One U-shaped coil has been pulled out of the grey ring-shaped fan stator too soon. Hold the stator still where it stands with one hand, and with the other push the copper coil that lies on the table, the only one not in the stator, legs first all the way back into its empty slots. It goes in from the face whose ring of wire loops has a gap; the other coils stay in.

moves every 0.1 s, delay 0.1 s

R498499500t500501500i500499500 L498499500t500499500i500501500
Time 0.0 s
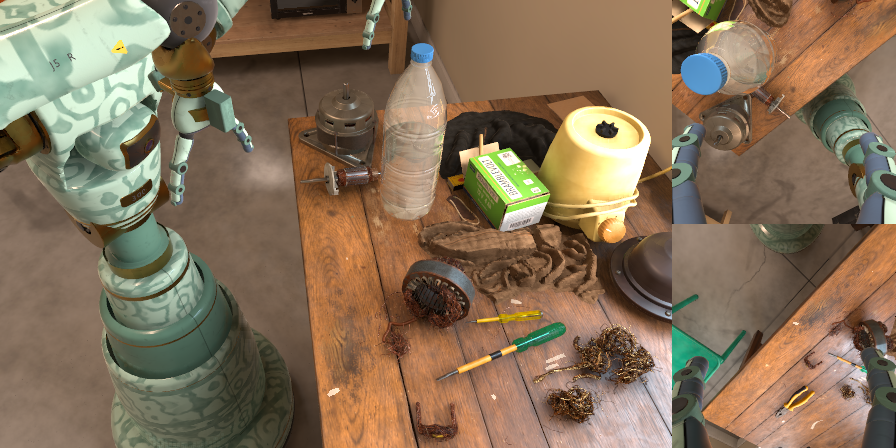C547 R465593358500600500561500579083t500451596i500549597e408562331 L514594431500600500439500421083t500550596i500451597e484572482

R502503498500498498500t500509500i500488500 L500500496t500490500i500512500
R509508494499496496500t500512500 L502501491500499500500t500488500e506499490
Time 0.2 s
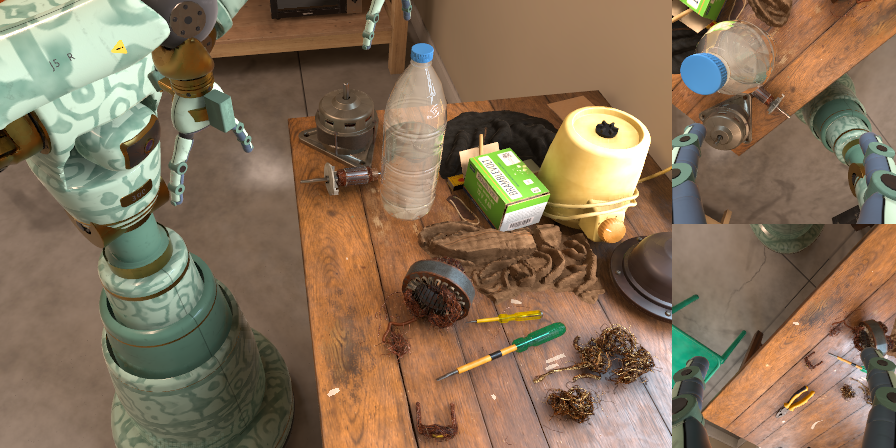C547 R465594357501600500560500580082t500453597i500546597e409563331 L514594430500600500439500421082t500547597i500454597e484572482

R519515487499493493500t500511499i500490499 L504502482501498501500t500489500i500511500e511499483
R529522482498490490500t500508499i500490499 L507504474501497501500t500492499i500510499e513496475
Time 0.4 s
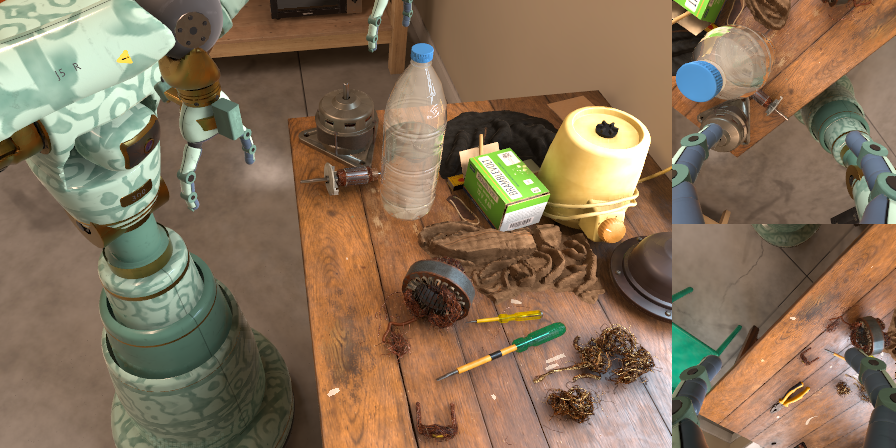C547 R470597355506600499556498583065t500462597i500537597e410565330 L515595427499600501440500420065t500538597i500462597e487572479

R534527479498488488500t500507500i500489500 L510505468501496501500t500494500i500511500
R536529479497488487500t500506500i500488500 L510506467501496502500t500495500i500505500
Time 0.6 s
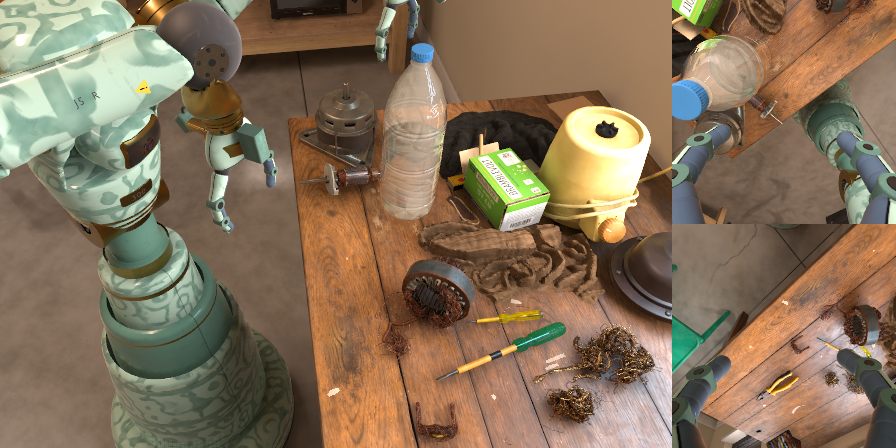C547 R478603350514599499548494587055t500466596i500532597e413569329 L517596420498600502442500418055t500534596i500468597e489570472

R536529479497487486500t500505500i500488500 L510509467501496502500t500495500i500505500
R536529479497487486500t500505500i500488500e513523496 L510511468501496501500t500494500i500503500
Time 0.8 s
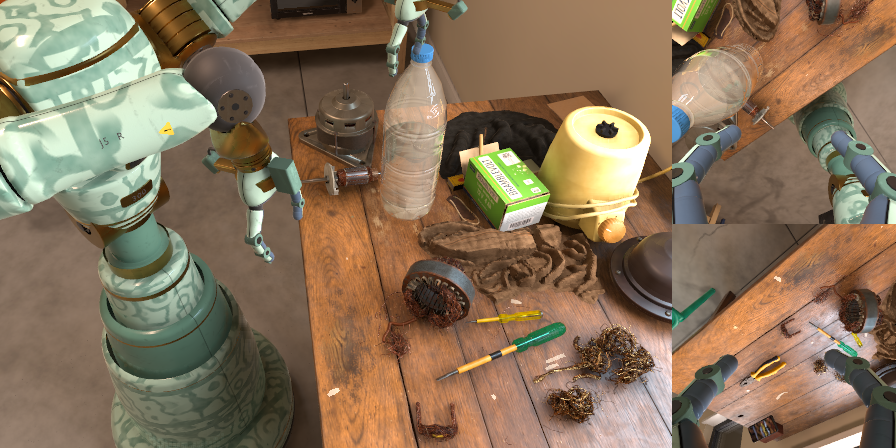C547 R486609346524597498539492592045t500469596i500525597e415574327 L520598412496600503445500417050t500531597i500471597e491569465

R536528478497487487500t500507500i500492500e513524498 L509513468501496501500t500496500i500515498
R536528478498487487500t500508500i500495500e516526500 L509514468500496501500t500499500i500502500
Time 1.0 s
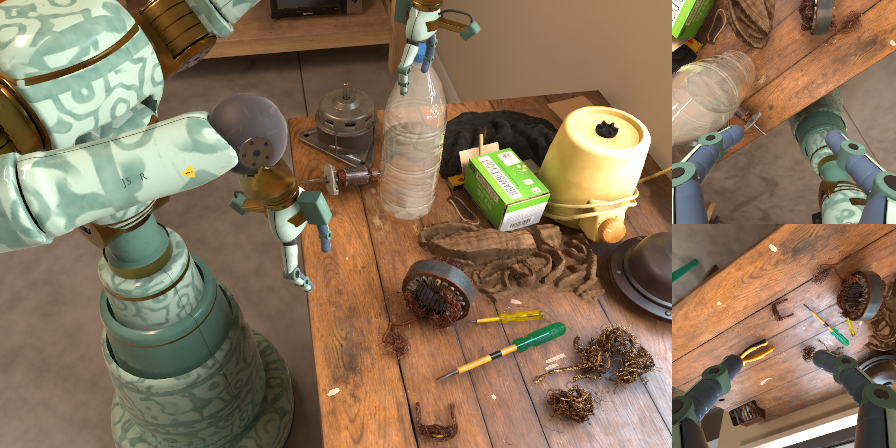C547 R495616341534594499529491595035t500473596i500519597e418579327 L522601405495600503447500415042t500528597i500475597e493568458

R536529479498488487500t500511500i500496500e517528502 L510514469500496501500t500499500
R535528479498489488500t500504499i500492498e520528506 L510514469501496502500
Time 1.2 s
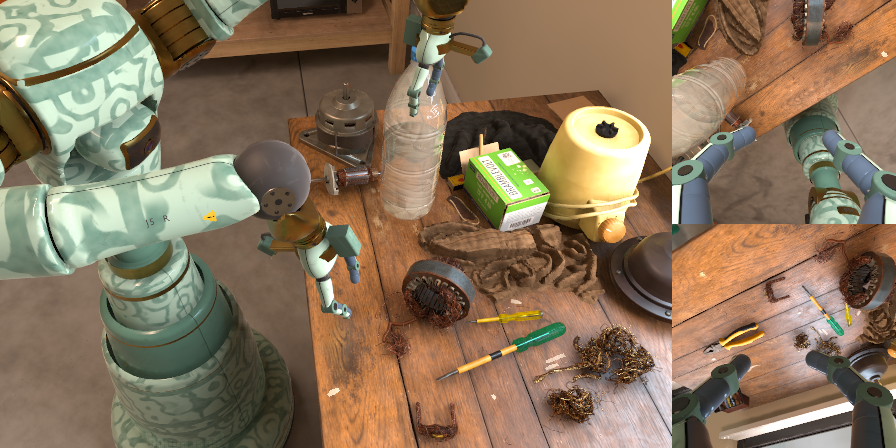C547 R503622336543590501519490598027t500479596i500517597e421585327 L525604398494600503450500413040t500528597i500477597e494569451

R533526480498490490500t500514496i500477490 L509514469501497502500i500497500
R531524482498492492500t500505499i500493498 L509513470501497501500
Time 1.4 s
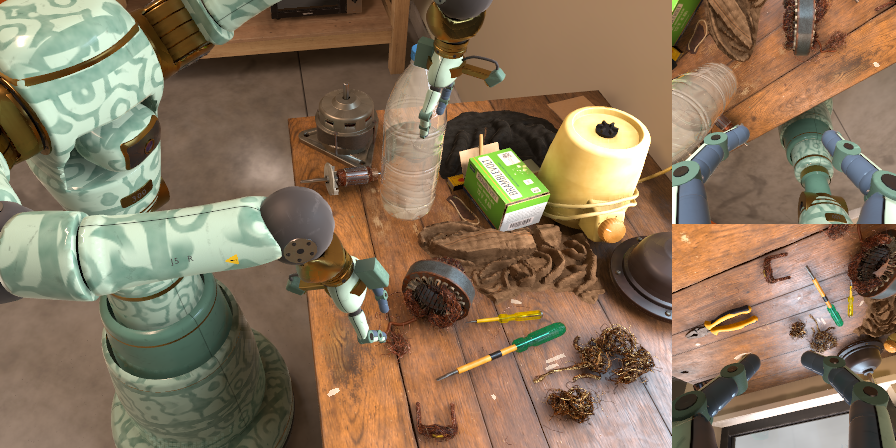C547 R511628331549587504510490599015t500483595i500509595e426591329 L527608391492600504452500412041t500527597i500475597e495571442

R525520486499495494500t500516495i500483492 L507510476501497501500
R517514490499497496500t500497502i500513505 L504508483500498501500
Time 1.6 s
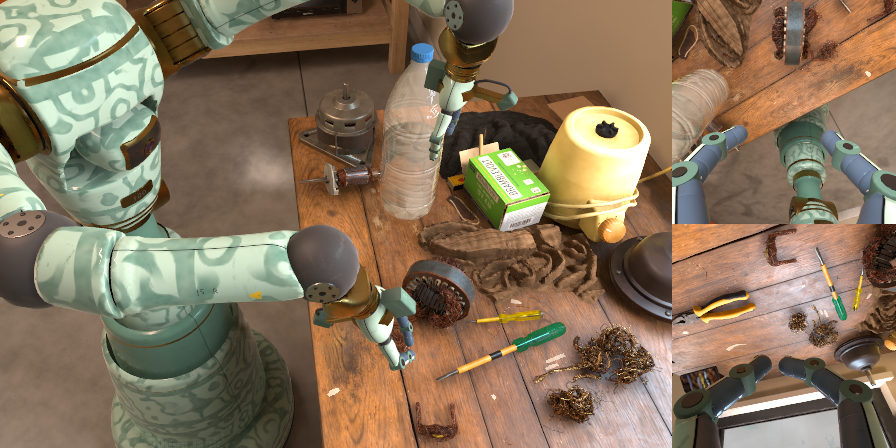C547 R517633328553585505506490599002t500490594i500502592e431596333 L529610385491599505454500411042t500527597i500474597e495573435

R509507494499498497500 L501504491
R502502499i500514505
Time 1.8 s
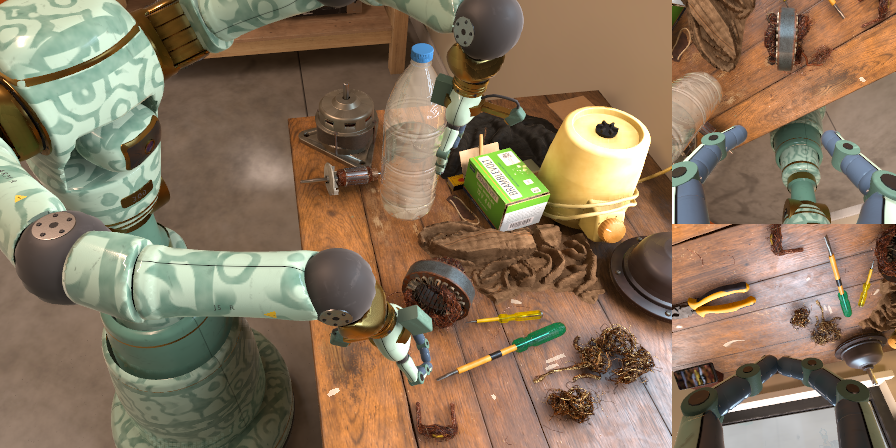C547 R520635326555584506504491600010t500488595i500508595e434598335 L530611383490599504455500411042t500527597i500474597e495574431

L498499500
hold
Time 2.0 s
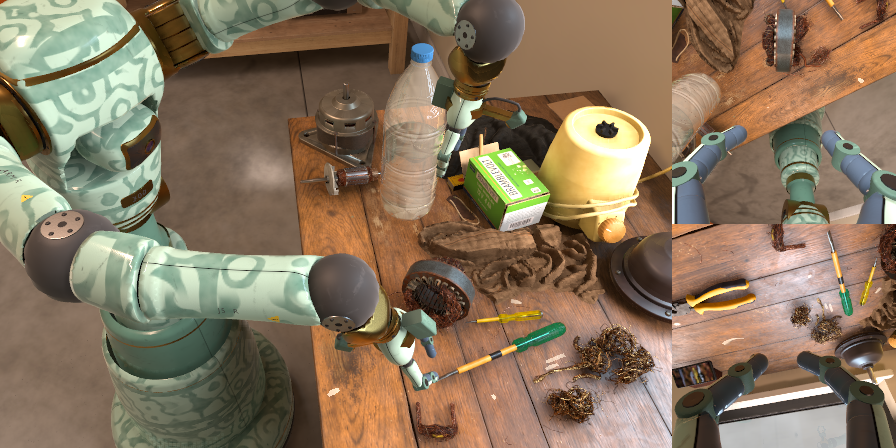C547 R520635326555583505503491600018t500485596i500514597e434599335 L530611383490599504455500411042t500527597i500474597e495575431

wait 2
R497499501
R495498502 L497499502
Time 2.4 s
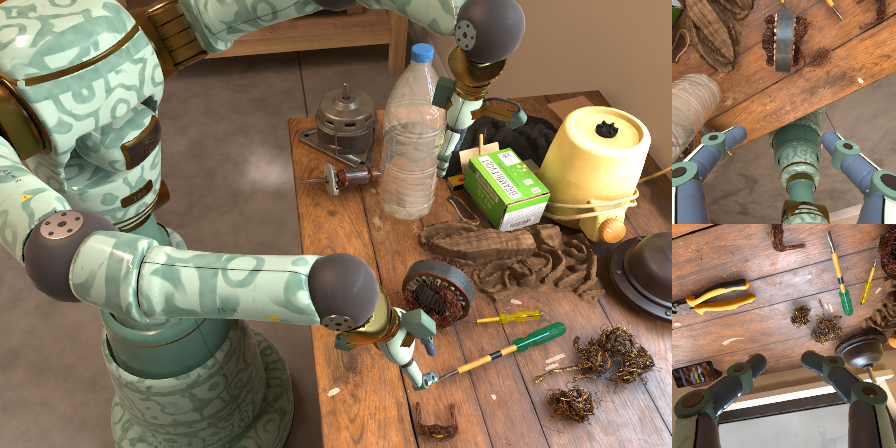C547 R520635326555583505504491600019t500485596i500515597e434599335 L530611383490599504455500411042t500527597i500474597e495575431

hold
hold
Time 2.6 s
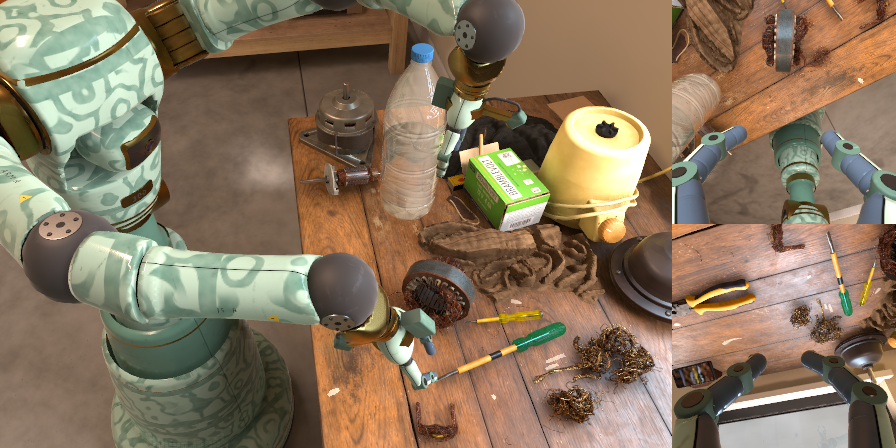C547 R520635326555583505504491600019t500485596i500515597e433598335 L530611383490599504455500411042t500527597i500474597e495574432

R497499501 L497499501
hold
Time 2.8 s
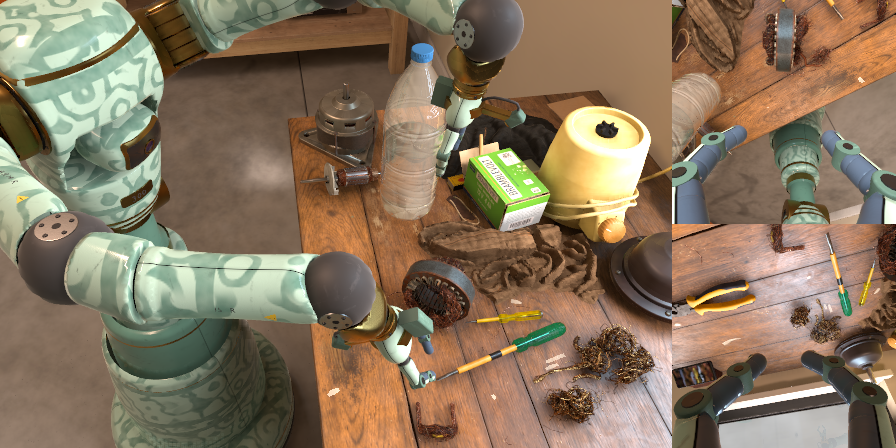C547 R520635326555583505504491600019t500485596i500515597e433598334 L530611383490599504455500411042t500527597i500474597e495574432

hold
R498501501 L498501501
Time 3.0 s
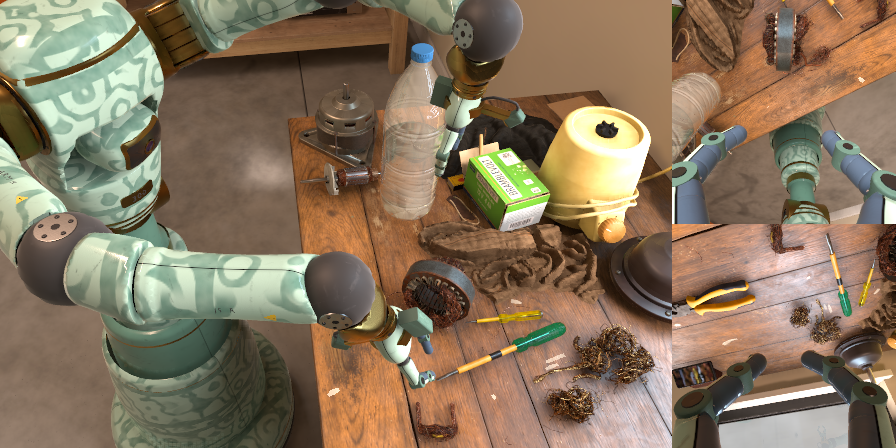C547 R520635326555583505504491600019t500485596i500515597e433598334 L530611383490599505455500411042t500527597i500474597e495574432

R498506501e504516502 L498507500e504516497
R498514501e503528501 L499514500e507530497
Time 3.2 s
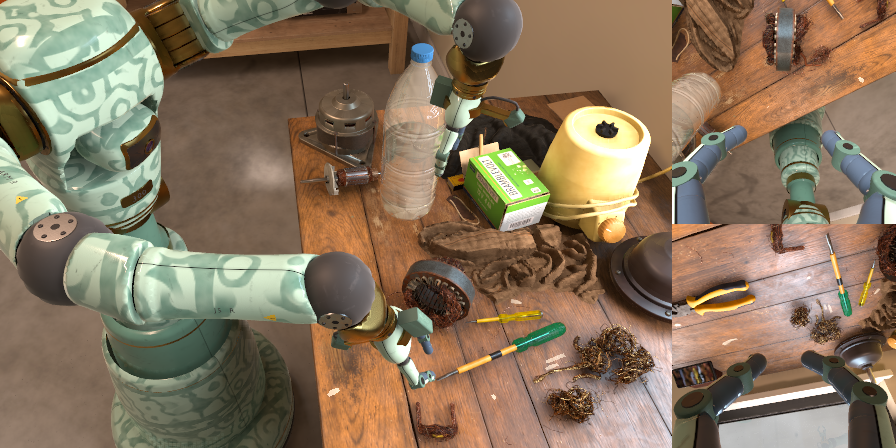C547 R520635326555583505503491600019t500485596i500515597e433601334 L530612383491599504455500411042t500527597i500474597e496577432

R498521500e503534500 L499520501501499500500e508536498
R498524500500500500500e503535500 L498524501e508536499
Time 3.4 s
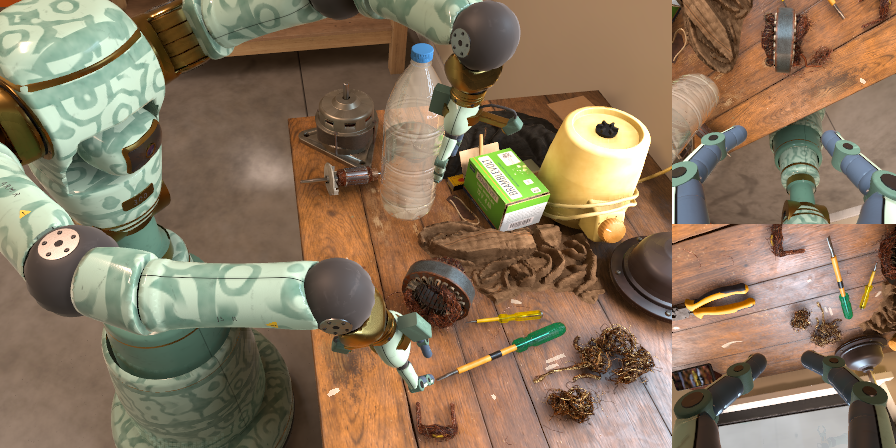C547 R520640326555584506504491600019t500485596i500515597e433608334 L530616383490599505455500411042t500527597i500474597e498584433

R497523501e503533500 L498524501500500500500e507534499
R497519501e503527500 L498519501e505529497
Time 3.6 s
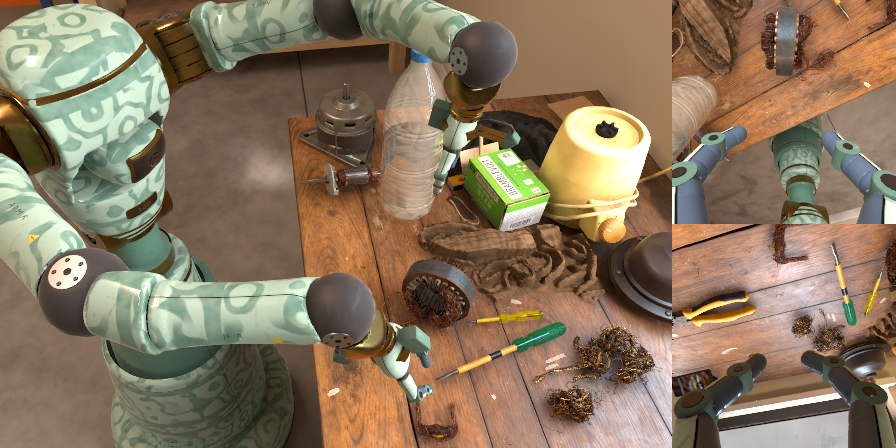C547 R520645326555584506503491600019t500485596i500515597e433616333 L530622383490599505455500410042t500527597i500474597e499592433

R498516501500500500500e503522500 L498516500e504525496
R498518500e504524500 L498518500e504526496
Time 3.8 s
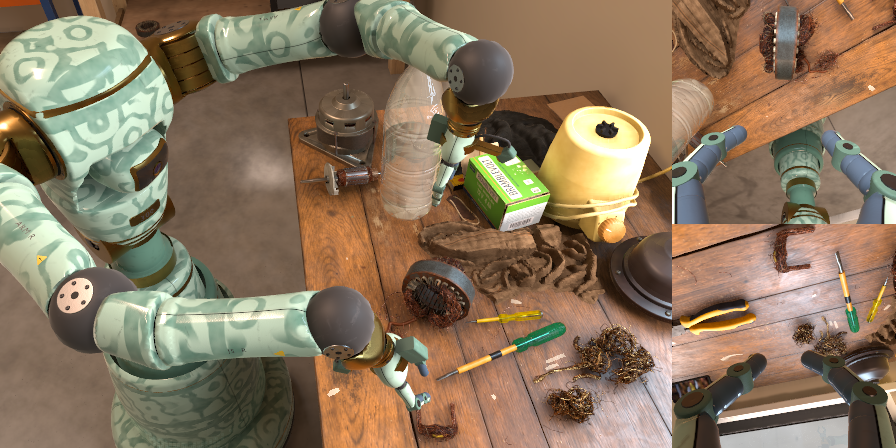C547 R520649326554584506504491600019t500485596i500515597e433620332 L530626383490599505455500411042t500527597i500474597e500597434

R498519500e503526499 L498519500e504528497
R498519501e503527499 L498519501e504529497
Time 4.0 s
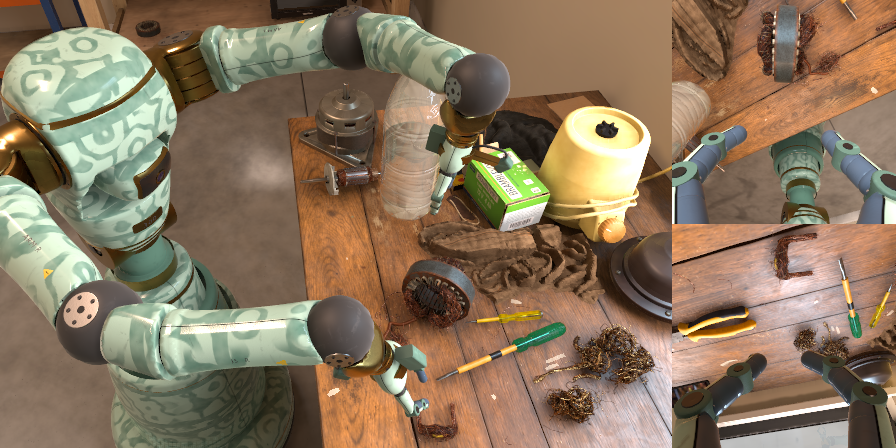C547 R520654326554584506504491600019t500485596i500515597e433626332 L530630383490599505455500411042t500527597i500474597e501603434

R498520501e503528499 L498520501e505530497
R498520501e503528499 L498521501e505531496
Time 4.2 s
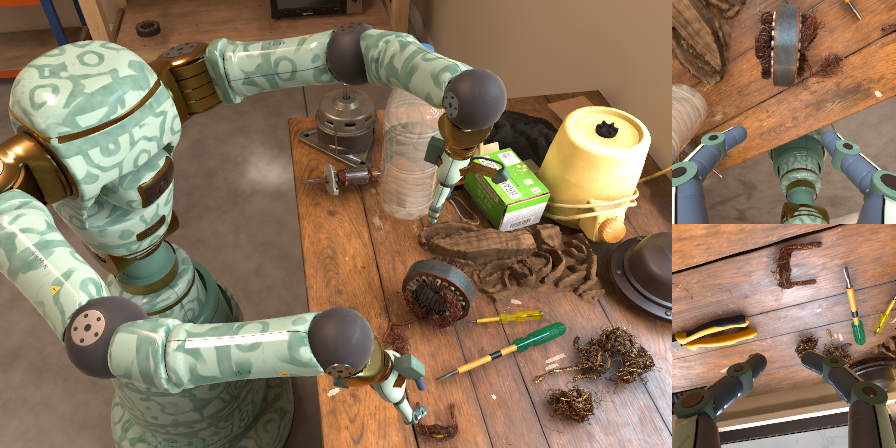C547 R520658326554584506503491600019t500485596i500515597e433632331 L530634383490599505455500411042t500527597i500474597e502609434

R498519500e503528499 L498520500e505531496
R498520501e503529500 L498520500e504531496
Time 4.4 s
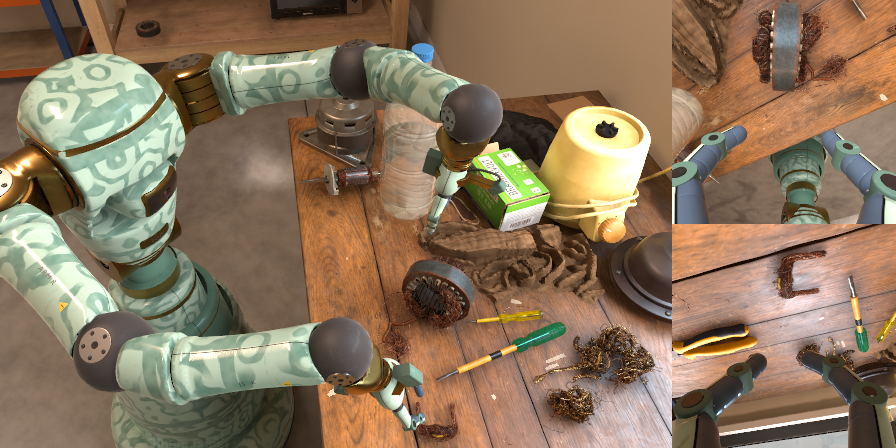C547 R520663326554584506504491600019t500485596i500515597e434639330 L530639383490599505455500411042t500527597i500474597e504616434

R498518501e503527500 L498518501e504527496
R498514501e504524500 L498515501e503521497
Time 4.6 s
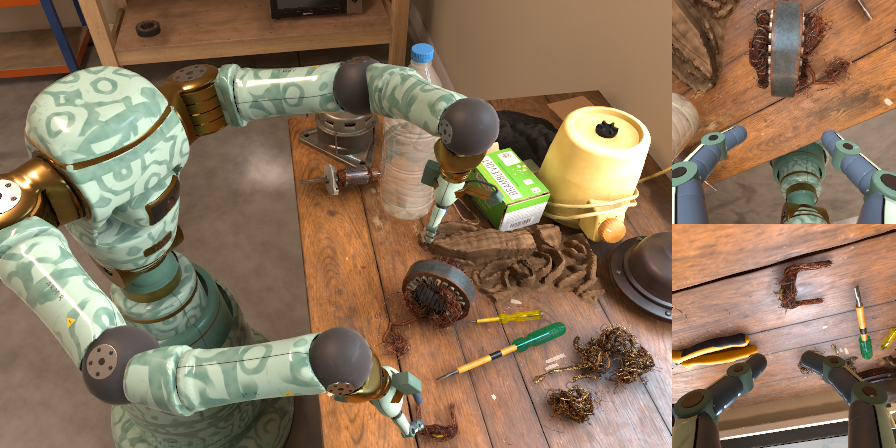C547 R520668326554584506504491600019t500485596i500515597e434645330 L530644383490599505455500411042t500527597i500474597e505622434

R498509501e504522500 L498510501e502516497
Re503514502
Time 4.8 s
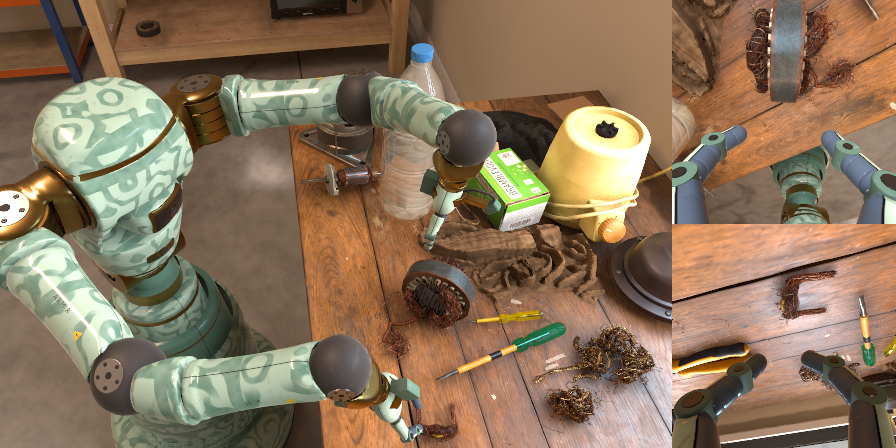C547 R519671326554584506503491600019t500485596i500515597e434650329 L530647383490599505455500411042t500527597i500474597e505626434

hold
hold
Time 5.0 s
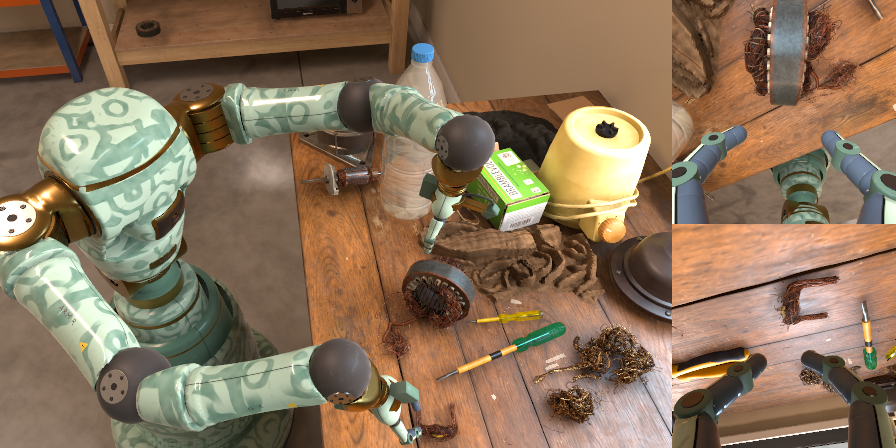C547 R519671326554584506503491600019t500485596i500515597e435651329 L530647383490599505455500411042t500527597i500474597e505626434

L498500501
hold
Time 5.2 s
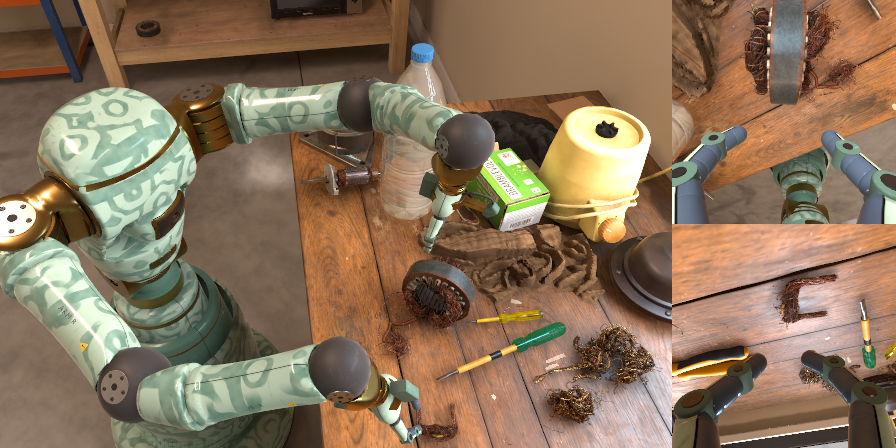C547 R519671327554584506503491600019t500485596i500515597e435651330 L530647383490599505455500411042t500527597i500474597e505626434

hold
hold
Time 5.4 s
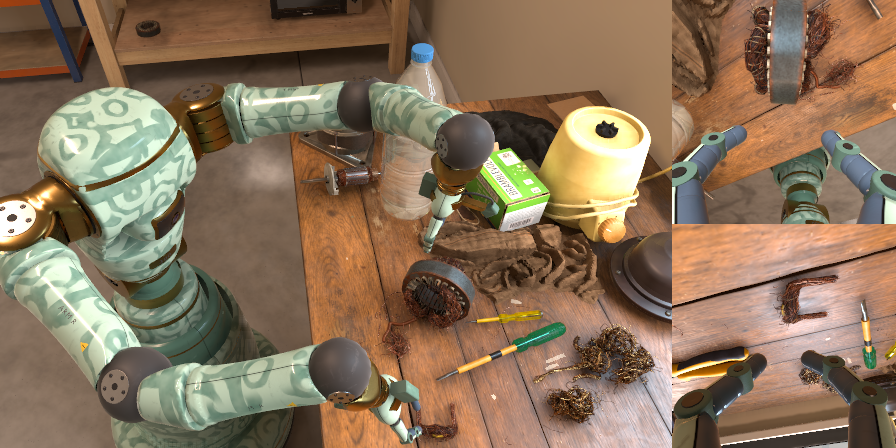C547 R519671326554584506503491600019t500485596i500515597e435651330 L530647383490599505455500411042t500527597i500474597e505626434

hold
hold
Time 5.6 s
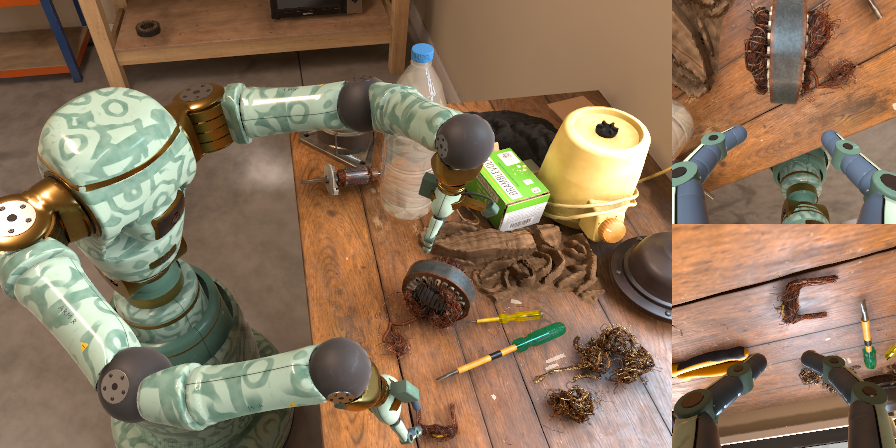C547 R519671326554584506503491600019t500485596i500515597e435651330 L530647383490599505455500411042t500527597i500474597e505626434

hold
L498500500
hold
Le498494499
Le497486501
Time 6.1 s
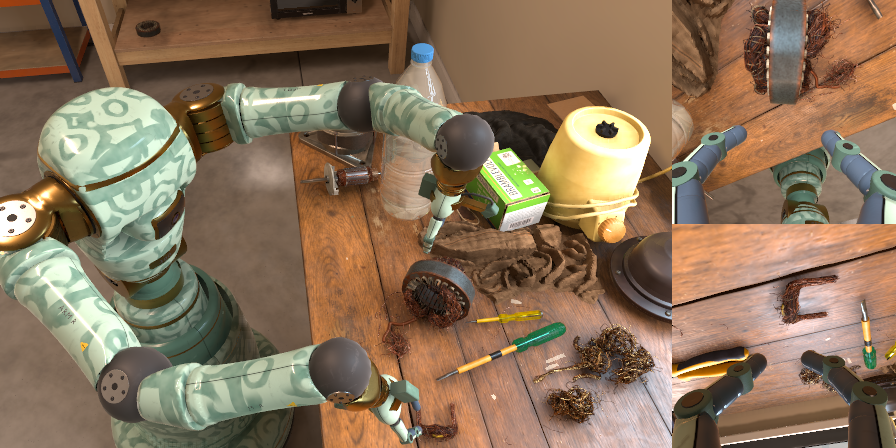C547 R519671326554584506503491600019t500485596i500515597e435651330 L529647383490599505455500411042t500527597i500474597e505625434

Le496484502
Le496483499
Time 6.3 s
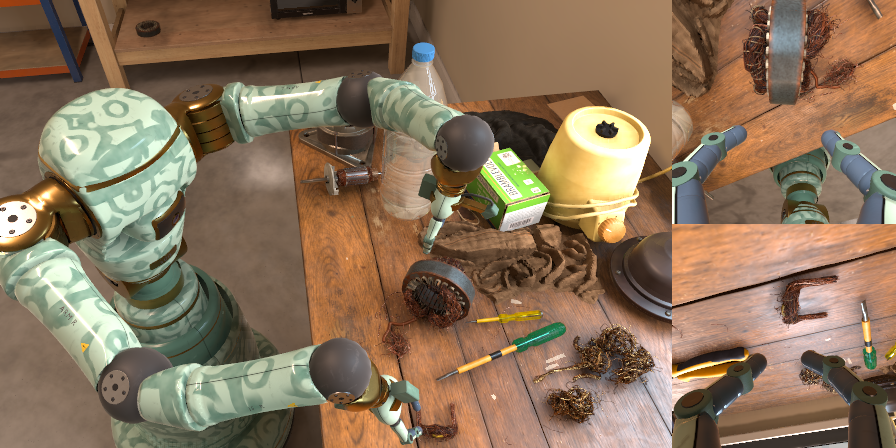C547 R519671326554584506503491600019t500485596i500515597e435651330 L529647383490599505455500411042t500527597i500474597e504621435

Le495483498
Le494483498
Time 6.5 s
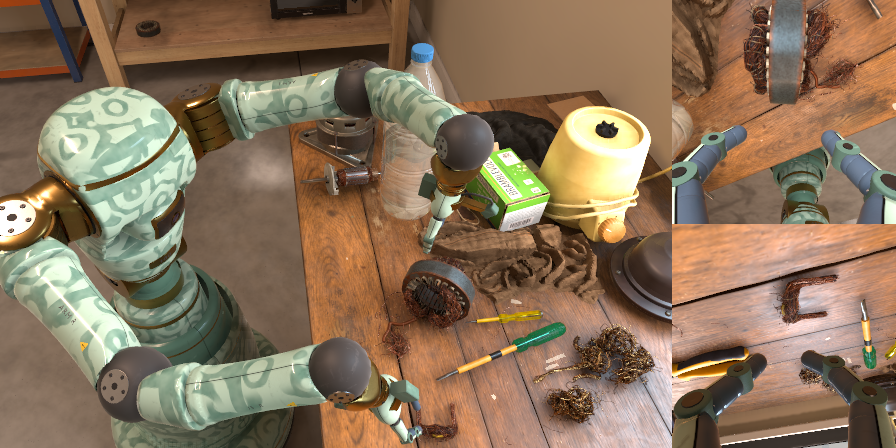C547 R519671327554584506504491600019t500485596i500515597e435651330 L529647383490599505455500411042t500527597i500474597e503617436

R498499500 Le493483497
Le493484495
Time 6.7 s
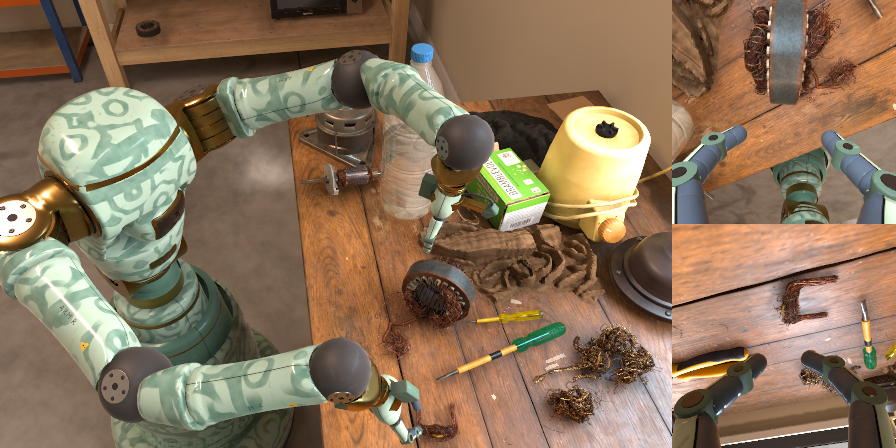C547 R520671327554584506503491600019t500485596i500515597e435651330 L529647383490599505455500411042t500527597i500474597e502613436

Le492484494
Le492485493
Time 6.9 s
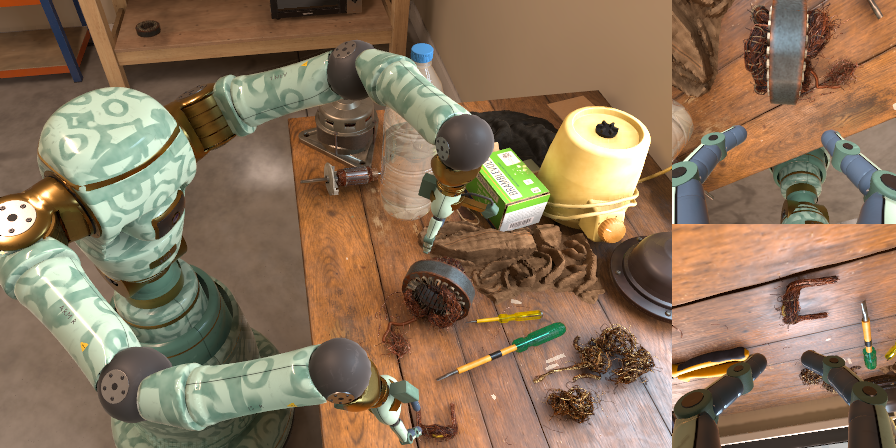C547 R519671326554584506503491600019t500485596i500515597e435651329 L529647383490599505455500411042t500527597i500474597e500609435

hold
hold
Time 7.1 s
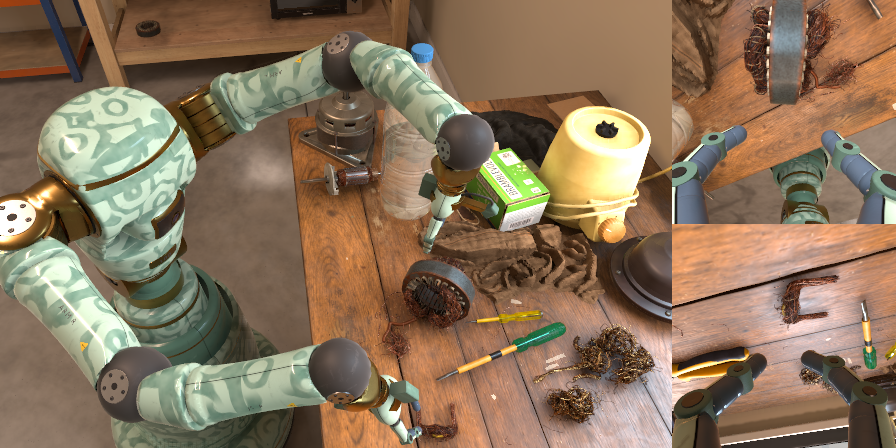C547 R519671326554584506504491600019t500485596i500515597e435651329 L529647383490599505455500411042t500527597i500474597e499607435

hold
R500502501
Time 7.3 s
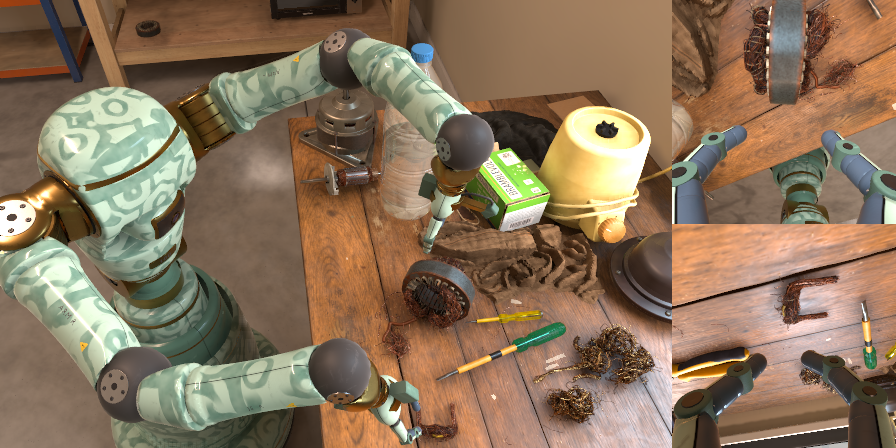C547 R519671326554584506504491600019t500485596i500515597e435651330 L529647383490599505455500411042t500527597i500474597e499607435

R502507502500500499500
R504513504
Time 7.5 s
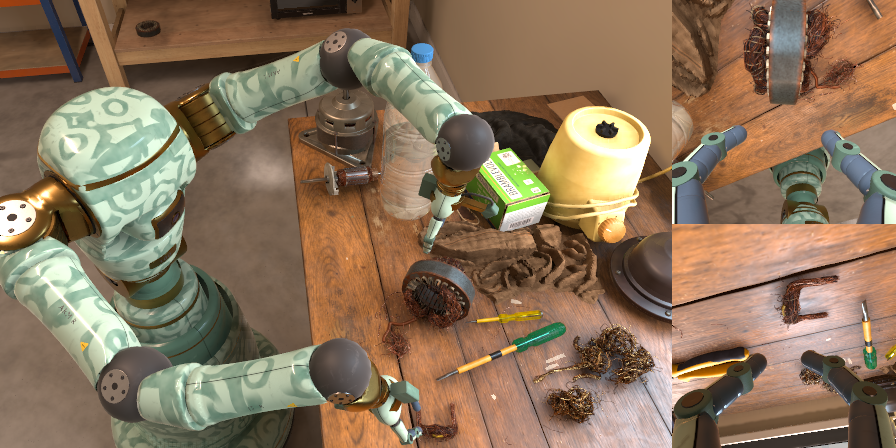C547 R520672327555584506503491600019t500485596i500515597e435652330 L529647383490599505455500411042t500527597i500474597e499607435

R506517505
R507519505499499500500
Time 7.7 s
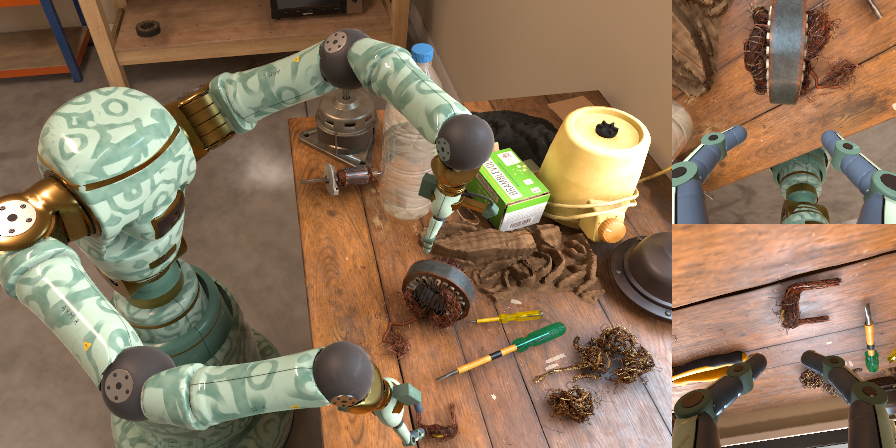C547 R521675327555583506504491600019t500485596i500515597e436653332 L529647383490599505455500411042t500527597i500474597e499607435

R507519505
R505514504
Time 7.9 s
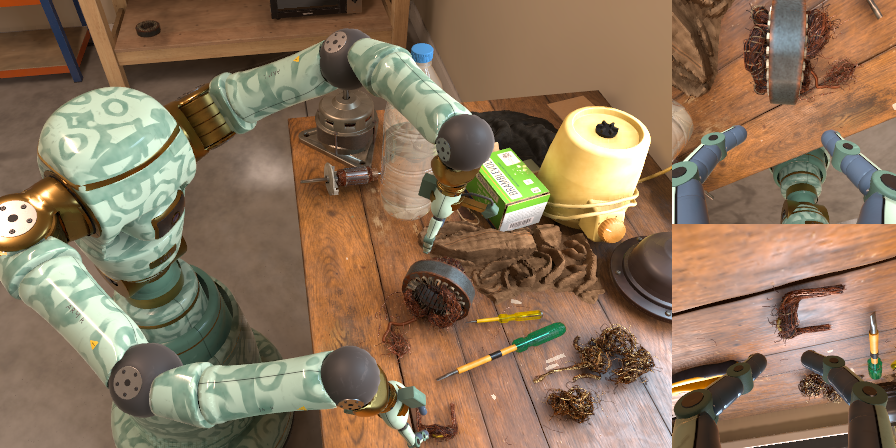C547 R523680328555583506503492600019t500485596i500515597e438654334 L529647383490599505455500411042t500527597i500474597e499607435

R503508502
R501504502
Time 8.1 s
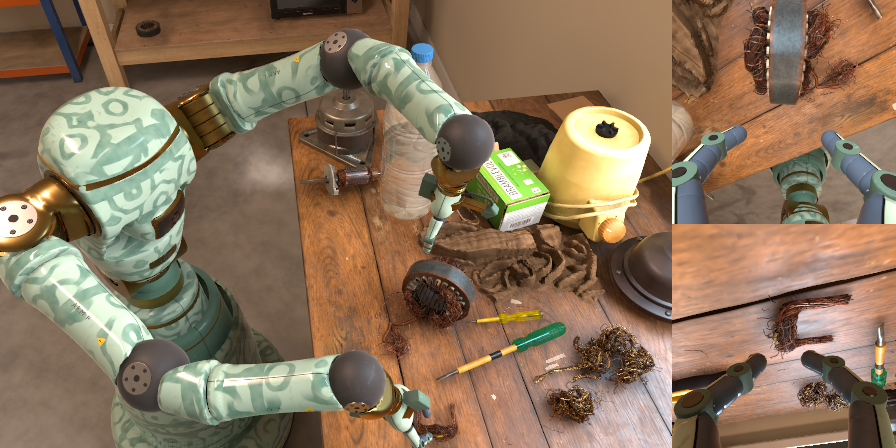C547 R525683329555583505503492600019t500485596i500515597e439655335 L529647383490599505455500411042t500527597i500474597e499607435

hold
hold
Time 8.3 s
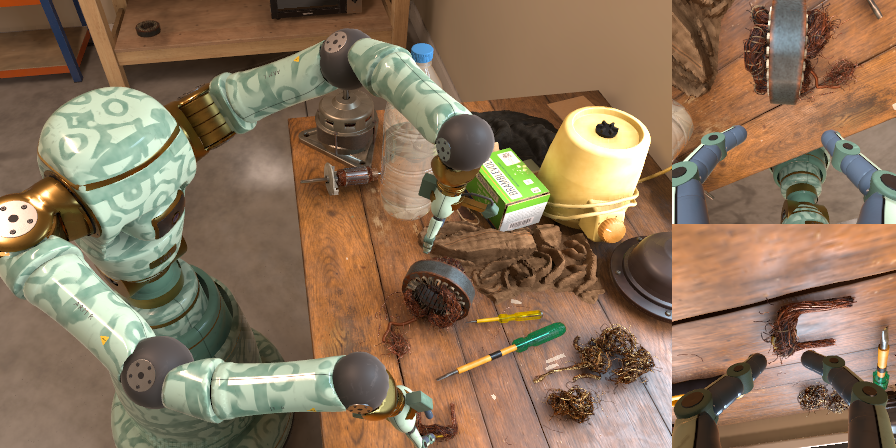C547 R525683329555583505503492600019t500485596i500515597e439655335 L529647383490599505455500411042t500527597i500474597e499607435

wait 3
R498498500
hold
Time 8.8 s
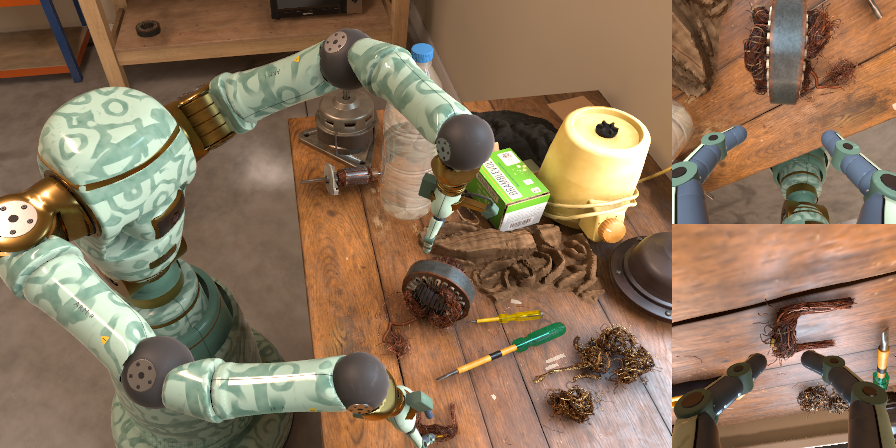C547 R525683329555583505503492600019t500485596i500515597e439655335 L529647383490599505455500411042t500527597i500474597e499607435

R498499500
hold
hold
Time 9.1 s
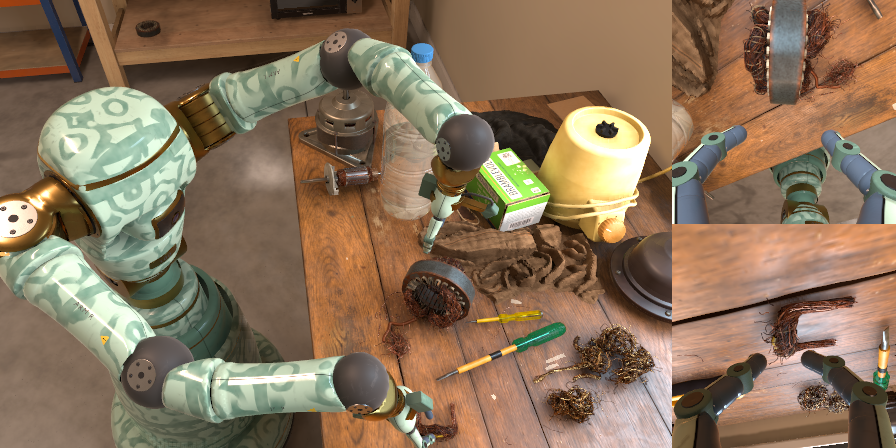C547 R525683329555583505503492600019t500485596i500515597e439655335 L529647383490599505455500411042t500527597i500474597e499607435

R499501501
R501504501
R503507501500501500500
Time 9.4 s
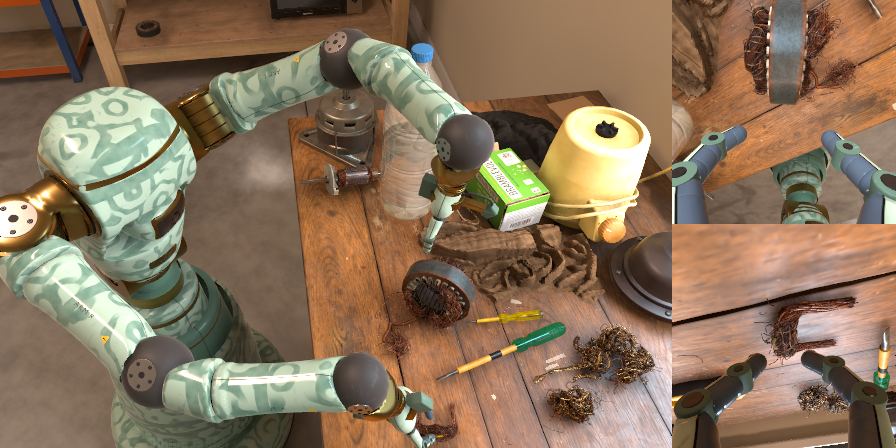C547 R526684329555583505503492600019t500485596i500515597e439655336 L529647383490599505455500411042t500527597i500474597e499607435

R504508502
R503508502
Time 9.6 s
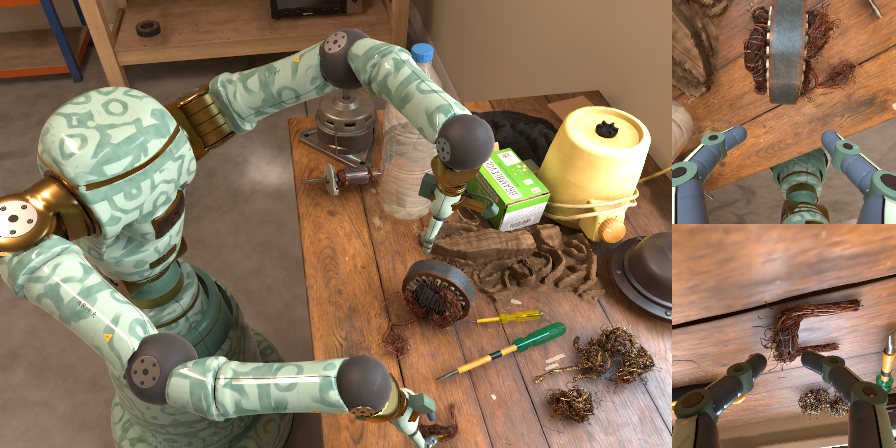C547 R527686329555584505503492600019t500485596i500515597e441655338 L529647383490599505455500411042t500527597i500474597e499607435

R503506502
R501504501
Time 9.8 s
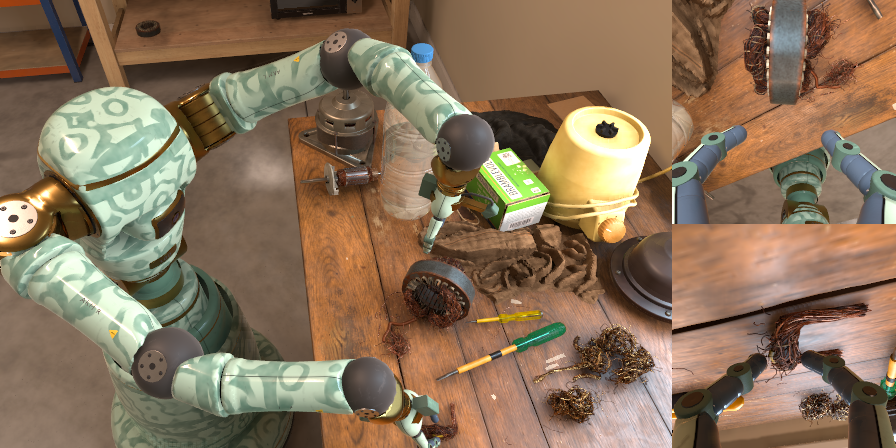C547 R528688329555584505504492600019t500485596i500515597e442654340 L529647383490599505455500411042t500527597i500474597e499607435

R500502501
R499501500
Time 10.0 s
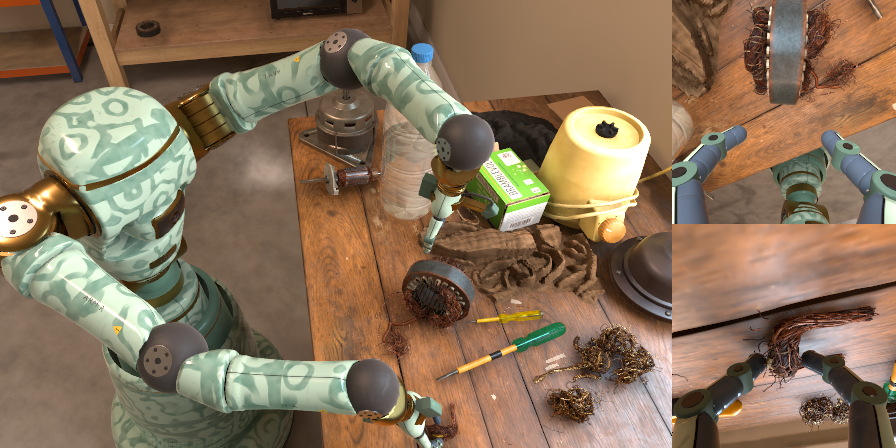C547 R529689330555584505503492600019t500485596i500515597e443654341 L529647383490599505455500411042t500527597i500474597e499607435

hold
hold
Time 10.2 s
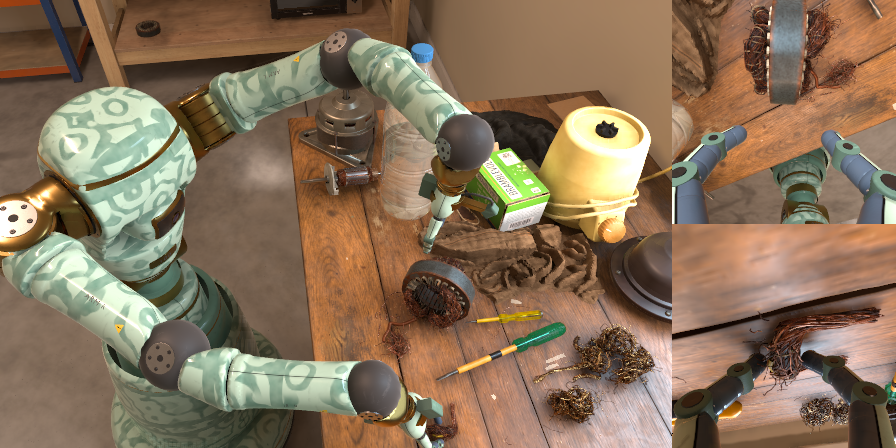C547 R529689329555583505504492600019t500485596i500515597e443654341 L529647383490599505455500411042t500527597i500474597e499607435

R497500501501500500500t500504501i500495500
hold
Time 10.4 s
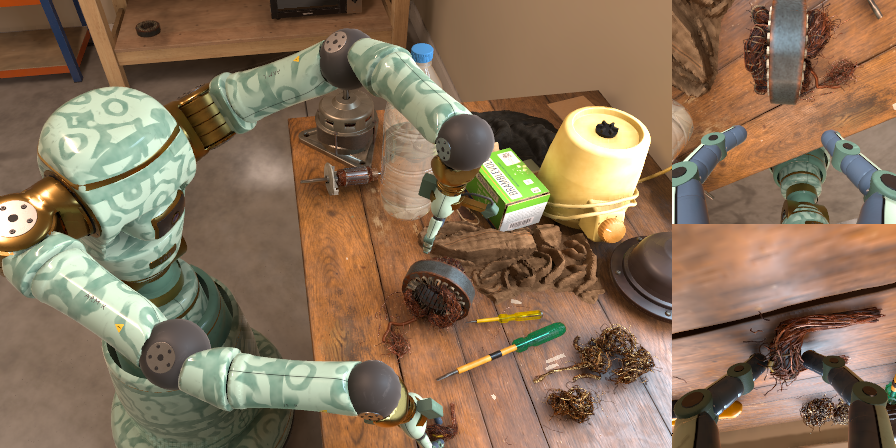C547 R529689329555583505504491600018t500486596i500514597e443654341 L529647383490599505455500411042t500527597i500474597e499607435

Rt500504500i500495500
Rt500506500i500494500
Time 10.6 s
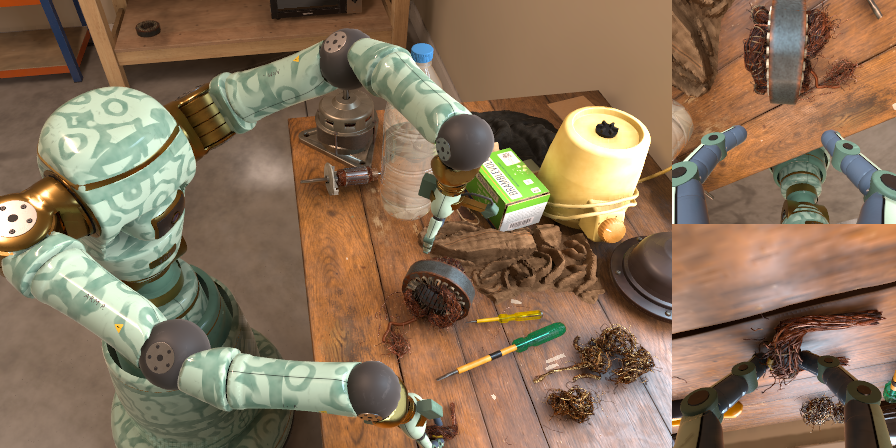C547 R529689329555583506504491600013t500488597i500511597e443654341 L529647383490599505455500411042t500527597i500474597e499607435

Rt500506500i500494500
Rt500502499i500496498
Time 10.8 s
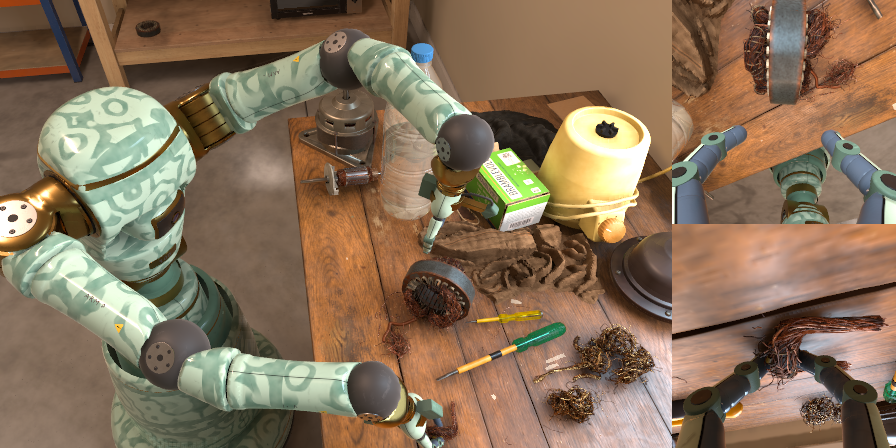C547 R529689329555583505504491600011t500489597i500510598e443654341 L529647383490599505455500411042t500527597i500474597e499607435

Rt500506497i500490495
Rt500510494i500484491
Rt500512494i500483491
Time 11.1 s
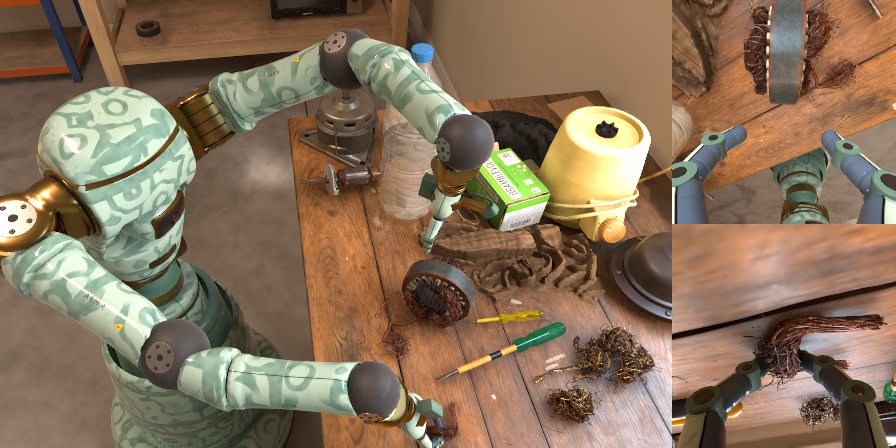C547 R529689329555583506504491600010t500489597i500509597e443654341 L529648383490599505455500411042t500527597i500474597e499607435

Ri500484492
Rt500511495
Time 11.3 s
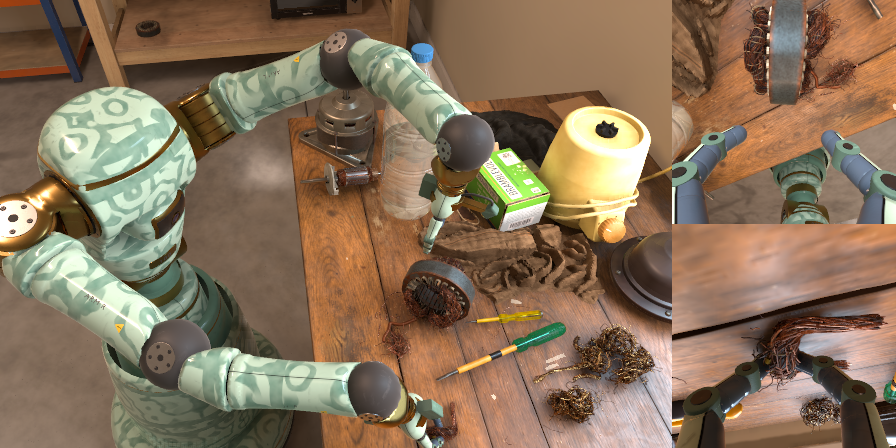C547 R529689329555583506504491600009t500489596i500509596e443654341 L529647383490599505455500411042t500527597i500474597e499607435

hold
R497499501
R497498501
R497496501t500509496i500486494
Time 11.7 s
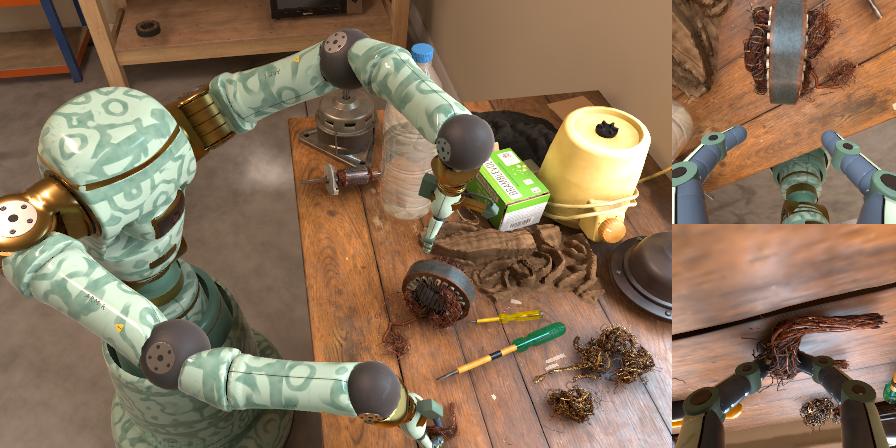C547 R529689330555584506504491600009t500490596i500509596e443654341 L530647383490599505455500411042t500527597i500474597e499607435

R498492501t500506498i500491497
R498488500t500505498i500493497
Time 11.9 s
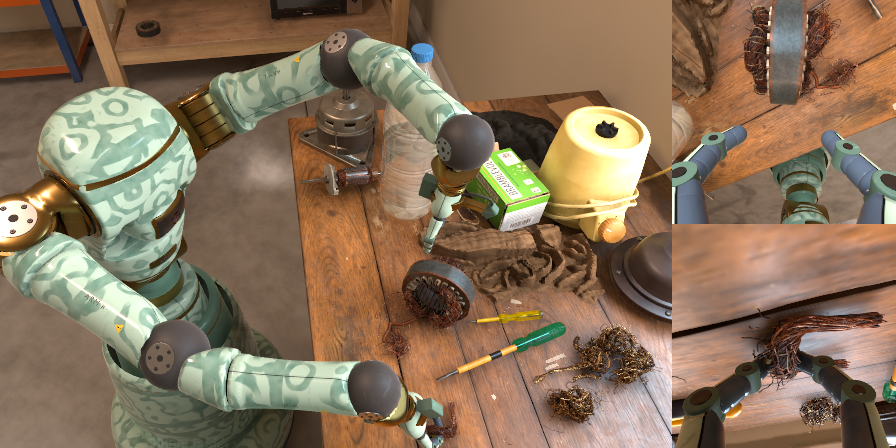C547 R529688330555584506504491600009t500489596i500509597e443653341 L529647383490599505455500411042t500527597i500474597e499607435

R497485501i500492497
R497483501
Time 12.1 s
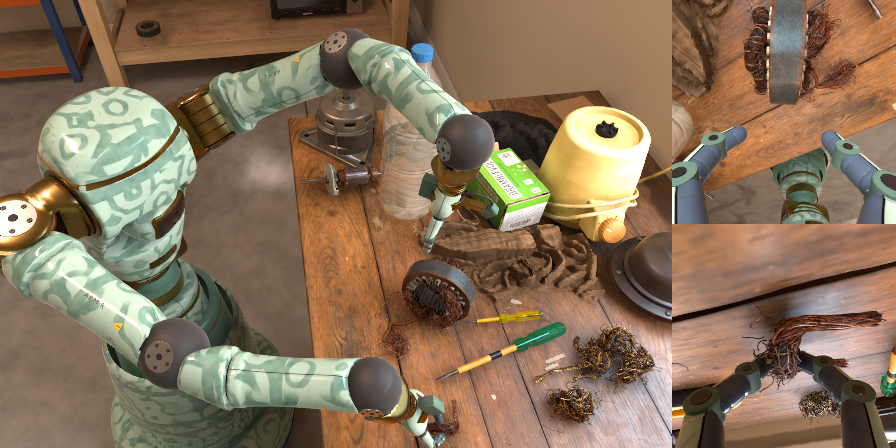C547 R529685330555584506503491600010t500489596i500509597e443652340 L529647383490599505455500411042t500527597i500474597e499607435

R497485500
R497488500
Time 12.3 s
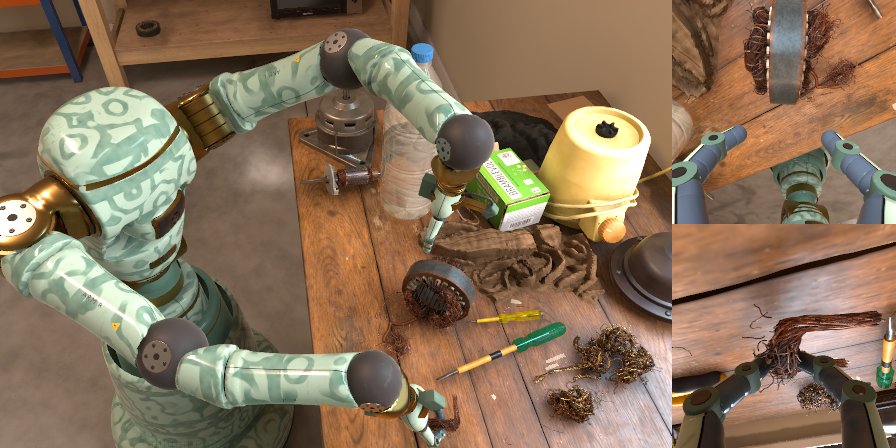C547 R529682330555584506504491600010t500489596i500509597e443651340 L529647383490599505455500411042t500527597i500474597e499607435

hold
hold
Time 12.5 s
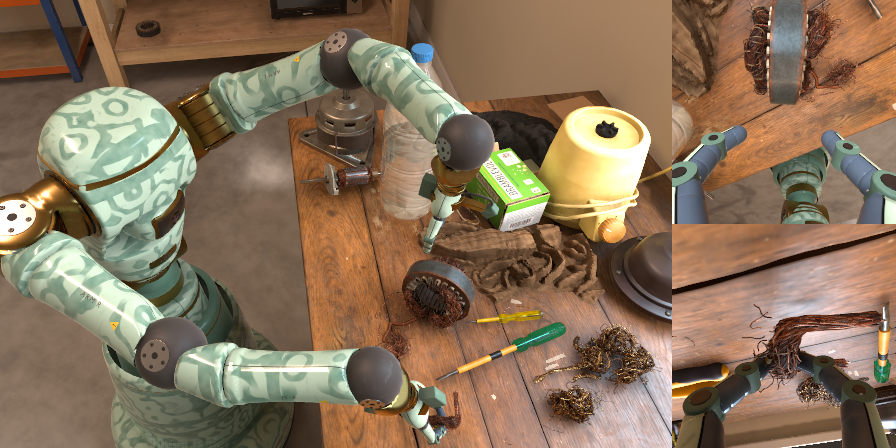C547 R529680329555584506504491600010t500489596i500509597e443650340 L529647383490599505455500411042t500527597i500474597e499607435

R498499501
hold
hold
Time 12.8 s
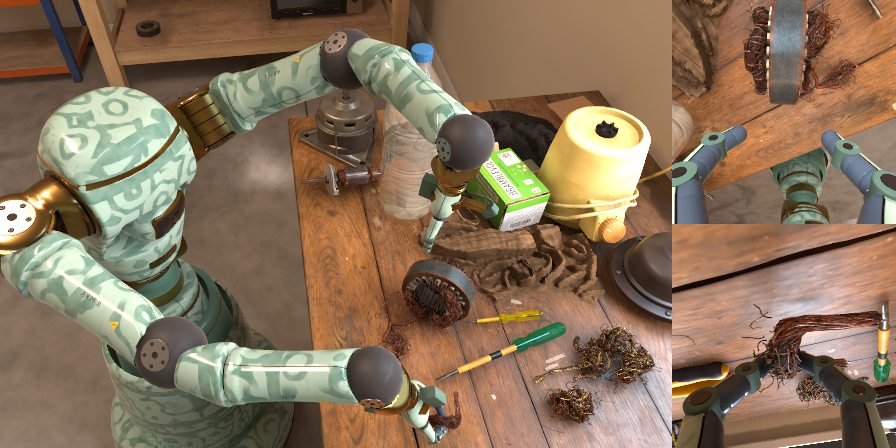C547 R529680330555584506504491600010t500489596i500509597e443650340 L529647383490599505455500411042t500527597i500474597e499607435

R496497505499502497500 L499501500
R493494511498504494500 L500504500
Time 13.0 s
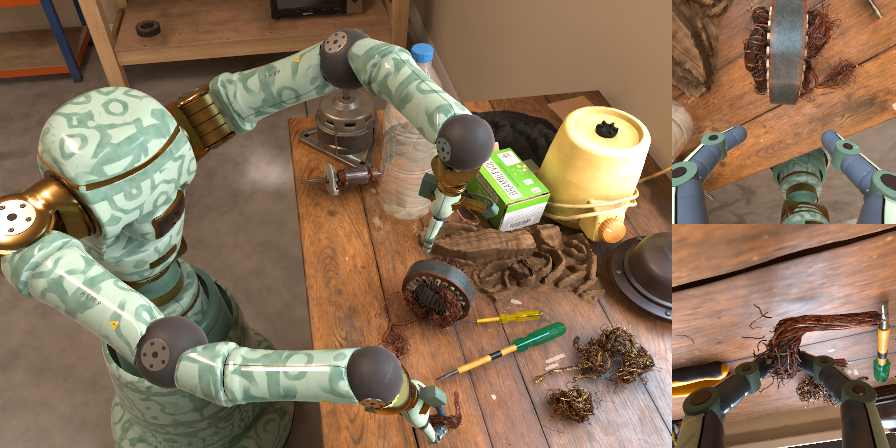C547 R529680330556583504505492600010t500489596i500509597e442652339 L530648383490599505455500411042t500527597i500474597e499607435

R489492517497506490500 L501508499
R487490523497508487500 L502510499
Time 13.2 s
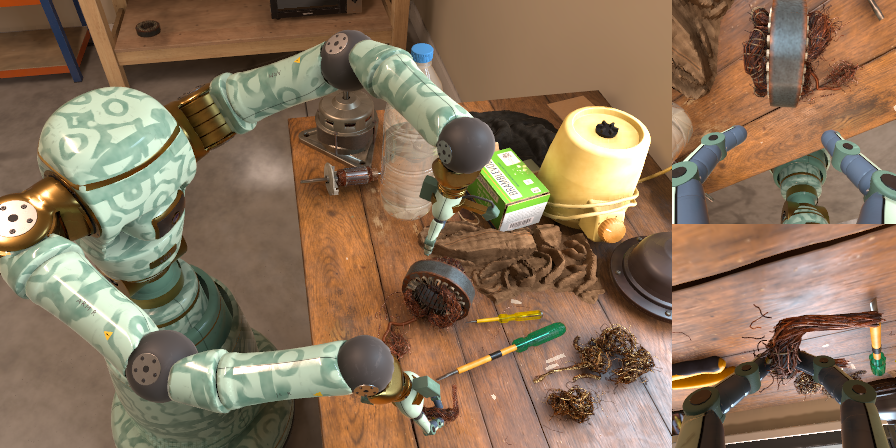C547 R527678334562579500508493599010t500489596i500509597e438656335 L530650383490599505455500411042t500527597i500474597e499608434

R486489527497509486500 L503511499499500499500
R487489528496510486500 L503512500
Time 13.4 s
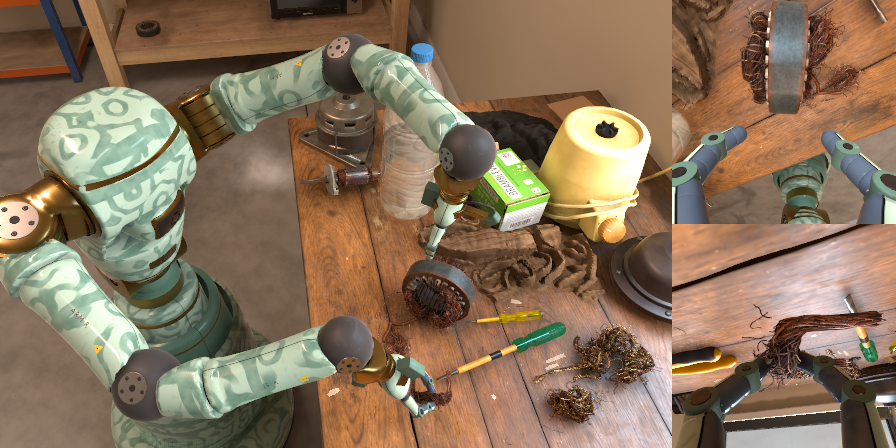C547 R525676339570572494515495599010t500489596i500509597e434660332 L531652383491599504455500411042t500527597i500474597e500610434

R487491528496510486500 L503512500
R488493527496510485500 L502511499
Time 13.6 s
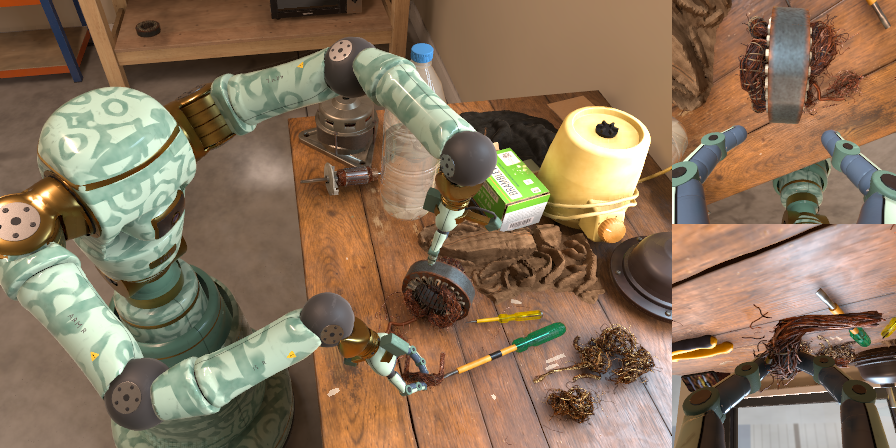C547 R522674345576564486522496598010t500489596i500509597e432664332 L532655383491599504455500411042t500527597i500474597e501611434

R488494526496510485500 L501508499
R488494527497509485500 L501506500
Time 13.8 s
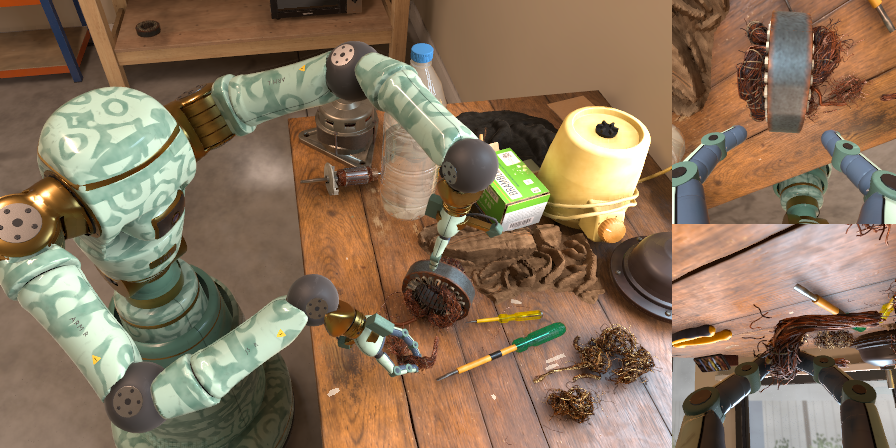C547 R520673351581554478529496596010t500489596i500509597e431668333 L533657382491599504455500411042t500527597i500474597e501612434

R490495526497509486500 Le503508496
R492496524497508488500
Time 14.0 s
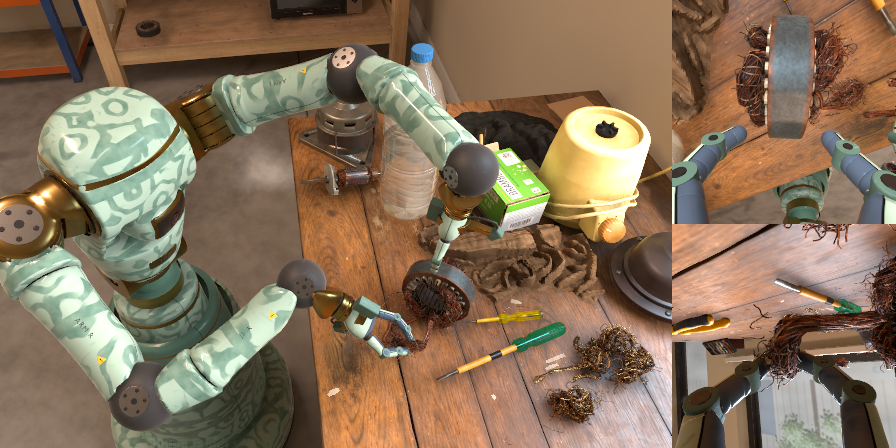C547 R518672356585545471535495594010t500489596i500509597e431671336 L533658382491600504455500411042t500527597i500474597e501613434

R497497521497506490500
R502498519498504492500 L498499500
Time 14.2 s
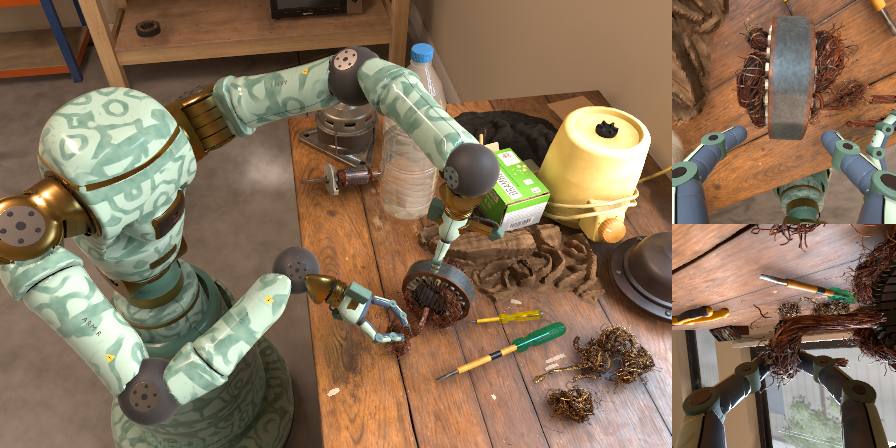C547 R517671361586537466539494592010t500489596i500509597e432674339 L533658382491600504455500411042t500527597i500474597e502614434

R503499514499503495500e508500511
R502499508499502498500
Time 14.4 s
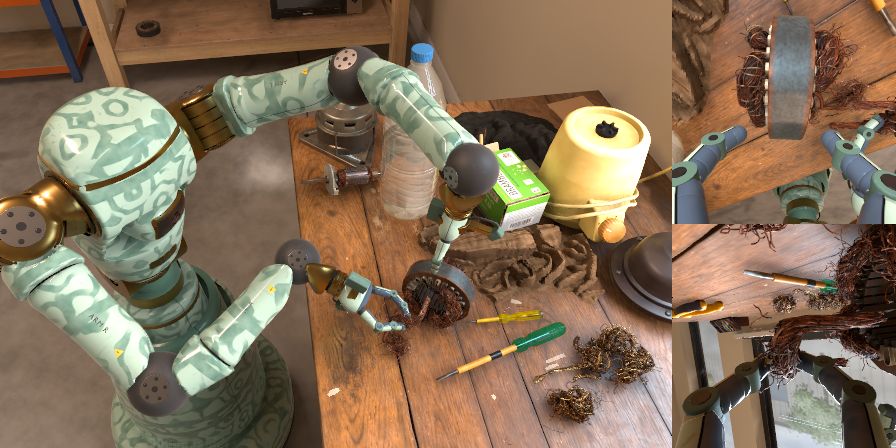C547 R518671364587534464540493591010t500489596i500509597e434674342 L533658382491600504455500411042t500527597i500474597e502614434

R501499504
hold
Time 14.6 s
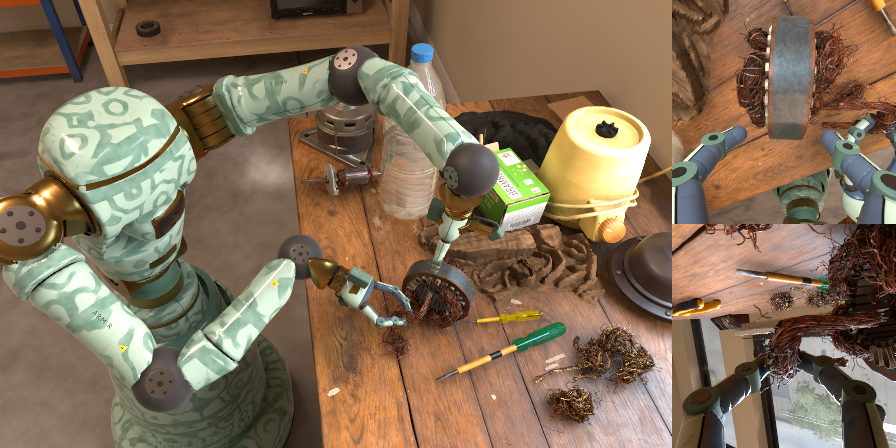C547 R519671365587533463541494591010t500489596i500509597e435674343 L533658382491600504455500411042t500527597i500474597e502614434

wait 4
R499499499 L498499499
hold
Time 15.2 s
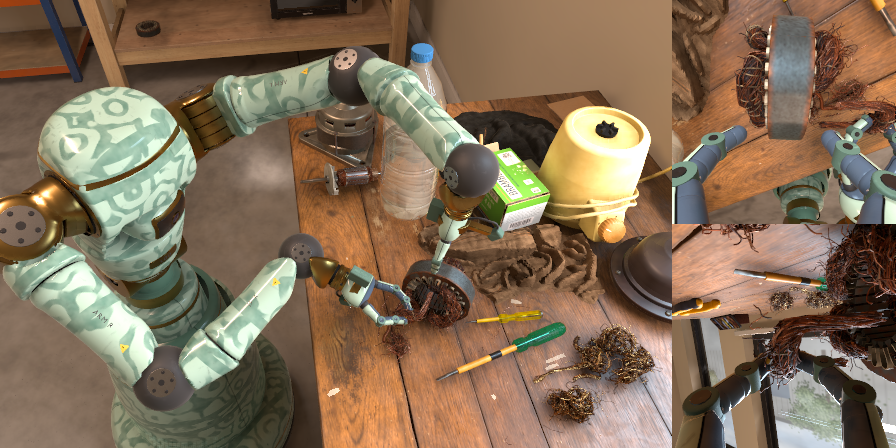C547 R519671365587533463541494591010t500489596i500509597e435674343 L533658382491600504455500411042t500527597i500474597e502614433

hold
hold
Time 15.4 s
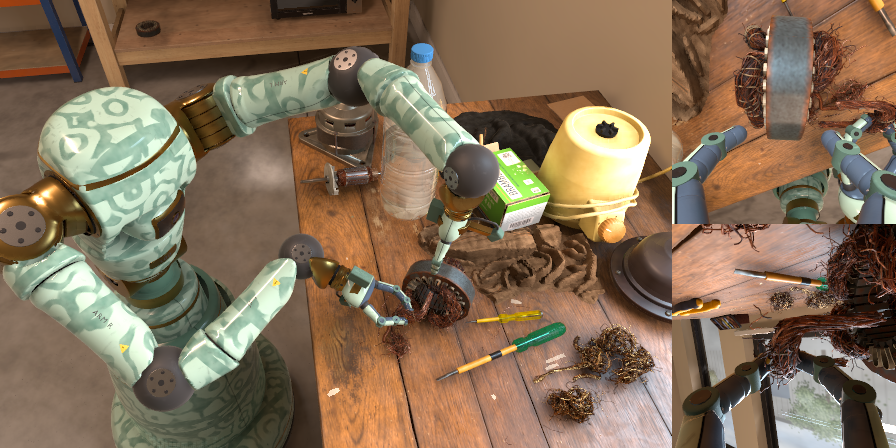C547 R519671365587533463541494591010t500489596i500509597e435674343 L533658382491600504455500411042t500527597i500474597e502614433

R500499502 L498501501t500496499i500506499
R501500504 L497504500t500491499i500513498
R502500506501499499500 L496508500t500499500i500500501
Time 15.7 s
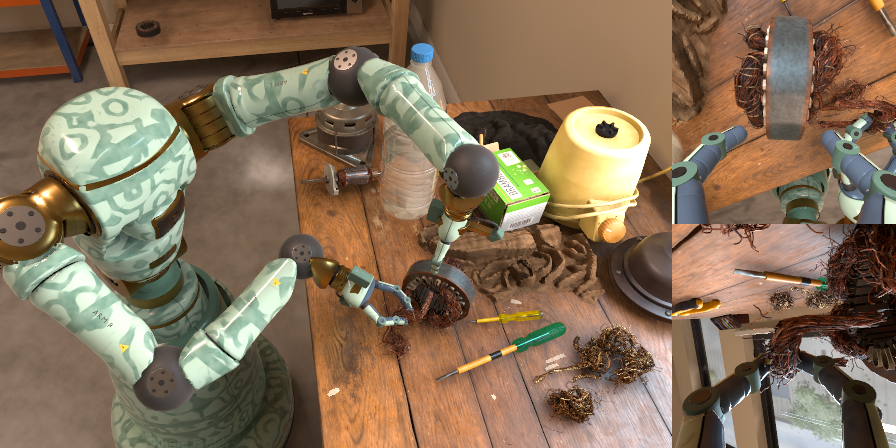C547 R520671366587533463541494591010t500489596i500509597e435674344 L533659382491600504455500411037t500525596i500476596e502614434

R503499507 L496510500501500500500i500496501
R502499506 L496510501
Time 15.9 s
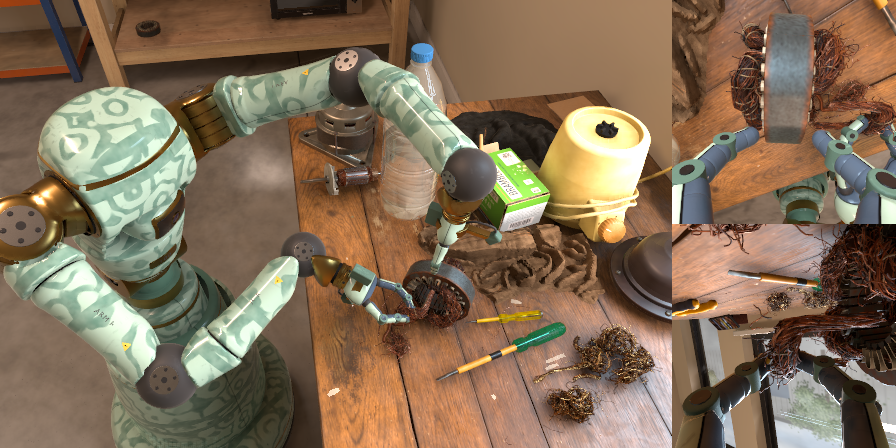C547 R520671367587533464540493591010t500489596i500509597e436674345 L532661382491599504455500411032t500522596i500480597e502615434

R500499504 L497509501t500502500
L498506500
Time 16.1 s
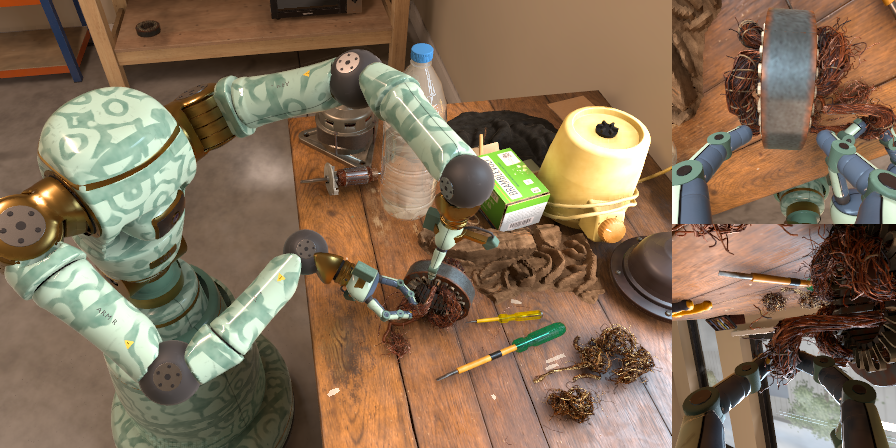C547 R521671369587533464540493591010t500489596i500509597e436674345 L532663382491599505455500411038t500525596i500476597e502616434

R499499500 L498503500t500501500
hold
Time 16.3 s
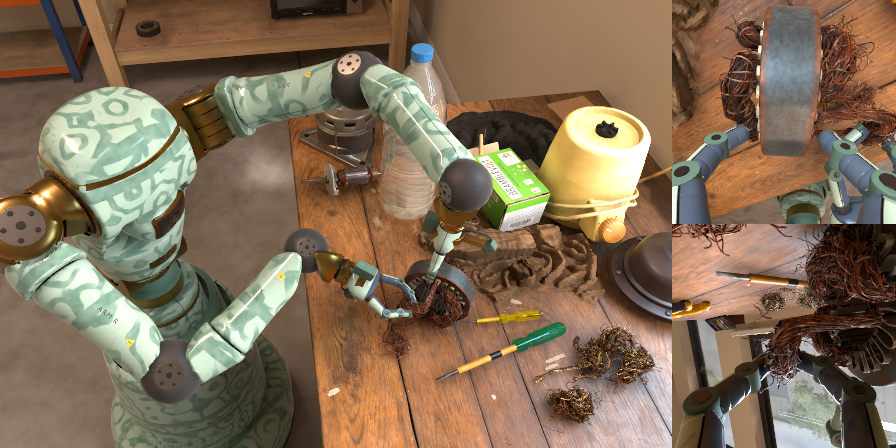C547 R521671369587533464540493591010t500489596i500509597e437674346 L532664382491599505455500411039t500525596i500475597e503616434

Rt500504499i500491496
Lt500495500i500505500
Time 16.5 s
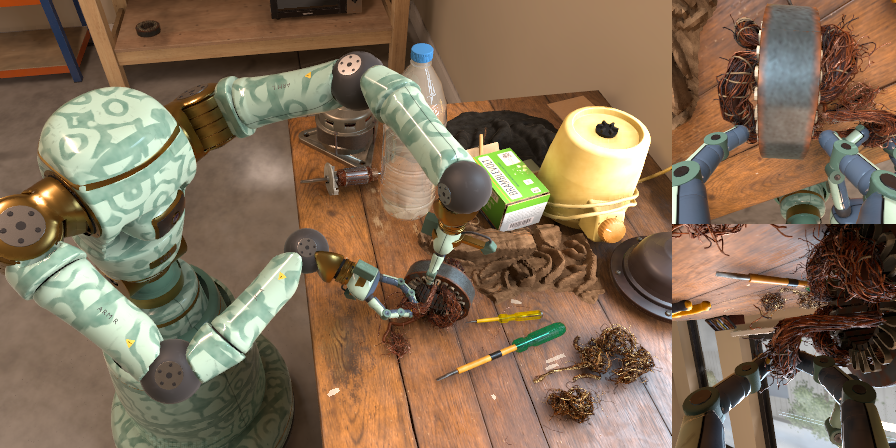C547 R521671369587533464540493591010t500489596i500509597e437674346 L532665382491599505455500411040t500526596i500475597e503616434

L498499500
Lt500495500i500505500
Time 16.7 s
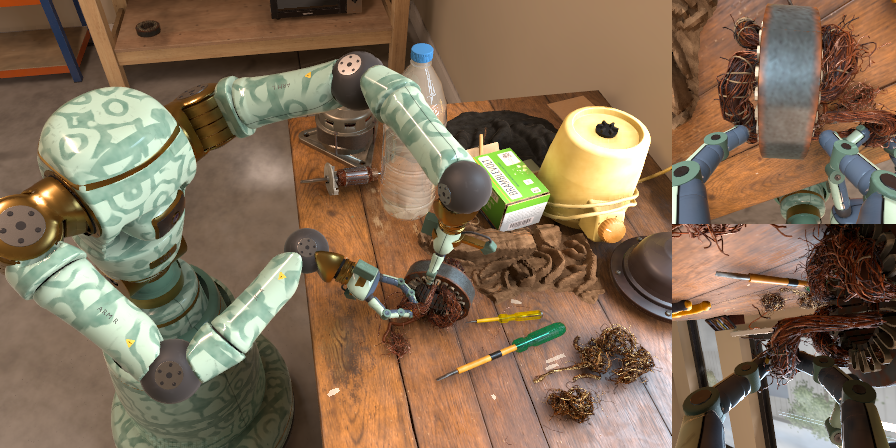C547 R521671369587533464540493591010t500488596i500509596e437674346 L532665382491599505455500411036t500523596i500477597e503616434

Lt500495500i500505500
Lt500495500i500505500
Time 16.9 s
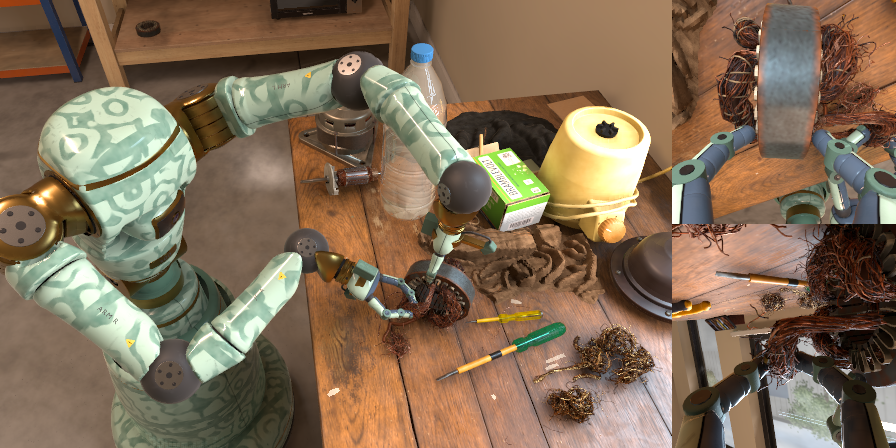C547 R521671369587533464540493591010t500488597i500509596e437674346 L532665382491599505455500411028t500520596i500481597e503616434

Lt500495500i500505500
Lt500500499i500506500
Rt500506498i500493497 Lt500493498i500510497
Lt500481492i500527487
Lt500470484i500537473
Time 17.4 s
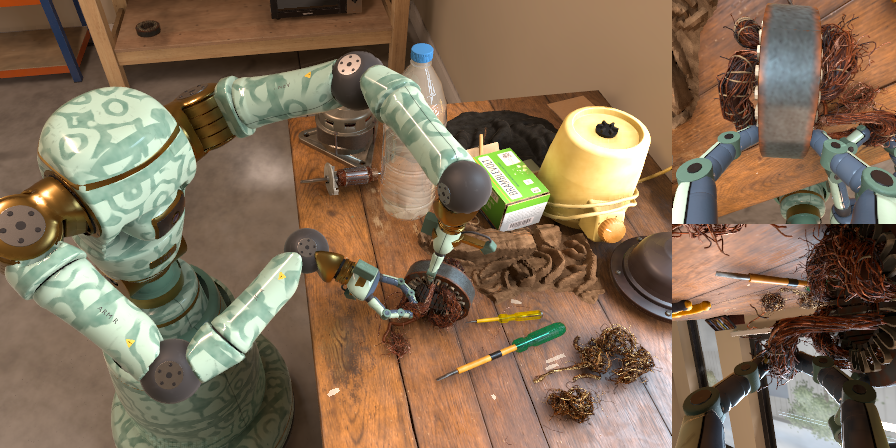C547 R521671369587533464540493591010t500489597i500509596e437674346 L532665382491599505455501411024t500517596i500483597e503616434

Lt500469480i500539468
Lt500469480i500540467
Lt500475487i500535477
Lt500482493i500527487
Lt500485494i500524489
hold
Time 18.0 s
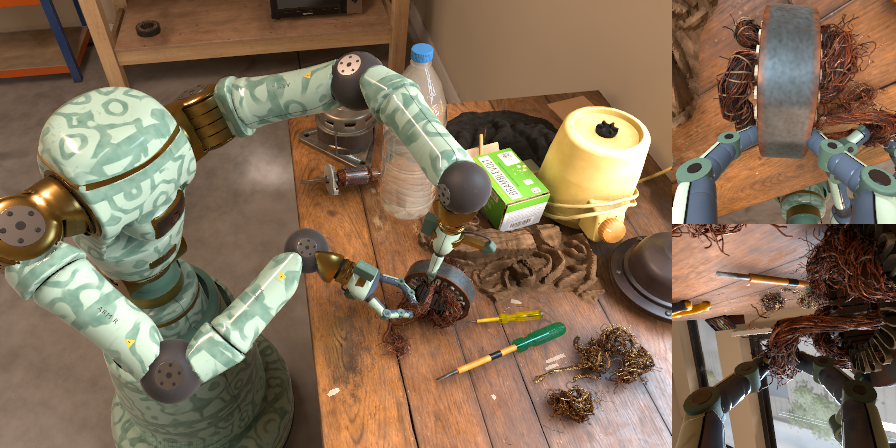C547 R521671369587533464540493591010t500489597i500509596e437674346 L532665382491599505455501411024t500518596i500483597e503616434

hold
R499499500499501501500
R499498501498503501500
R499498502496505502500
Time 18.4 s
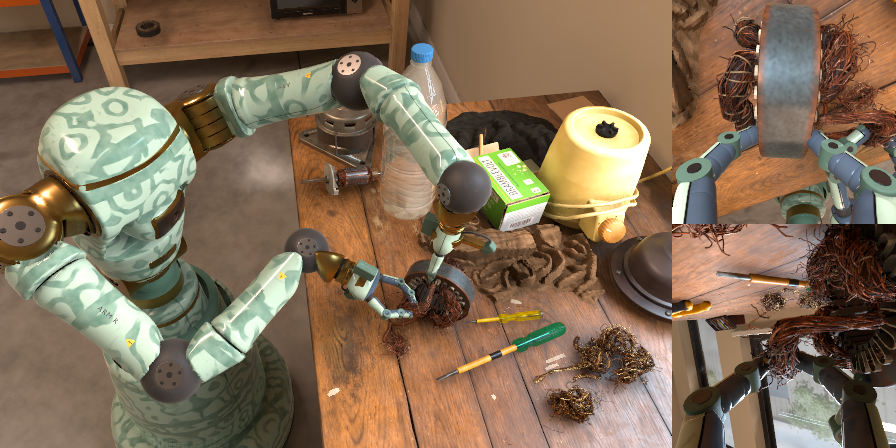C547 R521671369587533463541494591010t500489597i500509596e437673346 L532665382491599505455501411024t500518596i500483597e503616434

R499497502495506503500
R499497502496505502500
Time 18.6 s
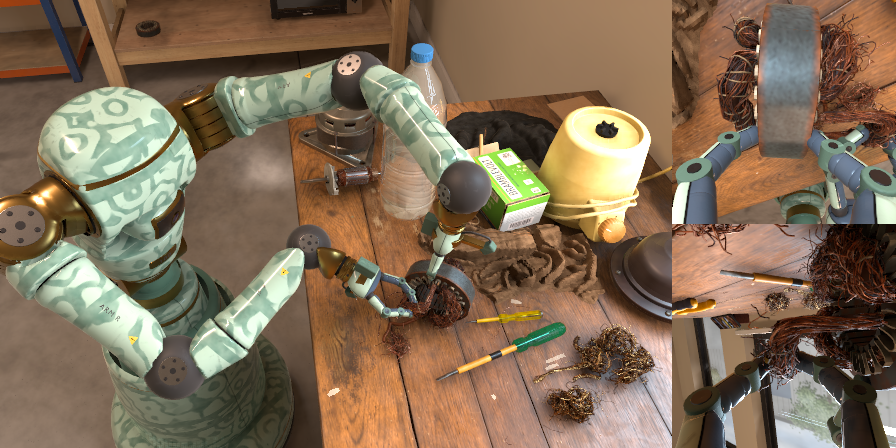C547 R521671369584534458545498589010t500489597i500509596e439672348 L532665382491599505455501411024t500518596i500483597e503616434

R499498502497503501500
hold
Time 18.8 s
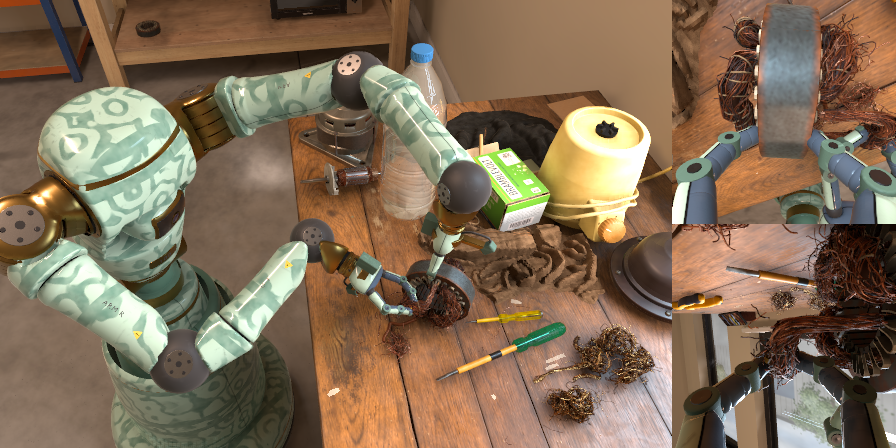C547 R521670370583533454548501588010t500489597i500509596e440672349 L532665382491599505455501411024t500518596i500483597e503616434

hold
R499499500500501500500
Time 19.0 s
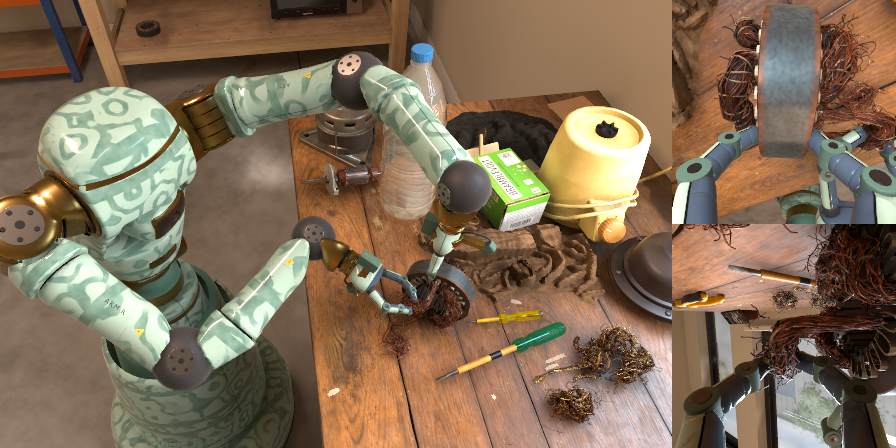C547 R521670370582533454549502587010t500489597i500509596e440672349 L532665382491599505455501411024t500518596i500483597e503616434

R499499501
R500499504
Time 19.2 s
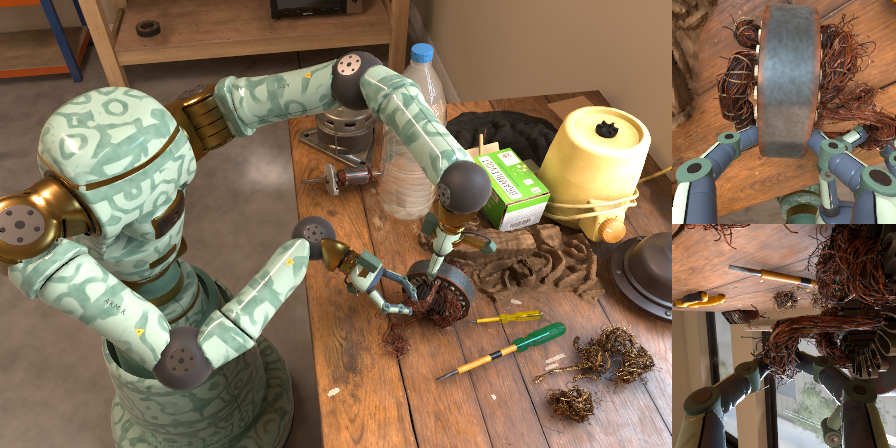C547 R521670370582533453549502587010t500489597i500509596e440672350 L532665382491599505455501411024t500518596i500483597e503616434

R501499505
R502499506
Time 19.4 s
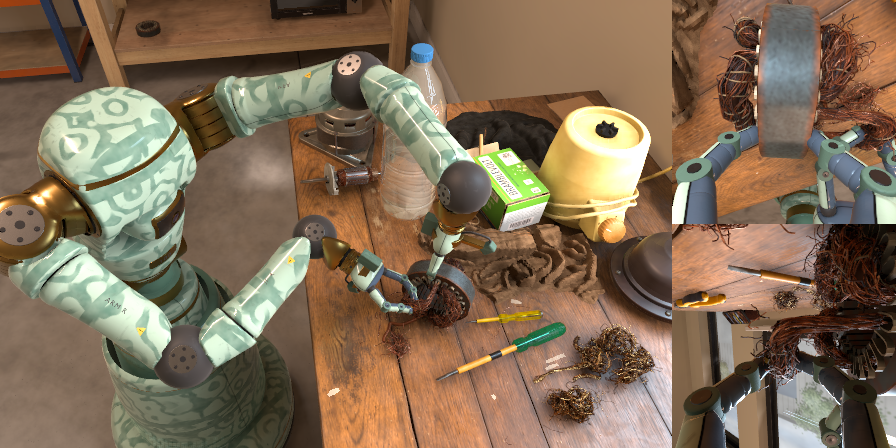C547 R522670371582533453549502587010t500489597i500509596e441671351 L532665382491599505455501411024t500518596i500483597e503616434

R502499506
R501499505
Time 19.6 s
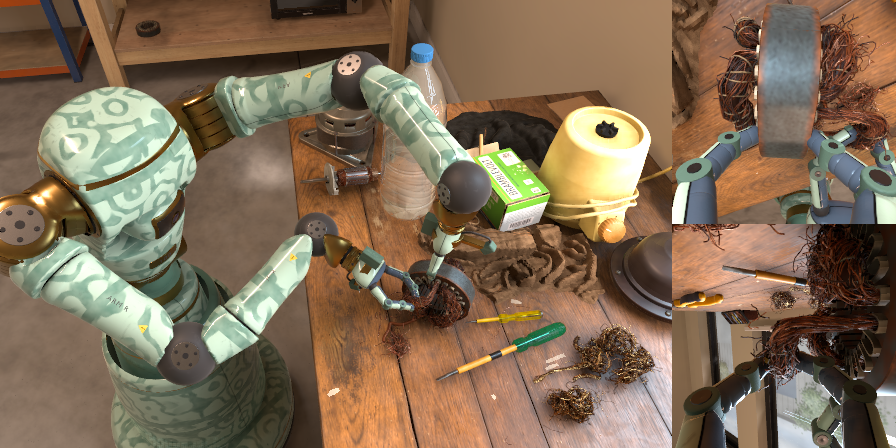C547 R523670372582533453550502587010t500489597i500509596e442671352 L532665382491599505455501411024t500518596i500483597e503616434

R500499503
hold
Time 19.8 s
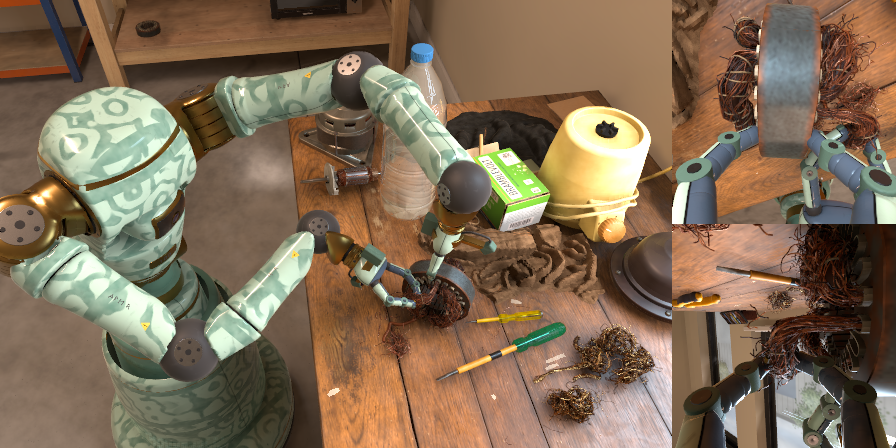C547 R523670373582533453549502587010t500489597i500509596e442671353 L532665382491599505455501411024t500518596i500483597e503616434

hold
hold
R499499501503498498500
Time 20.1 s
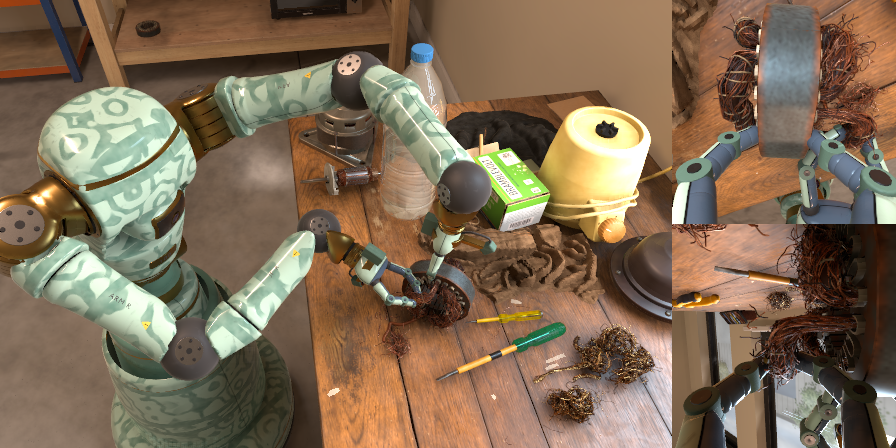C547 R523670373582533453549502587010t500489597i500509596e442671353 L532665382491599505455501411024t500518596i500483597e503616434

R500499502506495496500
R500499502508494496500
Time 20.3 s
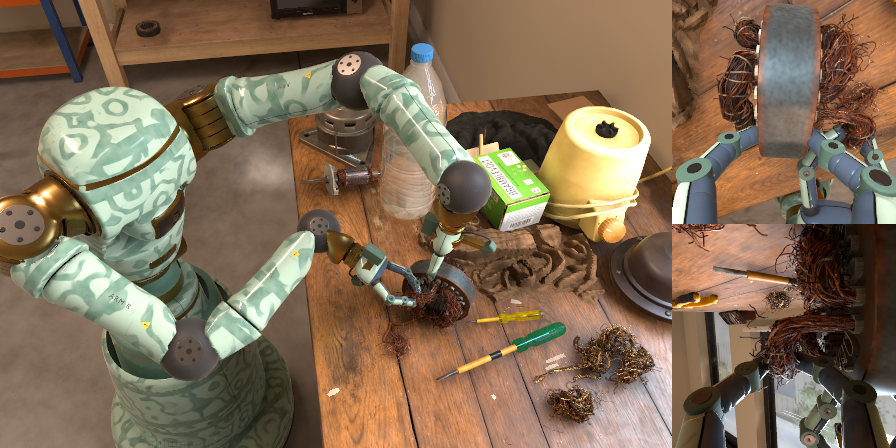C547 R523670373583533456548498588010t500489597i500509596e441672352 L532665382491599505455501411024t500518596i500483597e503616434

R500499503508493496500
R500499503508493496500
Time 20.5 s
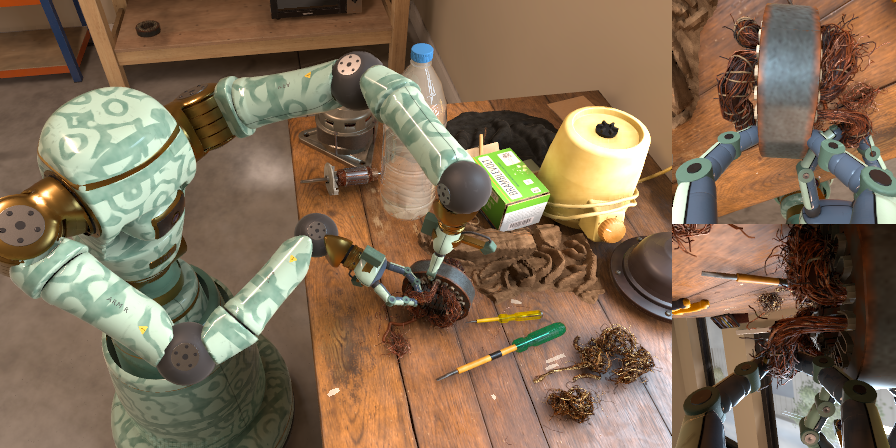C547 R524670374586533462543492590010t500488597i500509596e440673351 L532665382491599505455501411024t500518596i500483597e503616434

R499499502509493496500t500505498i500496499
R498498501510492495500t500502500i500499500
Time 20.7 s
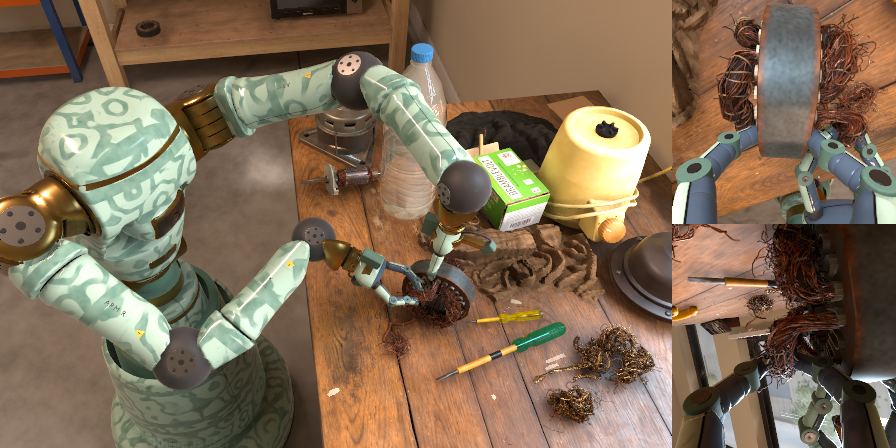C547 R524670374589533468538485591010t500488597i500508596e438674349 L532665382491599505455501411024t500517596i500482597e503616434

R497498501510490494500t500499500i500502500
R497498501511490493500t500498500i500504500
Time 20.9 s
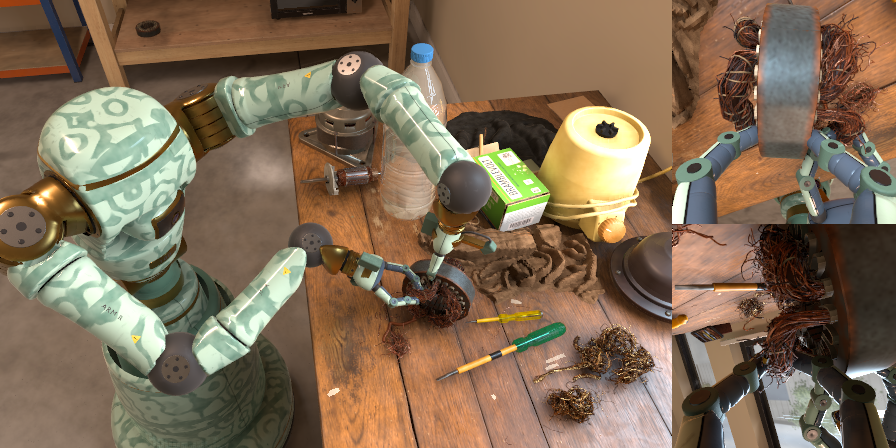C547 R524670375592531477531477592011t500487597i500508596e436676347 L532665382491599505455501411024t500517596i500483597e503616434

R498498501511490494500t500501499i500501500
R498498501511490494500t500501499i500502500
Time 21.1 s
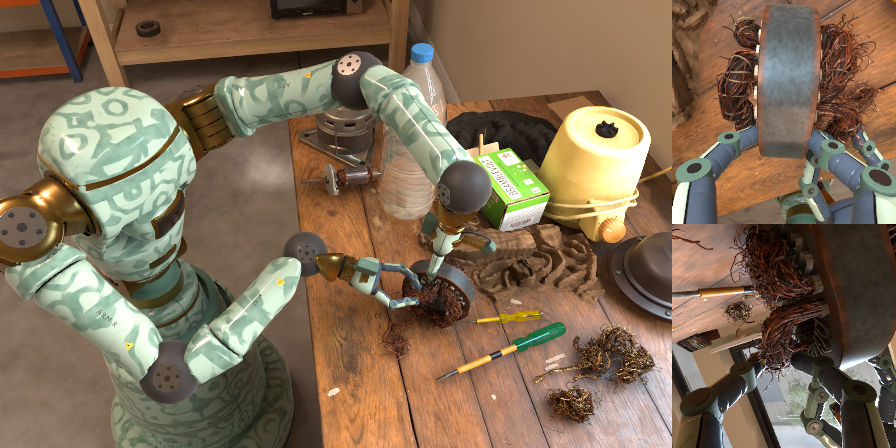C547 R523670375595528486523467592016t500484597i500510596e433677345 L532665382491599505455501411024t500518596i500483597e503616434

R498497501511490493500t500497499i500506500
R498497501511490494500t500496499i500508500
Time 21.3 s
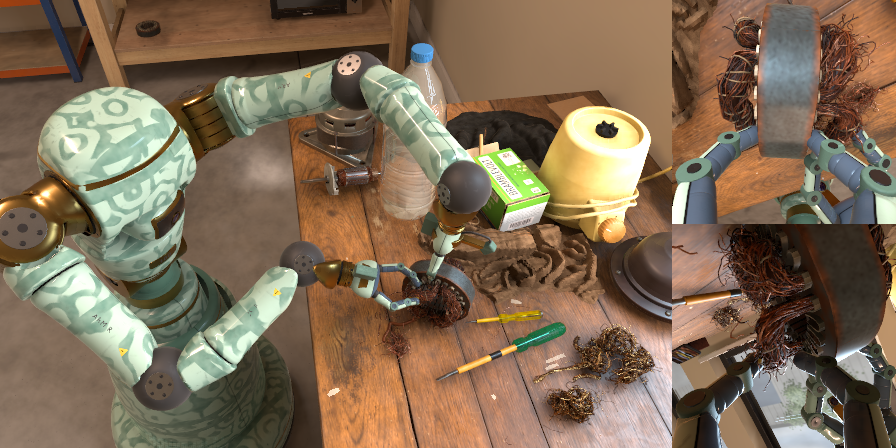C547 R523669375597524496514459590017t500483597i500511596e431679344 L532665382491599505455501411024t500517596i500483597e503616434

R498497500510491494500
R498498501506494496500t500496499i500507501
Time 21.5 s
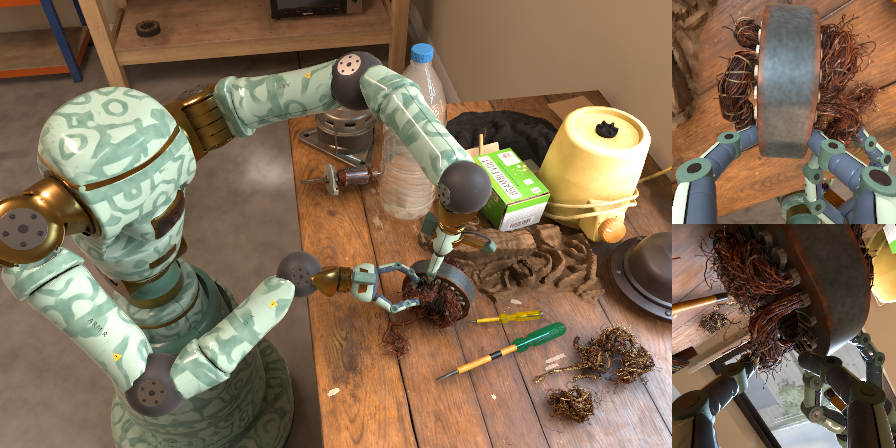C547 R523669376598520505506451587026t500479597i500516596e429680342 L532665382491599505455501411024t500518596i500483597e503616434

R499499502t500495499i500508501
R500499503500499500500t500495499i500506500
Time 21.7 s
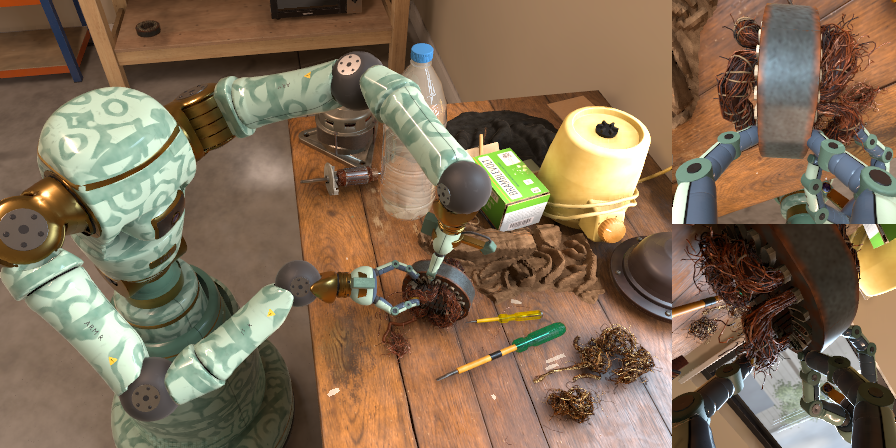C547 R523669376598518509502448586032t500476596i500519597e429680342 L532665382491599505455501411024t500518596i500483597e503616434

R500498503t500494499i500507500
R500498503t500498500i500509500
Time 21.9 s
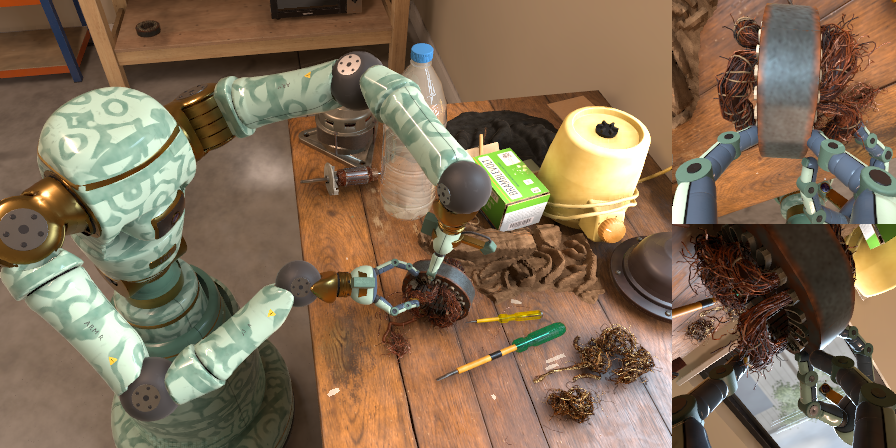C547 R523669377598518509501448586035t500473596i500519596e429680342 L532665382491599505455501411024t500517596i500482597e503616434

R500499503t500498501i500514501
R500499503i500516500 Lt500482493i500529485
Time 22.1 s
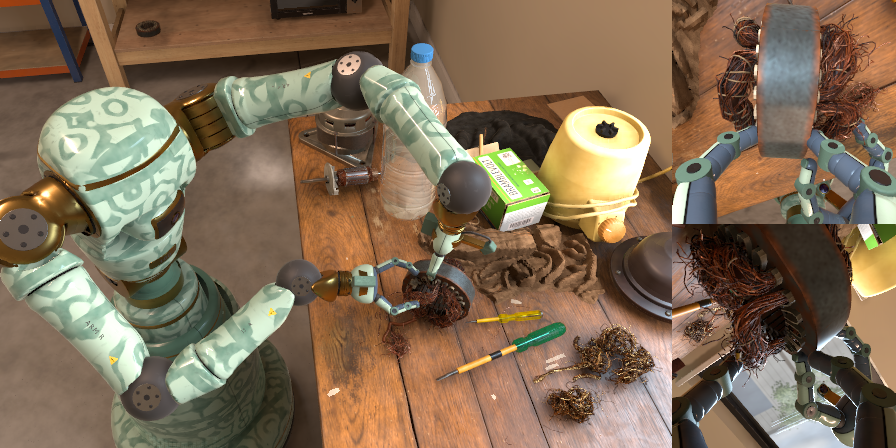C547 R523668377598518509501448586037t500471596i500519596e429680342 L532665382491599505455501411024t500517596i500482597e503616434

R501499503499499500500i500519500 Lt500479492i500533481
R502499502t500497500i500512500 Lt500481493i500531483
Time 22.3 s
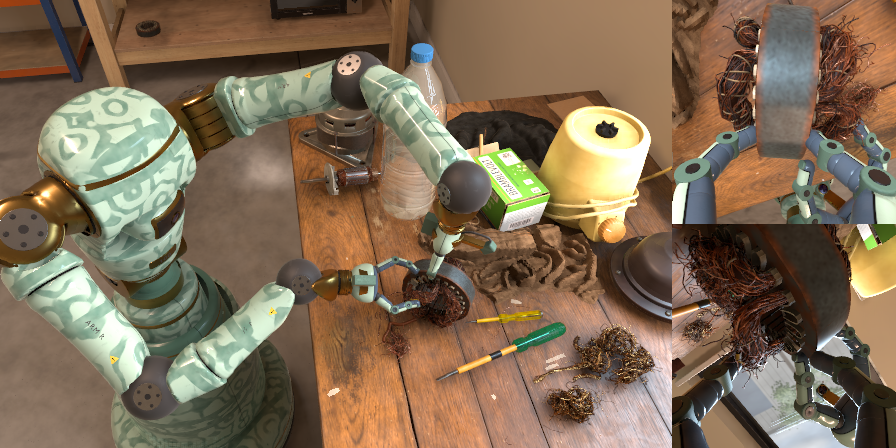C547 R523668378598518510501448586048t500469596i500528597e430679343 L532665382491599505455501411024t500517596i500482597e503616434

Rt500496500i500505500 Lt500485495i500525488
R501499501t500496500i500500501
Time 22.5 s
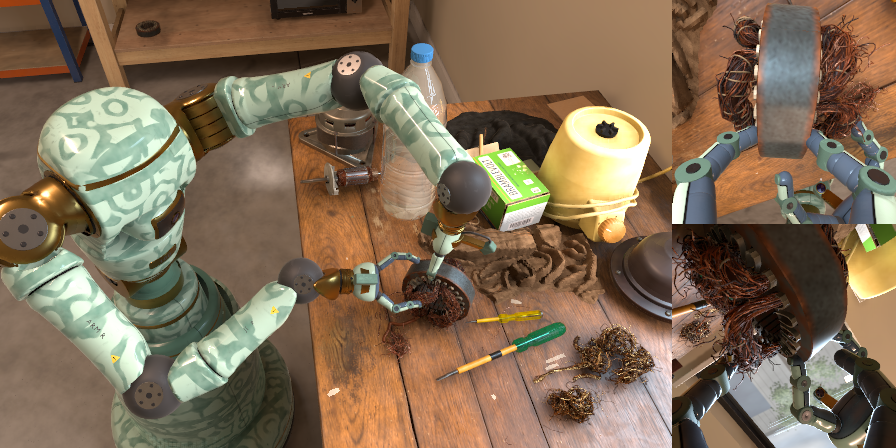C547 R524668378598518510500449586058t500467596i500536596e430679343 L532665382491599505455501411024t500517596i500482597e503616434

R501499501t500495500i500501500
R501499502t500496500
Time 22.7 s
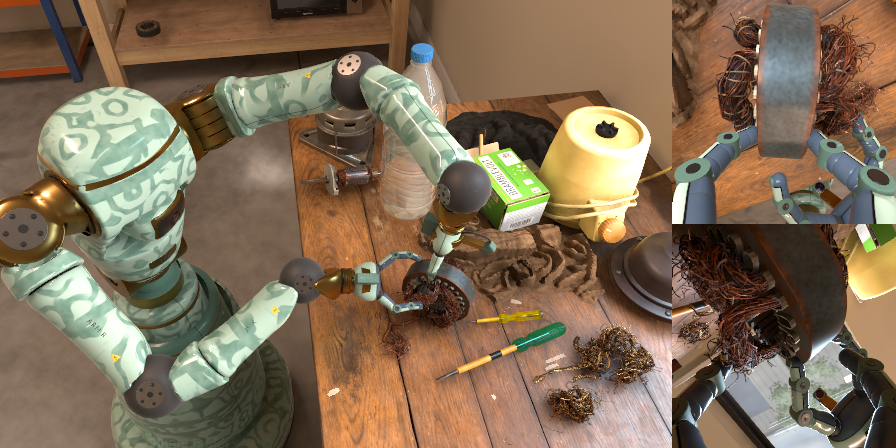C547 R525668378598518510500449586062t500464596i500536597e430679343 L532665382491599505455501411024t500517596i500482597e503616434

R500498502t500495500i500503500
R499498502t500499500i500503500
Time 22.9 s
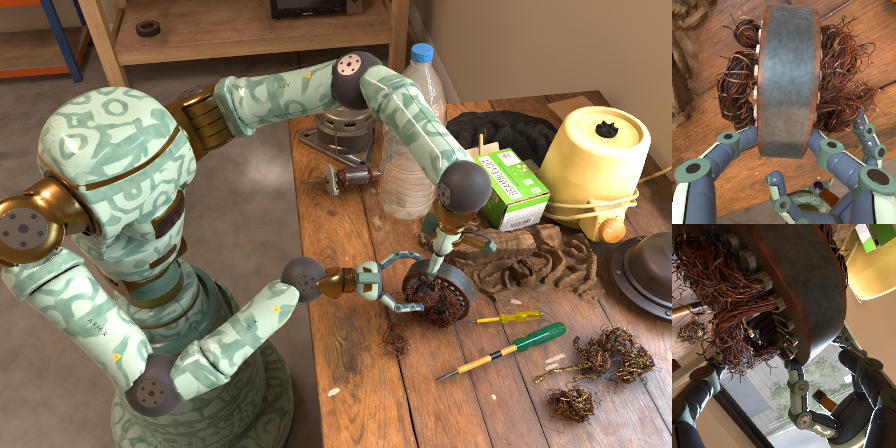C547 R525668378598518510500449586065t500460596i500537597e431679343 L532665382491599505455500411024t500517596i500482597e503616434

R499498502
R498498502499501500500
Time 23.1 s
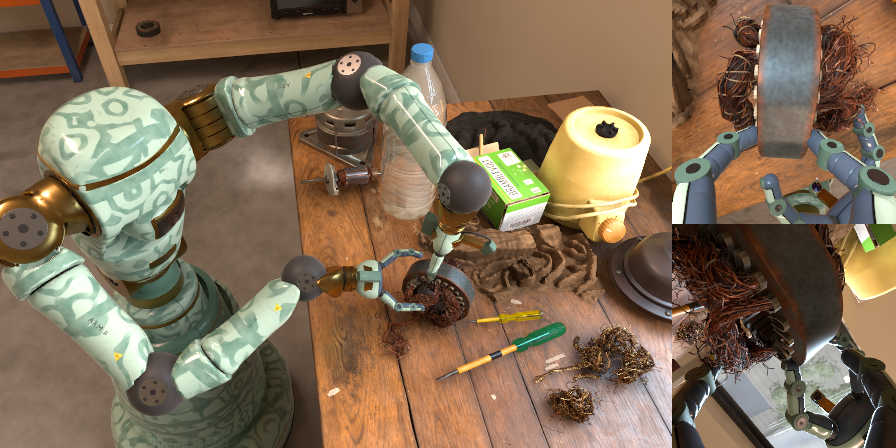C547 R525668379598518510500449586069t500459596i500539597e431679344 L532665382491599505455500411024t500517596i500482597e503616434

R498497502498501501500t500502500
R498497502497502502500
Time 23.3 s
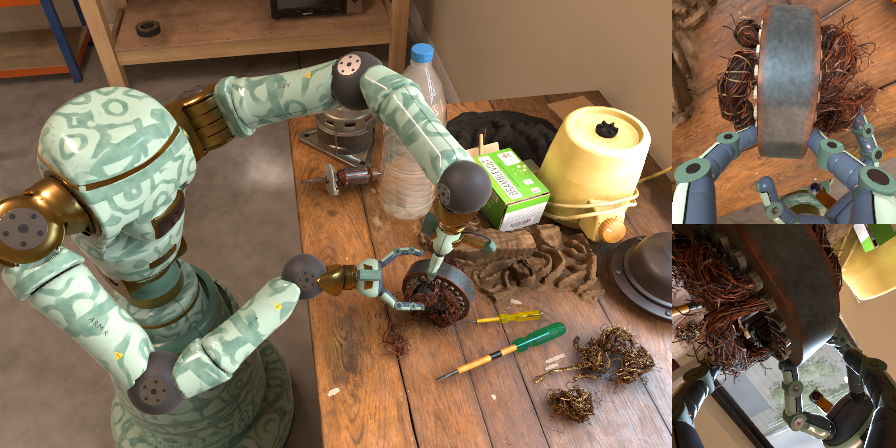C547 R525668379598518509501450587070t500459596i500539597e431679344 L532665382491599505455500411024t500517596i500482597e503616434

R499498502496504502500
R501499502493507503500t500503501
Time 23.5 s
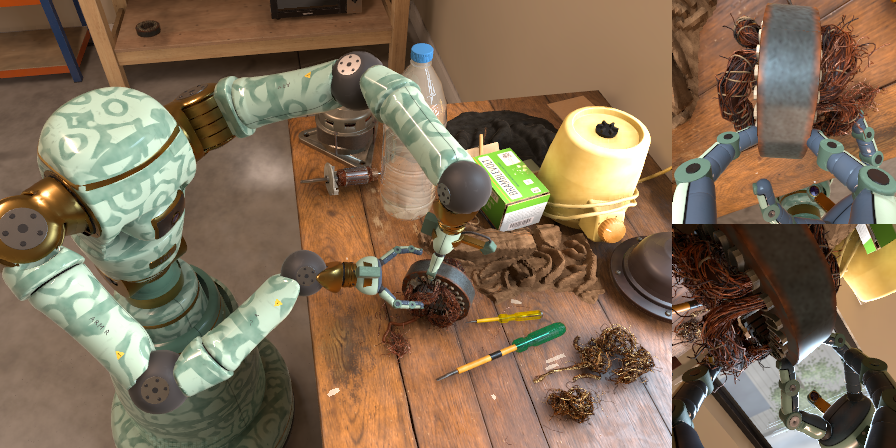C547 R525667380598520507504452588069t500459596i500539597e432678345 L532665382491599505455500411024t500517596i500482597e503616434

R503500502490509505500
R503501501489510506500
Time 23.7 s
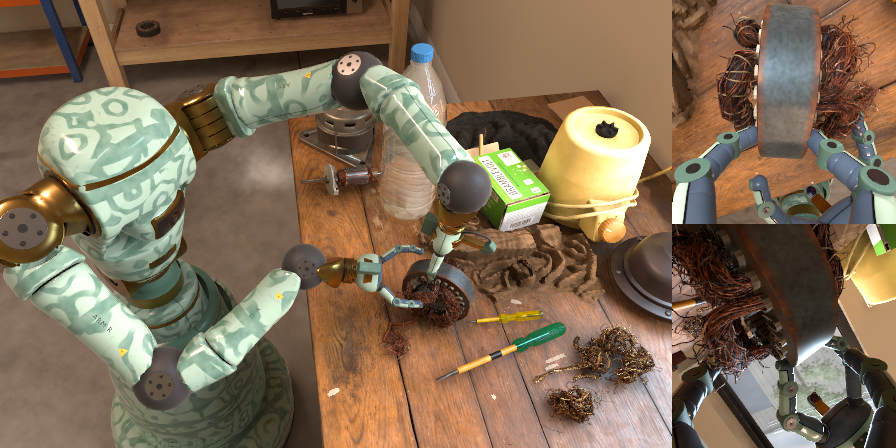C547 R525667380597523500510458590069t500459596i500539597e435677347 L532665382491599505455500411024t500517596i500482597e503616434

R502502501489509505500
R502502501489508505500
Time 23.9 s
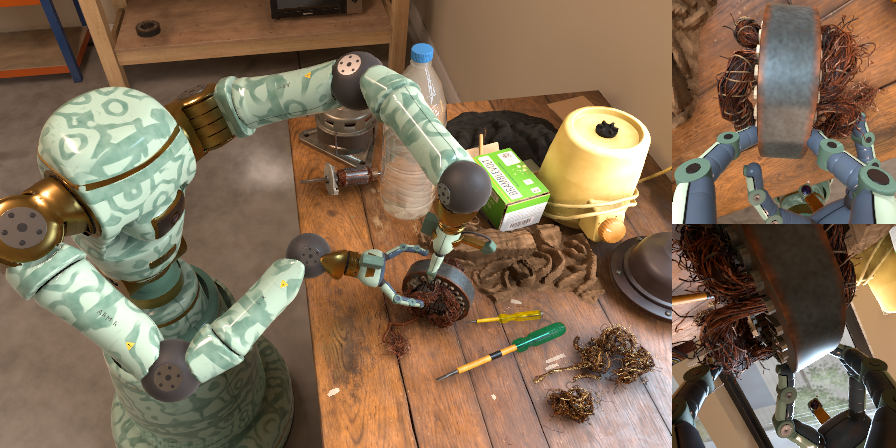C547 R526668380596527491519466592068t500460597i500539597e437676349 L532665382491599505455500411024t500517596i500482597e503616434

R502502501491508504500
R501501501495505502500t500502500e507494504
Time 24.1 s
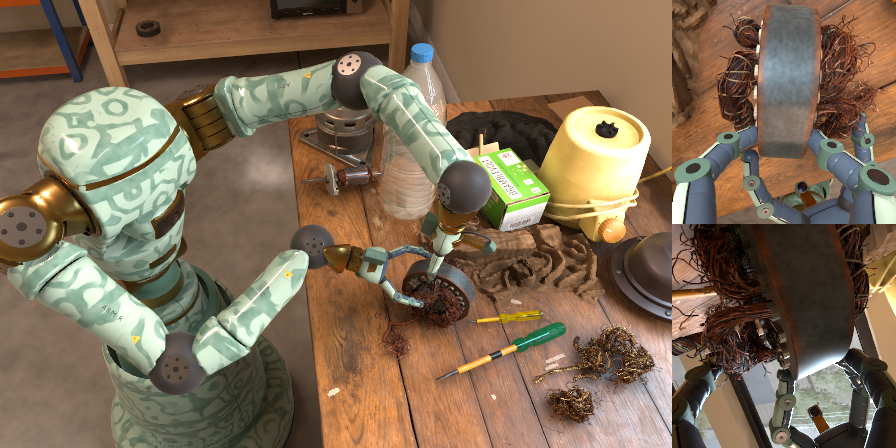C547 R527669380594529482525475593068t500460597i500539597e439674351 L532665382491599505455500411024t500517596i500482597e503616434

hold
hold
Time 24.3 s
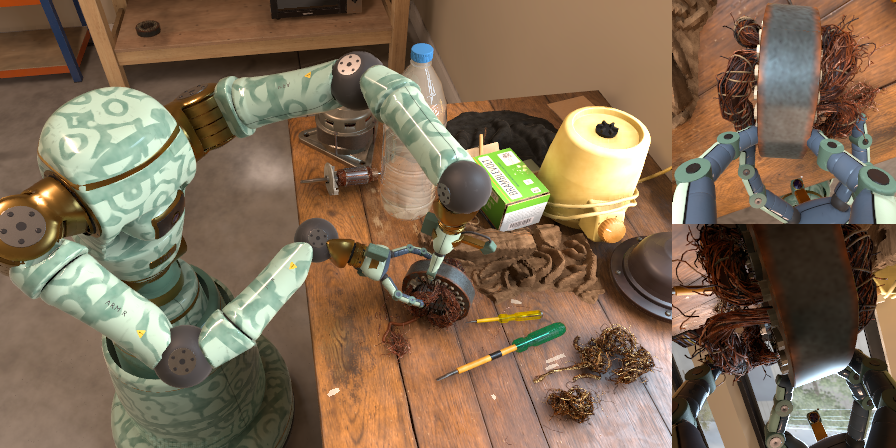C547 R527669380593530479528477593068t500460596i500539597e440673351 L532665382491599505455500411024t500517596i500482597e503616434

hold
R499499501t500501500i500495500
R499499502t500501500
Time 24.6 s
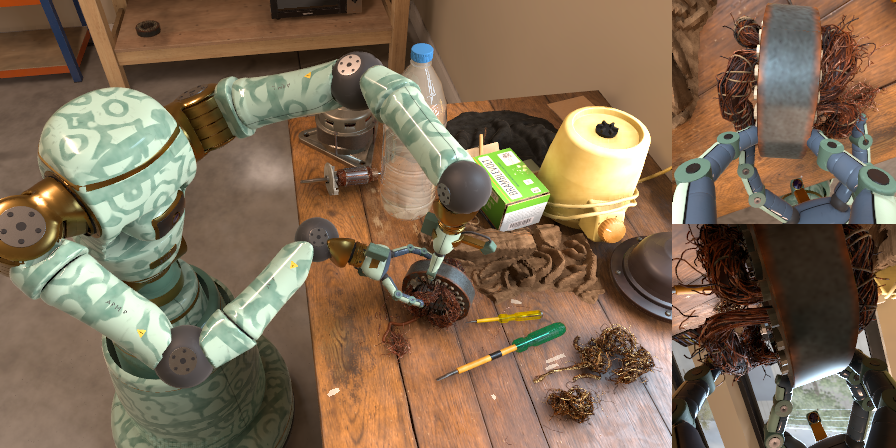C547 R527669380593530479528477593068t500460596i500539597e440673351 L532665382491599505455500411024t500517596i500482597e503616434

R499499502t500501500i500495500
R499498502t500501500i500495500
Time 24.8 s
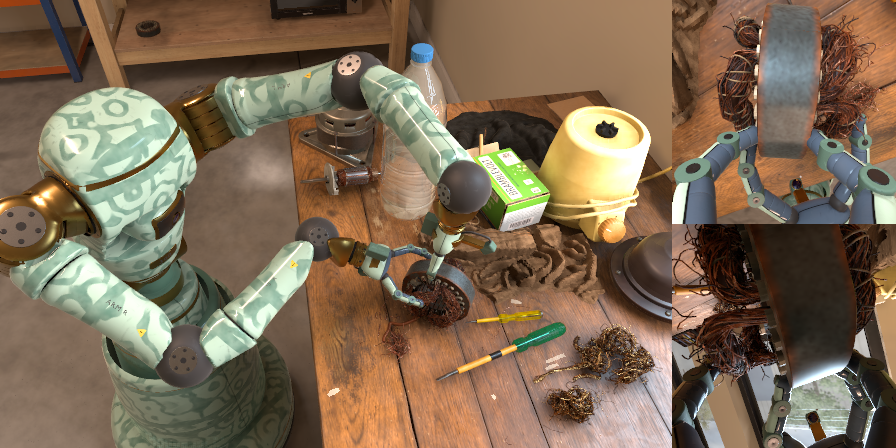C547 R527669381593530479528477593066t500459596i500536597e440673351 L532665382491599505455500411024t500517596i500482597e503616434

R500498502i500495500
R500498502500500500500i500495500
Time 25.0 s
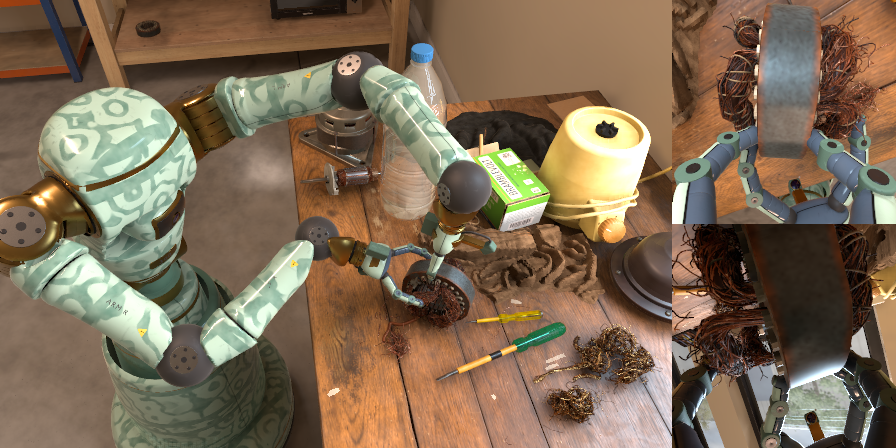C547 R528669381593530479528477593065t500458596i500534597e440673352 L532665382491599505455500411024t500517596i500482597e503616434

R499499502t500505501i500498500
Rt500515502i500487500
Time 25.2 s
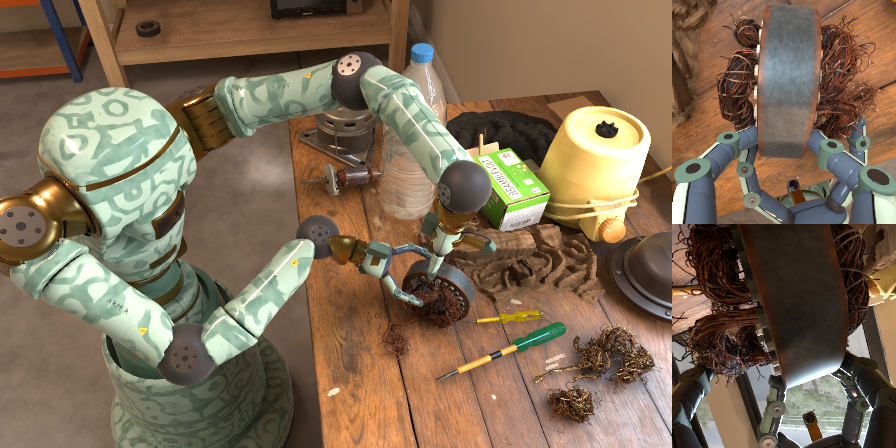C547 R528669381593530479528477593065t500456595i500532597e441673352 L532665382491599505455500411024t500517596i500482597e503616434

Rt500527500i500472494
Rt500537495i500458483
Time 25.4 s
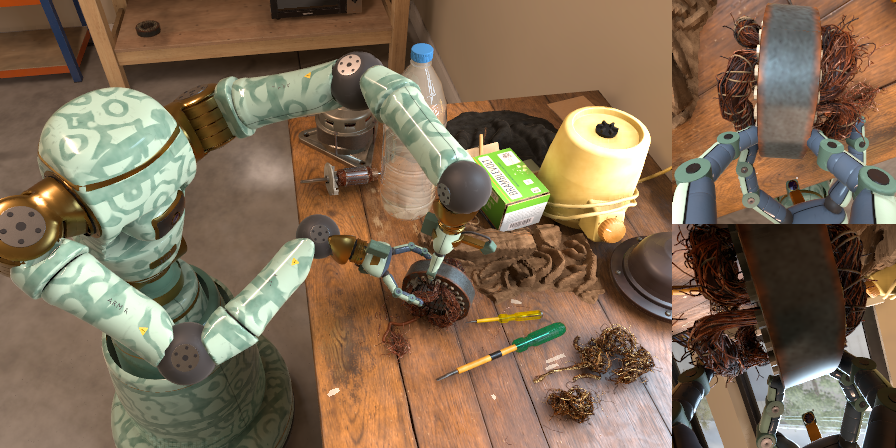C547 R528669381593530479528478593059t500460596i500530597e441673352 L532665382491599505455500411024t500517596i500482597e503616434

Rt500533493i500458480
Rt500530491i500457476
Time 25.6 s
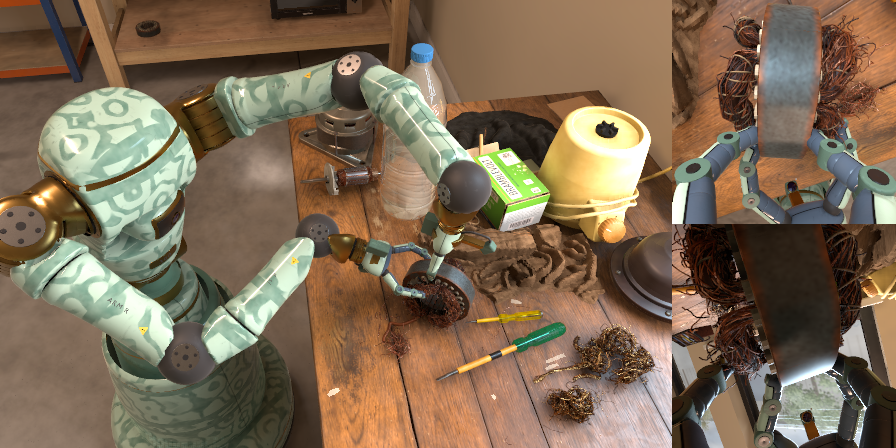C547 R528669382593530479528477593046t500469597i500526597e441673352 L532665382491599505455500411024t500517596i500482597e503616434

Rt500530490i500457475
hold
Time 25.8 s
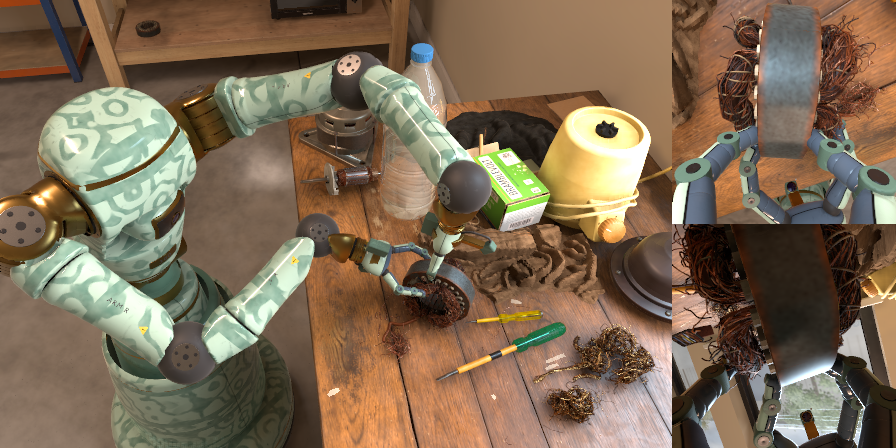C547 R528669382593530479528478593045t500470597i500526597e441673352 L532665382491599505455500411024t500517596i500482597e503616434

Ri500459477
Rt500529491
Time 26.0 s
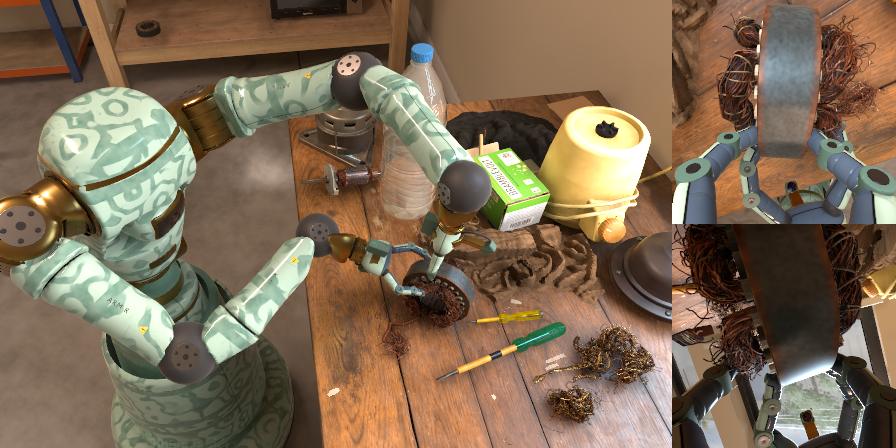C547 R528669382593530479528478593045t500470596i500526597e441673352 L532665382491599505455500411024t500517596i500482597e503616434

hold
Rt500528492
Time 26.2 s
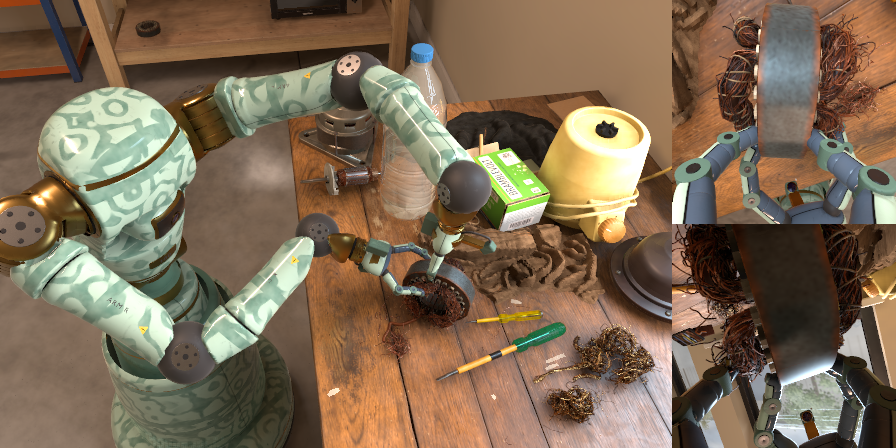C547 R527668382593530479529478593045t500471596i500526597e441673352 L532665382491599505455500411024t500517596i500482597e503616434

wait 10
Rt500525493i500461480 Lt500486495i500522490
Rt500512498i500480495 Lt500494498i500511497
Rt500499500i500501500 Lt500501500i500499500
Rt500498500i500503500 Lt500503500i500497500
Rt500496500i500504500 Lt500504500i500495500
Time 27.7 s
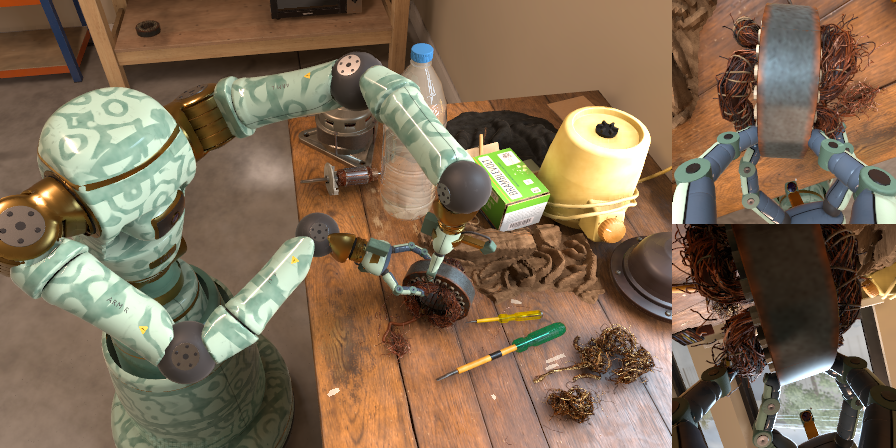C547 R528669382593530479528478593048t500469595i500528597e441673352 L532665382491599505455500411026t500519596i500482597e503616434

Rt500493500i500508500 Lt500509500i500490500
Rt500494501i500508500 Li500492500
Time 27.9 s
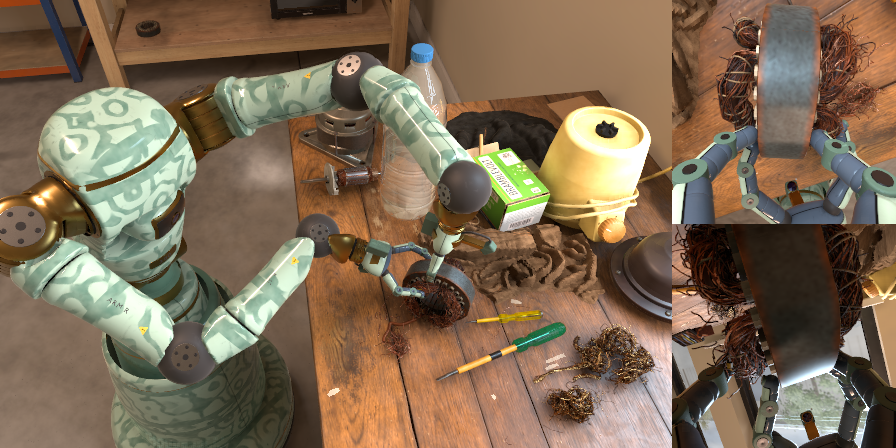C547 R528669382593530479528478593053t500467595i500531597e441673352 L532665382491599505455500411031t500521596i500479597e503616434

R498498499500500500500t500498501i500505500 Lt500505500i500495500
R498498500i500501500
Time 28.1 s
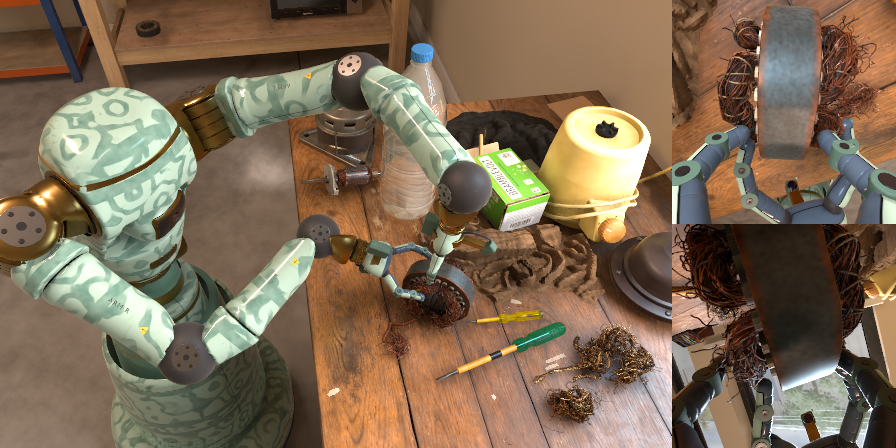C547 R528669381593530479528478593063t500462596i500536597e441673352 L532665382491599505455500411043t500527596i500473597e503616434

Rt500502500
hold
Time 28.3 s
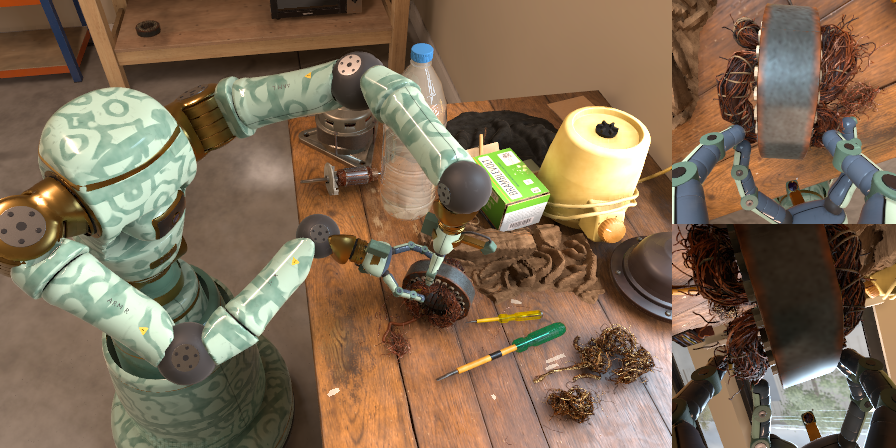C547 R528669382593530479528478593061t500464596i500536597e441673352 L532665382491599505455500411044t500528596i500473597e503616434

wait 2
R498499500
R497499500
R495498500
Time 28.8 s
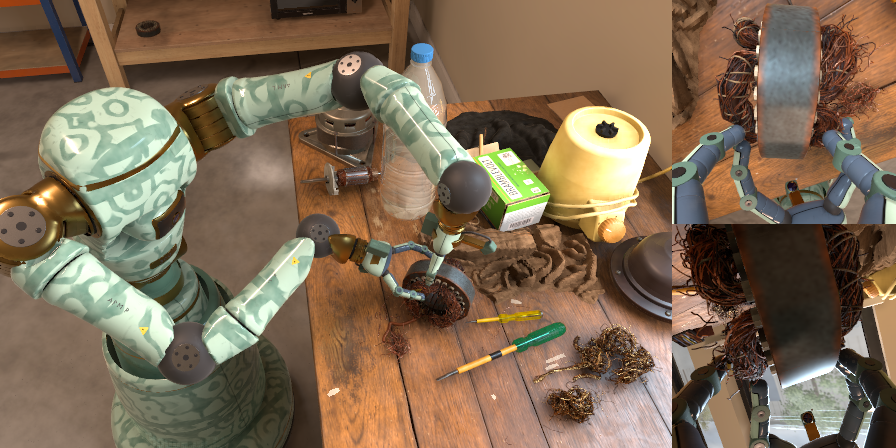C547 R528669382593530479528478593061t500464596i500536597e441673352 L532665382491599505455500411044t500528596i500473597e503616434

R493497501t500497500i500503500
R488495502t500488500i500514500 L498497500
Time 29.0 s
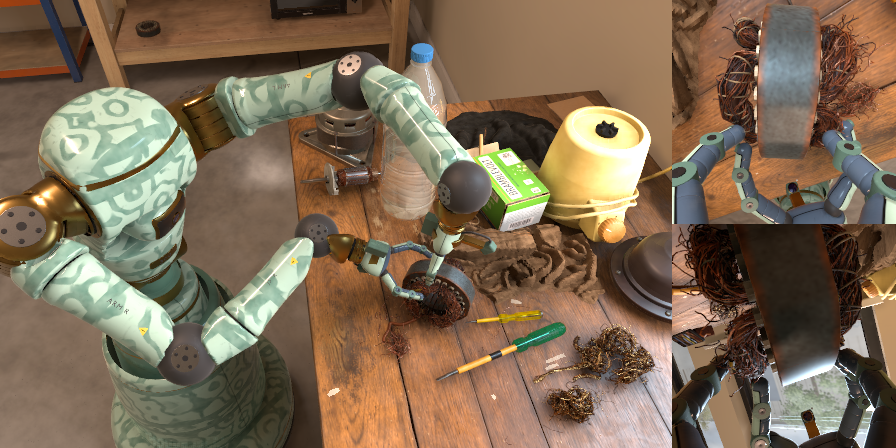C547 R527668382593530479528478593061t500464596i500536597e440674352 L532665382491599505455500411044t500528596i500473597e503616434

R483492503t500487500i500513500 L499495500t500502500i500498500
R479488504t500490500 L499490500t500514500i500486500
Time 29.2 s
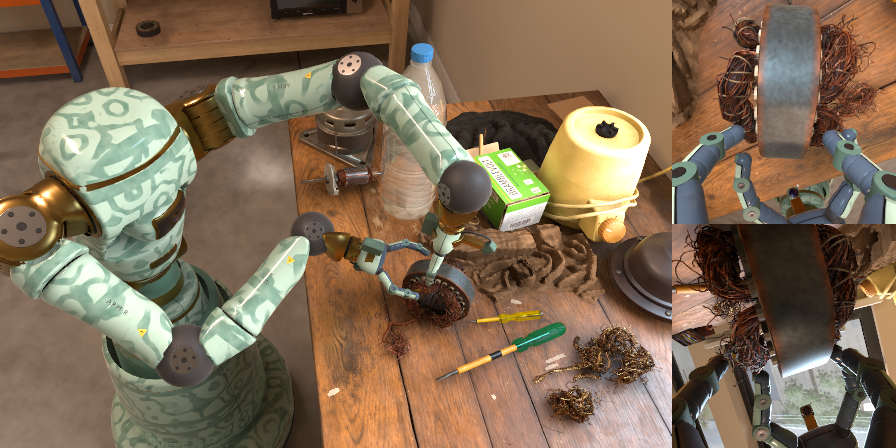C547 R524667382593530479528478593076t500457597i500544597e439674351 L532664382491599505455500411044t500528596i500473597e503616434

R476484505 L499485500t500520501i500478500
R478485505 L500480499t500516500
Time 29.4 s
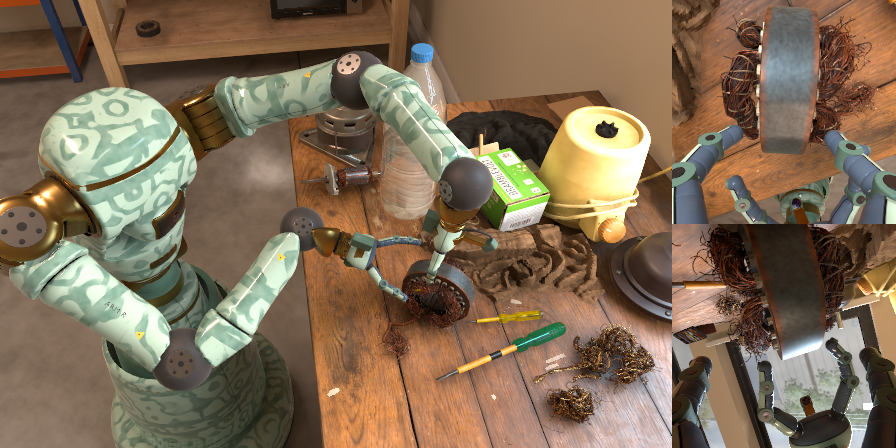C547 R519665383593530479528478593083t500451596i500549597e439674350 L532662382491599505455500411059t500535597i500466598e502615434

R484488503 L500475499t500510499
R491493501 L500473499
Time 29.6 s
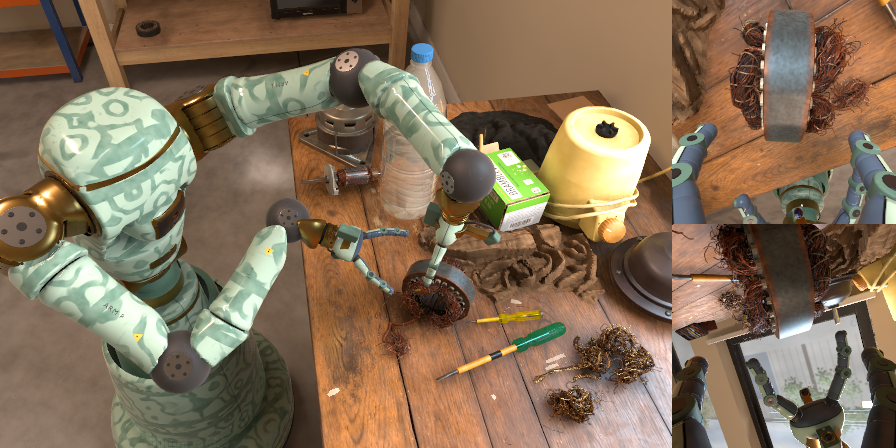C547 R515662384593530479528478593083t500450596i500549597e438674349 L533657382491599505455500411083t500547597i500452597e501613433

L500474499
R498499500 L499479499e495492490
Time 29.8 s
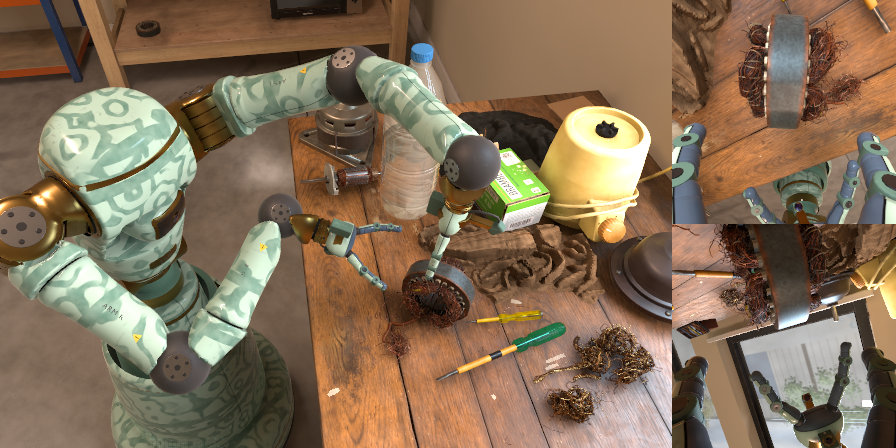C547 R514661385593530479528478593083t500450596i500549597e438674349 L533651382491599505455500411083t500549597i500450597e500612431

L499485500
L499491500
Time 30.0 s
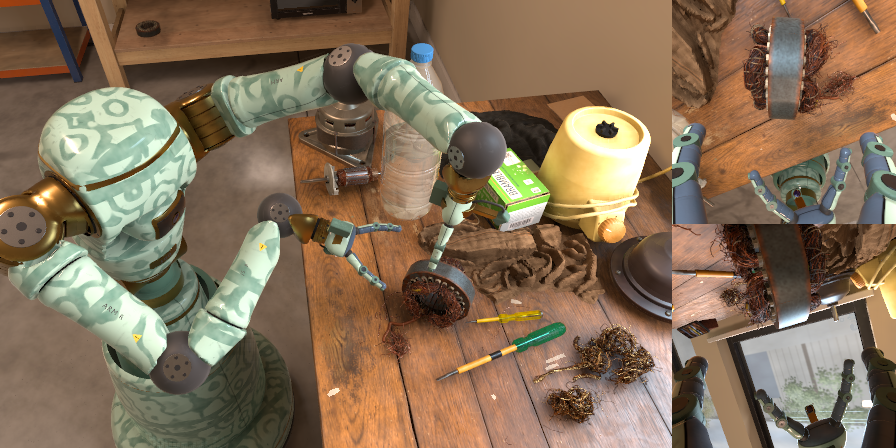C547 R514660384593530479528478593083t500450596i500549597e438674349 L533647381491599505455500411083t500550596i500450597e499610430

hold
hold
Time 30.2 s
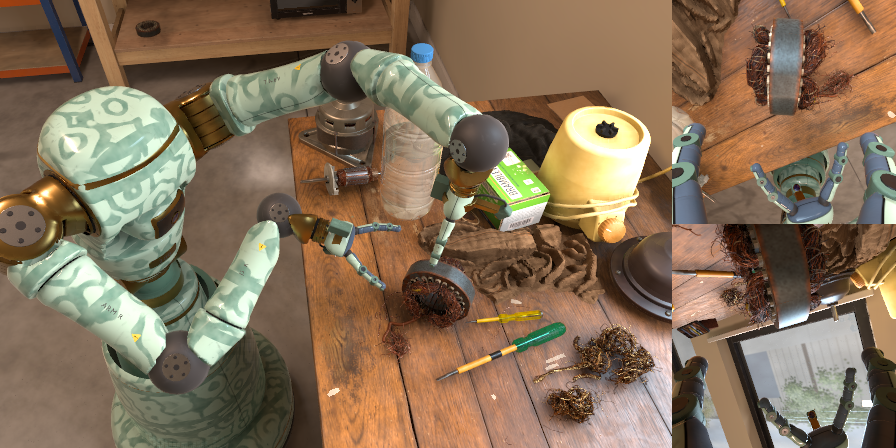C547 R514661385593530479528478593083t500450596i500549597e438674349 L533646381491599505455500411083t500550596i500450597e499610430

hold
hold
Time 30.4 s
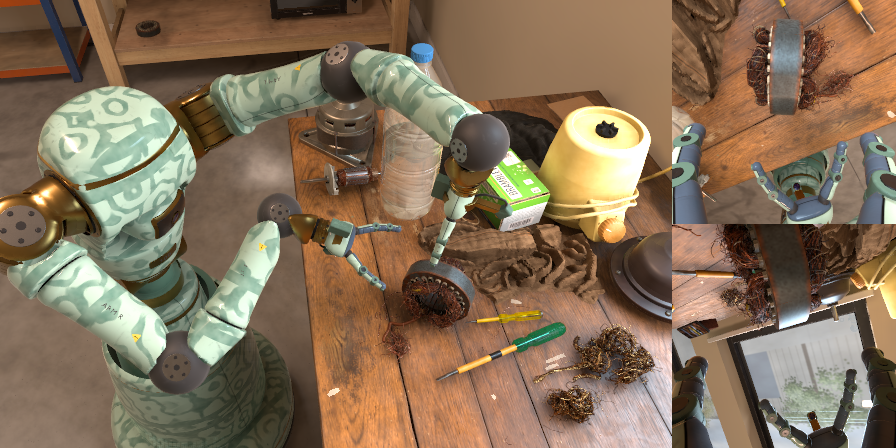C547 R514661385593530479528478593083t500450596i500549597e438674349 L533646381491599505455500411083t500550596i500450597e499610430

hold
hold
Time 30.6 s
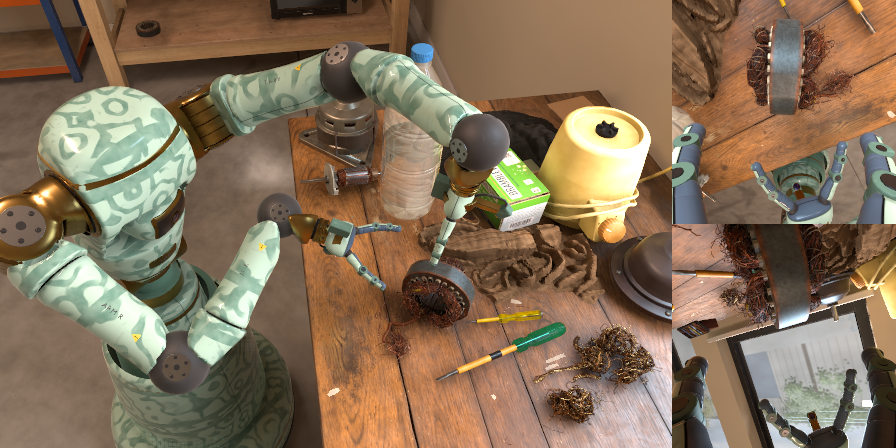C547 R514661385593530479528478593083t500450596i500549597e438674349 L533646381491599505455500411083t500550596i500450597e499610430

hold
hold
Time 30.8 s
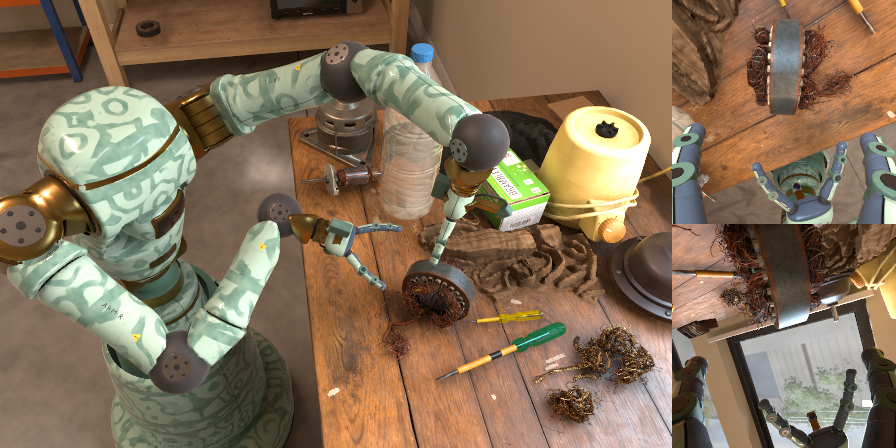C547 R514661385593530479528478593083t500450596i500549597e438674349 L533646381491599505455500411083t500550596i500450597e499610430

hold
hold
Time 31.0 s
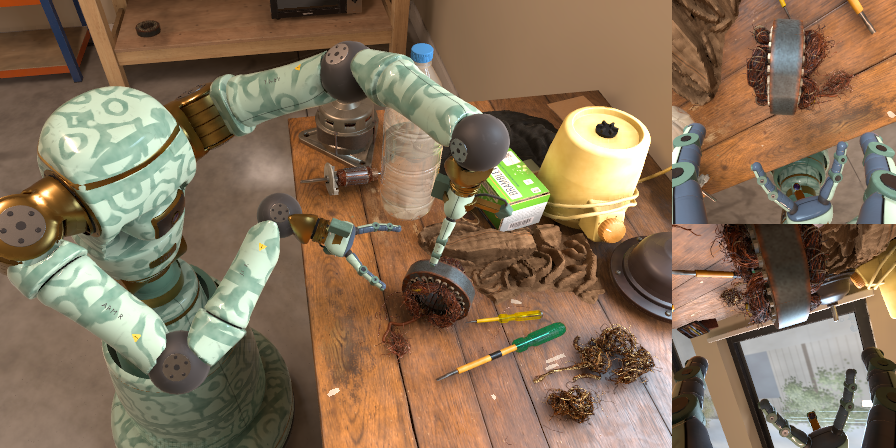C547 R514661385593530479528478593083t500450596i500549597e438674349 L533646381491599505455500411083t500550596i500450597e499610430

done
